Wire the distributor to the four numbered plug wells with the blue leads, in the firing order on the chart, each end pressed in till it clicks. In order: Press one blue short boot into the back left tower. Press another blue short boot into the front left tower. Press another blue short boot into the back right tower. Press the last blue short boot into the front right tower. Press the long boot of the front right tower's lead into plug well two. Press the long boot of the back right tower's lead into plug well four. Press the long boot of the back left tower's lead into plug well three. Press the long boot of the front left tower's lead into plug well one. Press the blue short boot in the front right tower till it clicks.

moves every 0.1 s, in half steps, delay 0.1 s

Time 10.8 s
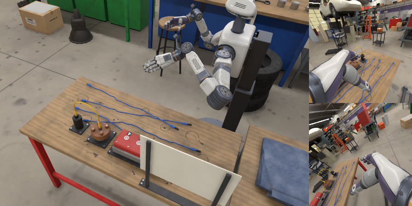C544 R534708664451538421415501553096t515488623i521606624m504606625r487607622l472604602e623759709 L501706543450580534579526556096t515512623i521394624m504394625r487393622l472396602e583697470

hold
R500494500 L500494500
R500480500e500482500 L500480500e500482500
R500464500e500464500 L500464500e500462500
R500452500e500452500 L500452500e500452500
R502456501e502454501 L502456501e500454500
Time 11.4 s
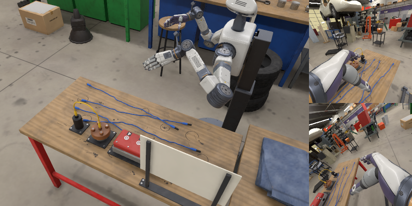C544 R534702664451538421415501553096t515488623i521606624m504606625r487607622l472604602e622753709 L501699543450580534579526556096t515512623i521394624m504394625r487393622l472396602e583692470

R500464500e504462499 L500464500e503460499
hold
hold
L500500500
hold
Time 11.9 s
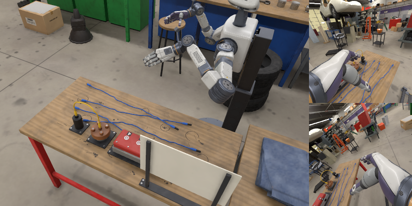C544 R534698664451538421415501553096t515488623i521606624m504606625r487607622l472604602e623748709 L501695543450580534579526556096t515512623i521394624m504394625r487393622l472396602e583687470

hold
hold
B501500501
B505500506
B511500512
B517500519
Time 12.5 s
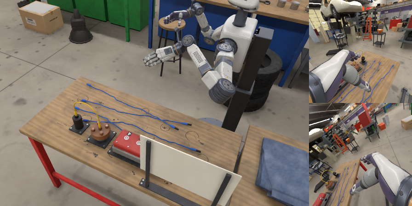C544 R533698664452538421415501552096t515488623i521606624m504606625r487607622l472604602e621748709 L501695542449580533578526557096t515512623i521394624m504394625r487393622l472396602e583687470

B523500525
B529499532
B535498537
B540497543
B546495548
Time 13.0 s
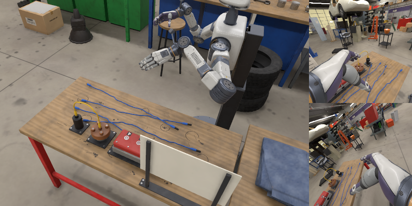C544 R509698656463538415409501541096t515488623i521606624m504606625r487607622l472604602e590748713 L494695531446580526570526566096t515512623i521394624m504394625r487393622l472396602e584687470

B550492552
B555490557
B559487561
B562483563
B565479566
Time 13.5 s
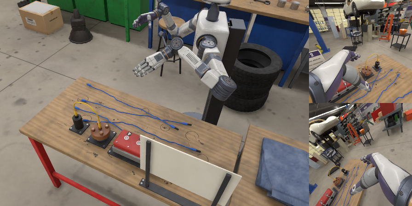C544 R476698645480538410403501522096t515488623i521606624m504606625r487607622l472604602e551748716 L485695519442580515556526578096t515512623i521394624m504394625r487393622l472396602e586687476

B566475568
B566471569
B565468570
B563465570
B561461570
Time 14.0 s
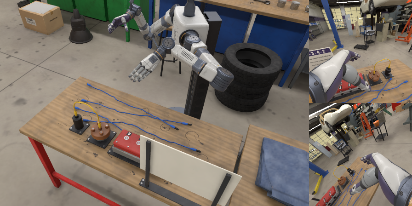C544 R434698626506538408400502494096t515488623i521606624m504606625r487607622l472604602e480748714 L478695508440580498532526591096t515512623i521394624m504394625r487393622l472396602e587687496

B557458568
B554457567
B550456566
B544456563
B539458558
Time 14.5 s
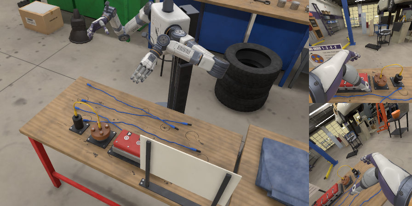C544 R406698611529538412405502469096t515488623i521606624m504606625r487607622l472604602e430748707 L478695507442580483508526596096t515512623i521394624m504394625r487393622l472396602e587687523

B534460554
B529462550
B525465545
B521468540
B516473535
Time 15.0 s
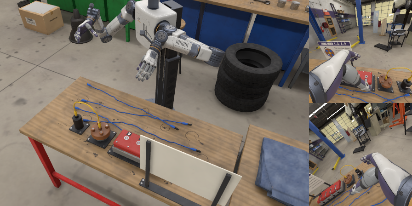C544 R394698601543538418411502454096t515488623i521606624m504606625r487607622l472604602e403748701 L482695511446580474492526596096t515512623i521394624m504394625r487393622l472396602e587687542

B512478529
B509483522
B507488515
B504492509
hold
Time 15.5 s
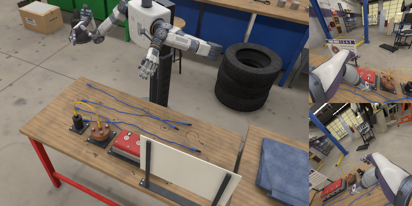C544 R389698596550538422416502446096t515488623i521606624m504606625r487607622l472604602e387748695 L485695514448580469484526595096t515512623i521394624m504394625r487393622l472396602e586687557

hold
hold
hold
hold
hold
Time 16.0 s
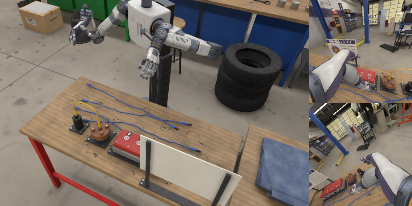C544 R389698596550538422416501446096t515488623i521606624m504606625r487607622l472604602e387748695 L485695514448580469483526595096t515512623i521394624m504394625r487393622l472396602e586687557

hold
hold
hold
hold
hold
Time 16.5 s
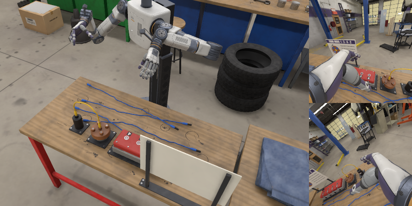C544 R389698596550538422416501446096t515488623i521606624m504606625r487607622l472604602e387748695 L485695514448580469483526595096t515512623i521394624m504394625r487393622l472396602e586687557

hold
Li499500500m500510500r500504501
Li497500500m500534493r500524499l501512505
Li495500500m501555471r501557481l504543504
Li495500500m502548457r502559455l507562480
Lm502526462r503537450l505549456
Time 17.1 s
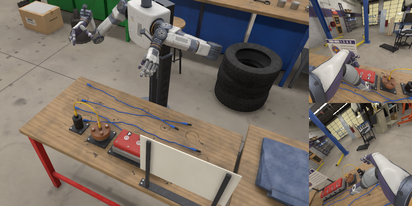C544 R389698596550538422416501446096t515488623i521606624m504606625r487607622l472604602e387748695 L485695514448580469483526595075t515512623i516395624m505449598r488450602l476441604e586687557

Lm501507480r501511468l503521457
Lm500502493r501501489l500501476
Lm500500495r500500497l501500495
Lr500500498l501500498
Lr500500498l500500498
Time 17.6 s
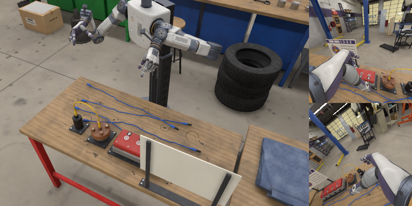C544 R389698596550538422416501446096t515488623i521606624m504606625r487607622l472604602e387748695 L485695514448580469483526595072t515512623i515395624m506456575r490461569l479462562e586687557

Lr500500498l500499498
hold
L498500499r500499499
L491504501503502503500r500499499
L479510506510504507500
L462516513519508514500
L445522521528510519500
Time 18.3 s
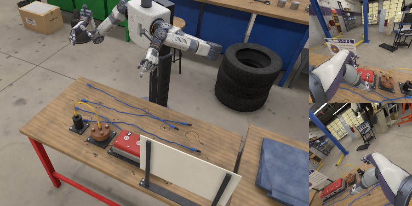C544 R389698596550538422416501446096t515488623i521606624m504606625r487607622l472604602e387748695 L483696515446579472484523596072t515512623i515395624m506456574r490460567l479461560e585687556

L430526529536512526500e475494473
L417530539547514531500e468492467
L405532548560512535500e461494463
L397530560572510539500e453500456
L390528571585506543500
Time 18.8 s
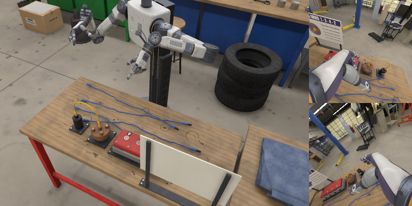C544 R389698596550538422416501446096t515488623i521606624m504606625r487607622l472604602e387748695 L462702526426567508494481598072t515512623i515395624m506456574r490460566l479461560e576686546

L386522578597502545500
L385514581612498543500
Re499500502 L387504580624492539500e429534453
L390494572638484534500e428546457
L392488559650476528500e424560462
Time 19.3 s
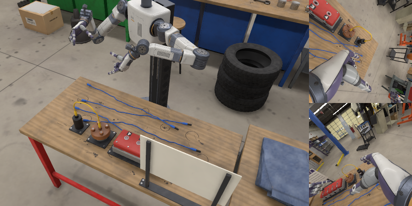C544 R389698596550538422416501446096t515488623i521606624m504606625r487607622l472604602e387748695 L434704546410510543512411545072t515512623i515395624m506456574r490460566l479461560e559692535

L394486536661472523500e425572471
L400496513672468514500e422582480
L405514489678464505500e425590491
L410536468685462499500
L415562451688460494500
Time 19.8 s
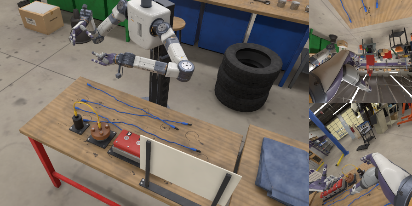C544 R389698596550538422416501446096t515488623i521606624m504606625r487607622l472604602e387748695 L409702550406468491528440425072t515512623i515395624m506456574r490460566l479461560e541712531

L425594439694456489500
L434622437695452487500
L448642446686450487500e446602546
L461646458673448489500e450590547
L473638473654446489500e453572542
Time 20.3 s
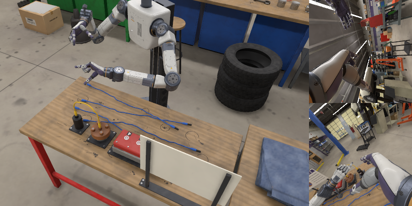C544 R389698596550538422416502446096t515488623i521606624m504606625r487607622l472604602e387748695 L394727535418529451556556439072t515512623i515395624m506456574r490460566l479461560e529731537

L481626486637446490500e455556538
L487608496619448489500e456542533
L492592504604448490500e458532527
L496578511589450490500e459526523
L501568517578454491500e462520520
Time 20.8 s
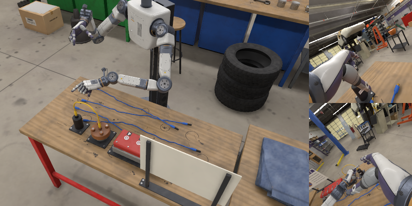C544 R389698596550538422416501446096t515488623i521606624m504606625r487607622l472604602e387748695 L390760534440579488564556553072t515512623i515395624m506456574r490460566l479461560e516746547

L502556520568458490500e466514517
L504548520555462490500e469510513
L505540518547466490500e472508510
L505532518536472490500e476508509
L505524516530476492500e481506507
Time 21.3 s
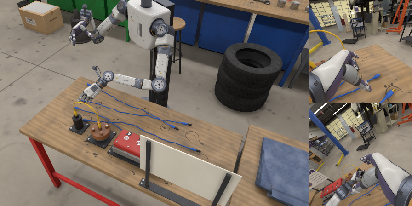C544 R389698596550538422416501446096t515488623i521606624m504606625r487607622l472604602e387748695 L391773539447584512542514590072t515512623i515395624m506456574r490460566l479461560e510749550

L504518514521482494500e486502506
L504512508514488496500
hold
L501502503503498499500
hold
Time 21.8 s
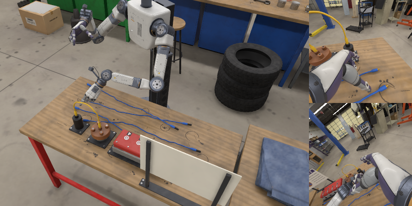C544 R389698596550538422416501446096t515488623i521606624m504606625r487607622l472604602e387748695 L392776542448584517532500595072t515512623i515395624m506456574r490460566l479461560e508749552

hold
hold
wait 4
L491516495t500498501i500504501
L482534490t500488502i500517499
L475546486t500488501i500517497
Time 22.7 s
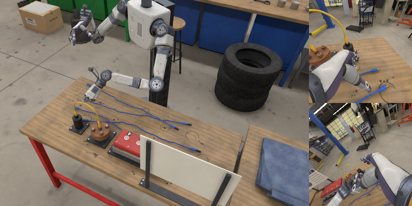C544 R389698596550538422416501446096t515488623i521606624m504606625r487607622l472604602e387748695 L391779541448584517532500595065t515509624i515402625m506456574r490460566l479461560e506750552

L475548486t500487500i500514491
L480540490i501513484
L486528491i501511487
L493514496t500499497i501510493
Lt500494493i501509499
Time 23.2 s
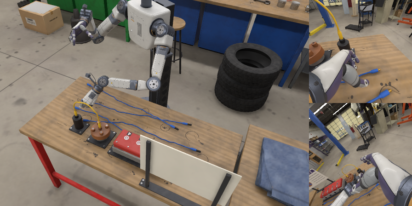C544 R389698596550538422416501446096t515488623i521606624m504606625r487607622l472604602e387748695 L386788539448584517532500595040t515496624i516425608m506456574r490460566l479461560e503752555

Lt501489484i501505500
Lt501490485i501505500
Lt500491489i500503500
Lt500491496i500503500
Lt501489499
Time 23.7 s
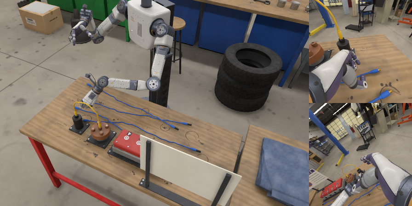C544 R389698596550538422416501446096t515488623i521606624m504606625r487607622l472604602e387748695 L386788539448584517532500595022t516482607i517433608m506456574r490460566l479461560e503752555

Lt500496499i501506498m500500499r500500499l500500499
Lt500503500i500501500
Lt501499500i500499500m500500501l501500500
L496506501500502500500t501499500i500499500m500500501l500500501
L489518503t501491497i501507496m500500498r500500498l500500499
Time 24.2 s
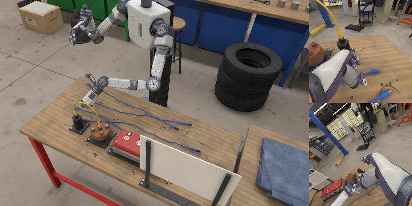C544 R389698596550538422416501446096t515488623i521606624m504606625r487607622l472604602e387748695 L386788539448584517532500595014t517475607i518435608m506456574r490460566l479461559e503752555

L479530506500504500500t500497500i500499500m500500499r500500501l500500501
L474540509500506500500m500500501r500500501e476502509
L470544509500506500500l500500501e472502510
L470546509500504500500t500501500m500500501e468504515
L472542510
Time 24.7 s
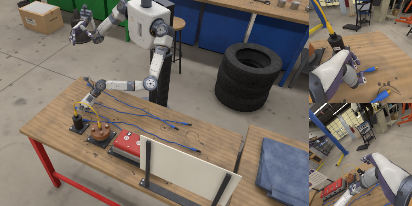C544 R389698596550538422416501446096t515488623i521606624m504606625r487607622l472604602e386748695 L380798541449584520536500593012t517472607i518434608m506456575r490460566l479461560e497752558

L479534508500502500500
L486528506
L491522503
L496516501
L499510502
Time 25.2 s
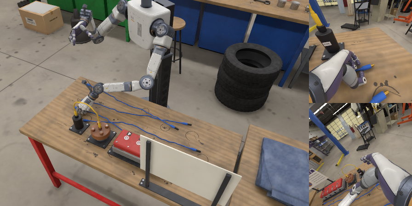C544 R389698596550538422416501446096t515488623i521606624m504606625r487607622l472604602e386748695 L376804542450584520537500593012t517472606i518434608m506456574r490460566l478461560e493753561

L500506500
L500502500
hold
hold
hold
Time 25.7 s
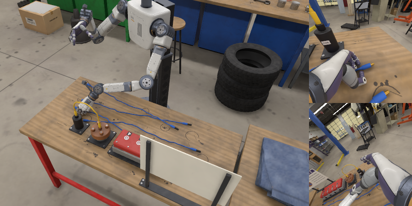C544 R389698596550538422416501446096t515488623i521606624m504606625r487607622l472604602e386748695 L376805542450584520537500593012t517472606i518434608m506456574r490460566l478461560e492753562

hold
hold
Lt500495500i500505500
hold
Li500505500
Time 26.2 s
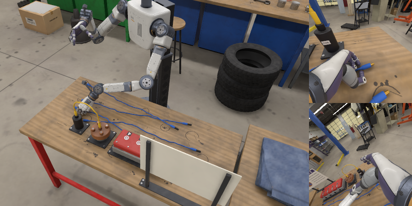C544 R389698596550538422416501446096t515488623i521606624m504606625r487607622l472604602e386748695 L376805542450584520537500593007t517469606i518437608m506457574r490460566l478461560e492754562

Li500505500
Lt500499500i500505500
Lt500499500i501505500
Lt500497500i501505500
Lt500497500i501505500
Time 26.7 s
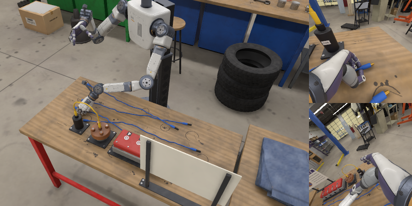C544 R389698596550538422416501446096t515488623i521606624m504606625r487607622l472604602e386748695 L376805542450584520537500593001t517466606i519443608m506457574r490460566l478461560e492754562

Lt501500500i500501500
Lt501493496i501508495m500500499r500500499l500500499
Lt502485491i503515490m500500497r500500497l501500497
Lt502486492i503513491
Lt501491496i502509495m500500497r500500497l501499497
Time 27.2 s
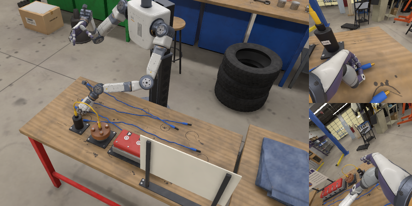C544 R389698596550538422416501446096t515488623i521606624m504606625r487607622l472604602e386748695 L376805542450584520537500593000t518463605i519447607m506457572r490460564l479461558e492754562

Lm500500497r500500497l501500497
Lm500500497r500500497l501500498
Lt501490495m500500497r500500497l500500498
Li502510494m500500497r500500497l500500498
L500498500m500500497l500500498
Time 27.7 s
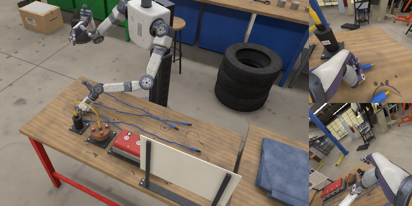C544 R389698596550538422416501446096t515488623i521606624m504606625r487607622l472604602e386748695 L376805542450584520537500593000t518463606i519447608m507456568r490460560l479460554e492754562

L500484500m500500497r500499498l500499498
L502464501498502499500m500500497
L508442500495510503500m500499498r499499499l500499499
L518426503490520505500r499499499l500499499e536478459
L530420503483534507500m500499499e556468442
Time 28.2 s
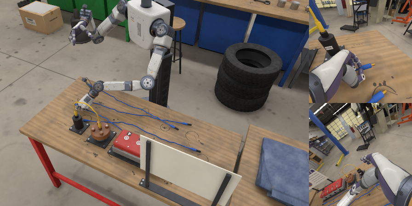C544 R389698596550538422416502446096t515488623i521606624m504606625r487607622l472604602e387748695 L378795543449584520542504591000t518463606i520447608m507456563r490459557l478459552e496752557

L541420504477546507500t501489494i502511493r500499499l500499499
L552426501472552508500t501486493i502513492r500498499
L561430498472556508500t502484491i503514490
L571440493471556506500t502482489i504516488
L580446485470554503500t502480487i504518486
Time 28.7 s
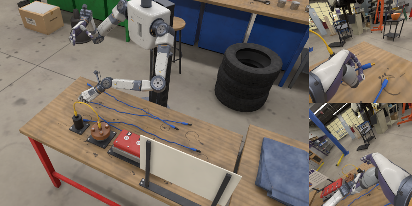C544 R389698596550538422416501446096t515488623i521606624m504606625r487607622l472604602e387748695 L391777543453586522574525562000t518463606i519447608m507455563r490457556l478458551e514738541

L590454480468554503500t503479486i505520485
L594458475468552503500
L583468476474542502500
L565478480481532500500t503479486
L553486485484528499500e524406476
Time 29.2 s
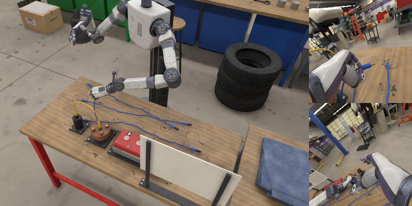C544 R389698596550538422416501446096t515488623i521606624m504606625r487607622l472604602e387748695 L410769538459589517589536526000t518462606i519448608m507455563r490457556l478458551e530718531

L549486484484526499500e515396478
L546488481485520500500i505520484e516424488
L541488483487516500500e529468501
L537490488488516498500t502480487i504518486
L535490490488518498500t501485491i503515490m500499499r500499499
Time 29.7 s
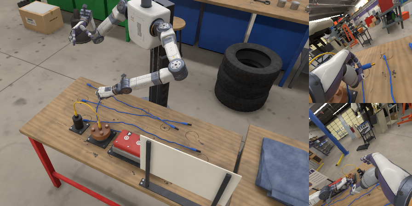C544 R389698596550538422416501446096t515488623i521606624m504606625r487607622l472604602e387748695 L422766533462592513592538503000t518462606i519448608m507455563r490457556l478458551e538701528

L533492489487518500500t501489494i503511493l500500499
L533492487487516500500t501490495i502511494
L545488483484522499500e541516517
L568482469473532500500t501489494l500500501e554506521
L586480453462538501500m500501501r500501500e562492523
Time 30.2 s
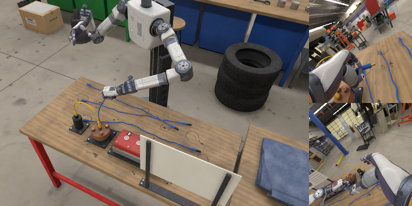C544 R389698596550538422416502446096t515488623i521606624m504606625r487607622l472604602e387748695 L430763530464593508592537485000t518463607i519448609m507454562r490456555l478458550e545704530

L587480443455540503500t501487493i503512492e555476519
L575484435451538502500t501485491i503514490l501500500
L560488422447532502500t502483490i504516489
L538492411444524506500t502481488i504517487
L516498402443514509500t501485491i503515490r500499500
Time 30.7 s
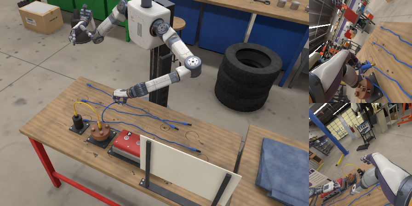C544 R389698596550538422416501446096t515488623i521606624m504606625r487607622l472604602e386748695 L449759511459589478580522444000t518463606i519448609m507455563r490457555l478458551e558700535

L495504396441508513500t501489494i503511493m500499499
L473510391439504515500i502511493
L455512394441502513500t501488493i503512492
L440510410450500512500m500500501
L435508427462498509500t501485491i503514490e442540486
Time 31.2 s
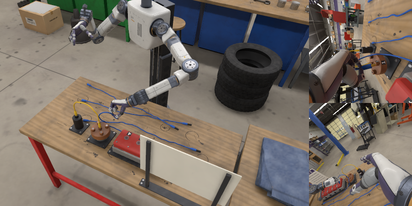C544 R389698596550538422416501446096t515488623i521606624m504606625r487607622l472604602e386748695 L441760484449565443576502434000t518463607i519447609m507454562r490456555l478458550e551707533

L436508449472498508500t502483490i504516489e442530486
L446504464479498506500t502481488i504518486
L458504479t502480487i504519485
L474500488493500502500t503478485i505521483
Lt502479486i504520484
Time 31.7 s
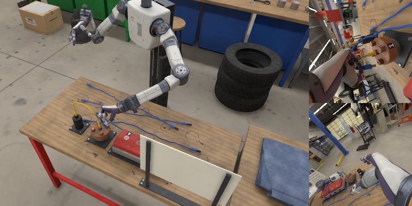C544 R389698596550538422416502446096t515488623i521606624m504606625r487607622l472604602e386748695 L429761476447553434576495435000t518462606i519448609m507454563r490456555l478458550e540713531

Lt501483490i503516488m500500499
L500500500t501488493i503513492r499500499l500500499
Lt501489494i502511493
Ll501500500
Ll500500501
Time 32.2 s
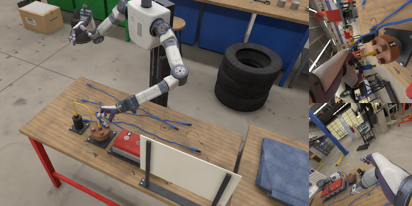C544 R389698596550538422416501446096t515488623i521606624m504606625r487607622l472604602e386748695 L429761475447552434576495435000t518463607i519447609m507454562r489456555l478458550e540713531

Lm500500501r500500501
hold
L498504499502498501500
L495510496506498506500l501500500
L494516494512496510500
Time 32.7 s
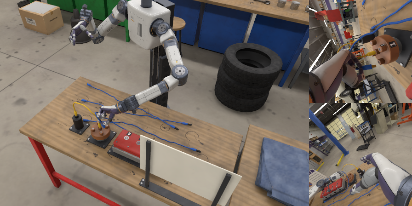C544 R389698596550538422416501446096t515488623i521606624m504606625r487607622l472604602e386748695 L429761475446553434577497436000t518463607i519447609m507454563r490457556l478458551e539714531

L492520493515496511500
L492522493515496511500
L491524495515496513500t501486492i503513491
L492522493512496510500t502484490i504515489
L488514492t502482489i504517487
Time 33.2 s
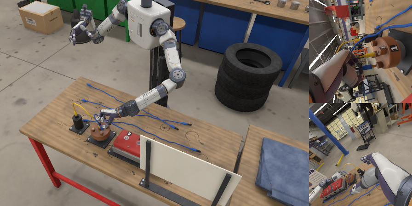C544 R389698596550538422416501446096t515488623i521606624m504606625r487607622l472604602e386748695 L427766474443555439578513439000t518463607i519447609m507454563r490456556l478458551e536722533

L484510491t502480487i504519485
L482510490t503478485i505520483
L482510490t503478484i505521482
L482508490i505521483
L484506491
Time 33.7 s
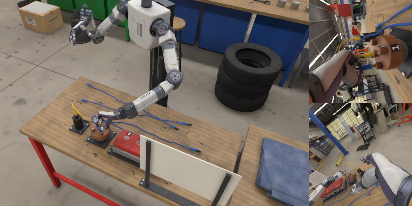C544 R389698596550538422416501446096t515488623i521606624m504606625r487607622l472604602e387748695 L424767472443555440578514439000t518462606i519448609m507454563r490456556l478458551e532723533

L485506493
L489504495497500503500
L496504499495500511500
L501504503490498520500
L506504506485498527500
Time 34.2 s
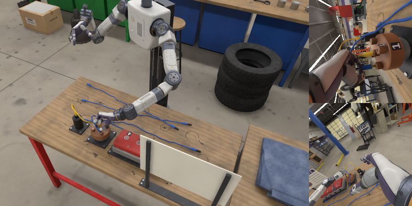C544 R389698596550538422416501446096t515488623i521606624m504606625r487607622l472604602e386748695 L423767472439549438576517438000t518462606i519448609m507454563r490456556l478458551e531728535

L510504507484498531500e507580552
L513506506484498533500e496586560
L515510507483498528500t503478485e489576557
L511510505487498523500e486558546
L507510504491498514500e488538532
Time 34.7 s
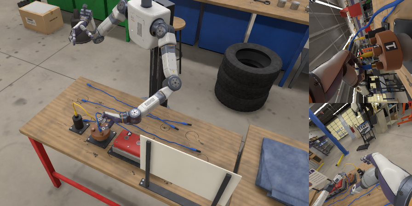C544 R389698596550538422416501446096t515488623i521606624m504606625r487607622l472604602e387748695 L426767474430526434571527435000t518462606i519447609m507454563r490456556l478458551e531745547

L502506501496498507500
hold
hold
hold
hold
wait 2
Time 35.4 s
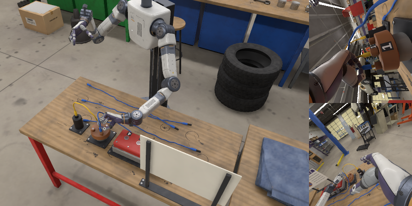C544 R389698596550538422416501446096t515488623i521606624m504606625r487607622l472604602e387748695 L427767474430522433571529436000t518462606i519447609m507454563r490456556l478458551e530747549

L498508499
L498514499
L496518499e484514510
L496520501e481516513
L496520501e482516511
L496524501e484512510
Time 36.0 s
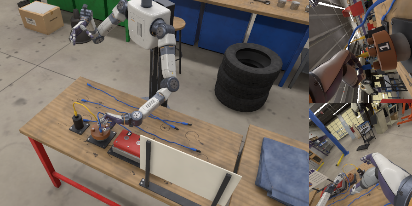C544 R389698596550538422416501446096t515488623i521606624m504606625r487607622l472604602e387748695 L427768474429522433571529435000t518462606i519447609m507454563r490456556l478458551e528749551

L496528501e482514509
L496530501e482514511
L496534501e482514511
L494532500e482512511
L496536501e482512511
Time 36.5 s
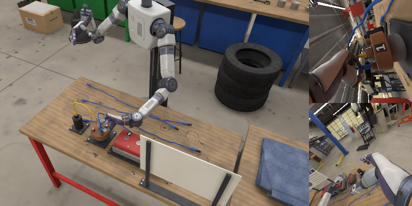C544 R389698597550538422416501446096t515488623i521606624m504606625r487607622l472604602e387748695 L427770474429521433571529435000t517462606i519447609m507454563r490456556l478458551e525751552

L494540500e479514512
L494544500e479514512
L497506495503500499500e503498499
Le508494496
L495506494500500500500
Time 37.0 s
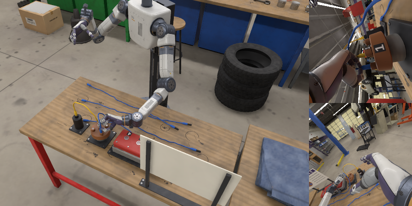C544 R390697597550538422416501446096t515488623i521606624m504606625r487607622l472604602e387748695 L427770474429521433570529435000t517462607i519447609m507454563r490456556l478458551e524752553

hold
hold
hold
L497504497
L497500497
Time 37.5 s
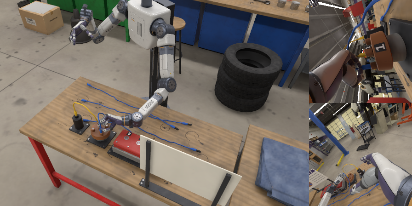C544 R389698596550538422416501446096t515488623i521606624m504606625r487607622l472604602e387748695 L427770473429521433570530435000t517462606i519447609m507454563r490456556l478458551e525751553

L497498497e494506505
L497496497e492508506
hold
hold
hold
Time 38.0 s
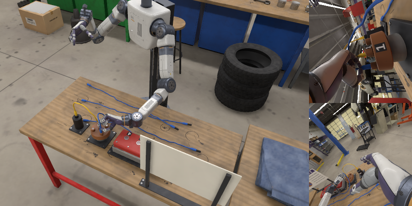C544 R389698596550538422416501446096t515488623i521606624m504606625r487607622l472604602e387748695 L427769473429522433570530435000t517462606i519448608m507454563r490456556l478458551e524752554

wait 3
Le487506507
Le474514515
L497496497e466518521
Le462518522
Le460516521
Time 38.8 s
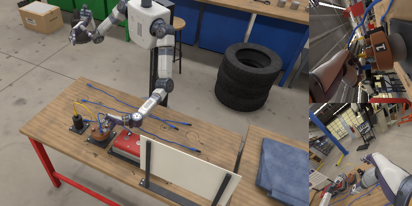C544 R389698596550538422416501446096t515488623i521606624m504606625r487607622l472604602e387748695 L427769473429521433570530435000t517462607i519448608m507454563r490456556l478458551e519755557

Lt504479487i504520486m500501500e463512518
Lt503491502i500506503m500502503r500502503l501501503
Lt498517516i496478516m500501506r501504505l501503505
Lt499533516i496463515m500502508r500502508l500501506
Lt497535511i497459510m500500505r500501506l500501503
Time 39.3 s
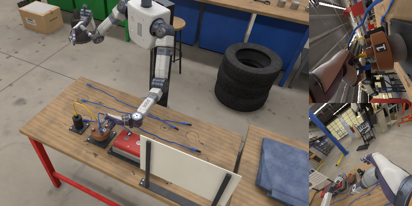C544 R389698596550538422416501446096t515488623i521606624m504606625r487607622l472604602e387748695 L427769474429522433570530435003t515468618i518444618m507456567r490460560l479460554e515757560

L492496493t500523503i498457504r500500504l500500502
Lt500508500i499473497m499499504r500500502l500500502
Li499481496r500500502
L496492507m500500503r500500502
Li498492497l501500501
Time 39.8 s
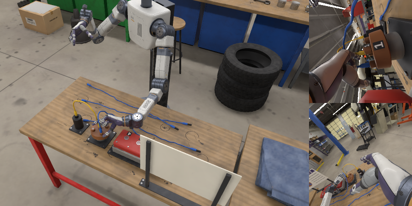C544 R389698596550538422416502446096t515488623i521606624m504606625r487607622l472604602e387748695 L428770472429521433570529435054t515498624i516402625m506456574r490460566l478460558e514757559

L497490510i498495498
L503488516i498497498l501501501
L513486525504498501500i498498498
L528484532510496501500i498498498
L543484538520492502500r500500499
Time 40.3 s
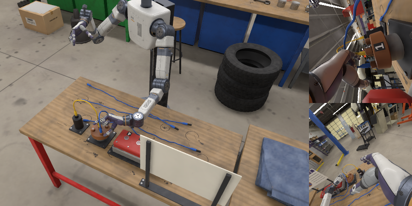C544 R389698595550538422416502446096t515488623i521606624m504606625r487607622l472604602e387748695 L429769474430522432571530436052t515497624i515405625m506456574r490460567l479461560e516758561

L560484544528488504500i499495499
L564484549536484505500i499497500
L561484553542480505500i500500501
L545486558549476505500i501505501
L522486565551476505500i501506501
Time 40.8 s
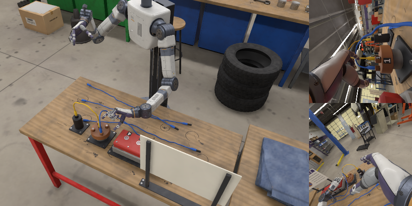C544 R389698596550538422416501446096t515488623i521606624m504606625r487607622l472604602e387748695 L442767484437538432576545454053t515497624i513403624m506456574r490460566l479461560e533763572

L499486571551476505500i501505501
L483484574548478507500
L472486575548478509500e494520546
L464486577550476507500e437546575
L459488577553474506500e401552589
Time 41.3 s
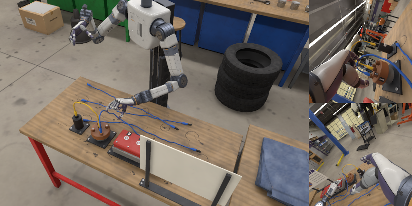C544 R389698596550538422416501446096t515488623i521606624m504606625r487607622l472604602e387748695 L443764503448564443579561496050t515497624i515409626m506456574r490460566l479461560e542766585

L456490574553474506500e400540578
L453494569551476505500e417524558
L452500559551476505500e429514539
L454506548553476504500e436506524
L453516538553474504500e445502510
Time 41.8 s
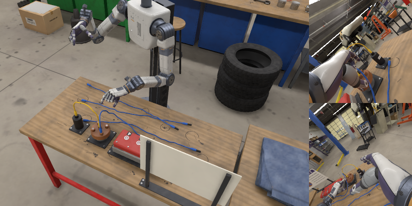C544 R389698596550538422416501446096t515488623i521606624m504606625r487607622l472604602e387748695 L433763520454581462574558534050t515497624i515409626m506456574r490460566l479461560e525772598

L452526525551474505500e451500495
L452538506551476505500e460498481
L453548490551476505500e465494466
L453558475553476506500e469488453
L456566467551476505500e472486447
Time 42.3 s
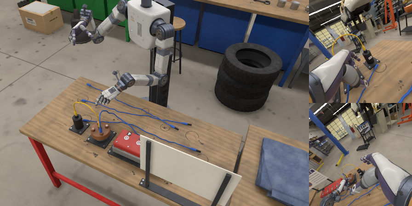C544 R389698596550538422416501446096t515488623i521606624m504606625r487607622l472604602e387748695 L421771525456589491561537570050t515497624i515409626m506456574r490460566l479461560e513772596

L458564466546478506500e480484443
L462558474541480504500e487484448
L470550482532484504500e493486456
L476542490527488502500e494488467
L482532497518490502500e497492476
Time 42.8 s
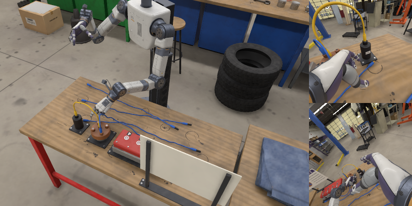C544 R389698596550538422416501446096t515488623i521606624m504606625r487607622l472604602e387748695 L411786520452586518546507589050t515497624i515409626m506456574r490460566l479461560e508768582

L488520498512494502500e498496485
Le500498494
L498502499502498501500
hold
hold
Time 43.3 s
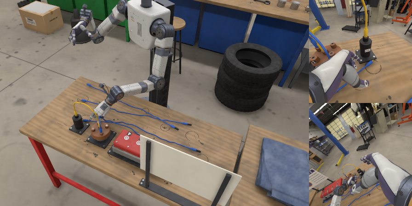C544 R389698596550538422416501446096t515488623i521606624m504606625r487607622l472604602e387748695 L409790520451584522542501591050t515497624i515409626m506456574r490460566l479461560e508767580

L499500502
L494502505498502493500e499496489
L487506508494502486500e493492481
L476518511489502476500e483488474
L467530517488500471500e473484473
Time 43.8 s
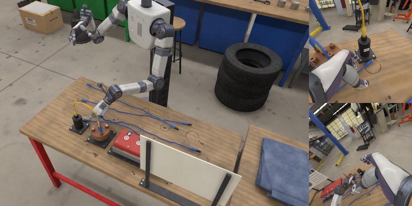C544 R389698596550538422416501446096t515488623i521606624m504606625r487607622l472604602e387748695 L407792521458589519543500590050t515497624i515409626m506456574r490460566l479461560e506766578

L471536514489500476500e479484475
L479538508494500486500e484490485
L489534503498500493500
L492524504
L498514506
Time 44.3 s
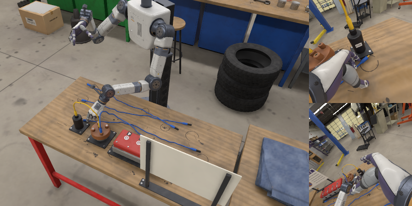C544 R389698596550538422416501446096t515488623i521606624m504606625r487607622l472604602e387748695 L402799523469594515543500590050t515497624i515409626m506456574r490460566l479461560e503764575

L501506509
L506500514e514504502
L509500519e519504500
L511500520e520504502
L511500520
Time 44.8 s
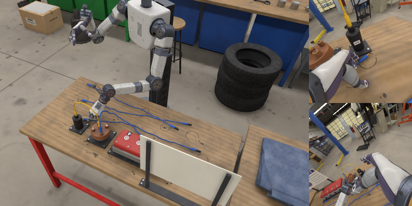C544 R389698596550538422416501446096t515488623i521606624m504606625r487607622l472604602e387748695 L403800526469594515542500591050t515497624i515409626m506456574r490460566l479461560e504765575

L507500517
L506500514
hold
hold
hold
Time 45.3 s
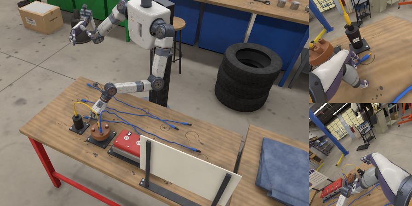C544 R389698596550538422416501446096t515488623i521606624m504606625r487607622l472604602e387748695 L405800529469594515543500591050t515497624i515409626m506456574r490460566l479461560e507766577

hold
L487502500498500499500t501498499i500503497e492496493
L479502502t500494493i500504495e485492487
L479506502497498495500i500505493e482490484
L486508498498496493500t500497493i500504492e483492486
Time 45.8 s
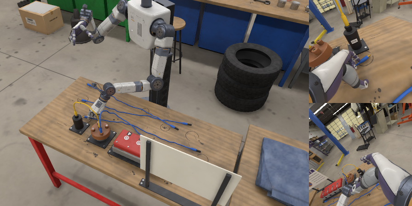C544 R389698596550538422416501446096t515488623i521606624m504606625r487607622l472604602e387748695 L402801529470594514542500591042t515492619i515414621m506456574r490460566l479461560e505765575

L490508497496494492500t500495491i500504492e483494493
L493508496496494492500t500495491i500504492
L492508498496494492500t501494492i501504492
L493510496497494491500t501495495i501505495e482492490
L493510496497492491500t501495498i501505498e484488485
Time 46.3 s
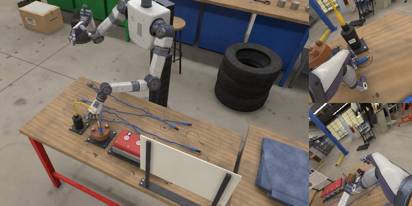C544 R389698596550538422416501446096t515488623i521606624m504606625r487607622l472604602e387748695 L400803528476597509538500593030t516484607i516422608m506456574r490460566l479461560e500763574

L494508492496492492500t501495499i501505500e486488483
L495508494498494493500t501495500i501505500
L496506492499494496500i500505500
L495504494501494498500i500505500
L498502493500494500500t500498500i501505500e495492490
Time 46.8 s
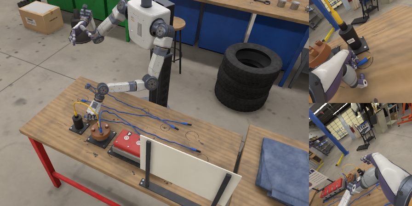C544 R389698596550538422416501446096t515488623i521606624m504606625r487607622l472604602e387748695 L399805527480598507532500595020t517478607i517430608m506456574r490460566l479461560e497761572

L498500493500494500500i501505500e499490483
L499500491498494499500t500497500i500505500e497490482
L499500491500494500500t500497500i500505500e495494490
L499500491499494502500t500496500i500505500
L499500491501496509500t501496500i501505500
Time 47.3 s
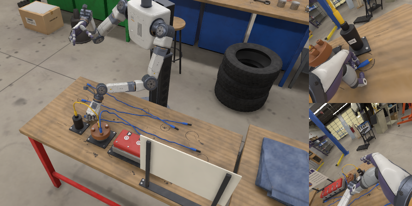C544 R389698596550538422416501446096t515488623i521606624m504606625r487607622l472604602e387748695 L399805525480598505527500596012t517474607i518437608m506456574r490460566l479461560e496760569

L498500493505498516500t501496500i501505500
L500502492507500523500t501496500i501505500e524514512
L500502492508500528500t500496500i500505500
L500502492508500530500t500496500i500505500
L500502492506500527500t499496500i500505500
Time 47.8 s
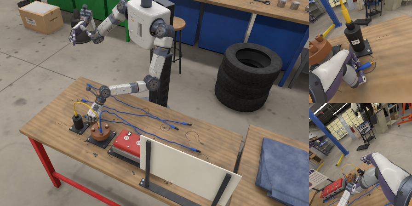C544 R389698596550538422416501446096t515488623i521606624m504606625r487607622l472604602e387748695 L398805523462592511527500596002t518468607i519445608m506456574r490460566l479461560e501762571

L500502492503500518500t500496500i501504500
Lt500498500i500501500
L499502497t501492496i502508495m500500499r500500499l500500499
Lt501484490i503515489m500500497r500500497l500500497
Lt501486492i502514491
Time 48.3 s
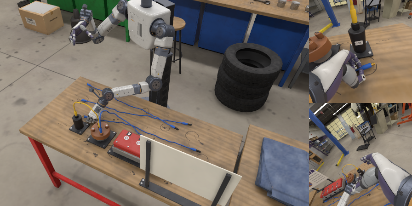C544 R389698596550538422416501446096t515488623i521606624m504606625r487607622l472604602e387748695 L398805522455588512526501596000t518464606i520448608m507456573r490460565l479461558e504763571

Lt500490495i501510494m500500497r500500497l501499497
Lm500500497r500500497l501499498
Lm500500497r500500497l501499498
Lm500500497r500500497l500500498
Lm500500497r500500497l500500498
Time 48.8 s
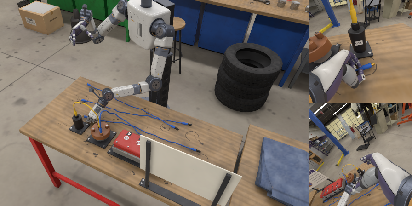C544 R389698596550538422416501446096t515488623i521606624m504606625r487607622l472604602e387748695 L398805522455588512526501596000t518464606i519448608m507456568r490460560l479460554e504763572

Lm500500497l500500498
Lm500500497r500499498l500499498
Lm500500497
Lm500499498r500499498l500499499
Lm500499498r499499499l500499499
Lr499499499
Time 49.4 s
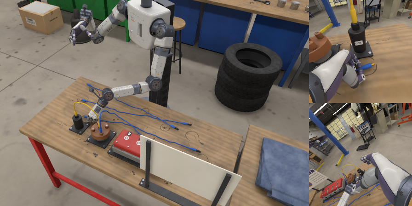C544 R389698596550538422416501446096t515488623i521606624m504606625r487607622l472604602e387748695 L398805522455588512526501596000t518464606i519448608m507455563r490459557l478458551e504763572

Lr499499499
Lr500498499
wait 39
L501484503
L504464508
L509438511495504496500
L517422518488510490500
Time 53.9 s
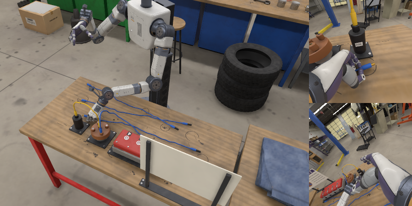C544 R389698596550538422416502446096t515488623i521606624m504606625r487607622l472604602e387748695 L398802522455588512526501596000t518464606i519448608m507455563r490457556l478458551e504763571

L528406525476520482500t501489494i503512493
L537402530468530475500t501487492i503514491
L547408529463534472500t502484491i504516489e542476452
L555420525463534470500t502482489i504517487e546470447
L559436518463534470500t502480488i504519486
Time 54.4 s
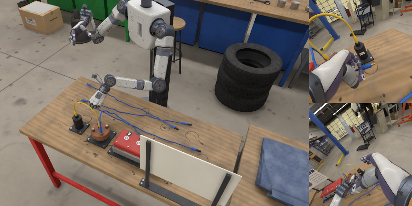C544 R389698596550538422416501446096t515488623i521606624m504606625r487607622l472604602e387748695 L407779528472596497547517587000t518464606i519448608m507455562r490457556l478458551e513759562

L562446515463536470500t502478486i505520484
L566456510463536470500
L568460509461534469500i505521484
L570466505461534471500
L568470502463534472500
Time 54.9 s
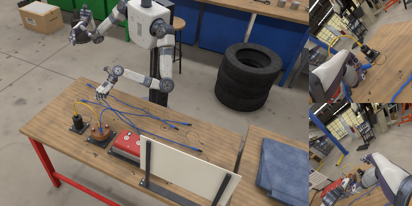C544 R389698596550538422416501446096t515488623i521606624m504606625r487607622l472604602e387748695 L422768530490596474571526565000t518463606i519448608m507455562r490457556l478458551e524752554

L568474496463534470500i505521483
L564478490463534470500
L558480480463534472500t502482489i504518487
L551484472463534472500t501486492i503514490m500499499r500499499l500499499
L541490454463534472500t500490495i502511493
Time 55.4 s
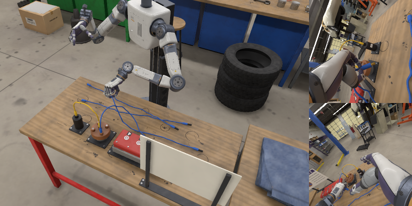C544 R389698596550538422416501446096t515488623i521606624m504606625r487607622l472604602e387748695 L438761528500584445592522533000t518464606i519448608m507455562r490457556l478458551e541740546

L528498436463534472500
L511504411465532472500t500489494l500501500
L493508393466530475500t500488493i502513491m500501501
L479510391473524479500t501486492i503514490r500501500
L471510403479518485500t501483490i503516488l501500501
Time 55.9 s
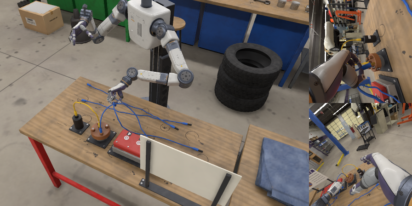C544 R389698596550538422416501446096t515488623i521606624m504606625r487607622l472604602e387748695 L443760509499563422600505502000t519464607i520448609m507455562r490456555l478458550e550726540

L468506421487512490500t502481489i504518486e469494484
L470504436491508495500t502480487i505520484
L476502455495506496500t502478485i505521482
L484504470t502480487i505520484
L492500485498502499500t501484490i504516488m500499499r499499499l500500499
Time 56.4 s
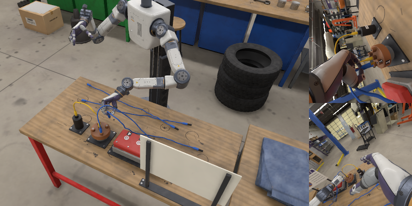C544 R389698596550538422416501446096t515488623i521606624m504606625r487607622l472604602e387748695 L436761490495553416599495491000t519464606i519448608m507455562r490457555l478458551e543725536

Lt501488494i503512492
Lt500489495i502511493
L500500500
Lm500500501r500500501l500500501
Lt500489494i502512492
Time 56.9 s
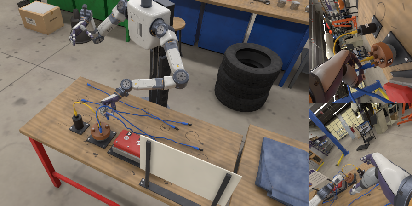C544 R389698596550538422416501446096t515488623i521606624m504606625r487607622l472604602e387748695 L435761489495553415599495491000t519464607i520448609m507454562r490456555l478458550e542725536

hold
hold
hold
hold
L497510497499500497500
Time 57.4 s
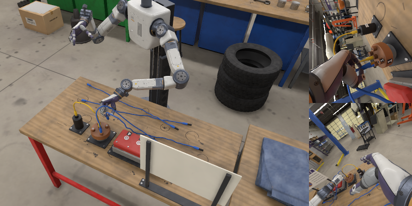C544 R389698596550538422416501446096t515488623i521606624m504606625r487607622l472604602e387748695 L435761489495553415599495491000t518464607i519448609m507454562r490457556l477458551e542725536

L494522492495502494500
L491530489494502492500
L491528489494502492500
L490520486
L492512485
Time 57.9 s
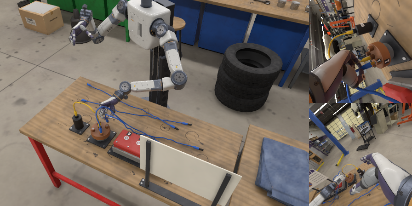C544 R389698596550538422416502446096t515488623i521606624m504606625r487607622l472604602e387748695 L433766487496550413599490490000t518464607i519448609m507454562r490457556l477458551e539728537

L491506482
L492506485
L492506487
L493506487
L495502490
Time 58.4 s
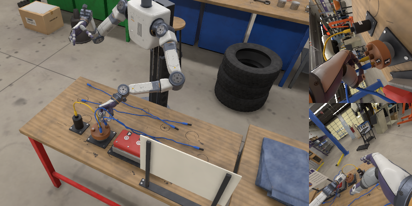C544 R389698596550538422416501446096t515488623i521606624m504606625r487607622l472604602e387748695 L432768483497550413599490490000t518464607i519448609m507454562r490457556l477458551e536729537

L496502492498500499500t501487493i503512491
L498502499492500504500t501485492i503514490
L503502505485500508500t501483490i504516488
L505502510477500514500t501481488i504518486
L508504515469500518500t502479487i505519484
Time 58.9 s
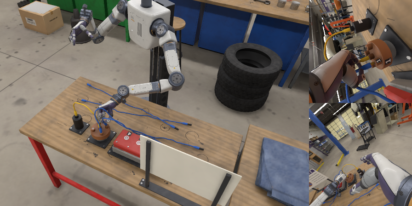C544 R389698596550538422416501446096t515488623i521606624m504606625r487607622l472604602e387748695 L431768482495546411599492490000t518464606i519448609m507454562r490457556l477458551e537730538

L509504518467500519500t502478486i505521483
L509506518469500518500
L508506513475500513500
L508506509481500509500
hold
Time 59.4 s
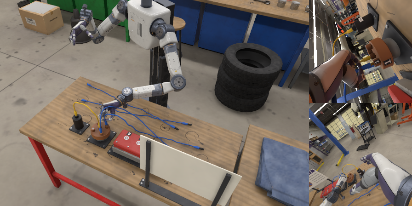C544 R389698596550538422416501446096t515488623i521606624m504606625r487607622l472604602e387748695 L433767486490523403599504491000t518464606i519448608m507454562r490457556l477458551e541742548

L501504503495498503500
hold
hold
hold
hold
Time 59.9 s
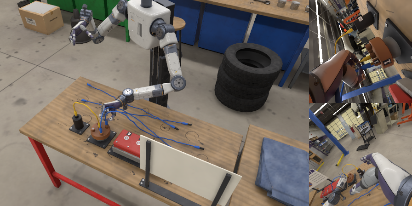C544 R389698596550538422416501446096t515488623i521606624m504606625r487607622l472604602e387748695 L433767486490517402599506491000t518464606i519448608m507454562r490457556l477458551e541745550

hold
hold
hold
hold
hold
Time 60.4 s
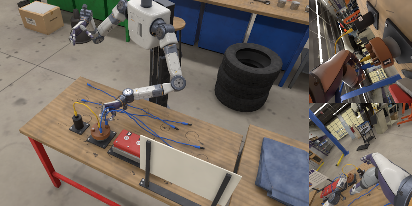C544 R389698596550538422416501446096t515488623i521606624m504606625r487607622l472604602e387748695 L433767486490517402599506491000t518464606i519448608m507454562r490457556l478458551e541745550

L500504500
L500508500
L500514500
L500518500
L500518500e497502501
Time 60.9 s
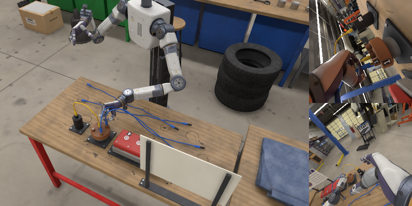C544 R389698596550538422416501446096t515488623i521606624m504606625r487607622l472604602e387748695 L433767486490517402599506491000t518464606i519448608m507454562r490457556l477458551e541745551

L501520498
L501524498
L500528500
L500530500
L500532500
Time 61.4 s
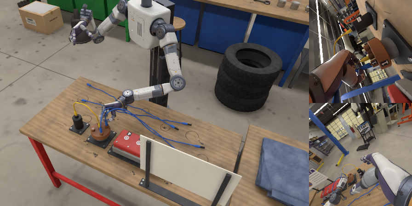C544 R389698597550538422416501446096t515488623i521606624m504606625r487607622l472604602e387748695 L433770486490517402599506491000t517463606i519448608m507454562r490457556l477458551e540746551

L500532500
L501536503
L499540502
L497506495500500500500
hold
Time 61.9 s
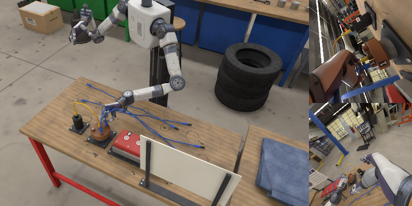C544 R389697597550538422416501446096t515488623i521606624m504606625r487607622l472604602e387748695 L433770486490516402599507491000t517463606i519448608m507454562r490457556l477458551e540747552

hold
Lt503478485
hold
hold
L499504497
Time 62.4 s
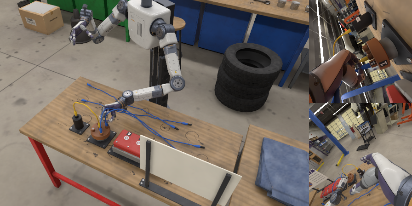C544 R389698596550538422416501446096t515488623i521606624m504606625r487607622l472604602e387748695 L433770486490516402599507491000t517463606i519449608m507454562r490457556l477458551e540747552

L499500497
L499498497
L499496497
hold
L499496497500500500500
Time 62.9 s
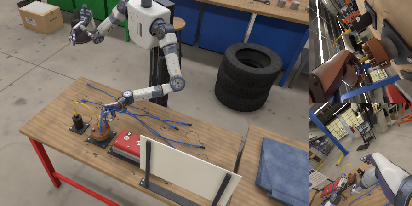C544 R389698596550538422416501446096t515488623i521606624m504606625r487607622l472604602e387748695 L433769486490516402599507491000t517463606i519449608m507454562r490457556l477458551e540746551

hold
hold
L500500500
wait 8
Lt503481488i504517486m500501501r500501501l501501501
L500498500t501492496i501504494m500501504r500500503l501502503
Lt500505499i499490499m500501506r500502508l501501505
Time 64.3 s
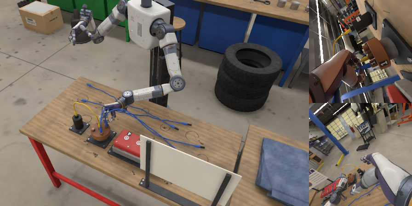C544 R389698596550538422416501446096t515488623i521606624m504606625r487607622l472604602e387748695 L433769485490516402599507491000t518463606i519448608m507455563r490457556l478458552e540746551

Lt500509501i498486500m500501506r500502508l501502506
Lt500511502i498486501
L500500500t500507501i499492500r500501503l501501503
Lt500502500i500498500m499500505l500500502
Li500501500
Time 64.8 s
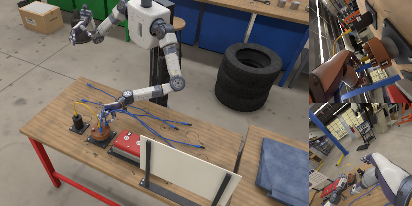C544 R389698596550538422416501446096t515488623i521606624m504606625r487607622l472604602e387748695 L433769485490516402599507491014t517473607i517433607m507456571r490460566l479461559e540746551

Lt500499500
L499500502m500500501
hold
L501500504
L501498509
L503498516502500501500
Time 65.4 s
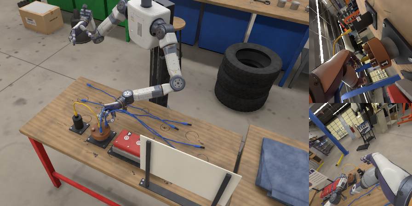C544 R389698596550538422416502446096t515488623i521606624m504606625r487607622l472604602e387748695 L433769486490516402599507491012t517472607i517433608m506457574r490460566l478461559e541746551

L508496530505498504500
L514494542510494507500
L523490555517490512500
L530486566526488517500
L529486574533484523500
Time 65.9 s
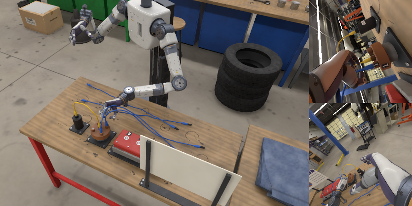C544 R389698596550538422416502446096t515488623i521606624m504606625r487607622l472604602e387748695 L437768495493525403599513497012t517472607i517433608m506457574r490460566l478461560e546747554

L521486575538480526500
L502486574543478530500e492528527
L485484569543478530500
L468484563543478530500
L454484559544480528500
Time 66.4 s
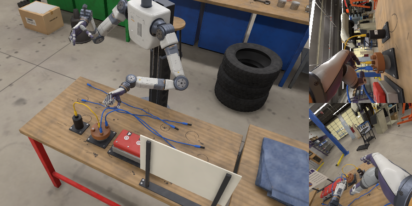C544 R389698596550538422416501446096t515488623i521606624m504606625r487607622l472604602e387748695 L439765514499555416592533520012t517472607i517433608m506457574r490460566l478461560e543754561

L445484556544480528500
L439486556544480528500
L435488553543478530500
L433490553543478530500
L436496551543478530500e412524548
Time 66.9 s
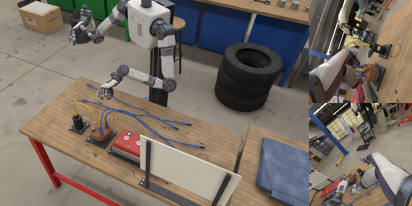C544 R389698596550538422416501446096t515488623i521606624m504606625r487607622l472604602e387748695 L425763528494581442577541550012t517472607i517433608m506457574r490460566l478461560e521765573

L438502550543480530500
L441512549543480530500e433510540
L443520549543480530500e449504522
L447532549543478530500e467498506
L452542548543478530500e480498502
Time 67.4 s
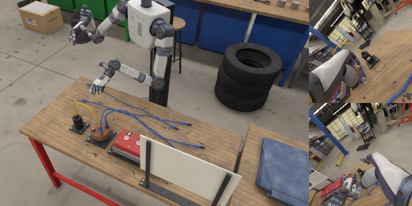C544 R389698596550538422416501446096t515488623i521606624m504606625r487607622l472604602e387748695 L410766542480594472556534576012t517472607i517433608m506457574r490460566l478461560e507767580

L457554550544480528500e494498498
L459562550543480530500e505498491
L464564543541480530500e509496486
L468562536538482526500e508498494
L473556527533486521500e506500502
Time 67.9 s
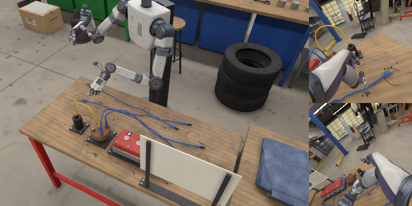C544 R389698596550538422416501446096t515488623i521606624m504606625r487607622l472604602e387748695 L399780555459591501535515593012t517472607i517433608m506457574r490460566l478461560e507766579

L476548524528488519500e502500501
L481538515519490514500
L485528508513494510500
L491516503509496505500
hold
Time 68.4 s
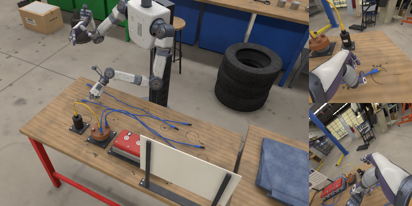C544 R389698596550538422416501446096t515488623i521606624m504606625r487607622l472604602e387748695 L393789559448585513526501597012t517472607i517433608m506457574r490460566l478461560e507767580

L500502500
hold
hold
L493514502e497494482
L484528505e491490474
L472544508e481492486
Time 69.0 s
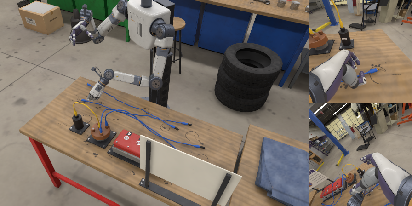C544 R389698596550538422416501446096t515488623i521606624m504606625r487607622l472604602e387748695 L392791560448584514525500597012t517472607i517433608m506457574r490460566l478461560e506767580

L468550509e474498509
L467548511e474500517
L475538507e477500514
L484528505e484500510
L491524501e491500508
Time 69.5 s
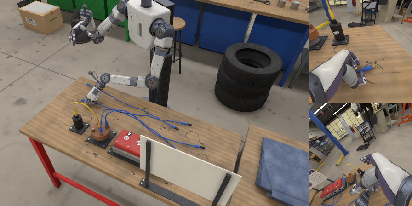C544 R389698596550538422416501446096t515488623i521606624m504606625r487607622l472604602e387748695 L385802562448584514525500597012t517472607i517433608m506457574r490460566l478461560e500766581

L496516501e496500505
L497510501e499502504
Le499502502
L500502500
hold
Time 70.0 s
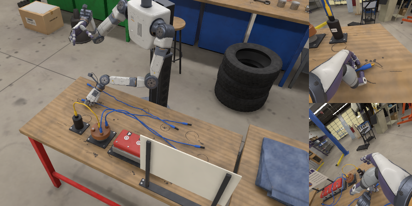C544 R389698596550538422416501446096t515488623i521606624m504606625r487607622l472604602e387748695 L384805562447584514525500597012t517472607i517433608m506457574r490460566l478461560e500766581

hold
Lt500496500i501505500
hold
Lt500496500i500505500
Li500505500
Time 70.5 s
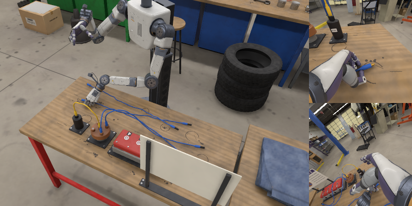C544 R389698596550538422416501446096t515488623i521606624m504606625r487607622l472604602e387748695 L384805562448584514525500597006t518469607i518438608m506457574r490460566l478461560e500766581

Lt500498500i500505500
Lt500498500i501505500
Lt500497500i501505500
Lt500497500i501505500
Lt500497500i500505500
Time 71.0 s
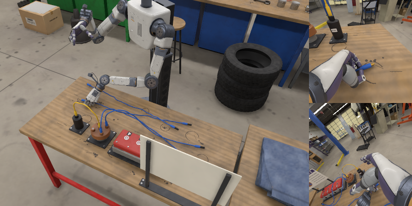C544 R389698596550538422416501446096t515488623i521606624m504606625r487607622l472604602e387748695 L384805562448584514525500597000t517465607i519445609m506457574r490460566l478461560e500766581

Lt500497498i500504498
Lt501489494i502511493m500500497r500500498l500500498
Lt502487492i503513491r500500497l501500497
Lm500500497r500500497
Lt501489494i502511493m500500497r500500497l501499497
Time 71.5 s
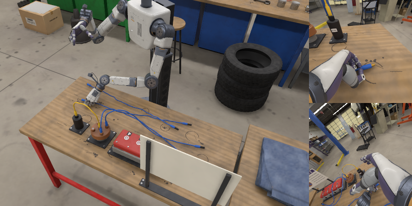C544 R389698596550538422416501446096t515488623i521606624m504606625r487607622l472604602e387748695 L384805562448584514525500597000t518464606i519447608m506457571r490460564l479461557e500766581

Lt501490495i502510494m500500497r500500497
Lm500500497l500500498
Lm500500497r500500497l500500498
L500498500m500500497l500500498
L500484500m500500497r500499497l500499498
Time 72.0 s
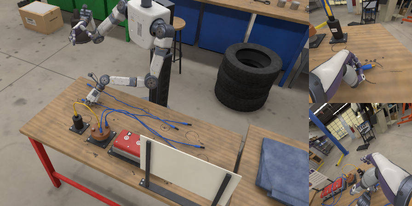C544 R389698596550538422416501446096t515488623i521606624m504606625r487607622l472604602e387748695 L384805562448584514525500597000t518463606i519447608m506456566r490460559l479460554e500766581

L502464501498500499500m500500497l500499498
L504438499495502494500m500499498r500499498
L508418496492504485500r500499499l500499499e484484472
L513398493484508472500t501488494i502511493m500499499l500499499e467472458
L518392491477514459500t501486492i502513491r500499499e450462451
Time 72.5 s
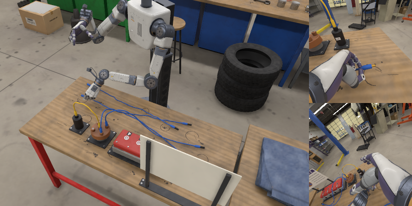C544 R389698596550538422416501446096t515488623i521606624m504606625r487607622l472604602e387748695 L386789561456589510528503596000t518463606i519447608m506455563r490458557l478458551e497763577

L521398486475516452500t502484491i503515490r500499499e444456451
L525414481474518450500t502482489i503517488e444452451
L526432477474516450500t503480487i504519486r499499500
L529444475474516448500t503478485i505520484
L529452473474516448500
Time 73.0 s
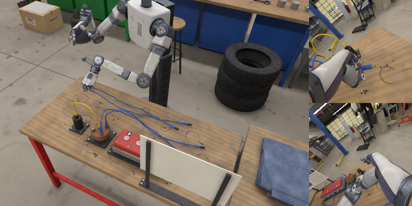C544 R389698596550538422416501446096t515488623i521606624m504606625r487607622l472604602e387748695 L394770556494599492543510590000t518463606i519448608m506455563r490457556l478458551e485753566

L528460471474518450500i505520484
L528466463474518450500
L529470453474516450500t502482489i504517488r500499499
L530474436474516450500
L527480418473516452500t502486492i503514491m500499499l500500499e498450453
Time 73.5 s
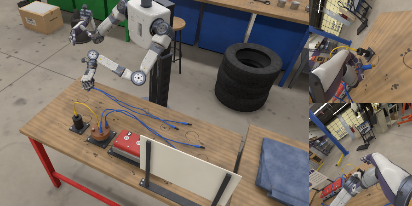C544 R389698596550538422416501446096t515488623i521606624m504606625r487607622l472604602e387748695 L401762547528591471558508581000t518463606i519448608m506455563r490457556l478458551e479744559

L526488397474514454500t502488493i503512492e507452450
L524494384479514460500t502487492i503513491e514456454
L521500379483512467500t501488494i502511493e519464460
L520504376484510472500t502486492i503513491m500501501l501500501
L520508376485508474500t502484491i503515490
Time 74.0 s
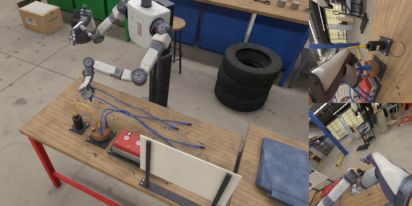C544 R389698596550538422416501446096t515488623i521606624m504606625r487607622l472604602e387748695 L408759516553568449569501573000t518463607i520448609m506454562r490456555l478458550e481732547

L521506379488508477500t502482489i503517488
L522506388491508482500t503480487i504518486
L525506401492508487500t503478485i505520484
L523506419492506491500i505521483
L520504435494504494500
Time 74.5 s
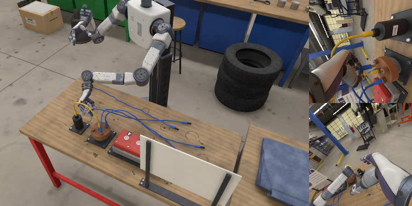C544 R389698596550538422416501446096t515488623i521606624m504606625r487607622l472604602e387748695 L414760490560555441572496569000t518463606i519448608m506455563r490456556l478458551e485727542

L513502452
L510502468499502497500
L505502483
hold
L500500500
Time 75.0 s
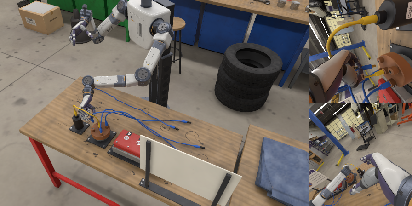C544 R389698596550538422416501446096t515488623i521606624m504606625r487607622l472604602e387748695 L416761482560552440573495568000t518463607i519448608m506455563r490456556l478458551e486726541

hold
hold
L501510496501498509500
L501520490502496520500
L502526486503496524500e518508497
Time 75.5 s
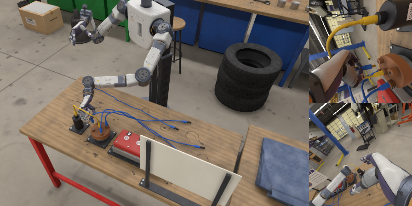C544 R389698596550538422416501446096t515488623i521606624m504606625r487607622l472604602e387748695 L416762482557556441572499569000t518463607i519448608m506455563r490456556l478458551e487727541

L502526486501496523500e518504495
L505520485502498515500e514504496
L507514483
L505508483
L505508483t503479486i505519485
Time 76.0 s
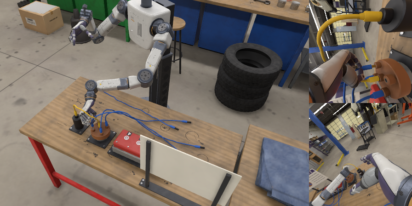C544 R389698596550538422416501446096t515488623i521606624m504606625r487607622l472604602e387748695 L417767478552563442571506570000t518463606i519448608m506455563r490456556l478458551e490728540

L505506485t502483490i503516489m500499499l500500499
L504506487t502488493i503512492r500500499
L505506491t501489494i502511493
L502502494497500501500
L500502500492500498500t502487493i503512492m500500501l501500501
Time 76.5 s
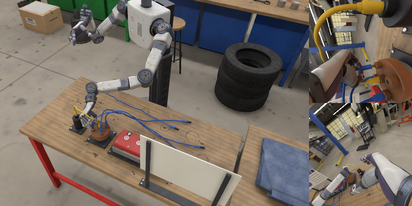C544 R389698596550538422416501446096t515488623i521606624m504606625r487607622l472604602e387748695 L418768475552563442571507570000t518463607i520448609m506454562r490456555l478458550e490728540

L498502506487500496500t501488494i502511493r500500501
L496504511478500491500
L495504515472500489500t502487493i503512492
L495506515470500489500t502485491i503514490
L493506515472500489500t503483489i504516488
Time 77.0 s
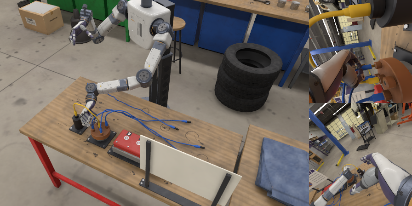C544 R389698596550538422416501446096t515488623i521606624m504606625r487607622l472604602e387748695 L417768477555550433571514569000t517463607i519448609m506454562r490456556l478458551e488730542

L496506513476500490500t503481488i504518487
L497506510483500495500t503479486i505519485
L498504506490500497500t503477485i505521483
L499504502
hold
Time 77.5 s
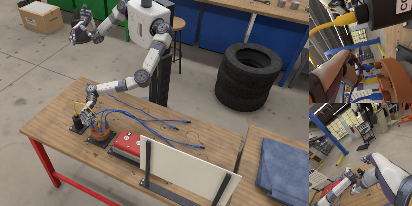C544 R389698596550538422416501446096t515488623i521606624m504606625r487607622l472604602e387748695 L416767479557536426572521566000t517462606i519448608m506454563r490456556l478458551e486732545

hold
L501506498
L501512498
L500516500
L500520500
L501520498
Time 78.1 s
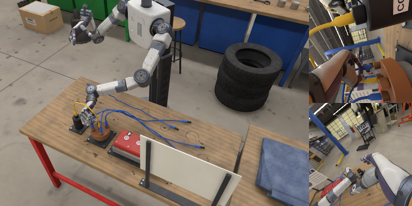C544 R389698596550538422416501446096t515488623i521606624m504606625r487607622l472604602e387748695 L416768479557536426572521566000t517462606i519448608m506454563r490456556l478458551e485733545

L501522498
L501526498
L501530498
L501532498
L500530500t504478485
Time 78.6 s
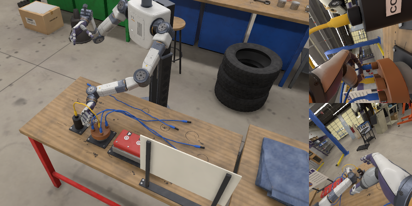C544 R389698597550538422416501446096t515488623i521606624m504606625r487607622l472604602e387748695 L417770479557536426572521566000t517462606i519448608m506454563r490456556l478458551e485733546

L500536500
L500540500
L497506495502500501500
hold
L496506492501500498500
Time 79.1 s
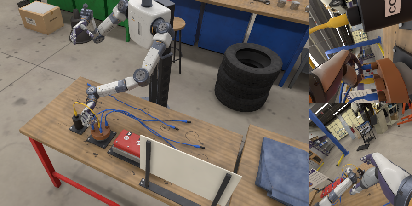C544 R389698597550538422416501446096t515488623i521606624m504606625r487607622l472604602e387748695 L416770479556537426572522566000t517462606i519448609m506454563r490456556l478458551e485733546

L499508497
hold
hold
L499504497
L499502497
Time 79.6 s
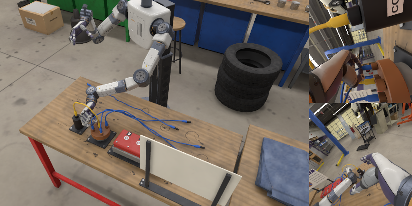C544 R389698596550538422416501446096t515488623i521606624m504606625r487607622l472604602e387748695 L416770479557536426572522566000t517462606i519448608m506454563r490456556l478458551e484733546

L499500497
L499496497
hold
hold
hold
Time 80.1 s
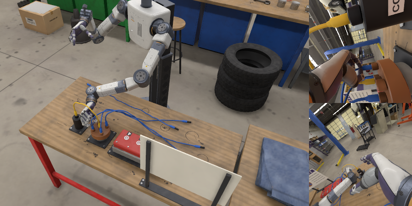C544 R389698596550538422416502446096t515488623i521606624m504606625r487607622l472604602e387748695 L416770479557536426572521566000t517462606i519448608m506454563r490456556l478458551e485733546

Lm500501500
Lt503485490i503513489m500501503r500501502l500501501
Lt501498497i500498496r500503504l501502505
Lt500508500i498487499m500503508r500502506l500501505
Lt500511502i498486500m500501509r500501504l501502507
Lt500511502i498488501
L499502502t500505500i499496500r500500502
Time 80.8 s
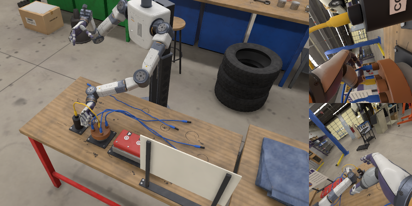C544 R389698596550538422416501446096t515488623i521606624m504606625r487607622l472604602e387748695 L416769478557536426572522566006t517469606i518437607m506458571r490459562l478460556e485733546

Lt500500499r500500502
Li500501500m500500501r500500502
Lr500500502
L499500502
hold
L496498505r500501501
L493496510
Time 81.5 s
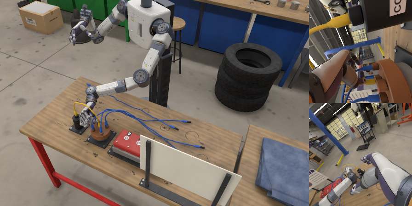C544 R389698596550538422416501446096t515488623i521606624m504606625r487607622l472604602e387748695 L416769479557536426572521566012t517472606i517434607m506457574r490459565l479461559e484733546

L488492519501500503500
L482488532505500506500
L477488547511500512500
L472486569517500518500
L469486587525500527500
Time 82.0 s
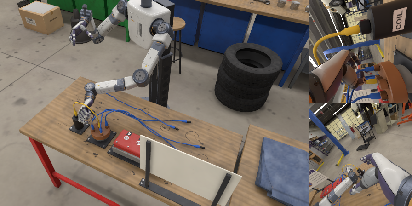C544 R389698596550538422416501446096t515488623i521606624m504606625r487607622l472604602e387748695 L412767487555543428571522567012t517472606i517434607m506457574r490460566l479461559e484734547

L471484606532498533500e505510506
L476482618536498538500
L479482628540498540500
L487484630540498540500
L491484631540498540500
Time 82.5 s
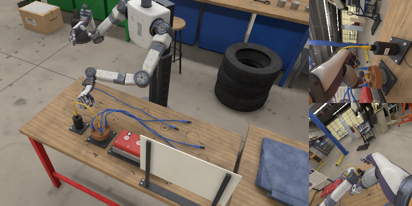C544 R389698596550538422416501446096t515488623i521606624m504606625r487607622l472604602e387748695 L405765515537575445564522573012t517472606i517434607m506457574r490460566l479461559e486739550

L493486632539500542500
L495492630539500542500e510542536
L494498632540498540500e510546543
L493508630538498539500e511548552
L489518629538498539500e517554560
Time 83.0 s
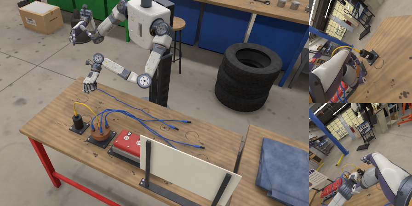C544 R389698596550538422416501446096t515488623i521606624m504606625r487607622l472604602e387748695 L403763548507596474557517580012t517472606i517434607m506457574r490460566l479461559e489750559

L489534624538500539500e524556564
L485546621539500537500e533558569
L483560614537500537500e541554571
L479568609535500536500e545548571
L481570595530498532500e547540563
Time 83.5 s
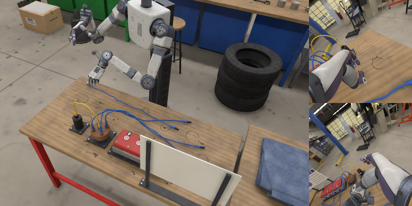C544 R389698596550538422416501446096t515488623i521606624m504606625r487607622l472604602e387748695 L398773579476597505553508585012t517472606i517434607m506457574r490460566l479461559e498763576

L481566582527498529500
L482560566523500526500
L483554549521500521500
L484540531516500515500
L488528517511500512500
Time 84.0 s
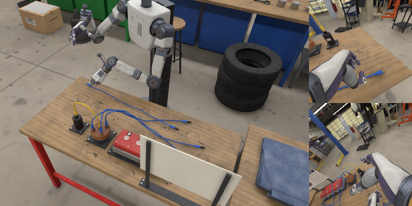C544 R389698596550538422416501446096t515488623i521606624m504606625r487607622l472604602e387748695 L394787596457587523551502586012t517472606i517434607m506457574r490460566l479461559e505768585

L494514506
hold
hold
hold
L492514504500502500500
L482526511
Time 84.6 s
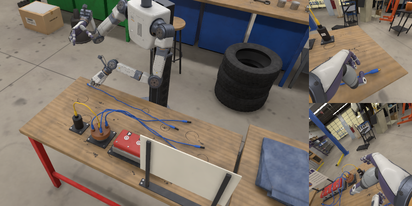C544 R389698596550538422416501446096t515488623i521606624m504606625r487607622l472604602e387748695 L392791598453584527551501586012t517472606i517434607m506457574r490460566l479461559e507769588

L474540517500504500500
L469546520500504500500e476498509
L471546518
L478538516
L486530510
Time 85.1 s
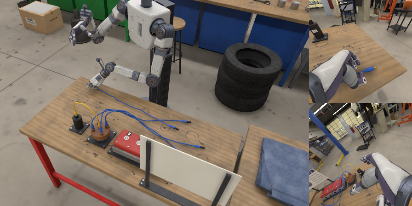C544 R389698596550538422416502446096t515488623i521606624m504606625r487607622l472604602e387748695 L386801602454584529553500585012t517472606i517434607m506457574r490460566l479461559e502769591

L492522506
L497516501
L500510500
L500506500
hold
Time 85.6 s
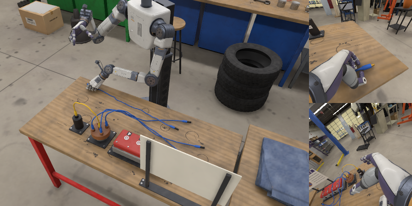C544 R389698596550538422416501446096t515488623i521606624m504606625r487607622l472604602e387748695 L384805603454584529553500585012t517472606i517434607m506457574r490460566l479461559e501769592

hold
hold
hold
Lt500495500i500505500
hold
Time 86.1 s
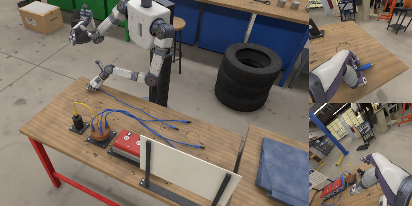C544 R389698596550538422416501446096t515488623i521606624m504606625r487607622l472604602e387748695 L384805603454584529553500585012t517472606i517434607m506457574r490460566l479461559e501769592

hold
Li501505500
Lt500499500
L500500500t500499500i501505500
Lt500497500i500505500
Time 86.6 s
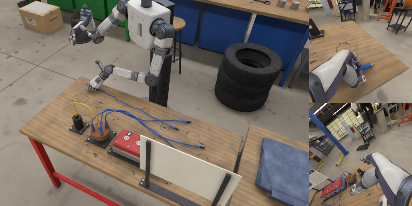C544 R389698596550538422416501446096t515488623i521606624m504606625r487607622l472604602e387748695 L384805603454584529553500585003t518467606i519441608m506457574r490460566l479461559e501769592

Lt500497500i500505500
Lt500497500i500505500
Lt500497500i501505500
Lt500496500i501505499
Li501503499
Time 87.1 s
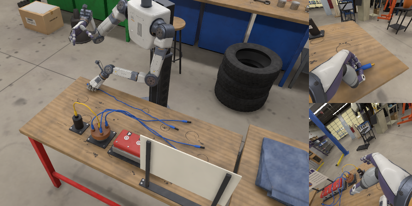C544 R389698596550538422416501446096t515488623i521606624m504606625r487607622l472604602e387748695 L384805603454584529553500585000t518464607i519447609m506457574r490460566l479461559e501769592

Lt501495497i501506496m500500499
Lt502487492i503514491m500500497r500499498l500499498
Lt502480487i504519485r500500497l501500497
Lm500500497r500500497l501500497
Lt502482489i504517488m500500497r500500497l501500497
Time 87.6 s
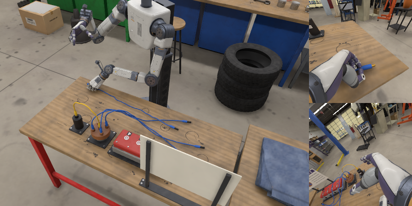C544 R389698596550538422416501446096t515488623i521606624m504606625r487607622l472604602e387748695 L384805603454584529553500585000t518463606i519448608m507457572r490460564l479461557e501769592

Lt501487492i503513491m500500497r500500497
Lt501489494i502511493m500500497r500500497l500500498
Lm500500497r500500497l500500498
Lm500500497l500500498
Lm500500497r500499497l500499498
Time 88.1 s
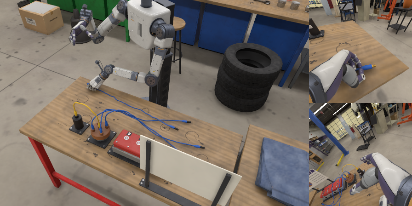C544 R389698596550538422416501446096t515488623i521606624m504606625r487607622l472604602e387748695 L384805603454584529553500585000t518463607i520448608m507456567r490460559l479461554e501769592

Lm500500497
L500492500m500499498l500499499
L500476500501502498500r499499499l500499499
L503452499497502497500m500499499
L505430497494502492500r500499499l500499499e483492482
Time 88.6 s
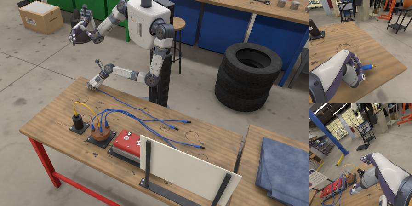C544 R389698596550538422416501446096t515488623i521606624m504606625r487607622l472604602e387748695 L384801603455585529554500584000t518463607i520448608m507455563r490459557l478459551e501769592

L513410492484504483500r500498499e468486473
L522394484475510471500t501488493i502512492e450478466
L528392469468512463500t501486491i502514490e437468460
L531404449465514458500t501484490i503516489e434460450
L529422427463512457500t502482488i504517487e439454441
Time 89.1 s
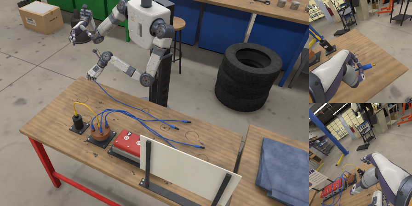C544 R389698596550538422416501446096t515488623i521606624m504606625r487607622l472604602e387748695 L390780598473595515559504581000t518463607i519448608m507455563r490457556l478458551e493765586

L527438408463512457500t502480487i504519485e449450434
L524450396463512457500t503478485i505521483e461446429
L524458390463512457500
L524464388464512460500
L525470386466512462500
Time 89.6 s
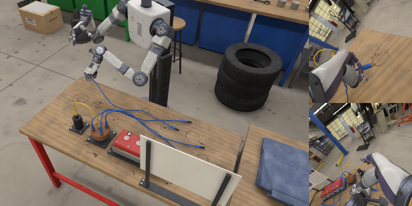C544 R389698596550538422416501446096t515488623i521606624m504606625r487607622l472604602e387748695 L398765571511598482570506572000t518463606i519448608m507455563r490457556l478458551e481751567

L527474385468512463500
L529478386468510463500
L531482386467510465500e517452438
L537488388469510465500
L542494385470510468500
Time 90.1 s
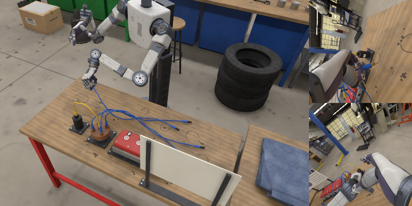C544 R389698596550538422416501446096t515488623i521606624m504606625r487607622l472604602e387748695 L405760545533584457576503564000t518463606i519448608m507455563r490457556l478458551e482742555

L546500386472510470500
L546506386473510473500
L544508386477508474500
L541508389481506480500e542474465
L531506399486504485500e537474470
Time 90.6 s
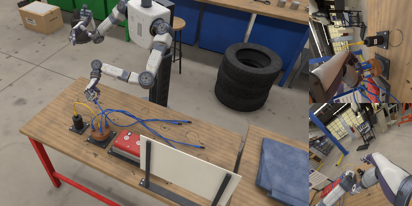C544 R389698596550538422416501446096t515488623i521606624m504606625r487607622l472604602e387748695 L417760513548560436581497558000t518463606i519448608m507455563r490457556l478458551e494733542

L525508413489504488500
L518506428492504491500
L513504443495502494500
L509502459497502497500
L506502475
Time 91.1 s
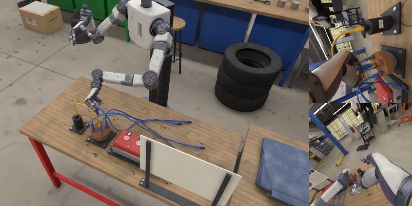C544 R389698596550538422416501446096t515488623i521606624m504606625r487607622l472604602e387748695 L421761496551553432582494557000t518463606i519448608m507455563r490457556l478458551e498730538

hold
L501500498
hold
hold
hold
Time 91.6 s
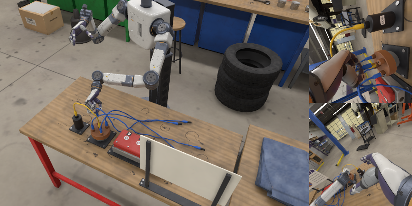C544 R389698596550538422416501446096t515488623i521606624m504606625r487607622l472604602e387748695 L421761495551552432582495557000t518463606i519448608m507455563r490457556l478458551e499730538

L501508496505500504500
L504518493511500505500
L505524491515498507500
L505522491513498506500
L504518487509500505500
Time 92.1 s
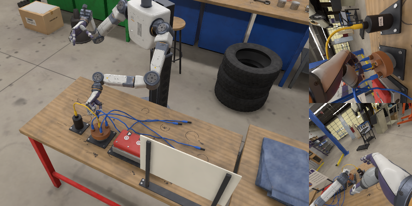C544 R389698596550538422416501446096t515488623i521606624m504606625r487607622l472604602e387748695 L422765494549559436582493557000t518463606i519448608m507455563r490457556l478458551e500730538

L505512483
L503508482
L503508484
L503508484
L504506487
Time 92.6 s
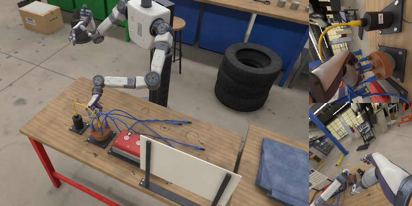C544 R389698596550538422416501446096t515488623i521606624m504606625r487607622l472604602e387748695 L422768490548561437582493556000t518463606i519448608m507455563r490457556l478458551e501731538

L503506490
L502504494498500499500
L500502500492500498500
L500502506486500498500t502481488i504518486
L498502512478500497500t501484491i503515490m500499499
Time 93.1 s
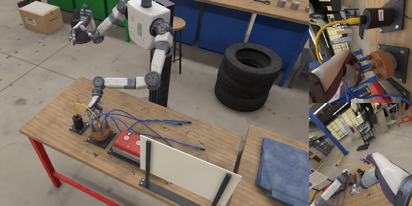C544 R389698596550538422416501446096t515488623i521606624m504606625r487607622l472604602e387748695 L423768489549558435582495557000t518463606i519448608m507455563r490457556l478458551e501731538

L498504514472500496500t501485491
L497506516471500493500t502482489i504517487
L498506514471500493500t502480487i504519485
L498506512476500495500t503478486i505520484m500501501
L500506508482500497500t503478485i505521483
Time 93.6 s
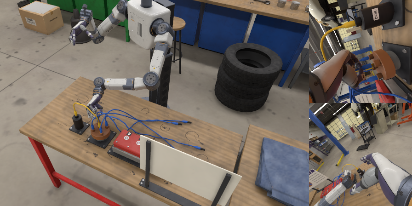C544 R389698596550538422416501446096t515488623i521606624m504606625r487607622l472604602e387748695 L422768492550541424582504557000t518463607i519448609m507454562r490457556l478458551e500734540

L499504504
L499504502e496496499
hold
hold
hold
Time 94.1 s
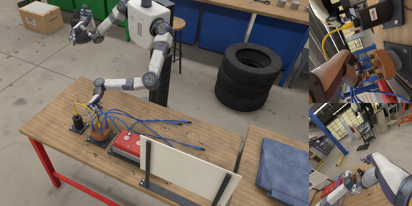C544 R389698596550538422416501446096t515488623i521606624m504606625r487607622l472604602e387748695 L422767493551537422582506557000t518463607i519448609m507455563r490457556l478458551e498734541

L500506500
L501510498
L501516498
L501518498
L500518500
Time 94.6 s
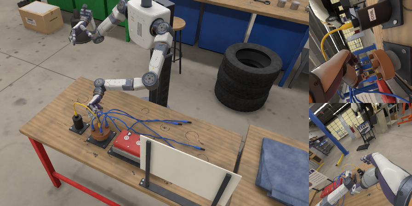C544 R389698596550538422416501446096t515488623i521606624m504606625r487607622l472604602e387748695 L422768492551536422582507557000t518463606i519448609m507455563r490457556l478458551e498734541

L500522500
L500526500
L501530498
L501530498
L502530501
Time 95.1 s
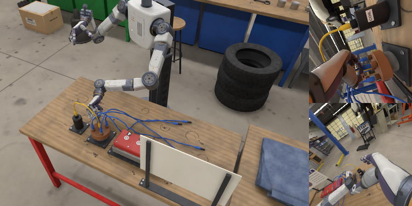C544 R389698597550538422416501446096t515488623i521606624m504606625r487607622l472604602e387748695 L422770492551536422582507557000t518463606i519448609m507455563r490457556l478458551e498735542

L502536501
L497506495500500500500
hold
L497506495
hold
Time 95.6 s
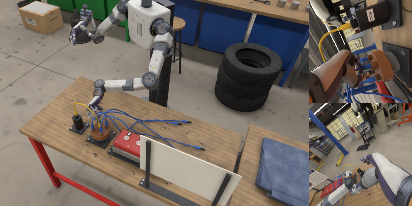C544 R389698596550538422416501446096t515488623i521606624m504606625r487607622l472604602e387748695 L422770492551537422582508557000t518463607i519448609m507455563r490457556l478458551e498735542

hold
Lt503478485
hold
L498504499
L498502499
L499500497
L499496497
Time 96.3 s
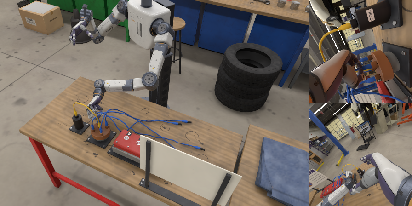C544 R389698596550538422416501446096t515488623i521606624m504606625r487607622l472604602e387748695 L422770492551536422582508557000t518463607i519448609m507455563r490457556l478458551e498735542

hold
L498496499
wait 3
Rm500498500
Ri498500500m500481499r500489501l500498501 L500498500
Ri496500500m500456485r500458494l502476507
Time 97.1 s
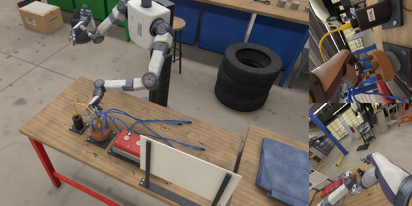C544 R389698596550538422416501446096t515488623i521606624m504600625r487604622l472604603e387748695 L422769492551536422582508557000t518463607i519448609m507455563r490457556l478458551e498735542

Ri495500500m502445462r502437467l506446496
Rm502460457r503450448l507439468
Ri498500500m502483469l505462455
Rl501489465
Rm500499494l500500486
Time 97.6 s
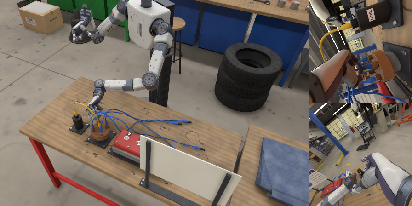C544 R389698596550538422416502446071t515488623i516605624m506544580r490540572l479537570e387748695 L422769492551536422582508557000t518463607i519448609m507455563r490457556l478458551e498735542

Rm500500496r500501495l501500495 L500500500
Rl501501497
Rl500501497
Rl500501499
hold
Rt500510502i500490502 Lt503480486i505519484r500500501l500500501
Rt500512501i500489501 L500498500t501490494i502508492m500499503r500502504l501502502
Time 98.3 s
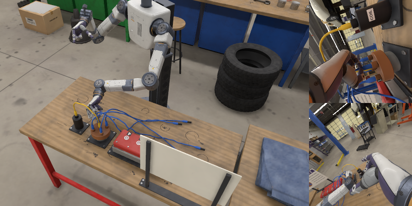C544 R389698596550538422416501446072t515488623i515606624m506544575r490540566l479539560e387748695 L422769492551536422582508557000t518463606i519448609m507455563r490457556l478458551e498735542

Rt500513501i500487500 Lt500503500i500493498m500501508r500504505l501502504
Rt500509497i500489492 Lt499509501i498486499m500501507r500502508l501502507
Rt500510492i500487485 L497498501t499511502i498486500m499500506
Rt501513483i501489484 L497498503t499509501m499500505
Ri501490490 L496498507t500503499i500498500r500500502l500500502
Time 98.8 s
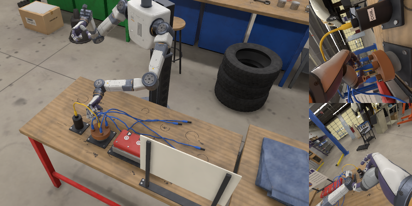C544 R389698596550538422416501446039t516509620i516581614m506544575r490540566l479539560e387748695 L421769492551536422582508557012t517472607i517434608m506456571r490460565l479461558e498735542

Rt500510490i501490497 L494496513t500499499m500500502
Rt500510496i501489499 L490494524502502501500m500500501
Rt501510499i501495500 L486492538504504501500
Rt500505499i500499499 L483490553504508499500
Rt500504498i501493497m500500498r500500498l500500498 L482488572506510500500
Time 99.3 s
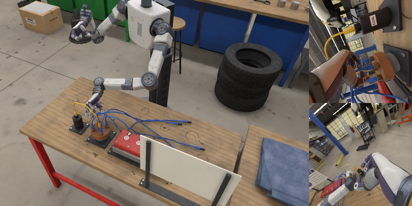C544 R389698596550538422416502446017t517524606i517568608m506544575r490540566l479539560e387748695 L420768496549537422583507556013t517472606i518433608m506456574r490460566l479461560e497735542

Rt500498500i500498500m500500499r500499500l500500499 L494474580510518501500
Rt501501501m500500501 L522446572516526501500e554482473
Rt501503500i501497500m500500501r499500500 L552420550521534500500e590460455
Rt501511496i502489495m500500497r500500497l500501498 L571406522523536501500e614442450
Rt500501500i500501500m501500500r500501500l500500501 L579400502522536503500e627430454
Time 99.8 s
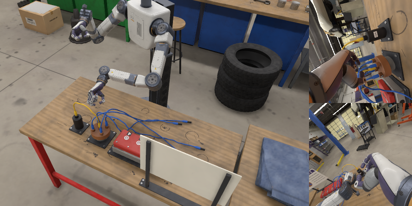C544 R389698596550538422416502446012t517527606i518565607m506543574r490540566l479539559e387748695 L421759513535546418591503540012t517472606i518433608m506456574r490460566l479461560e506733539

Ri499505502m500500501 L583398490522534503500
Rr500500502 L583398484522532503500
L584398480521532500500
L580402479518530502500
L571412480518528502500
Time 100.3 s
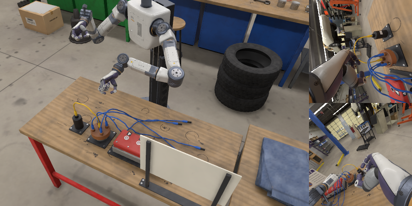C544 R389698596550538422416502446011t517528606i518566608m506543574r490540566l479539560e387748695 L439735511511561421599499513012t517472606i518433608m506456574r490460566l479461560e537714530

L562424482516524503500
L552438482514520502500
L540450485510514501500
L529464488508510500500
L517478493504506501500
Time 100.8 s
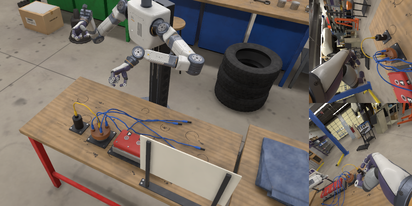C544 R389698596550538422416501446011t517528606i518566608m506543574r490540566l479539560e387748695 L454718507495570429600500493012t517472606i518433608m506456574r490460566l479461560e562694536

L508490496
hold
hold
hold
B500501502
B498504508
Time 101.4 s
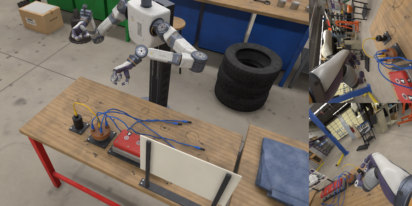C544 R389698596550538422416502446011t517528606i518566608m506543574r490540566l479539560e387748695 L455716507493571430600500491012t517472606i518433608m506456574r490460566l479461560e563692537

B495509518
B493516529
B491521540
B489526549
B488532557
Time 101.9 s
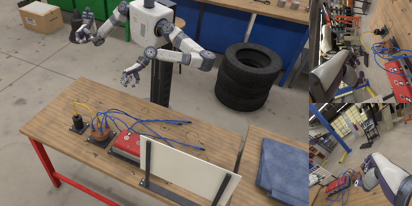C544 R403698582558538428422502438011t517528606i518566608m506543574r490540566l479539560e393748678 L478716500501571429600500501012t517472606i518433608m506456574r490460566l479461560e587692542

B488537564
B489540570
B490544575
B492548578
B495549579
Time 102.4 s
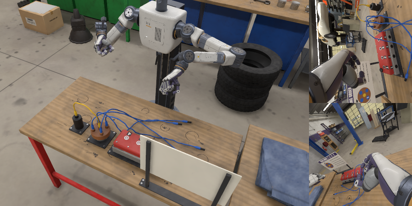C544 R447698550574538445440502420011t517528606i518566608m506543574r490540566l479539560e413748637 L540716489519571432596500526012t517472606i518433608m506456574r490460566l479461560e636692557

B497549580
B500549579
B503548578
B506544573
B508540569
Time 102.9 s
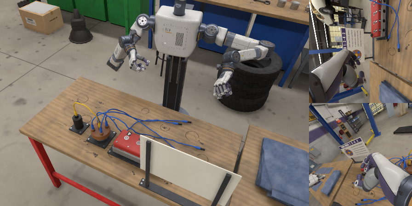C544 R499698523586538467463502407011t517528606i518566608m506543574r490540566l479539560e439748602 L605716489536571439586500551012t517472606i518433608m506456574r490460566l479461560e674692577

B509536563
B509531556
B509525547
B508520538
B506514528
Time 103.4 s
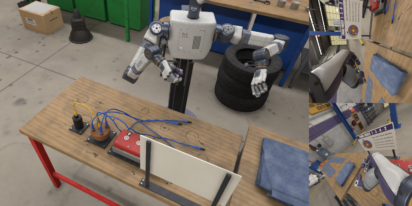C544 R547698506592538488486501401011t517528606i518566608m506543574r490540566l479539560e471748567 L658716499549571449572500570012t517472606i518433608m506456574r490460566l479461560e705692602

B504508517
B502504507
hold
hold
hold
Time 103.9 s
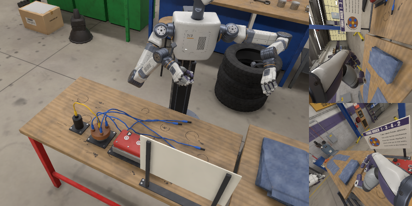C544 R555698504592538492491501400011t517528606i518566608m506543574r490540566l479539560e475748563 L666716502551571452568500573012t517472606i518433608m506456574r490460566l479461560e708692605

hold
hold
hold
R503500503503498497500
R508500507507496492500e497500503
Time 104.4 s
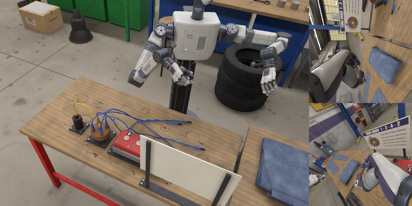C544 R555698504592538492491502400011t517528606i518566608m506543574r490540566l479539560e475748563 L666716502552571452568500573012t517472606i518433608m506456574r490460566l479461560e709692605

R513498510513494485500e492500506
R520498517519494479500e489500507
R523498522526492470500e486498510
R528496525534488465500e484500512
R528494530542486461500e483500514
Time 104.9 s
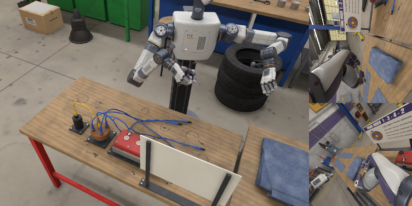C544 R560697508598522502498518402012t517528606i518566608m506543574r490540566l479539560e473748565 L666716502551571452568500573012t517472606i518433608m506456574r490460566l479461560e709692605

R528492532550486455500e483500516
R523490532560484449500e478500518
R522488532569484446500e475498519
R516488528580482443500e475496521
R510488522592482441500e473496525
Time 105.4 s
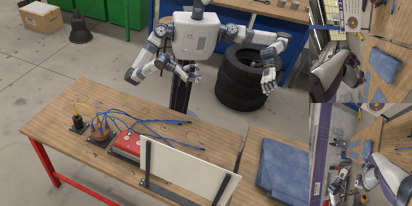C544 R566693516596476513525557422012t517528606i518566608m506543574r490540566l479539560e468748570 L666716502552571452568500573012t517472606i518433608m506456574r490460566l479461560e709692605

R503492511601484439500e471496527
R496496501609484440500e471494527
R490504491618484438500e471492527
R484514478626484439500e470492528
R478528468633486437500e470492528
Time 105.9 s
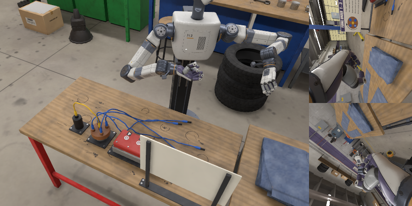C544 R565689517573433485565574483012t517528606i518566608m506543574r490540566l479539560e462746575 L666716502551571452568500573012t517472606i518433608m506456574r490460566l479461560e709692605

R473544460637488438500e470490528
R470560455639490436500e470490530
R467576452639492436500e472488529
R466594454642496435500e472486529
R464608462640502435500
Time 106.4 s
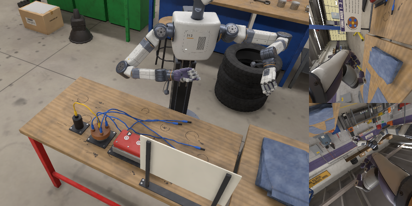C544 R557702504543459419589506545012t517528606i518566608m506543574r490540566l479539560e454744582 L666716502551571452568500573012t517472606i518433608m506456574r490460566l479461560e709692605

R461620469637508436500
R458628479633514437500
R457632489628520439500e472480523
R458634502623526442500e473476519
R457630512615532446500e474476517
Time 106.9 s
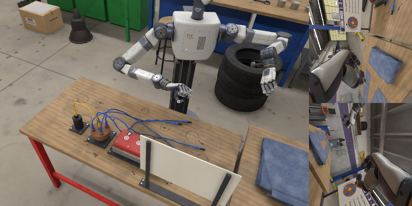C544 R547735497536541416568427494012t517528606i518566608m506543574r490540566l479539560e448740589 L666716502551571452568500573012t517472606i518433608m506456574r490460566l479461560e709692605

R455628524607536452500e480480519
R454620532597540457500e480480517
R457610537587540464500e483482516
R458598539578540470500e486482512
R462590543571538474500e486484510
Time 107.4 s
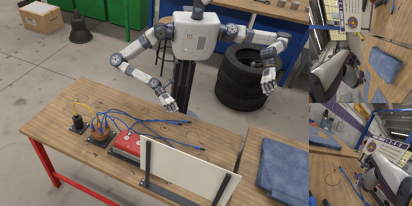C544 R537767505545580460524447419012t517528606i518566608m506543574r490540566l479539560e443736594 L666716502552571452568500573012t517472606i518433608m506456574r490460566l479461560e709692605

R464574541561536479500e489486509
R470562537549532484500e491490508
R473548532539526489500e492490506
R480538525530520492500e495492503
R486526519520514496500e496494501
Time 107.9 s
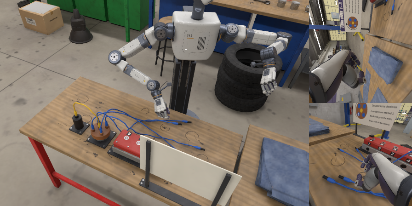C544 R528786516553584488489493401012t517528606i518566608m506543574r490540566l479539560e440732597 L666716502552571452568500573012t517472606i518433608m506456574r490460566l479461560e709692605

R493514510511508499500
hold
hold
R509508499500498500500
R516520497
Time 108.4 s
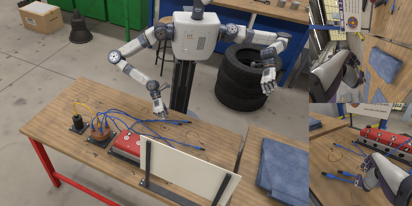C544 R527788518554584491484500401012t517528606i518566608m506543574r490540566l479539560e440732596 L666716502552571452568500573012t517472606i518433608m506456574r490460566l479461560e709693605

R525534493500496500500
R530542492500494500500
R531546493500494500500
R530546492500496500500
R526540496
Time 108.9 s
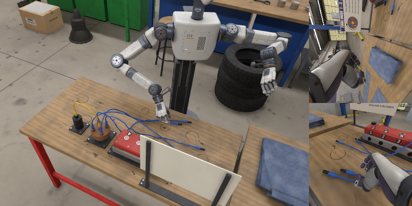C544 R533796517554584494488500401012t517528606i518566608m506543574r490540566l479539560e445739595 L666716502552571452568500573012t517472606i518433608m506456574r490460566l479461560e709693605

R522532496
R515524498
R506518500
R502512501
R500508500
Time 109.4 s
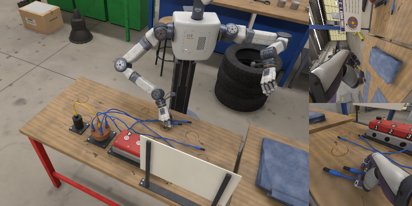C544 R538804516554584494489500401012t517528606i518566608m506543574r490540566l479539560e451745594 L666716502552571452568500573012t517472606i518433608m506456574r490460566l479461560e709693605

hold
hold
hold
Rt500505500i500495500
hold
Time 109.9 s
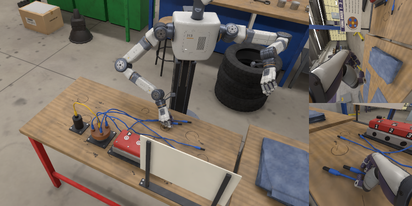C544 R537804516554584494489500401012t518528606i518566608m506543574r490540566l479539560e451745594 L666716502552571452568500573012t517472606i518433608m506456574r490460566l479461560e709693605

Ri501495500
Ri501495500
Ri501495500
Rt499498500i500495500
Ri500495500
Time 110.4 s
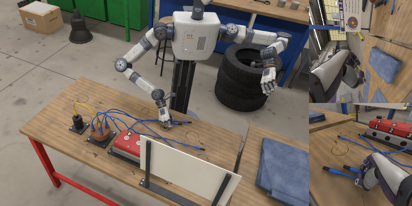C544 R538804516554584494489500401003t518532606i519558608m506543574r490540566l479539560e451745594 L666716502552571452568500573012t517472606i518433608m506456574r490460566l479461560e709693605

Ri500495500
Ri501495499
Rt500504499i501496498
Rt501513495i503489492m500500497r500500497l500500498
Rt502521489i504482486l501500497
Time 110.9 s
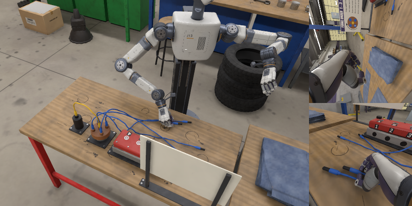C544 R538804516554584494489500401003t518531606i519554609m506543574r490540566l479539560e451745594 L666716502552571452568500573012t517472606i518433608m506456574r490460566l479461560e709693605

Rt502521488i504482486m500500497r500500497
Rt501517491i503485490m500500497r500500497l501501497
Rt501513494i503488493m500500497r500500497
Rm500500497r500500497l500500498
Rt501515491i503486490m500500497r500500497l500500498
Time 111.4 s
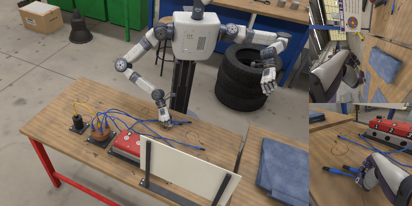C544 R538804516554584494489500401000t518535606i519551608m506544569r490540561l479540555e451745594 L666716502552571452568500573012t517472606i518433608m506456574r490460566l479461560e709693605

R500500500t502519489i504483487m500500497l500500498
R500484500t502521487i504481485m500500497r500501497l500501498
R501464498499498502500t503522485i505480483m500500497l500501498
R501434498498496508500t502519488i504483486l500501498e482470478
R503414499497492518500t501515491i503486490m500501498r500501498l500501498
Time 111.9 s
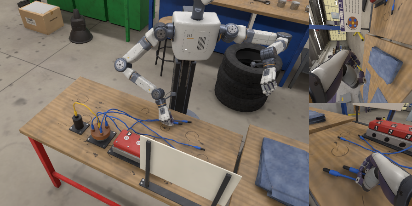C544 R538800516553584494489500401000t518536607i519551608m506544564r490541557l478541552e449743593 L666716502552571452568500573012t517472606i518433608m506456574r490460566l479461560e709693605

R504392495496488532500t501513493i503488492
R505386489496482547500t501515491i503486490m500501499r499501499l500501499
R502394473495478555500t502517490i504484488r499502500
R498412458495478557500t502519488i504482486
R493428443495478557500t502521486i505481484e539468401
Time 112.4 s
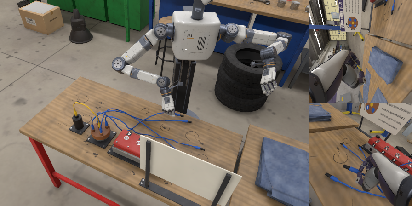C544 R537778514528596495501495400000t518535607i519551608m506545562r490542556l478542550e449736580 L666716502552571452568500573012t517472606i518433608m506456574r490460566l479461560e709693605

R491438434495478557500t502523484i505479482l500500501
R487446427493478556500
R486454422493478556500t502522486i505481484
R479462418493478556500t502518489i504484487r500501499l500500499
R473468412495478557500t501513492i503488491m500501499r500501498
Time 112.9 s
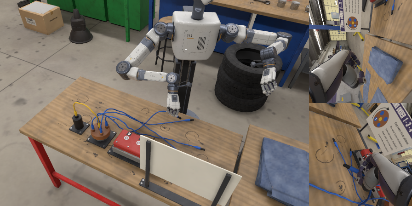C544 R532762495477597491524496403000t518536607i519550608m506545562r490543556l478542551e461727555 L666716502552571452568500573012t517472606i518433608m506456574r490460566l479461560e709692605

R462480407493478556500t501515492i503487490r500500499
R452488399494478555500t501517490i503485488l501500500
R438500395493480548500t502519488i504483486m500500501l501500501e515464471
R433504393494484540500t502521486i504481484e509468478
R430508403494488532500t502523485i505480483e504476487
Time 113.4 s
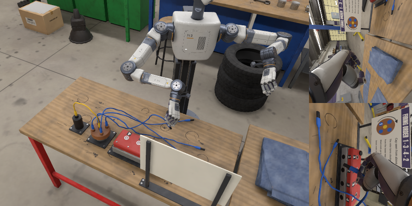C544 R519758471440578480540507408000t518536607i519550608m506546562r490543555l478542550e467718545 L666716502552571452568500573012t517472606i518433608m506456574r490460566l479461560e709692605

R436508415495490522500t502524484i505479482
R447508429498492514500
R455506442497496510500
R467504458498498506500
R477504472t503524483i506479481
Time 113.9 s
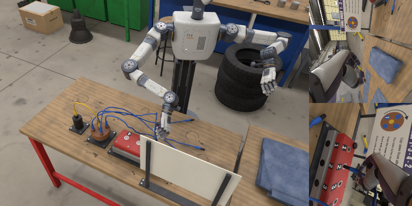C544 R505759454430567475543512411000t518536607i519551609m506546562r490543555l478542550e468716544 L666716502552571452568500573012t517472606i518433608m506456574r490460566l479461560e709692605

R490502486500498500500t502522485i505480483
Rt502518489i504483487m500500499
Rt501514492i503487490l500500499
Rt501512493i503488491
Rl501500500
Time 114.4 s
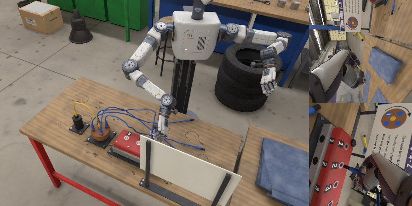C544 R502759450430566474544512411000t518536608i519551609m506546561r490543555l478542550e469715543 L666716502552571452568500573012t517472606i518433608m506456574r490460566l479461560e709692605

Rm500500501
hold
Rl500500501
hold
hold
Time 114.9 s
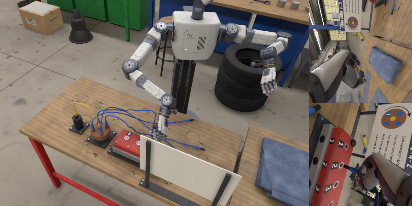C544 R502759450430566474544512411000t518536608i519551609m506546562r490543555l478542550e469715543 L666716502552571452568500573012t517472606i518433608m506456574r490460566l479461560e709692605

hold
hold
hold
R499508497502500501500
R497516495504500501500
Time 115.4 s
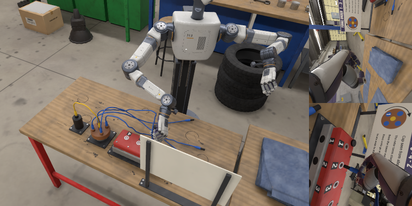C544 R502759450430566474544512411000t518536608i519551609m506546562r490543555l478542551e469715543 L666716502552571452568500573012t517472606i518433608m506456574r490460566l479461560e709692605

R497524495
R496522492504500501500
R494518492
R493512489
R492510491
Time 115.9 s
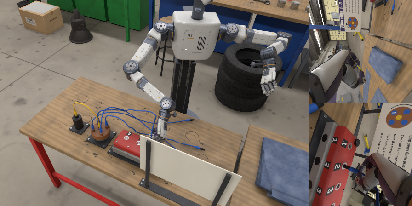C544 R501764448429566476544515411000t518536608i519551609m506546562r490543555l478542551e471717543 L666716502552571452568500573012t517472606i518433608m506456574r490460566l479461560e709692605

R492508491
R492508491
R494506492
R494506494
hold
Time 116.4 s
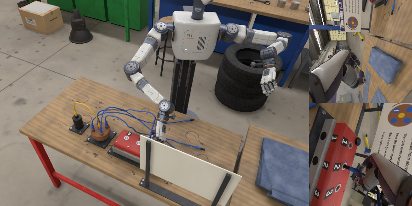C544 R499766446429566476544515411000t518536608i519551609m506546562r490543555l478542551e472717542 L666716502552571452568500573012t517472606i518433608m506456574r490460566l479461560e709692605

R500502500497500501500
R503502503494500505500
R505504506491500510500
R508506509488500513500
R508508509486500512500
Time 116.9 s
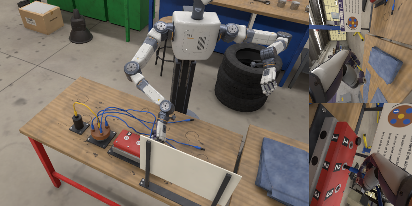C544 R500767447426562473543513411000t518536608i519551609m506546562r490543555l478542551e472718543 L666716502552571452568500573012t517472606i518433608m506456574r490460566l479461560e709692605

R508508509486500510500
R506506508489500509500
R505506506492500506500t501515491i503486489
R503506503t502517489i504484487
R502504501499500502500t502519488i504482486
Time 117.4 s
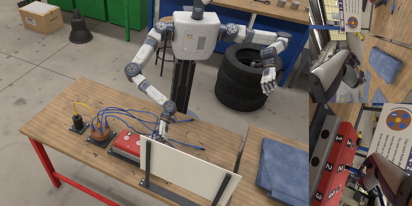C544 R501767448422553467542507410000t518536607i519551609m506546562r490543555l478542551e472721544 L666716502552571452568500573012t517472606i518433608m506456574r490460566l479461560e709692605

Rt502521486i505481484
R500504500t502523484i505479482
Rt503524483i506479481
R500506500
R498510499e498496499
R498516499
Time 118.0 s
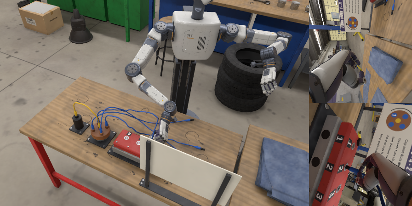C544 R501768449422553467543507410000t518536607i519551609m506546562r490543555l478542551e472721544 L666716502552571452568500573012t517472606i518433608m506456574r490460566l479461560e709692605

R498518499
R500520500
R500518500
R497522501
R498524499
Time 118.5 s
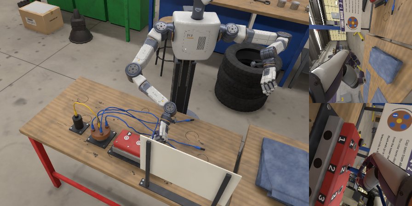C544 R501769449422553467542507410000t518536607i519551609m506546562r490543555l478542551e473722544 L666715502551571451568500573012t517472606i518433608m506456574r490460566l479461560e709692605

R498528499
R498532499
R498532499
R498528499
R497530501
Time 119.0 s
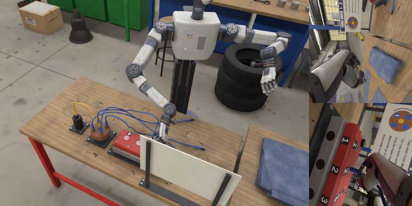C544 R501772448422553467542507410000t518536607i519551609m506546562r490543555l478542551e474723544 L666716502551571452568500573012t517472606i518433608m506456574r490460566l479461560e709692605

R497534501
R498540499
R498506493500500500500
hold
hold
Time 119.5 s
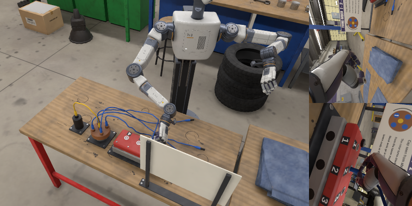C544 R501772448422553467542506410000t518536607i519550609m507546562r490543555l478542551e474723544 L666716502551571452568500573012t517472606i518433608m506456574r490460566l479461560e709693605

hold
hold
hold
hold
R499504497
R499502497
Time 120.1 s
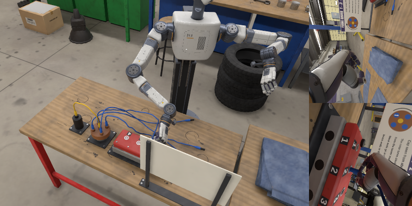C544 R501772448422552467542506410000t518536607i519550609m507546562r490543555l478542551e474723544 L666716502552571452568500573012t517472606i518433608m506456574r490460566l479461560e709692605

R499498497
R499496497
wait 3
Rt502521486i504482484m500499501r500500501
R501496498t501510493i502494492m500500502r500497503l501498503
Rt500498499i499510498m500497507r500496506l501499505
Rt499492500i498515499m500499510r500498509l501498505
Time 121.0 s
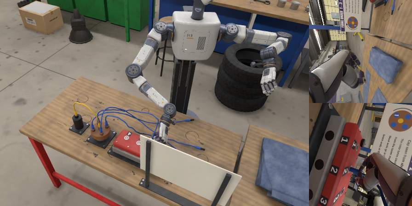C544 R501772448422552467542506410000t518536607i519551609m507545563r490542557l478541552e474723544 L666716502552571452568500573012t517472606i518433608m506456574r490460566l479461560e709692605

Rt499490501i498516501l500499503
Rt498491500i499508501
Rt499497499m500500502r500500502l500500502
Rt500501499i500499500
Rt500502500
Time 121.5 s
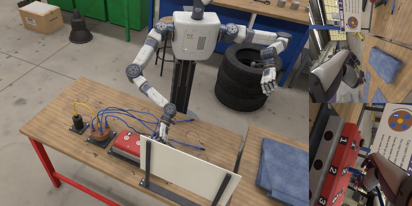C544 R501771448422552467542506410015t517526607i517567608m507544573r490540566l478540557e474723544 L666716502552571452568500573012t517472606i518433608m506456574r490460566l479461560e709692605

Rl501500501
hold
R502498501
R507496504l500499501
R514492509501500498500
R522488515502502494500l500500501
R532484527501504490500
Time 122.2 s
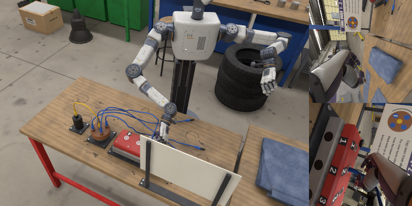C544 R503770449422553467542506410012t517528607i517566608m507543574r490540566l479539559e474723544 L666716502552571452568500573012t517472606i518433608m506456574r490460566l479461560e709692605

R544484541503506482500
R553484558504508472500
R557484574506512462500e486508512
R556482589506516454500e477510520
R551480593506518447500e471514527
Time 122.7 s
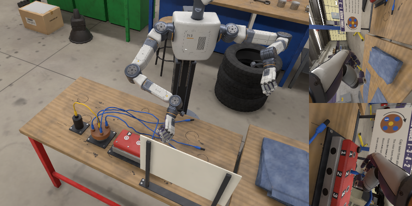C544 R515767462434570474537500407012t517528607i517566608m507543574r490540566l479539560e471724546 L666716502551571452568500573012t517472606i518433608m506456574r490460566l479461560e709692605

R542480593507518444500e467518534
R533482590510520442500e463518537
R527482590510520442500
R523488589509520444500
R523496589507518444500
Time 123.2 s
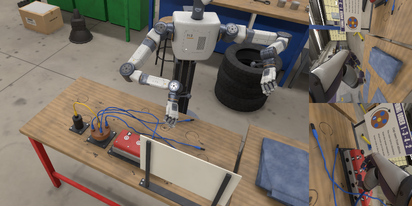C544 R526763485470594486520491402012t517528607i517566608m507543574r490540566l479539560e462729556 L666716502551571452568500573012t517472606i518433608m506456574r490460566l479461560e709692605

R523510589508518442500
R525524589510518442500
R525542589509518444500
R528564591507518444500e461528591
R528576584506518447500e468530595
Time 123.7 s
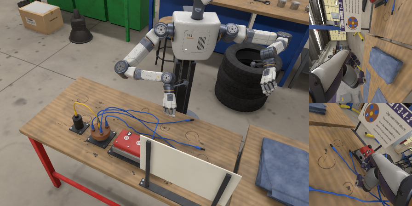C544 R534768507515599492500492400012t517528607i517566608m507543574r490540566l479539560e452737575 L666716502551571452568500573012t517472606i518433608m506456574r490460566l479461560e709692605

R529580574507514452500
R526572556506512460500
R525566541504510466500
R521552525504508474500
R517540514502506482500
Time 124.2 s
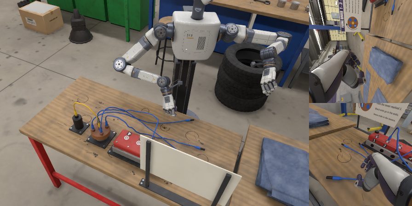C544 R542785521548587492487499401012t517528607i517566608m507543574r490540566l479539560e450744593 L666716502551571452568500573012t517472606i518433608m506456574r490460566l479461560e709692605

R511524505501504490500
R506512502
hold
hold
hold
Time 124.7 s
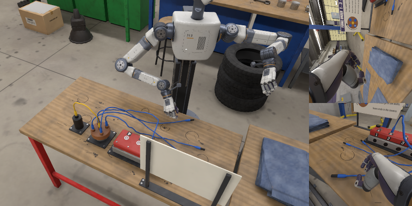C544 R544790522553584492485500401012t517528607i517566608m507543574r490540566l479539560e451746595 L666716502552571452568500573012t517472606i518433608m506456574r490460566l479461560e709692605

R509506499500492500500
R521516498501482498500
R533526496501474498500
R539532495500468500500
R545538497500464500500
R544540499500466500500e517496451
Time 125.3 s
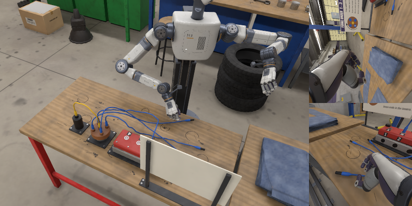C544 R551795522554584502504500400012t517528607i517566608m507543574r490540566l479539560e454746588 L666716502552571452568500573012t517472606i518433608m506456574r490460566l479461560e709692605

R537536501498476499500e518502464
R527532500498488499500
R518526503
R510520501
R504514501
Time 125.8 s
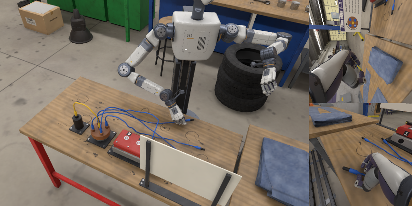C544 R559803523554584510518500402012t517528607i517566608m507543574r490540566l479539560e458748583 L666716502552571452568500573012t517472606i518433608m506456574r490460566l479461560e709693605

R502510501
R500506500
hold
hold
hold
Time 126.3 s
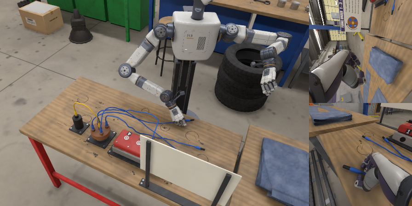C544 R559805522554584509518500402012t517528607i517566608m507543574r490540566l479539560e458748584 L666716502552571452568500573012t517472606i518433608m506456574r490460566l479461560e709693605

Rt500505500i500495500
hold
Ri500495500
Ri500495500
Rt500501500i500495500
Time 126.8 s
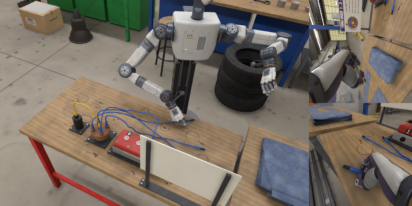C544 R559805523554584509518500402005t517532607i518561608m507543574r490540566l479539560e458748584 L666716502552571452568500573012t517472606i518433608m506456574r490460566l479461560e709693605

Rt500502500i500495500
Rt500503500i500495500
Rt501504500i501495500
Ri500497500
Rt500504499i500500499
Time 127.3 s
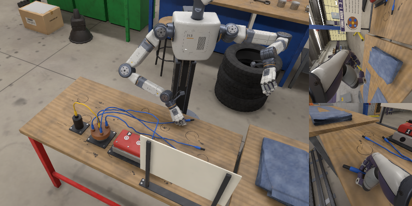C544 R559805523554584509518500402000t517535607i519554609m507543574r490540566l479539560e458748584 L666716502552571452568500573012t517472606i518433608m506456574r490460566l479461560e709693605

Rt500504499
Rt500505499
Rt500505499
Rt500505499
Rt501503498i501496498r500500499
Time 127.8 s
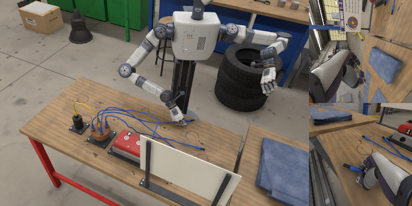C544 R559805523554584509518500402000t517539607i518556609m507544574r490540566l479539560e458748584 L666716502552571452568500573012t517472606i518433608m506456574r490460566l479461560e709693605

Rt502509494i502490494m500500497r500500497l500500497
Rt502510493i503488493l501500497
Ri502490494m500500497r500500497
Rm500500497r500500497l501501497
Rm500500497r500500497
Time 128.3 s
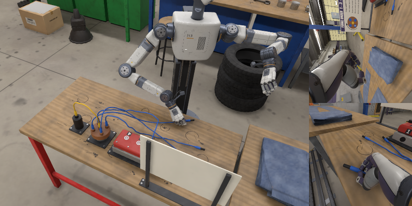C544 R559805523554584509518500402000t517539606i519555608m507544571r490540563l479539557e458748584 L666716502552571452568500573012t517472606i518433608m506456574r490460566l479461560e709693605

Rm500500497r500500497l500500498
Rm500500497r500500497l500500498
R500490500m500500497l500500498
R500474500m500500497r500501497l500501498
R497448501499498504500m500500497l500501498
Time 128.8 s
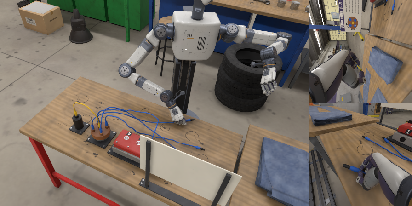C544 R559803523554584509518500402000t517539606i519555608m507544565r490540558l479540553e458748583 L666716502552571452568500573012t517472606i518433608m506456574r490460566l479461560e709693605

R495426503499496510500m500501498
R488402505495494522500t502512494i502489494r500501499l500501499
R483384507492492533500t502514492i503487492m500501499e486454452
R468376503489490541500t502516490i502485490r500502499e487444441
R449384490488490545500t502518488i502483489e483434440
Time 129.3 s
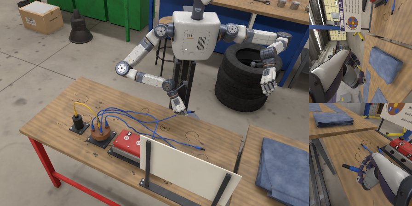C544 R554779524536593507523499403000t517539607i519555608m507545563r490542556l478542551e454738575 L666716502552571452568500573012t517472606i518433608m506456574r490460566l479461560e709692605

R428396476489490543500t503520486i504482487
R415410463489490543500t503522484i504480485
R407422454492490539500
R402430451493492537500
R399438448491492535500t503520486i504482487
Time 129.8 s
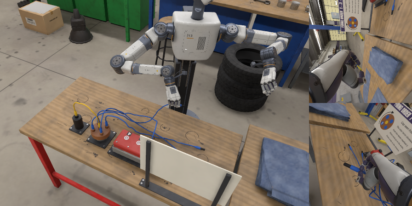C544 R533758515502600501530500405000t517540606i519554608m507545563r490543556l478542551e447721568 L666716502552571452568500573012t517472606i518433608m506456574r490460566l479461560e709692605

R398440445491492535500t502516490i503485491m500500499r499501499l500500499
R396446443491492535500t502511493i502489494l500501499
R397448441492494533500t502510494i502490494l500500499
R398452439491492535500
R398454439491492535500t502512493i502489493l501500500e482458511
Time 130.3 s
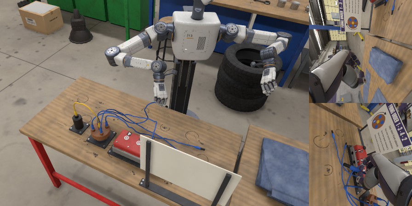C544 R509746502477597494536502407000t518539607i519555608m507545562r490543555l478542550e441711570 L666716502551571452568500573012t517472606i518433608m506456574r490460566l479461560e709692605

R399458435491492535500t502515491i502487492m500500501
R398462431489492536500t503517489i504485490
R402470424488492538500t503519487i504483488l500500501
R406480418488492538500t503520486i504482487
R414502413489492541500t504522484i505480485
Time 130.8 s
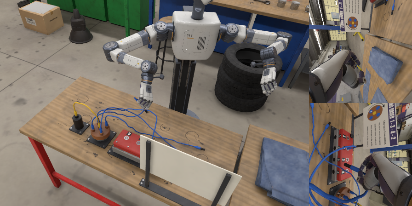C544 R483736485449585484541507409000t517539607i519554608m507545563r490544555l478542550e438703572 L666716502552571452568500573012t517472606i518433608m506456574r490460566l479461560e709692605

R422534413490490539500
R440564425490492532500
R460584448493494523500
R479588473496496513500
R493582489e506522500
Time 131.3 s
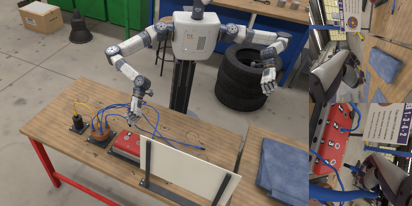C544 R466749467430567476543513411000t517540607i519554608m507545563r490544555l478542551e442709568 L666716501552571452568500573012t517472606i518433608m506456574r490460566l479461560e709692605

R499566497497498501500
R501546498
R502528501
R500512500
hold
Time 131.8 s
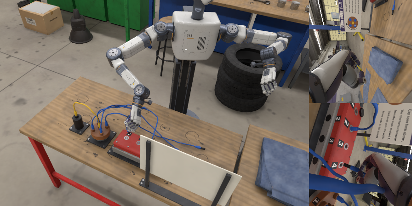C544 R466759467430566474544512411000t517539607i519554608m507545563r490544555l478542551e443712568 L666716502552571452568500573012t517472606i518433608m506456574r490460566l479461560e709692605

hold
hold
hold
R498508499499500504500
R496518499498500508500
R496524499499500510500
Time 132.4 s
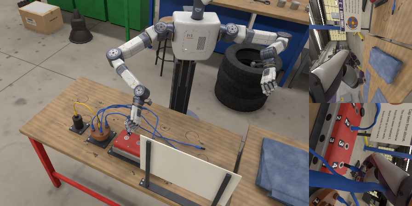C544 R466760467429565474544512411000t517539607i519554608m507545563r490544555l478542551e443712568 L666716502552571452568500573012t517472606i518433608m506456574r490460566l479461560e709692605

R494524498500500508500
R493518496498500506500
R492512491
R491508489
R493508489
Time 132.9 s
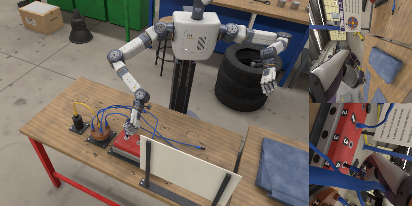C544 R464765465425561473543514411000t517539607i519554608m507545563r490544555l478542551e444715567 L666716502552571452568500573012t517472606i518433608m506456574r490460566l479461560e709692605

R492508491
R494506492
R494504494
R495504496t503519488i504484489
R498502499497500501500t502514491i503487492m500501499r500500499l500500499
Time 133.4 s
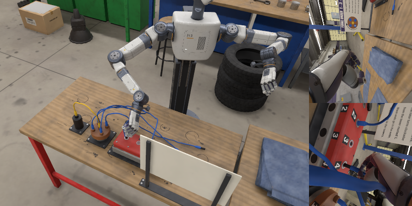C544 R462766464425561473543514411000t517539607i519554608m507545563r490544555l478542551e445715566 L666716502552571452568500573012t517472606i518433608m506456574r490460566l479461560e709692605

R503502503494498505500t502511493i502490494
R506504506489500509500
R505508510486500512500m500499500r500500501l501500501
R507508511486500512500
R507508511486500510500t501513492i501489493
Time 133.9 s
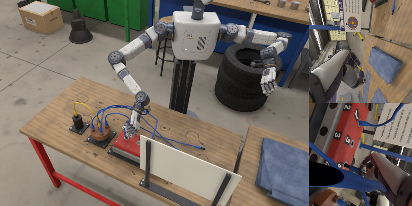C544 R463767465421553468543509410000t518539607i520554608m507545562r490543556l478542551e445717568 L666716502551571452568500573012t517472606i518433608m506456574r490460566l479461560e709692605

R506506506489500509500t502515491i502487492m500500501
R505508506492500506500t502517489i502485490
R503504503t503519487i504483488
Rt503520486
Rt504522485i505481486
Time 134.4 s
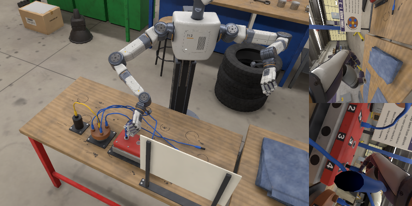C544 R464767466419547465542505409000t517539607i519554608m507545563r490543556l478542551e445719568 L666716502551571452568500573012t517472606i518433608m506456574r490460566l479461560e709692605

Rt504522484i505481485
Rt504522484i505480485
hold
R500506500
R500510500
R500514500
R498518499
R498520499
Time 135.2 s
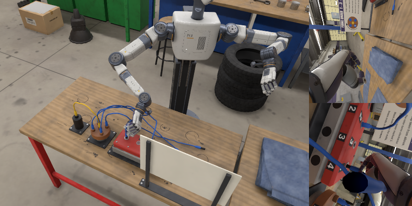C544 R464768466419547465542505409000t517540607i519554608m507545563r490543556l478542551e446720568 L666716502551571452568500573012t517472606i518433608m506456574r490460566l479461560e709692605

R500518500
R500520500
R500524500
R498528499502500501500
R498532499
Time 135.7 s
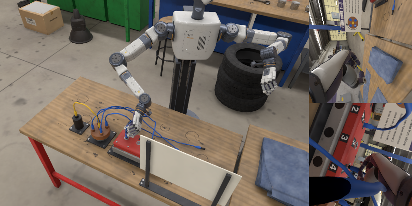C544 R464770466419547465542505409000t517540607i519554608m507545563r490543556l478542551e446721568 L667716502551571451568500573012t517472606i518433608m506456574r490460566l479461560e709692605

R498530499
R499526502
R499528502
R499532502
R499538502
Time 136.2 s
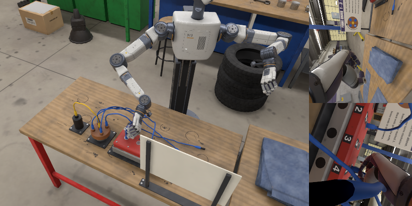C544 R464772466419546465542504409000t517540607i519554608m507545563r490543556l478542551e447722568 L667715502551571451568500573012t517472606i518433608m506456574r490460566l479461560e709692605

R499542502
R497506495500500500500
hold
hold
R499506497502500501500
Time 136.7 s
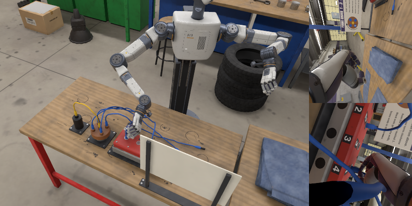C544 R464772465419546465542504409000t517539607i519554608m507545563r490543556l478542551e447722568 L666716502551571452568500573012t517472606i518433608m506456574r490460566l479461560e709692605

hold
hold
R497504497
R497502497
R497498497
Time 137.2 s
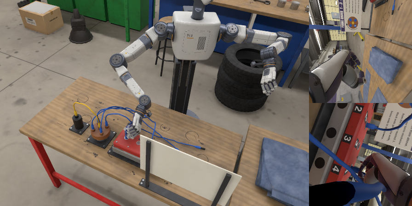C544 R464772466419547465542504409000t517539607i519554608m507545563r490543556l478542551e447722568 L666716502551571452568500573012t517472606i518433608m506456574r490460566l479461560e709692605

R499496497
hold
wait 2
Rt503520486i504482487m500500501r500499500l501499501
Rt502509494i502493494m500499505r500498504l500500502
R499496497t500495499i499507499m499500506r500497505l501497505
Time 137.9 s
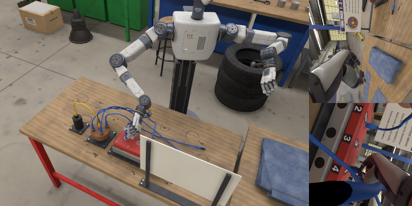C544 R464772465419547465542505409000t518539607i519554608m507545564r490542557l478542552e447722568 L666716502552571452568500573012t517472606i518433608m506456574r490460566l479461560e709692605

Rt500489500i498512500m499500507r500498509l501498504
Rt499488500i497513500m500500506l500499503
Rt499490500i499507500m500500503r500500506l500500502
Rt500497500i500502500m500500502r500500502
Rl500500502
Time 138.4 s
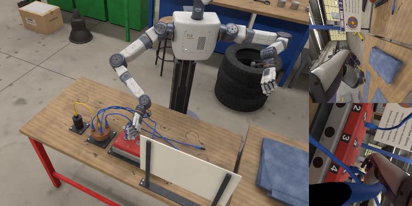C544 R464771465419546465542505409014t518526606i517567607m506544572r490540567l478540557e447722568 L666716502552571452568500573012t517472606i518433608m506456574r490460566l479461560e709692605

Rt500502500
Rm500499501
R502500501l501500501
hold
R507498504m500500501
R512494508l500499501
R522490515499502496500
R530486524497506489500
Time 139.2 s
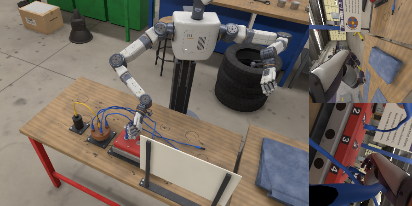C544 R466770467419547465541504409012t518528606i518567608m506543574r490540567l478539560e447722568 L666716502552571452568500573012t517472606i518433608m506456574r490460566l479461560e709692605

R543484538495510482500
R550484553493516475500
R558484562494520467500
R565482562492524458500e500508506
R569476555491526453500
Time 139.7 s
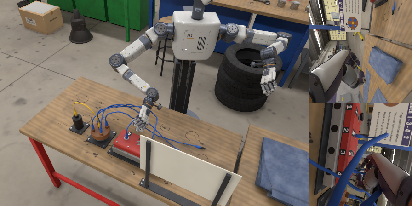C544 R479767479428564472528490405012t518528606i518567608m506543574r490540567l478539560e446724571 L666716502551571452568500573012t517472606i518433608m506456574r490460566l479461560e709692605

R572474545492528451500
R571472535492528451500
R571468528490528453500t499500500
R571468522490528453500
R570468518490526451500
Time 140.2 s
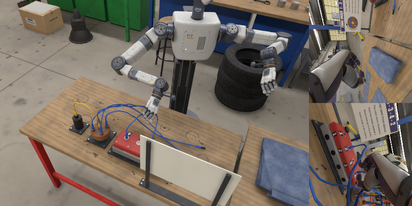C544 R496761487451585479502477403012t517528606i518567608m506543574r490540567l478539560e449728569 L666716502552571452568500573012t517472606i518433608m506456574r490460566l479461560e709692605

R567474513492526451500e535526482
R565484508491526453500e536528484
R563496501491526453500
R558508495490528453500
R554526488490528451500
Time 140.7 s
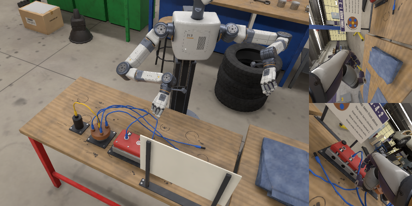C544 R513757489484596479470475408012t517528606i518567608m506543574r490540567l478539560e458735566 L666716502552571452568500573012t517472606i518433608m506456574r490460566l479461560e709692605

R548544479490526453500
R541566469491526453500
R538584459490526453500e539550523
R533594456491526455500e538546525
R528590456490524459500e539542523
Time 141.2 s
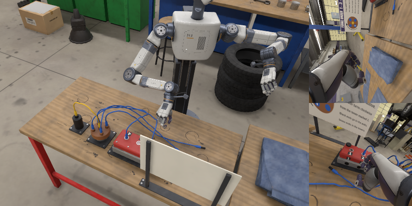C544 R526774481520593469439487421012t517528606i518567608m506543574r490540567l478539560e470750570 L666716502552571452568500573012t517472606i518433608m506456574r490460566l479461560e709692605

R524578463492520464500
R522568469492516470500
R516550476494512477500
R513536485497508484500
R507520492497506491500
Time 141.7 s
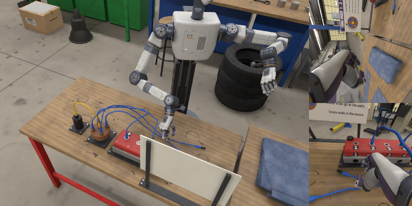C544 R532788474536585462428498430012t517528606i518567608m506543574r490540567l478539560e478756573 L666716502552571452568500573012t517472606i518433608m506456574r490460566l479461560e709692605

hold
hold
hold
hold
hold
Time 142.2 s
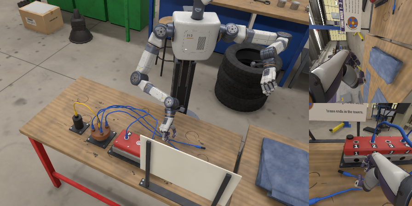C544 R532790473537584460427500432012t517528606i518567608m506543574r490540567l478539560e479757573 L666716502552571452568500573012t517472606i518433608m506456574r490460566l479461560e709692605

hold
hold
R507514492
R515528486500502500500
R524542478
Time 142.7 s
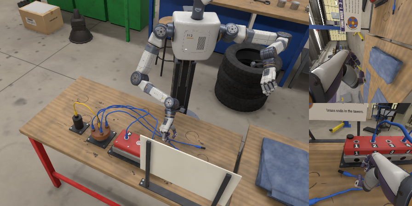C544 R533792471537584460427500432012t517528606i518567608m506543574r490540567l478539560e481758573 L666716502552571452568500573012t517472606i518433608m506456574r490460566l479461560e709692605

R526550477500504500500e539504483
R526548477
R520540481500502500500
R512530487
R506522494
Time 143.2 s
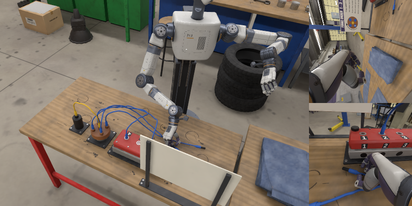C544 R539803466536584459426500433012t517528606i518567608m506543574r490540567l478539560e489758570 L666716502552571452568500573012t517472606i518433608m506456574r490460566l479461560e709692605

R503514497
R503510499
Rr500500499
hold
hold
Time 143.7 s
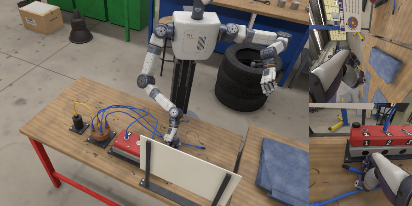C544 R539805466536584459426500433012t517528606i518567608m506543574r490540566l478539560e491759569 L666716502552571452568500573012t517472606i518433608m506456574r490460566l479461560e709692605

hold
hold
Rt500505500i500495500
hold
Rt501504500i501495500
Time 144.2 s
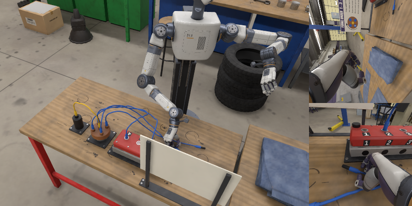C544 R539805466536584459426500433007t517531607i518563608m506543574r490540566l478539560e491759569 L666716502552571452568500573012t517472606i518433608m506456574r490460566l479461560e709692605

Ri501495500
Ri501495500
Rt500501500i500495500
Rt500503500i500495500
Rt500504500i500495500
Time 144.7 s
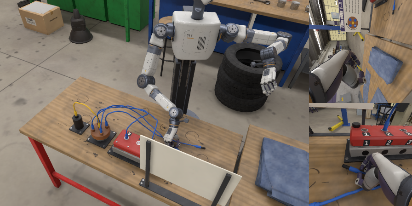C544 R539805466536584459426500433001t518534607i519556608m506543574r490540566l478539560e491759569 L666716502552571452568500573012t517472606i518433608m506456574r490460566l479461560e709692605

Ri501495500
Rt500503500i501495499
Rt500504499i501494498
Rt500500499i500498499
Rt501509495i502490494m500500498r500500499l501500499
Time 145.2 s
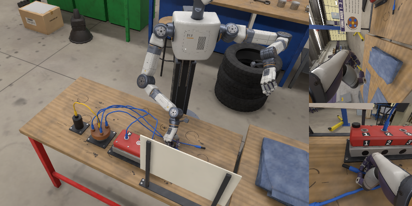C544 R539805466536584459426500433000t518536607i519553609m506543574r490540566l478539560e491759569 L666716502552571452568500573012t517472606i518433608m506456574r490460566l479461560e709692605

Rt502517489i504483488m500500497r500500497l501500497
Rt503523485i505479483m500500497
Rm500500497r500500497l501500497
Rm500500497r500500497l501501497
Rm500500497
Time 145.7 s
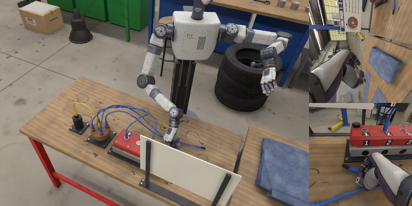C544 R539805466536584459426500433000t518536607i519552608m506544570r490540562l479539556e491759569 L666716502552571452568500573012t517472606i518433608m506456574r490460566l479461560e709692605

Rm500500497r500500497l500500498
Rm500500497r500501497l500500498
R499492502m500500497l500500498
R501474504m500500497r500501498l500501498
R501450509501498504500r500501498
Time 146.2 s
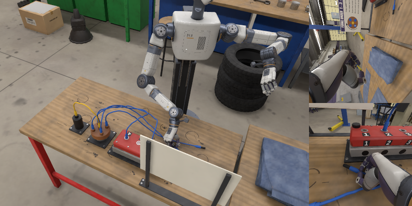C544 R539803466536584459426500433000t518536607i519552608m507544565r490541558l479540552e490759570 L666716502552571452568500573012t517472606i518433608m506456574r490460566l479461560e709692605

R502428513503492509500t503523485m500501498l500501499
R501406517506484521500r499501499l500501499e467476477
R497388522509474532500r499501499e461462463
R492382527510468541500r500502499e459452456
R482386526513464546500l500501500e457446455
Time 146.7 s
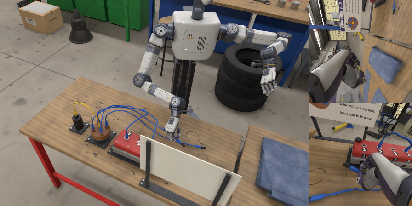C544 R538780471524592468438490422000t518537607i519552608m507545563r490542556l478541551e483752564 L666716502552571452568500573012t517472606i518433608m506456574r490460566l479461560e709692605

R469396524512464548500e457442457
R458404520513464546500e453440462
R450410520513464546500e451436468
R442418518513464546500
R438422516512464548500
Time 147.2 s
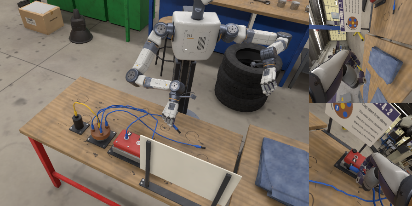C544 R527757477494598481470480407000t518537607i519552608m507545563r490543556l478542551e471738556 L666716502551571452568500573012t517472606i518433608m506456574r490460566l479461560e709692605

R433428513512464548500
R432432508513466546500
R432438504513466546500
R430444495513464546500
R428450484513464546500
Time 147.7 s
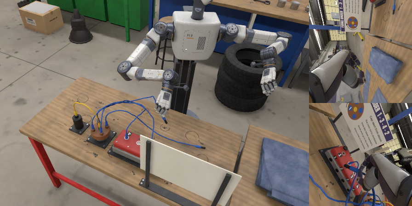C544 R511743480464592485502485401000t518537607i519552608m507545563r490543556l478542551e461726554 L666716502551571452568500573012t517472606i518433608m506456574r490460566l479461560e709692605

R424462468513464546500
R424476449513466546500
R425502433512466543500
R428534421510468541500e490478499
R442562430509474532500
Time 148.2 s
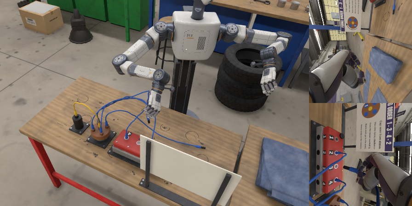C544 R492736469437575480533503406000t518537607i519552608m507545563r490543556l478542551e454715555 L666716502552571452568500573012t517472606i518433608m506456574r490460566l479461560e709692605

R459582450506482523500
R477586472502488513500
R489580488
R497566495
R501546498
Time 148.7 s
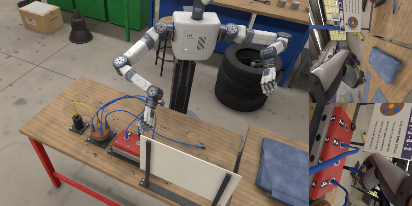C544 R483756459429566475543512410000t518537607i519552608m507545563r490543556l478542551e455719556 L666716502552571452568500573012t517472606i518433608m506456574r490460566l479461560e709693605

R502526501
R500512500
hold
R500500500i505479483
hold
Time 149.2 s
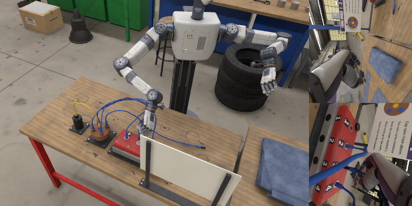C544 R484759459430566475543512411000t518537607i519552608m507545563r490543556l478542551e455720556 L666716502552571452568500573012t517472606i518433608m506456574r490460566l479461560e709693605

hold
hold
hold
R498500499503498497500
R497500497504496495500
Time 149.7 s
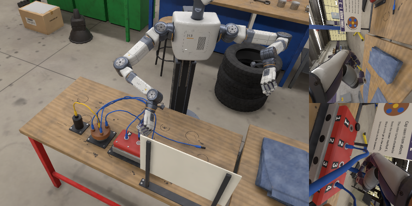C544 R484759459430567475544512411000t518537607i519552608m507545563r490543556l478542551e455720556 L666716502552571452568500573012t517472606i518433608m506456574r490460566l479461560e709693605

R495500496504496493500
R497500497504496493500
hold
R500500500
hold
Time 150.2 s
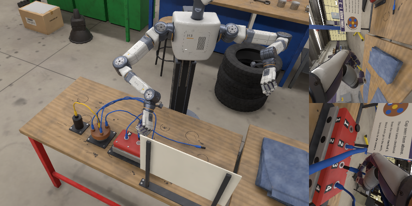C544 R483759458433570475546512412000t518537607i519552608m507545563r490543556l478542551e454719557 L666716502552571452568500573012t517472606i518433608m506456574r490460566l479461560e709693605

hold
R501508498501500496500
R499514496502500492500
R499518496505500491500
R497518495505500491500
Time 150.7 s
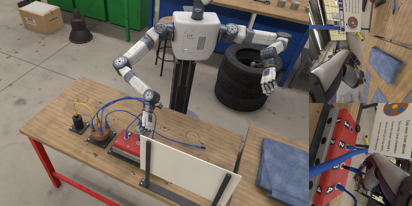C544 R483762458436573476546512412000t518537607i519552608m507545563r490543556l478542551e454720557 L666716502552571452568500573012t517472606i518433608m506456574r490460566l479461560e709693605

R496516492
R494514492
R493510489
R493510489
R492508491
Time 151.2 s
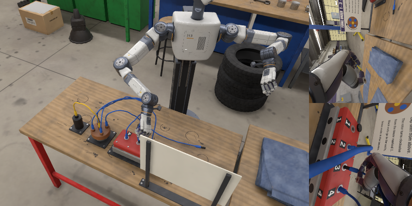C544 R482765456438575477547512412000t518537607i519552608m507545563r490543556l478542551e455720557 L666716502552571452568500573012t517472606i518433608m506456574r490460566l479461560e709693605

R494508492
R495506494
R497504497
R500502500497500503500
R503502503492500506500
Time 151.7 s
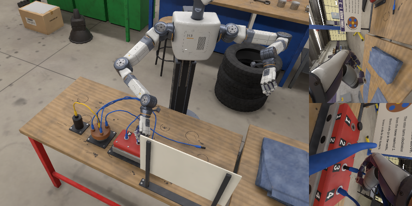C544 R481766455438575477547512412000t518537607i519552608m507545563r490543556l478542551e456721556 L666716502552571452568500573012t517472606i518433608m506456574r490460566l479461560e709693605

R506504508489500509500
R505506510486500510500
R505508510486500510500
R507508511486500510500
R508506509489500509500
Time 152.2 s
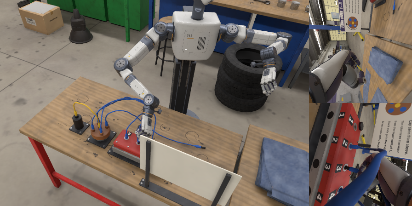C544 R482767456432567470546506412000t518537607i519552608m507545563r490543556l478542551e455723558 L666716502551571452568500573012t517472606i518433608m506456574r490460566l479461560e709693605

R505506506492500506500
R503506503495500503500
hold
hold
hold
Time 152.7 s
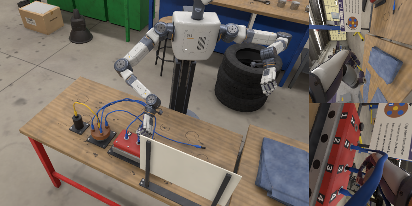C544 R483767457430563466546503411000t518537607i519552608m507545563r490543556l478542551e455725560 L666716502552571452568500573012t517472606i518433608m506456574r490460566l479461560e709693605

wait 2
R498506499
R498510499e501496498
R498516499
R498518499
R500522500502500501500
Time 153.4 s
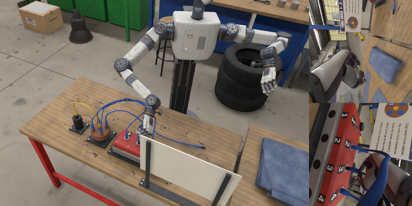C544 R483768457430563466546503411000t518537607i519552608m507545563r490543556l478542551e455725559 L666716502551571452568500573012t517472606i518433608m506456574r490460566l479461560e709692605

R501518498
R500520500
R499524502
R499528502
R500532500
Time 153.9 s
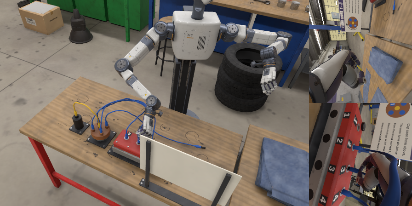C544 R483770457430562466546503411000t518537607i519552608m507545563r490543556l478542551e456726560 L666715502551571451568500573012t517472606i518433608m506456574r490460566l479461560e709692605

R500536500
R500536500
R500530500
R499532502
R499538502
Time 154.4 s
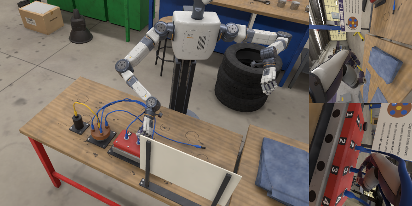C544 R483772457430562466546503411000t518537607i519552608m507545563r490543556l478542551e457727560 L666715502551571451568500573012t517472606i518433608m506456574r490460566l479461560e709692605

R500542500
R497506495500500500500
hold
hold
R501506498
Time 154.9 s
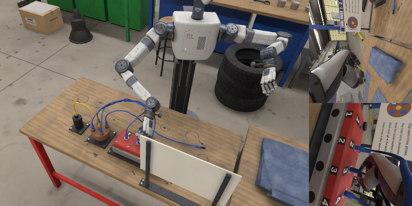C544 R482772456430562465546502411000t518537607i519552608m507545563r490543556l478542551e456727560 L666716501552571452568500573012t517472606i518433608m506456574r490460566l479461560e709692605

hold
hold
R501504498
R501502498
R501498498
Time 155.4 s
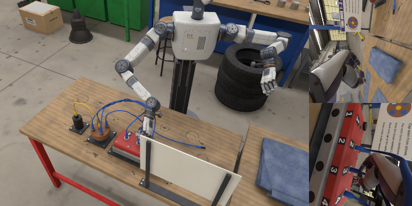C544 R482772457430562465546502411000t518537607i519552608m507545563r490543556l478542551e456727560 L666716502551571452568500573012t517472606i518433608m506456574r490460566l479461560e709692605

R501496498
hold
Rt502519487i504482486m500501499
Rt501515491i503486490r499500499l500500499
Rt502517489i504484488
Rt502519488i504482487
Rt502521486i504481485l501500500
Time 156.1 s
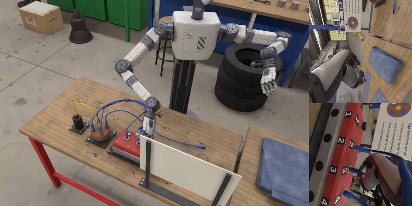C544 R482771457430562465546502411000t518537607i519551609m507546562r490543555l478542550e456727560 L666716502552571452568500573012t517472606i518433608m506456574r490460566l479461560e709692605

Rt503523484i505479483r500500501l501500501
Rt502520486i504482485m500499501
Rt501510493i502494493m500499505r500499504l501498503
Rt499496498i499509498m500499508r500497508l501497504
Rt499491500i497514499m500499510r500498505l501498505
Rt498490502i494515500r500499504
Rt498492501i497508501r500500503l500500502
Rt499498500i499502501l500500502
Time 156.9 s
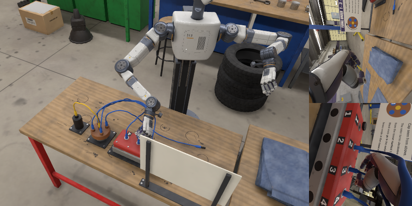C544 R483771456430562465546502411012t518528607i517566607m507544573r490541563l479539556e456727560 L666716502552571452568500573012t517472606i518433608m506456574r490460566l479461560e709692605

Rt500501499i500499500r500500502
Rr500500502l500500502
hold
R502500501
R502498501l501500501
R505494504
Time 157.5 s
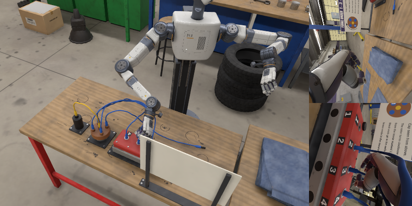C544 R483771456430562465546502411012t518528606i517566608m507544574r490540566l478539559e456727560 L666716502552571452568500573012t517472606i518433608m506456574r490460566l479461560e709692605

R510490507501500498500
R520484517501502496500
R528476525502504492500
R538470539503506484500
R548462555503510476500
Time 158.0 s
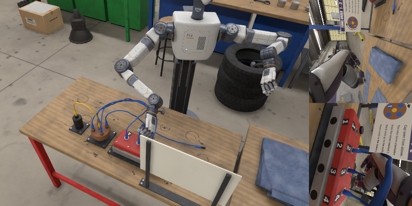C544 R488767461432566467544501410012t518528606i517566608m507544574r490540566l479539560e455726560 L666716501552571452568500573012t517472606i518433608m506456574r490460566l479461560e709692605

R561460567504514466500
R575456569505518456500e499502504
R590462560506522447500e513510493
R600468543506522445500
R602476528506522445500
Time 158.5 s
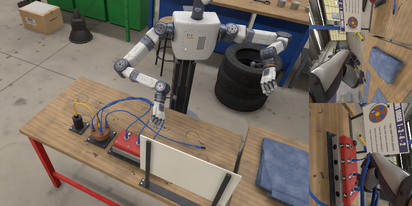C544 R505759475454586477530491405012t518528606i517566608m507544574r490540566l479539560e455727561 L666716502552571452568500573012t517472606i518433608m506456574r490460566l479461560e709692605

R603480517506522445500
R600492510508522446500
R601504506509522444500
R598522501507522444500
R595538498505522445500e552550508
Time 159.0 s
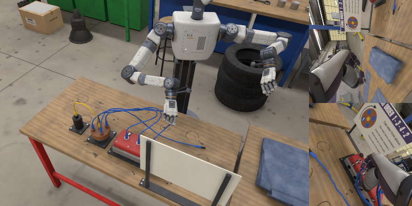C544 R533758478499599488504488401011t514529606i517566608m507544574r490540566l479539560e469738557 L666716501552571452568500573012t517472606i518433608m506456574r490460566l479461560e709692605

R590562494506522447500e551554518
R591584491506522447500t507498501e556560528
R590596492505520451500t512496501e558564535
R590594494503518457500t517495502e558558535
R589584496503516463500t522495503
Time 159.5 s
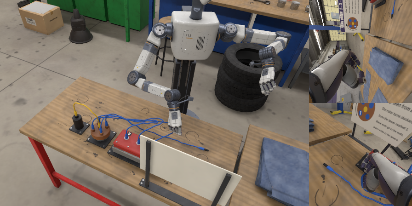C544 R546775475534593490486494401009t500531603i517566608m507544574r490541566l479539560e477748562 L664715501552570452569500573012t517472606i518433608m506456574r490460566l479461560e708692605

R592574501503516470500t526495504
R596564507503514476500t527495504
R515496500499500504500t528494504 B500500500
Rt529494504r500499499
R528492504500504508500
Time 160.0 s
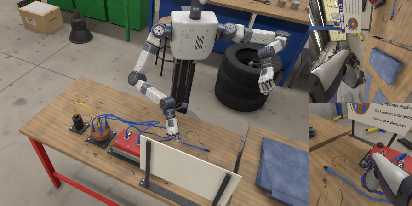C544 R544781471546588490485496401010t506529604i517566608m507544574r490540565l479539560e476750566 L664715502552570451569500573012t517472606i518433608m506456574r490460566l479461560e708692605

Rt527496501
hold
R538508506t527496502r501501502
R540508506r501501502
R538506506
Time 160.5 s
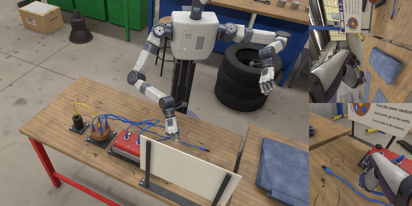C544 R544781471546588490484497401010t508530604i517566608m507544574r491539564l479539560e476750566 L664715502552570451569500573012t517472606i518433608m506456574r490460566l479461560e708692605

R536508507t525495502
R534508506
R532508506r500502503
R532506506t525495502r499502503
R532506506t524495503
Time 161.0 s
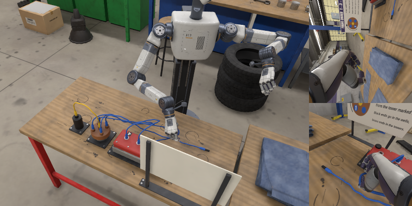C544 R543781471546588490484497401011t509529605i517566608m507544574r491539565l479539560e476750566 L664715501552570451569500573012t517472606i518433608m506456574r490460566l479461560e708692605

R530506505r499502503
hold
R525504506t525483502i499512500r500503503
R518500510t526473510i497521514
R507496513t527466514i498519517r500502503
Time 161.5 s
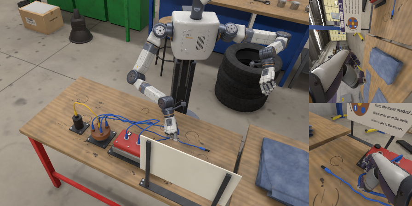C544 R542781472546588490484497401021t511522608i517573609m507544574r490540566l479539560e475750567 L665715501552571451569500573012t517472606i518433608m506456574r490460566l479461560e708692605

R497494516t523472511
R489492515t520483505i500504504
R483492516t517494501
R481492515t514499500i500502501
R480494511t511501499
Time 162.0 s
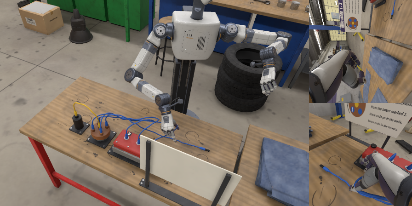C544 R537778475546588490483497401056t522496625i515590625m507544574r490541567l479539560e470749570 L666716501551571451569500573012t517472606i518433608m506456574r490460566l479461560e708692605

R483494507t507501499
R486496506t505500499r500500501
Rt502500499
Rt500500499
R499502502t499500500
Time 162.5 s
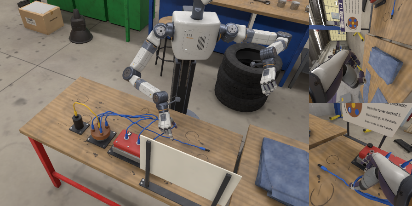C544 R534777476546588489482497402052t523501624i515591626m507544574r490541567l479539560e467748572 L666716501551571451569500573012t517472606i518433608m506456574r490460566l479461560e708692605

Rt498500500r501500500
Rt498501500
R500502500t498501500r500499499
Rt499502500
hold
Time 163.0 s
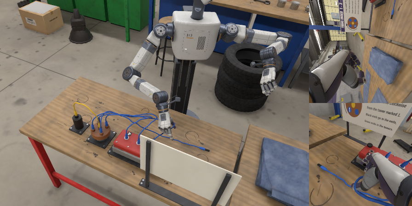C544 R533777476545588489482497402051t516502624i515591626m507544574r490540567l479539560e467748572 L666716501551571451569500573012t517472606i518433608m506456574r490460566l479461560e708692605

Rt501501500r500500499
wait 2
R492490500503500505500t502501501
R481478500505500510500
R473462500506502514500
R468454501507502517500t502501500
R469448499507500517500
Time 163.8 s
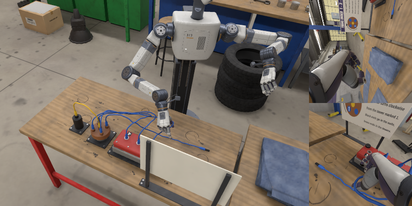C544 R530773477540591491482499402049t515503625i515591626m507544574r490540566l479539560e465746570 L666716501551571451569500573012t517472606i518433608m506456574r490460566l479461560e708692605

R469444499507500517500
R471442497507500517500
R476440497508500515500e491460468
R480440496508500515500
R482442497507500513500t499500500
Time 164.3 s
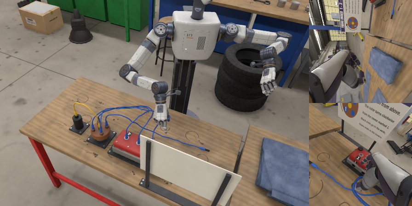C544 R523760477527596497481502402049t516503625i515591626m507544574r490540566l479539560e462738564 L666716501551571451569500573012t517472606i518433608m506456574r490460566l479461560e708692605

R486448498505500512500r499500500
R488458498503500509500
R492470498504500508500
R494478498
R498488499r501500500
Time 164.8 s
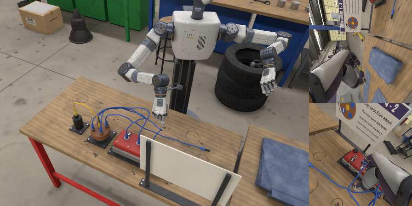C544 R519748476518598501481505402049t516503625i515591626m507544574r489540566l479539560e462731557 L666716501551571451569500573012t517472606i518433608m506456574r490460566l479461560e708692605

hold
hold
hold
hold
hold
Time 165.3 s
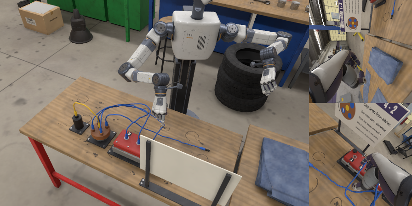C544 R519747476518598502481505402049t516503625i515591626m507544574r490540566l479539560e462730557 L666716501551571451569500573012t517472606i518433608m506456574r490460566l479461560e708692605

hold
hold
hold
hold
hold
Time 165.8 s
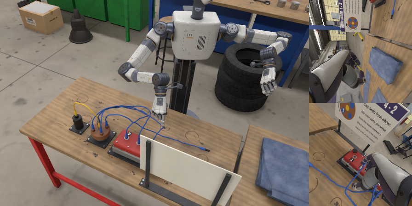C544 R519747476518598501481505402049t516503625i515591626m507544574r490540566l479539560e462730557 L666716501551571451569500573012t517472606i518433608m506456574r490460566l479461560e708692605

hold
R516500497499502497500t500503497i500495494
R533502496497504495500t501509490i501489484
R555506492497504491500t500511483i501489483
R572510491495506488500t500509485i501491489
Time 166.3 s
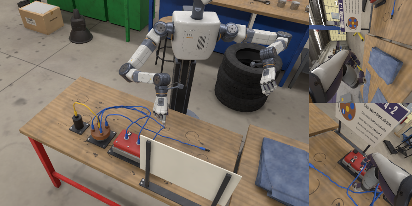C544 R523747476520598500480504402036t516511618i515581615m507544574r490540566l479539560e466732555 L666716501551571451569500573012t517472606i518433608m506456574r490460566l479461560e708692605

R590516488493508483500t500509491i501490496
R604522488491512481500t501510497i501490499
R608532490491512481500t501510500i501495500e566536489
R605544493491512481500t500504500i500499500e564538497
R592562495489512480500t500501499i501495498m500500499r500500499l500500499
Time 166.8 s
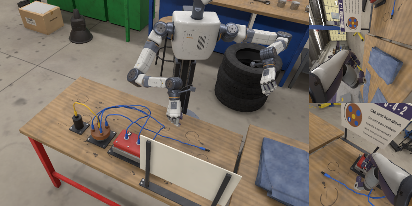C544 R544751473532594493473502404017t517524607i517568608m507544574r490540566l479539560e478738552 L666716501551571452569500573012t517472606i518433608m506456574r490460566l479461560e708692605

R577578501489512480500t500497500i500497500m500500501r499500500l500499500
R556596507491510481500t500502500
R538606512494508486500t500504499i500496499m499500500l500500499
R526604510495506488500t501512496i502489495m500500497r500500497l500501498e515542545
R523592507495506490500t500502499i500498499m500500499r501500500l500501500e514532536
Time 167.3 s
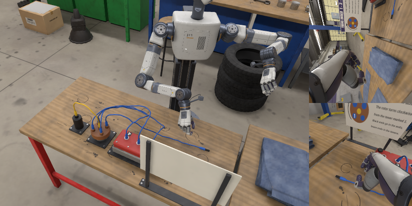C544 R562774473546587483465501407010t517528606i518563607m506543574r490540566l479539559e490752561 L666716501551571451569500573012t517472606i518433608m506456574r490460566l479461560e708692605

R519574500496504492500t500498501i499505502m500500501r500500501
R519562500497504495500
R514542496
R511530497499502497500
R505514497
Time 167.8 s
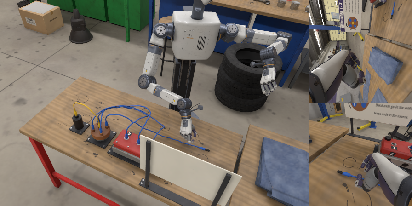C544 R567789473550584480462500408011t517528606i517566608m506543574r490540566l478540559e494756565 L666716501551571451569500573012t517472606i518433608m506456574r490460566l479461560e708692605

hold
hold
R500500500
hold
R505508497
R513518493500498500500
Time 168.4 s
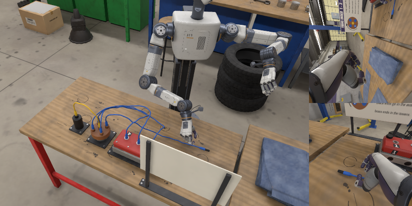C544 R568791472550584479461500408012t517528606i517566608m506543574r490540566l478540559e495757565 L666716501551571451569500573012t517472606i518433608m506456574r490460566l479461560e708692605

R522532490500496500500
R531544487500494500500
R532548485
R529544488500496500500
R519534491
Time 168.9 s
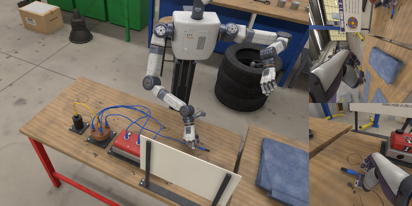C544 R574800469551584481465500406012t517528606i517566608m506543574r490540566l478540559e502757563 L666716501551571452569500573012t517472606i518433608m506456574r490460566l479461560e708692605

R512526495
R507518498
R504512499
R500508500
hold
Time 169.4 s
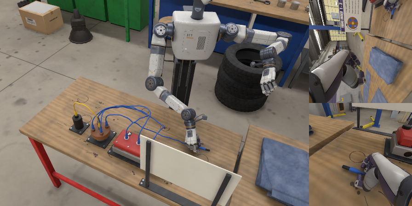C544 R576805469551584481465500406012t517528606i517566608m506543574r490540566l478540559e505757563 L666716501551571451569500573012t517472606i518433608m506456574r490460566l479461560e708692605

hold
hold
hold
hold
Rr501500500
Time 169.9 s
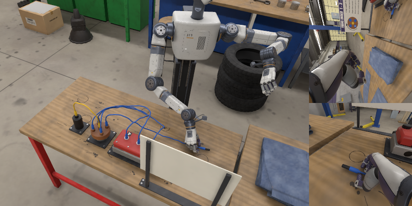C544 R576805469551584481465500406012t517528606i517566608m506543574r490540566l478540559e505757563 L666716501551571451569500573012t517472606i518433608m506456574r490460566l479461560e708692605

Rt500501500i500499500
Rt500505500i500495500
hold
Ri500495500r499500500
Ri500495500l500499500
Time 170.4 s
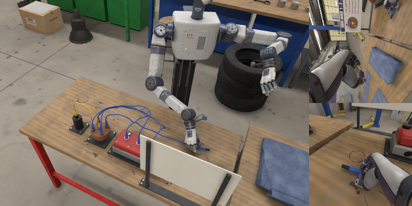C544 R576805469551584481465500406005t517533606i518562608m506543574r490540566l478540559e505757563 L666716501551571451569500573012t517472606i518433608m506456574r490460566l479461560e708692605

Rt500501500i500495500
Rt500502500i500495500
Rt501503500i501495500
Ri501495500
Rt500503500i501495499
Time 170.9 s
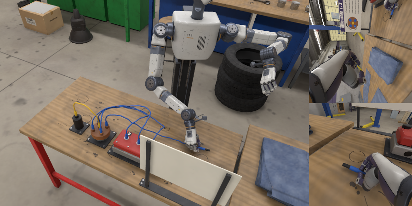C544 R576805469551584481465500406000t518535606i519555609m506543574r490540566l478539559e505757563 L666716501551571451569500573012t517472606i518433608m506456574r490460566l479461560e708692605

Rt500503500i501495499
Rt500504500i500494498
Rt500499500
Rt501506497i501493496
Rt502513493i503488491m500500497r500500497l501501498
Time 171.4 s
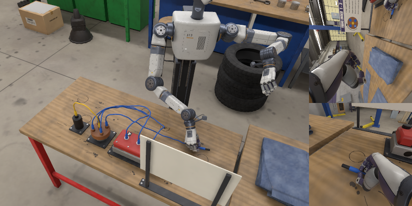C544 R576805469551584481465500406000t517535607i519552609m506543574r490540566l478539559e505757563 L666716501551571451569500573012t517472606i518433608m506456574r490460566l479461560e708692605

Rt502515492i503487490l501501497
Rm500500497r500500497
Rm500500497r500500497l501500498
Rt502515492i503486490m500500497r500500497l501500498
Rm500500497l500500498
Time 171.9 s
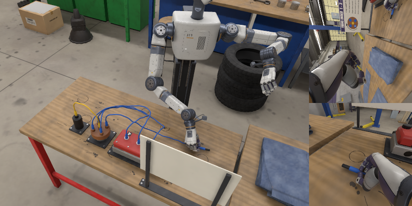C544 R576805469551584481465500406000t517536606i519552608m506544569r490540562l479540556e505757563 L666716501551571451569500573012t517472606i518433608m506456574r490460566l479461560e708692605

Rt502516491m500500497r500501497l500500498
Ri503485489m500500497l500500498
Rt502517490m500500497r500501497l500501498
Ri504484488m500500497l500501498
Rm500501498r500501498
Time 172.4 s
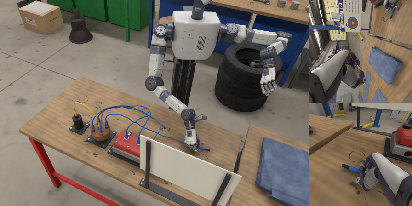C544 R576805469551584481465500406000t517537606i519552608m506544564r490541557l478541552e505757563 L666716501551571451569500573012t517472606i518433608m506456574r490460566l479461560e708692605

Rt503518489i504483487l500501499
Rm500501499r500501499l500501499
R500496500r500502499
R500480500t503519488i504482486e491496495
R500458500499500502500e485492489
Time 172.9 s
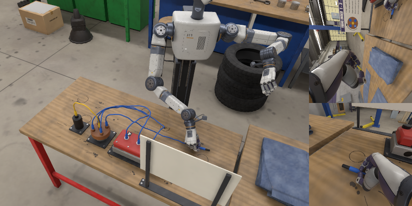C544 R576804469551584481465500406000t517537606i519552608m506545563r490543556l478542551e504757563 L666716501551571451569500573012t517472606i518433608m506456574r490460566l479461560e708692605

R497434501500496508500t503520487e481484481
R495414503501490517500i504481485e479476473
R490394505501482532500t503521486e478460456
R487390508501478544500t504522485i505479483e480448443
R482400509501474551500
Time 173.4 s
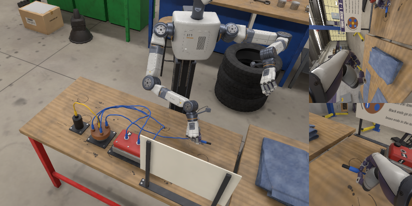C544 R573783470536592485475494403000t517537606i519552608m506545563r490543556l478542551e499750555 L666716501551571451569500573012t517472606i518433608m506456574r490460566l479461560e708692605

R476416509500472552500
R472432510502472553500
R467442511500474552500
R467450511500474552500
R465458510501474551500
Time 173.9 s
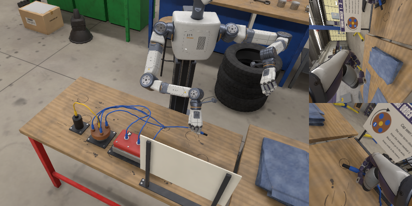C544 R566768472500599489498489401000t517537606i519552608m506545562r490543556l478542551e497740546 L666716501551571451569500573012t517472606i518433608m506456574r490460566l479461560e708692605

R463462505503474551500
R456466499502474553500
R449472488500474552500e483450474
R439480475501474551500
R426490456502476549500
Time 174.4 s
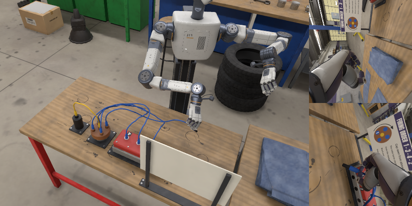C544 R552759471456589485526496404000t517537606i519552608m506545562r490543556l478542551e492727539 L666716501551571451569500573012t517472606i518433608m506456574r490460566l479461560e708692605

R416498438502478547500
R411504424500480540500
R412506418500482534500
R421508423501486525500t503523485
R433506431501490517500
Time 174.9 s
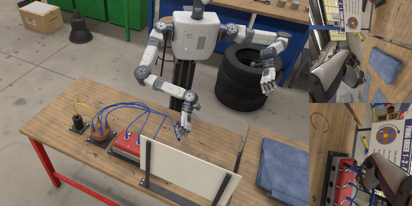C544 R530759454433571478540509409000t517537607i519552608m506545562r490543556l478542551e487720537 L666716501551571451569500573012t517472606i518433608m506456574r490460566l479461560e708692605

R448504440499492510500e496482492
R459502450498494508500e498484493
R470504463
R480502477499498502500
hold
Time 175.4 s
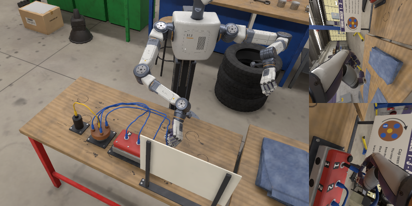C544 R520759443430566475543512411000t517537607i519552609m506545562r490543556l478542551e486717536 L666716501551571451569500573012t517472606i518433608m506456574r490460566l479461560e708692605

hold
hold
hold
hold
hold
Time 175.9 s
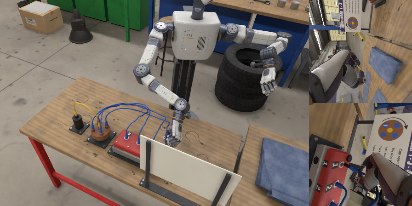C544 R520759442430566474543511411000t517537607i519552609m506545562r490543556l478542551e486717536 L666716501551571451569500573012t517472606i518433608m506456574r490460566l479461560e708692605

hold
R500500500
hold
hold
hold
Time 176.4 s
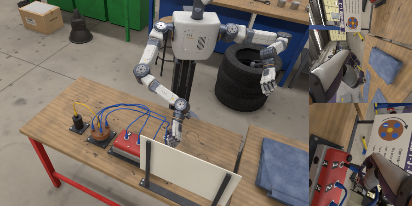C544 R520759442430566474543511411000t517537607i519552609m506545562r490543556l478542551e486717536 L666716501551571451569500573012t517472606i518433608m506456574r490460566l479461560e708692605

hold
hold
R500500500
R499508496503500505500
R500516494507500511500
R500522492508498513500
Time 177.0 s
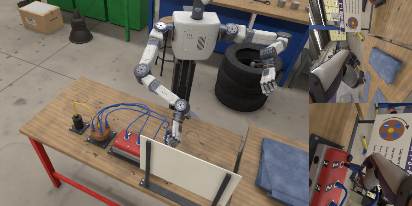C544 R520761442428565476543514411000t517537607i519552609m506545562r490543556l478542551e488717535 L666716501551571451569500573012t517472606i518433608m506456574r490460566l479461560e708692605

R499520491508498513500
R497518491
R493512489503500505500
R490510491
R492508491500500500500
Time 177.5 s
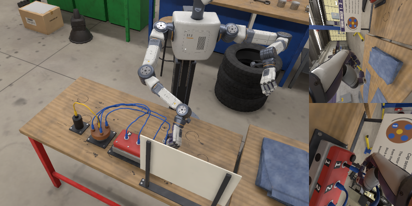C544 R518764439424561478542521412000t517537607i519552609m506545562r490543556l478542551e493717534 L666716501551571451569500573012t517472606i518433608m506456574r490460566l479461560e708692605

R492508491
R492508491
hold
R497502497
R500502500497500503500
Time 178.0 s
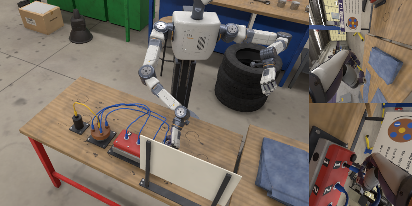C544 R517766438424561478543521412000t517537607i519552609m506545562r490543556l478542551e494717534 L666716501551571451569500573012t517472606i518433608m506456574r490460566l479461560e708692605

R501502503494500506500
R506504506489500509500
R508506509486500510500
R508508509486500512500
R508506509488500513500
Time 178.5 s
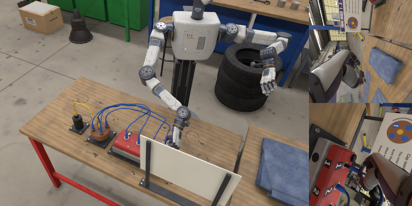C544 R518767439420554473541517410000t517537607i519552609m506545562r490543556l478542551e494719534 L666716501551571451569500573012t517472606i518433608m506456574r490460566l479461560e708692605

R506506508491500510500
R506506506492500506500
R503504503
hold
hold
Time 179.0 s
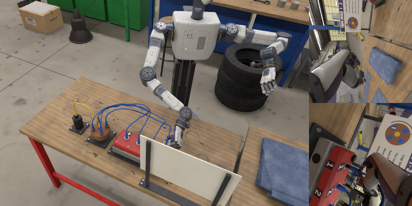C544 R519767440417547470540513409000t517537607i519552609m506545562r490543556l478542551e494721535 L666716501551571451569500573012t517472606i518433608m506456574r490460566l479461560e708692605

hold
R498506499
R498512499
R500516500
R500518500
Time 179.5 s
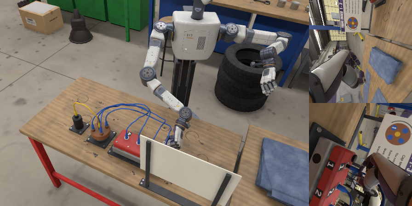C544 R519768440417547470540513409000t517537607i519552609m506545562r490543556l478542551e495721535 L666716502551571451569500573012t517472606i518433608m506456574r490460566l479461560e708692605

R501518498
R500518500
R499522502
R497526501502500501500
R498530499
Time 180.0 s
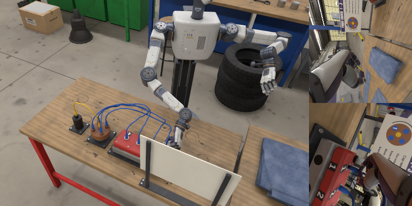C544 R519769440417547469540512409000t517537607i519552609m506545562r490543556l478542551e496722535 L666715502551571451569500573012t517472606i518433608m506456574r490460566l479461560e708692605

R497532501
R498530499
R499528502
R499530502
R499534502
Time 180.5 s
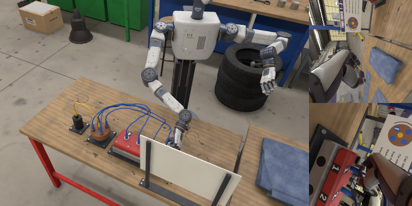C544 R519772440417546469540512409000t517537607i519552608m506545562r490543556l478542551e497723536 L666715502551571451569500573012t517472606i518433608m506456574r490460566l479461560e708692605

R499538502
R500506494502500501500
hold
hold
R499506497500500500500
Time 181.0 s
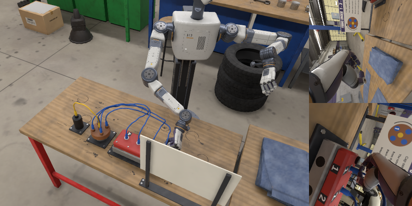C544 R519772439417546470540512409000t517537607i519552608m506545562r490543556l478542551e497723536 L666716501551571451569500573012t517472606i518433608m506456574r490460566l479461560e708692605

hold
hold
R501504498
R501500498
R501498498
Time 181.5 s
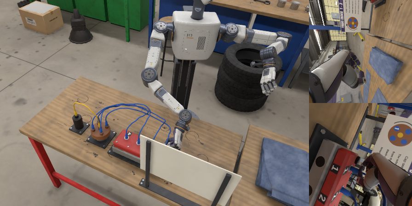C544 R519772440417546469540512409000t517537607i519552609m506545562r490543556l478542551e497723536 L666716502551571451569500573012t517472606i518433608m506456574r490460566l479461560e708692605

R501496498
hold
hold
hold
R501498498e499490496
Re499478491
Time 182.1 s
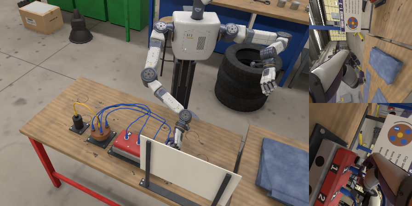C544 R519771439417546469540512409000t517537607i519552609m506545562r490543556l478542551e496723536 L666716501551571451569500573012t517472606i518433608m506456574r490460566l479461560e708692605

Re500468487
Re500464487
Re502464486
Rt503519488i504484486m500500501r500500501l500500501
Rt500503498i500502497m500498504r500498504l501499504
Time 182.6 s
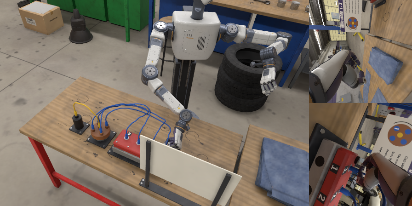C544 R519771439417546469540512409000t517537607i519552609m506545562r490543556l478542551e496717533 L666716501551571451569500573012t517472606i518433608m506456574r490460566l479461560e708692605

Rt498484504i497522502m500498507r500497508l501498506
Rt498477503i497524502m500499510r500498505l501498506
Rt497477501i496524502
Rt499488499i499512500r500500502l500499503
Rt500497500m500501502l500500502
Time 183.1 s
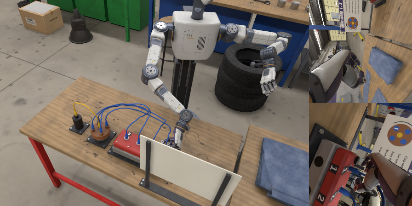C544 R519771439417546469540512409033t515513609i515580610m506543573r490540563l479539558e497715533 L666716501551571451569500573012t517472606i518433608m506456574r490460566l479461560e708692605

Ri500501500r500500502
Rr500500502
hold
R502500501
R502498501
R508496502
R513492506
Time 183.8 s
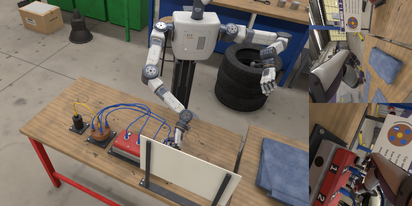C544 R520771439417546470540512409034t516513610i515581610m506544575r490540566l479539560e497715533 L666716501551571451569500573012t517472606i518433608m506456574r490460566l479461560e708692605

R526486510e508488496
R538480514
R553470519
R565464526
R577456536500502500500
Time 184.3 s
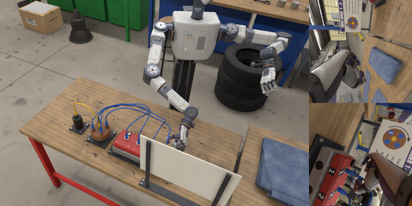C544 R530765443417546469540512409034t516513610i515581610m506544575r490540566l479539560e500713531 L666716501551571451569500573012t517472606i518433608m506456574r490460566l479461560e708692605

R583450549500506500500
R584446562500512500500e549480490
R580448573500518500500
R570452585500522500500
R559458594500524500500
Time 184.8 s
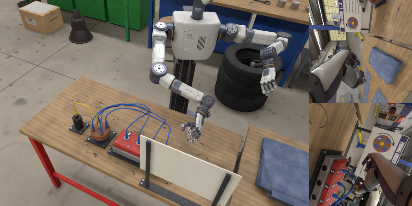C544 R549753459415547478531511406034t516513610i515581610m506544575r490540566l479539560e511709529 L666716501551571452569500573012t517472606i518433608m506456574r490460566l479461560e708692605

R546464602502526501500
R536474607502528501500e538490499
R527482603502526501500e539436489
R516488589501522503500e540392485
R507490578501520503500e545380491
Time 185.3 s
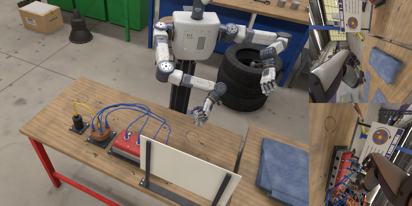C544 R558747483412547495512512401034t516513610i515581610m506544575r490540566l479539560e519699528 L666716501551571451569500573012t517472606i518433608m506456574r490460566l479461560e708692605

R501494570502520501500e540406498
R499496558500518500500e532430504 Le502496501
R497500543500514500500e524456505
R498500527e513470504
hold
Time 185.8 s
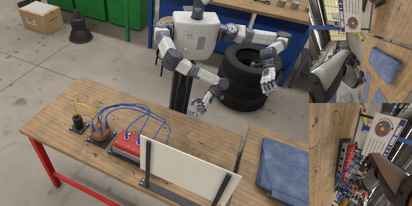C544 R558745497411546505501511401034t516513610i515581610m506544575r490540566l479539560e527683528 L666716501551571451569500573012t517472606i518433608m506456574r490460566l479461560e708692605

R501500504
hold
R500500500
hold
B499499497
B497495489
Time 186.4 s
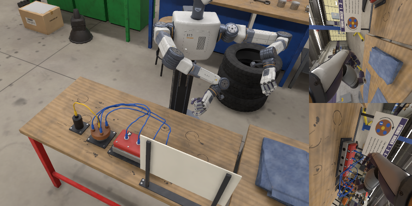C544 R558746497411546505500512401034t516513610i515581610m506544575r490540566l479539560e527683528 L666716501551571451569500573012t517472606i518433608m506456574r490460566l479461560e708692605

B495489478
B492484467
R492500500501502498500 B490479458
B489474449
B488470441
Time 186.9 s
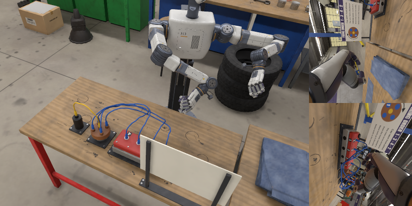C544 R531746504413547518486512402034t516513610i515581610m506544575r490540566l479539560e504683539 L638716494544571445578500563012t517472606i518433608m506456574r490460566l479461560e694692591

B488466434
B489462429
B490457424
B492455421
B494454420
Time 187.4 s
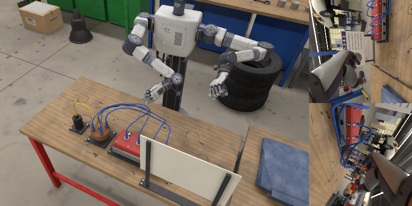C544 R477746525421547540460512409034t516513610i515581610m506544575r490540566l479539560e460683566 L577716486528571435592500540012t517472606i518433608m506456574r490460566l479461560e657692565

B497454420
B500455422
B503456424
B505460428
B506463433
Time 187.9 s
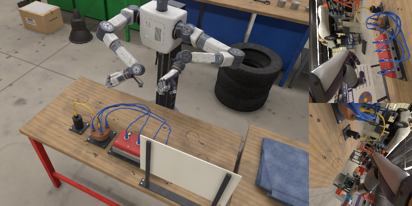C544 R428746555435547559438512422034t516513610i515581610m506544575r490540566l479539560e426683595 L515716491510571430599500515012t517472606i518433608m506456574r490460566l479461560e617692548

B507468440
B508473448
B508478456
B507483465
B505488476
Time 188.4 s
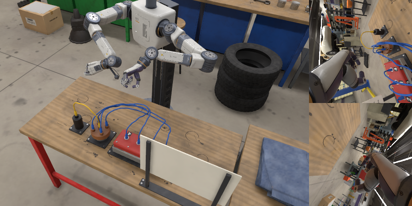C544 R393746583449547572423512437034t516513610i515581610m506544575r490540566l479539560e398683627 L465716503495571429600500493012t517472606i518433608m506456574r490460566l479461560e572692535

B503493486
hold
hold
hold
hold
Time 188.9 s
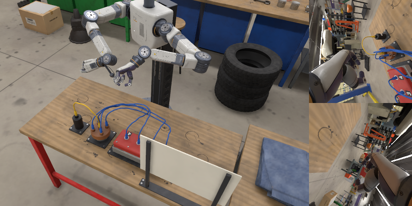C544 R391745587450547573422512439034t516513610i515581610m506544575r490540566l479539560e395683630 L460716504493571430600500491012t517472606i518433608m506456574r490460566l479461560e568692534

hold
hold
R500500500
hold
hold
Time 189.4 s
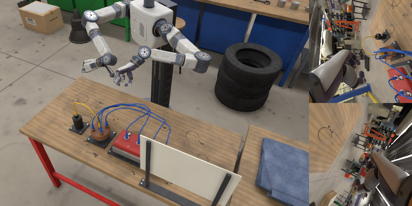C544 R390746587451547573421512439034t516513610i515581610m506544575r490540566l479539560e395683630 L460716504493571430600500491012t517472606i518433608m506456574r490460566l479461560e568692535

hold
hold
R481490519
R463480539 L497502501
R441470561e454442555 L488506513496494499500
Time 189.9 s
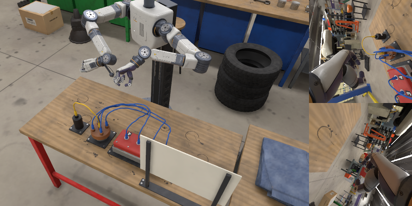C544 R388744589450546573422512439034t516513610i515581610m506544575r490540566l479539560e395682631 L460716504493571430600500491012t517472606i518433608m506456574r490460566l479461560e568692535

R428466576e450432568 L473514527492488498500
R422460583e448436578 L453526542488480498500
R420460582 L438536550484472497500
R421460580e458444589 L419550559478464497500
R423462579e471436585 L407562563476460497500
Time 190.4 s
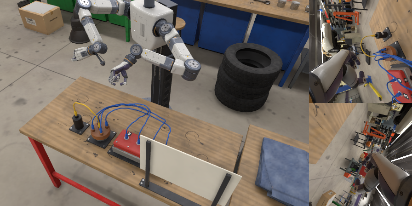C544 R369735609450547573422512439034t516513610i515581610m506544575r490540566l479539560e380666653 L449723513508563423600499509012t517472606i518433608m506456574r490460566l479461560e545706527

R432466569e478446577 L400576559474458496500
R446472559e481466567 L401584549476460497500
R462480543 L404594531476464497500
R472486529 L411602510480468498500
R485492514 L421606484482472498500
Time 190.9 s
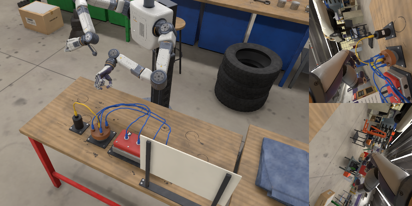C544 R357728623451547573422512439034t516513610i515581610m506544575r490540566l479539560e376658668 L427743523535547419592502540012t517472606i518433608m506456574r490460566l479461560e505726534

L435606461484474497500e423536545
L456594440486480498500e448522532
L474576429488484498500
L493554429492490500500
L503538436496494501500
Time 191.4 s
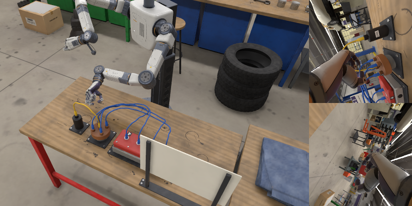C544 R356728623450547573422512439034t516513610i515581610m506544575r490540566l479539560e376658669 L417763511549538421583505555012t517472606i518433608m506456574r490460566l479461560e493732542

L507524450498496499500
L507514464
L503508482
hold
hold
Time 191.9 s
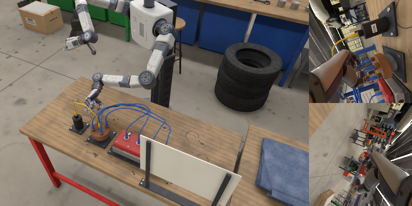C544 R356728623450547573421512439034t516513610i515581610m506544575r490540566l479539560e376658669 L418766503551537422582506556012t517472606i518433608m506456574r490460566l479461560e493732541

hold
L502502492
L505504483
L508506475
L509508471
L511508470
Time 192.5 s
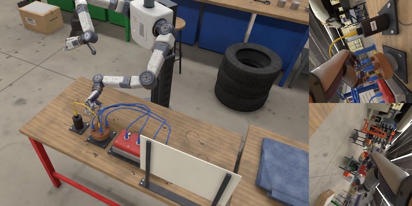C544 R356728623450547573421512439034t516513610i515581610m506544575r490540566l479539560e376658669 L419767500551537422582506556012t517472606i518433608m506456574r490460566l479461560e494732541

L514510469
L515510473
L513508479
L509506486
L505504491
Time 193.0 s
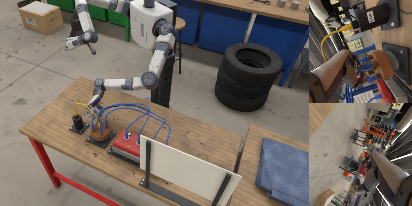C544 R356728623450547573421512439034t516513610i515581610m506544575r490540566l479539560e376658669 L422769493551537422582506556012t517472606i518433608m506456574r490460566l479461560e498732539

L504502495
L501500498
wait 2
Lt500496500i500505500
hold
Li500505500
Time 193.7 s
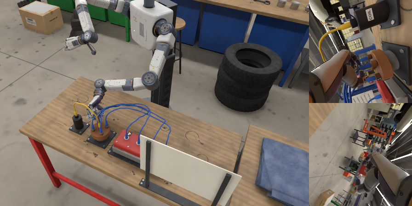C544 R356728623451547573421512439034t516513610i515581610m506544575r490540566l479539560e376658669 L422770492551537422582506556008t517469607i518437608m506456574r490460566l479461560e498732539

Lt500498500i501505500
Lt500498500i501505500
Lt500502500i501505500
Lt500504500i500505500
Li500505500
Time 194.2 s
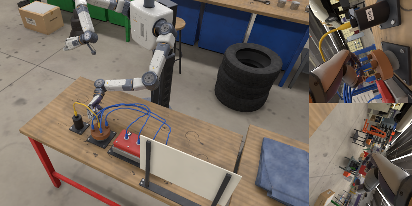C544 R356728623451547573421512439034t516513610i515581610m506544575r490540566l479539560e376658669 L422770492551537422582506556004t517468606i519443608m506456574r490460566l479461560e498732539

Li500505500
Lt500497499i500502498
Lt501489496i502508494m500500497r500500498l500500498
Lt500495500i501505499m501500500r500499500l501500500
Lt500497501i500503500m500500501r500500501l500500501
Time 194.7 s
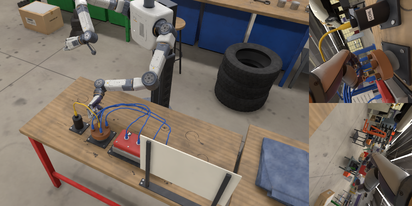C544 R356728623450547573421512439034t516513610i515581610m506544575r490540566l479539560e376658669 L422770492551537422582506556000t518466605i520448607m506456573r490460565l478461559e498732539

Lt500496498i500504498m500500501r500500501l500500501
Lt501488494i502510493m500500497r500500497l500500498
hold
Li502510494m500500497r500500497l501499497
Lt501490495m500500497r500500497l501499497
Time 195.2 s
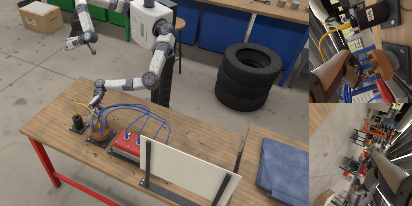C544 R356728623450547573421512439034t516513610i515581610m506544575r490540566l479539560e376658669 L422770492551537422582506556000t518465606i519448607m507456571r490459563l479461558e498732539

Lm500500497
Lm500500497r500500497l500500498
Lm500500497r500500497l500500498
Lm500500497l500500498
L500506500m500500497r500499497l500499498
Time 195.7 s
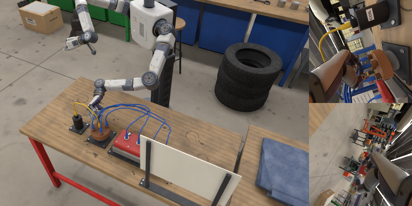C544 R356728623450547573421512439034t516513610i515581610m506544575r490540566l479539560e376658669 L422769492551537422582506556000t518465606i520448608m507456566r490460559l479460553e498732539

L500510500m500500497l500499498
L500514500t501489494i502511493m500499498
L500520500500500500500t501486493i502513492r499499499l500499499
L500524500t502484491i503515490m500499499
L503526499t502482490i503517488r500499499
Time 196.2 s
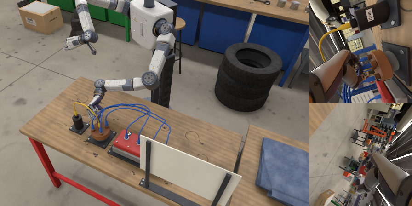C544 R357728624450547573421512439034t516513610i515581610m506544575r490540566l479539560e376658669 L422770492550537422582507556000t518464606i519448608m507455563r490458556l478458551e498733540

L502530501t503481488i504519486r500499499e497504503
L502536501t503479486i505520484e497504503
L502540501
L497504495501500498500
hold
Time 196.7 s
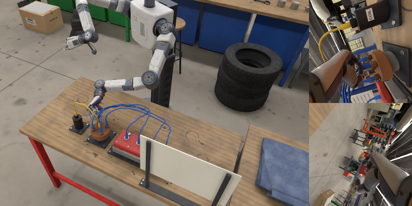C544 R357728624450547573421512439034t516513610i515581610m506544575r490540566l479539560e376658669 L422770492550537422582508556000t517463606i519448607m507455563r490457556l478458551e497732540

hold
L501506498500500500500
hold
hold
L499504497
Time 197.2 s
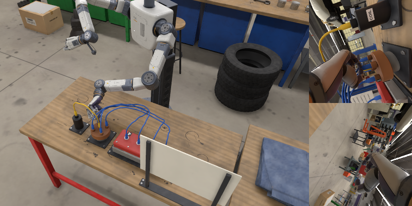C544 R356728624450547573421512439034t516513610i515581610m506544575r490540566l479539560e376658669 L422770492550537422582508556000t518463605i519448607m507455562r490457556l478458551e498732539

L499500497
L501498498
L501494498
Lt502481488i504519486r500499500
Lt502485492i503515490m500500499r500499499l500500499
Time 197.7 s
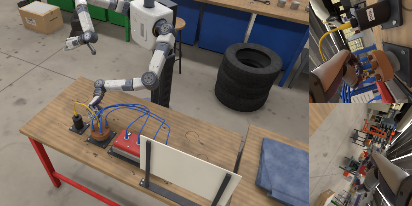C544 R356728623451547573421512439034t516513610i515581610m506544575r490540566l479539560e376658669 L422770492550537422582507556000t518463606i519449607m507455562r490457556l478458551e498732539

Lt501489494i502512493m500499499l500499499
Lt501490495i502511494
Li502511493
Lt501489494m500501501l501501500
L500498500r500500501
hold
Ll500500501
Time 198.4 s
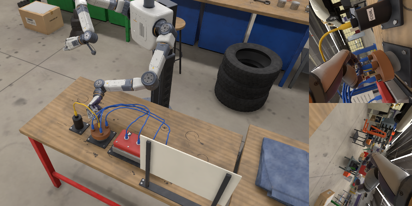C544 R356728623451547573421512439034t516513610i515581610m506544575r490540566l479539560e376658669 L422769492550537422582508556000t518464606i519449608m507455562r490457556l478458551e498732539

L500496500
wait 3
L502494501
Lt502486493i503513491
L500492500t502484491i503515489
Lt502482490i504516488
L499490502t502480488i504518486
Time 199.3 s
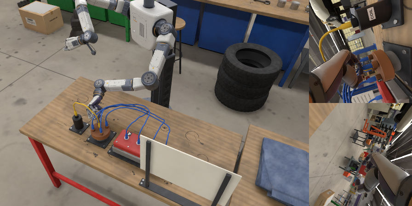C544 R356728623451547573421512439034t516513610i515581610m506544575r490540566l479539560e376658669 L422769491550537422582507556000t518464606i519449608m507455562r490457556l478458551e498731539

L501498503t503477485i505520483
hold
hold
hold
L500498500
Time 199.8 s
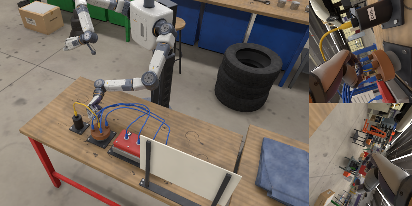C544 R356728623451547573421512439034t516513610i515581610m506544575r490540566l479539560e376658669 L422769492550536422582508556000t518464606i519449608m507455562r490457556l478458551e498732539

hold
hold
hold
hold
hold
L500496500
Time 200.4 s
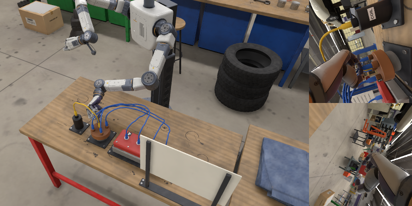C544 R356728623451547573421512439034t516513610i515581610m506544575r490540566l479539560e376658669 L422769492550537422582508556000t518464606i519449608m507455562r490457556l478458551e498732539

L500494500
L500492500
L502492501
L502490501
hold
L499490502
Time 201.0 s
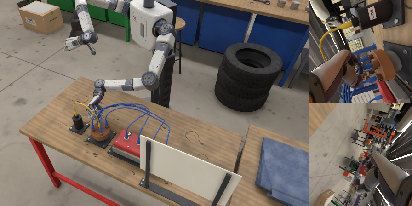C544 R356728623451547573421512439034t516513610i515581610m506544575r490540566l479539560e376658669 L422768491550537422582507556000t518464606i519449608m507455562r490457556l478458551e498731539

L499490502
L499498502
hold
Lt503478485i504518484
Lt503479486
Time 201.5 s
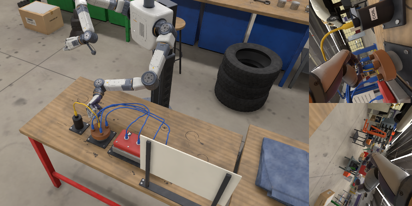C544 R356728623451547573421512439034t516513610i515581610m506544575r490540566l479539560e376658669 L422768492550536422582508556000t518460605i520452607m507455562r490457556l478458551e498731539

hold
hold
hold
hold
hold
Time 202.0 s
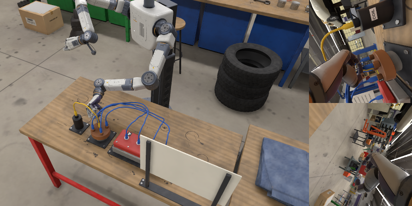C544 R356728623451547573421512439034t516513610i515581610m506544575r490540566l479539560e376658669 L422768492550537422582508556000t518460606i520452607m507455562r490457556l478458551e498731539

hold
L500500500500500500500
hold
hold
hold
hold
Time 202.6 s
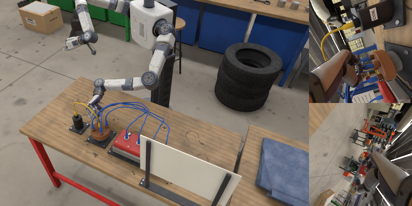C544 R356728623451547573421512439034t516513610i515581610m506544575r490540566l479539560e376658669 L422768492550536421582508556000t518460606i520452607m507455562r490457556l478458551e498731539

Lt502482488i503515487m500500501r500501501
Lt501494495i501502495m500501506r500502503l501502503
Lt500507500i498487500m500499508r500501505l500501505
Lt499511502i498482501m500501509r500502508l500502505
Lt498512503m500500506l500501503
Lt497511502i498493501r500502503l500500502
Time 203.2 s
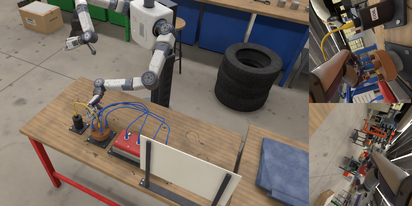C544 R356728623451547573421512439034t516513610i515581610m506544575r490540566l479539560e376658669 L421768492550536421582508556006t519467606i519438607m507456572r490459563l478460556e498731539

Lr500500502l501500502
Lt500501499
Lt501497499
Ll500500501
L502502501
L503506499
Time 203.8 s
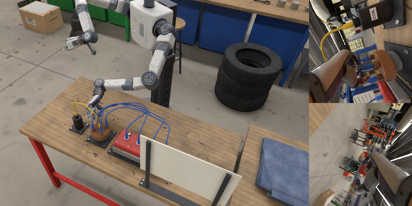C544 R356728623451547573421512439034t516513610i515581610m506544575r490540566l479539560e376658669 L422768492550537422582508556013t517473606i517434607m507456574r490460566l479461559e498731539

L504508499
L502508501
L502506501
L502506501
hold
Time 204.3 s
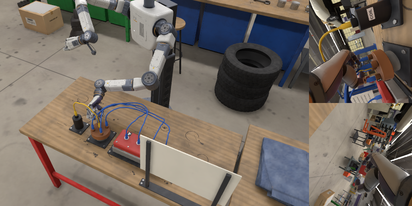C544 R356728623451547573421512439034t516513610i515581610m506544575r490540566l479539560e376658669 L422770492550537422582508556012t517472606i517434607m507456574r490460566l478461559e498732539

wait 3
Li500501500
Lt500496500i500505500
hold
Lt500496500i501505500
Li501505500
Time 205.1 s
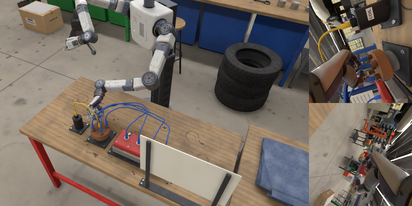C544 R356728623451547573421512439034t516513610i515581610m506544575r490540566l479539560e376658669 L423770492550537422582508556006t518469606i518439608m507456574r490460566l478461559e498732539

Lt500498500i501505500
Lt500498500i500505500
Lt500497500i500505500
Lt500496500i500505500
Lt500501500i501505500
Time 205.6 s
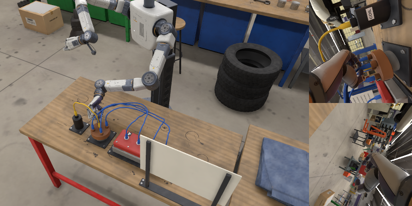C544 R356728623451547573421512439034t516513610i515581610m506544575r490540566l479539560e376658669 L423770492550537422582508556000t517466607i519445608m507456574r490460566l478461559e498732539

Li501505499
Li501505498
L500502500t501495498i501504497r500500499
Lt501486493i502511492m500501498r500500497l501500498
Lt503479487i504518486m500500497
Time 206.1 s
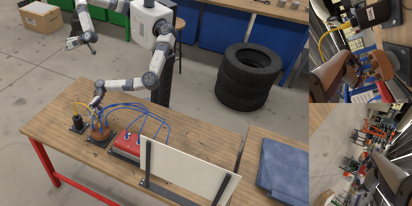C544 R356728623450547573421512439034t516513610i515581610m506544575r490540566l479539560e376658669 L422770492550537422582508556000t518465606i520449608m507456573r490460565l479461559e498732539

Lt503478486i504519484m500500497r500500497l501500497
Li504519485m500500497r500500497
Lm500500497r500500497l500500498
Lm500500497r500500497l500500498
Lt503478486i505520484m500500497r500500497l500499498
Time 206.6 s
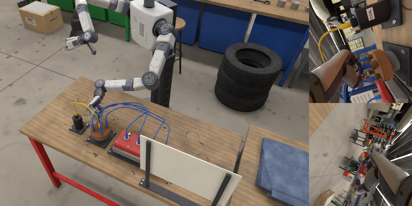C544 R356728623450547573421512439034t516513610i515581610m506544575r490540566l479539560e376658669 L422770492550537422582508556000t518464606i519449607m507456568r490460561l479460555e498732539

Lm500500497l500499498
L500508500m500500497r500499497l500499498
L500512500m500500497l500499498
L500516500m500499498
L501522498m500499498r499499499l500499499
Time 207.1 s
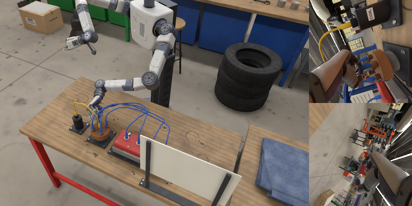C544 R356728624450547573421512439034t516513610i515581610m506544575r490540566l479539560e376658669 L422770492550536421582508556000t518464606i519449608m507456564r490459557l478459552e498732539

L501526498
L500530500r499499499
L502534501r500498499
L499504496501500498500
L499504497
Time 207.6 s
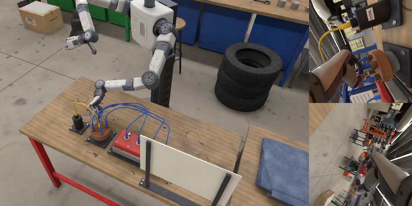C544 R357728624450547573421512439034t516513610i515581610m506544575r490540566l479539560e376658669 L422770492550537421582509556000t517463606i519449608m507455562r490457556l478458551e498733540

L499506497501500498500
hold
hold
hold
L502504501501500498500
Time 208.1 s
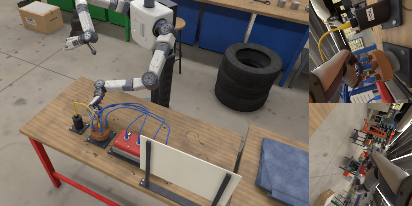C544 R356728624450547573421512439034t516513610i515581610m506544575r490540566l479539560e376658669 L422770492550536421582509556000t518463606i519449608m507455562r490457556l478458551e498733540

L502502501
L502500501
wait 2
Lt502481488i504517486m500500501r500500501
L500498500t501495496i501502495m499500504r500501502l500500502
Lt498510501i498483500m499501508r500501505l501503505
Lt498517501i497478500r500502505l501504506
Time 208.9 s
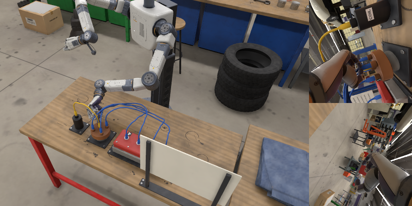C544 R356728623451547573421512439034t516513610i515581610m506544575r490540566l479539560e376658669 L422770492550536422582508556000t518463605i519447607m506455565r490457557l478458552e498733540

Lt499519501i497476500r500501504l501502506
Lt500511500i499489500m500500505
Lt500503500i500497500r500500502
Lr500500502
Lm500500501r500500502
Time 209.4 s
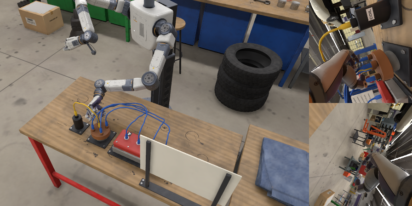C544 R356728623451547573421512439034t516513610i515581610m506544575r490540566l479539560e376658669 L422770492550536422582508556027t516482607i517424607m506456574r490459563l479461559e498733540

Li500501500r500500502
L499500502
Lr500501501
L496498507r500501501
L492494512
L489490522
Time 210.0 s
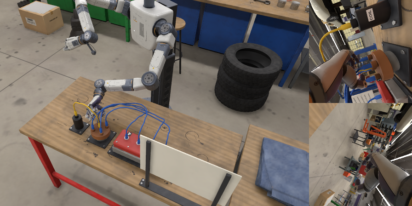C544 R356728623450547573421512439034t516513610i515581610m506544575r490540566l479539560e376658669 L422769493550536422582508556026t516481607i517425607m506456574r490460566l479461559e498733540

L486486531502500501500
L483480547503502499500
L483474562504502499500
L491462577504506499500
L504446583506510500500e507490492
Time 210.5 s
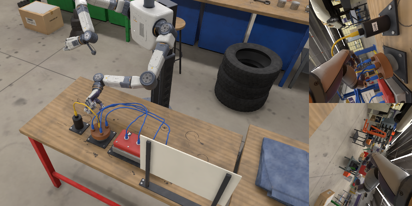C544 R356728623451547573421512439034t516513610i515581610m506544575r490540566l479539560e376658669 L418764506549538421583506555026t516481607i517425607m506456574r490460566l479461559e495733541

L517430581511514499500e521482479
L531418568513518500500e534476473
L542418555513520500500e542476471
L546422540510518501500e549472471
L545432524510516501500
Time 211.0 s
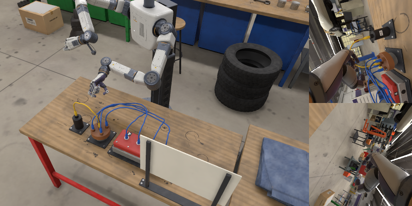C544 R356728623451547573421512439034t516513610i515581610m506544575r490540566l479539560e376658669 L424748521538545419590502543026t516481607i517425607m506456574r490460566l479461559e501729536

L540442512510514501500
L534456504508510500500
L525470501504508499500
L515484500503504499500
L506492500
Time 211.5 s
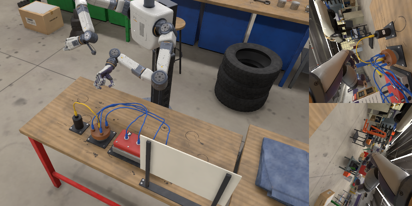C544 R356728623450547573421512439034t516513610i515581610m506544575r490540566l479539560e376658669 L432736523529550418594501533026t516481607i517425607m506456574r490460566l479461559e512723531

hold
L500500500500500500500
hold
hold
hold
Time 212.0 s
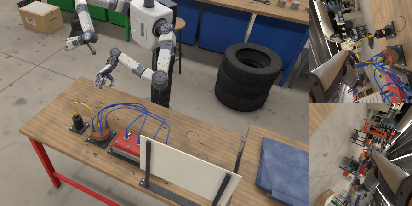C544 R356728623451547573421512439034t516513610i515581610m506544575r490540566l479539560e376658669 L433736523529550419594500533026t516481607i517425607m506456574r490460566l479461559e512723531

hold
hold
hold
hold
hold
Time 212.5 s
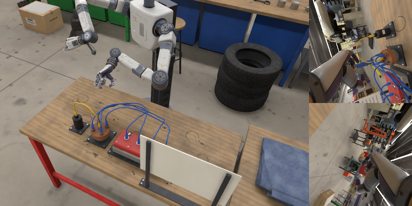C544 R356728623451547573421512439034t516513610i515581610m506544575r490540566l479539560e376658669 L433736523529550419594500533026t516481607i517425607m506456574r490460566l479461559e512723531

done
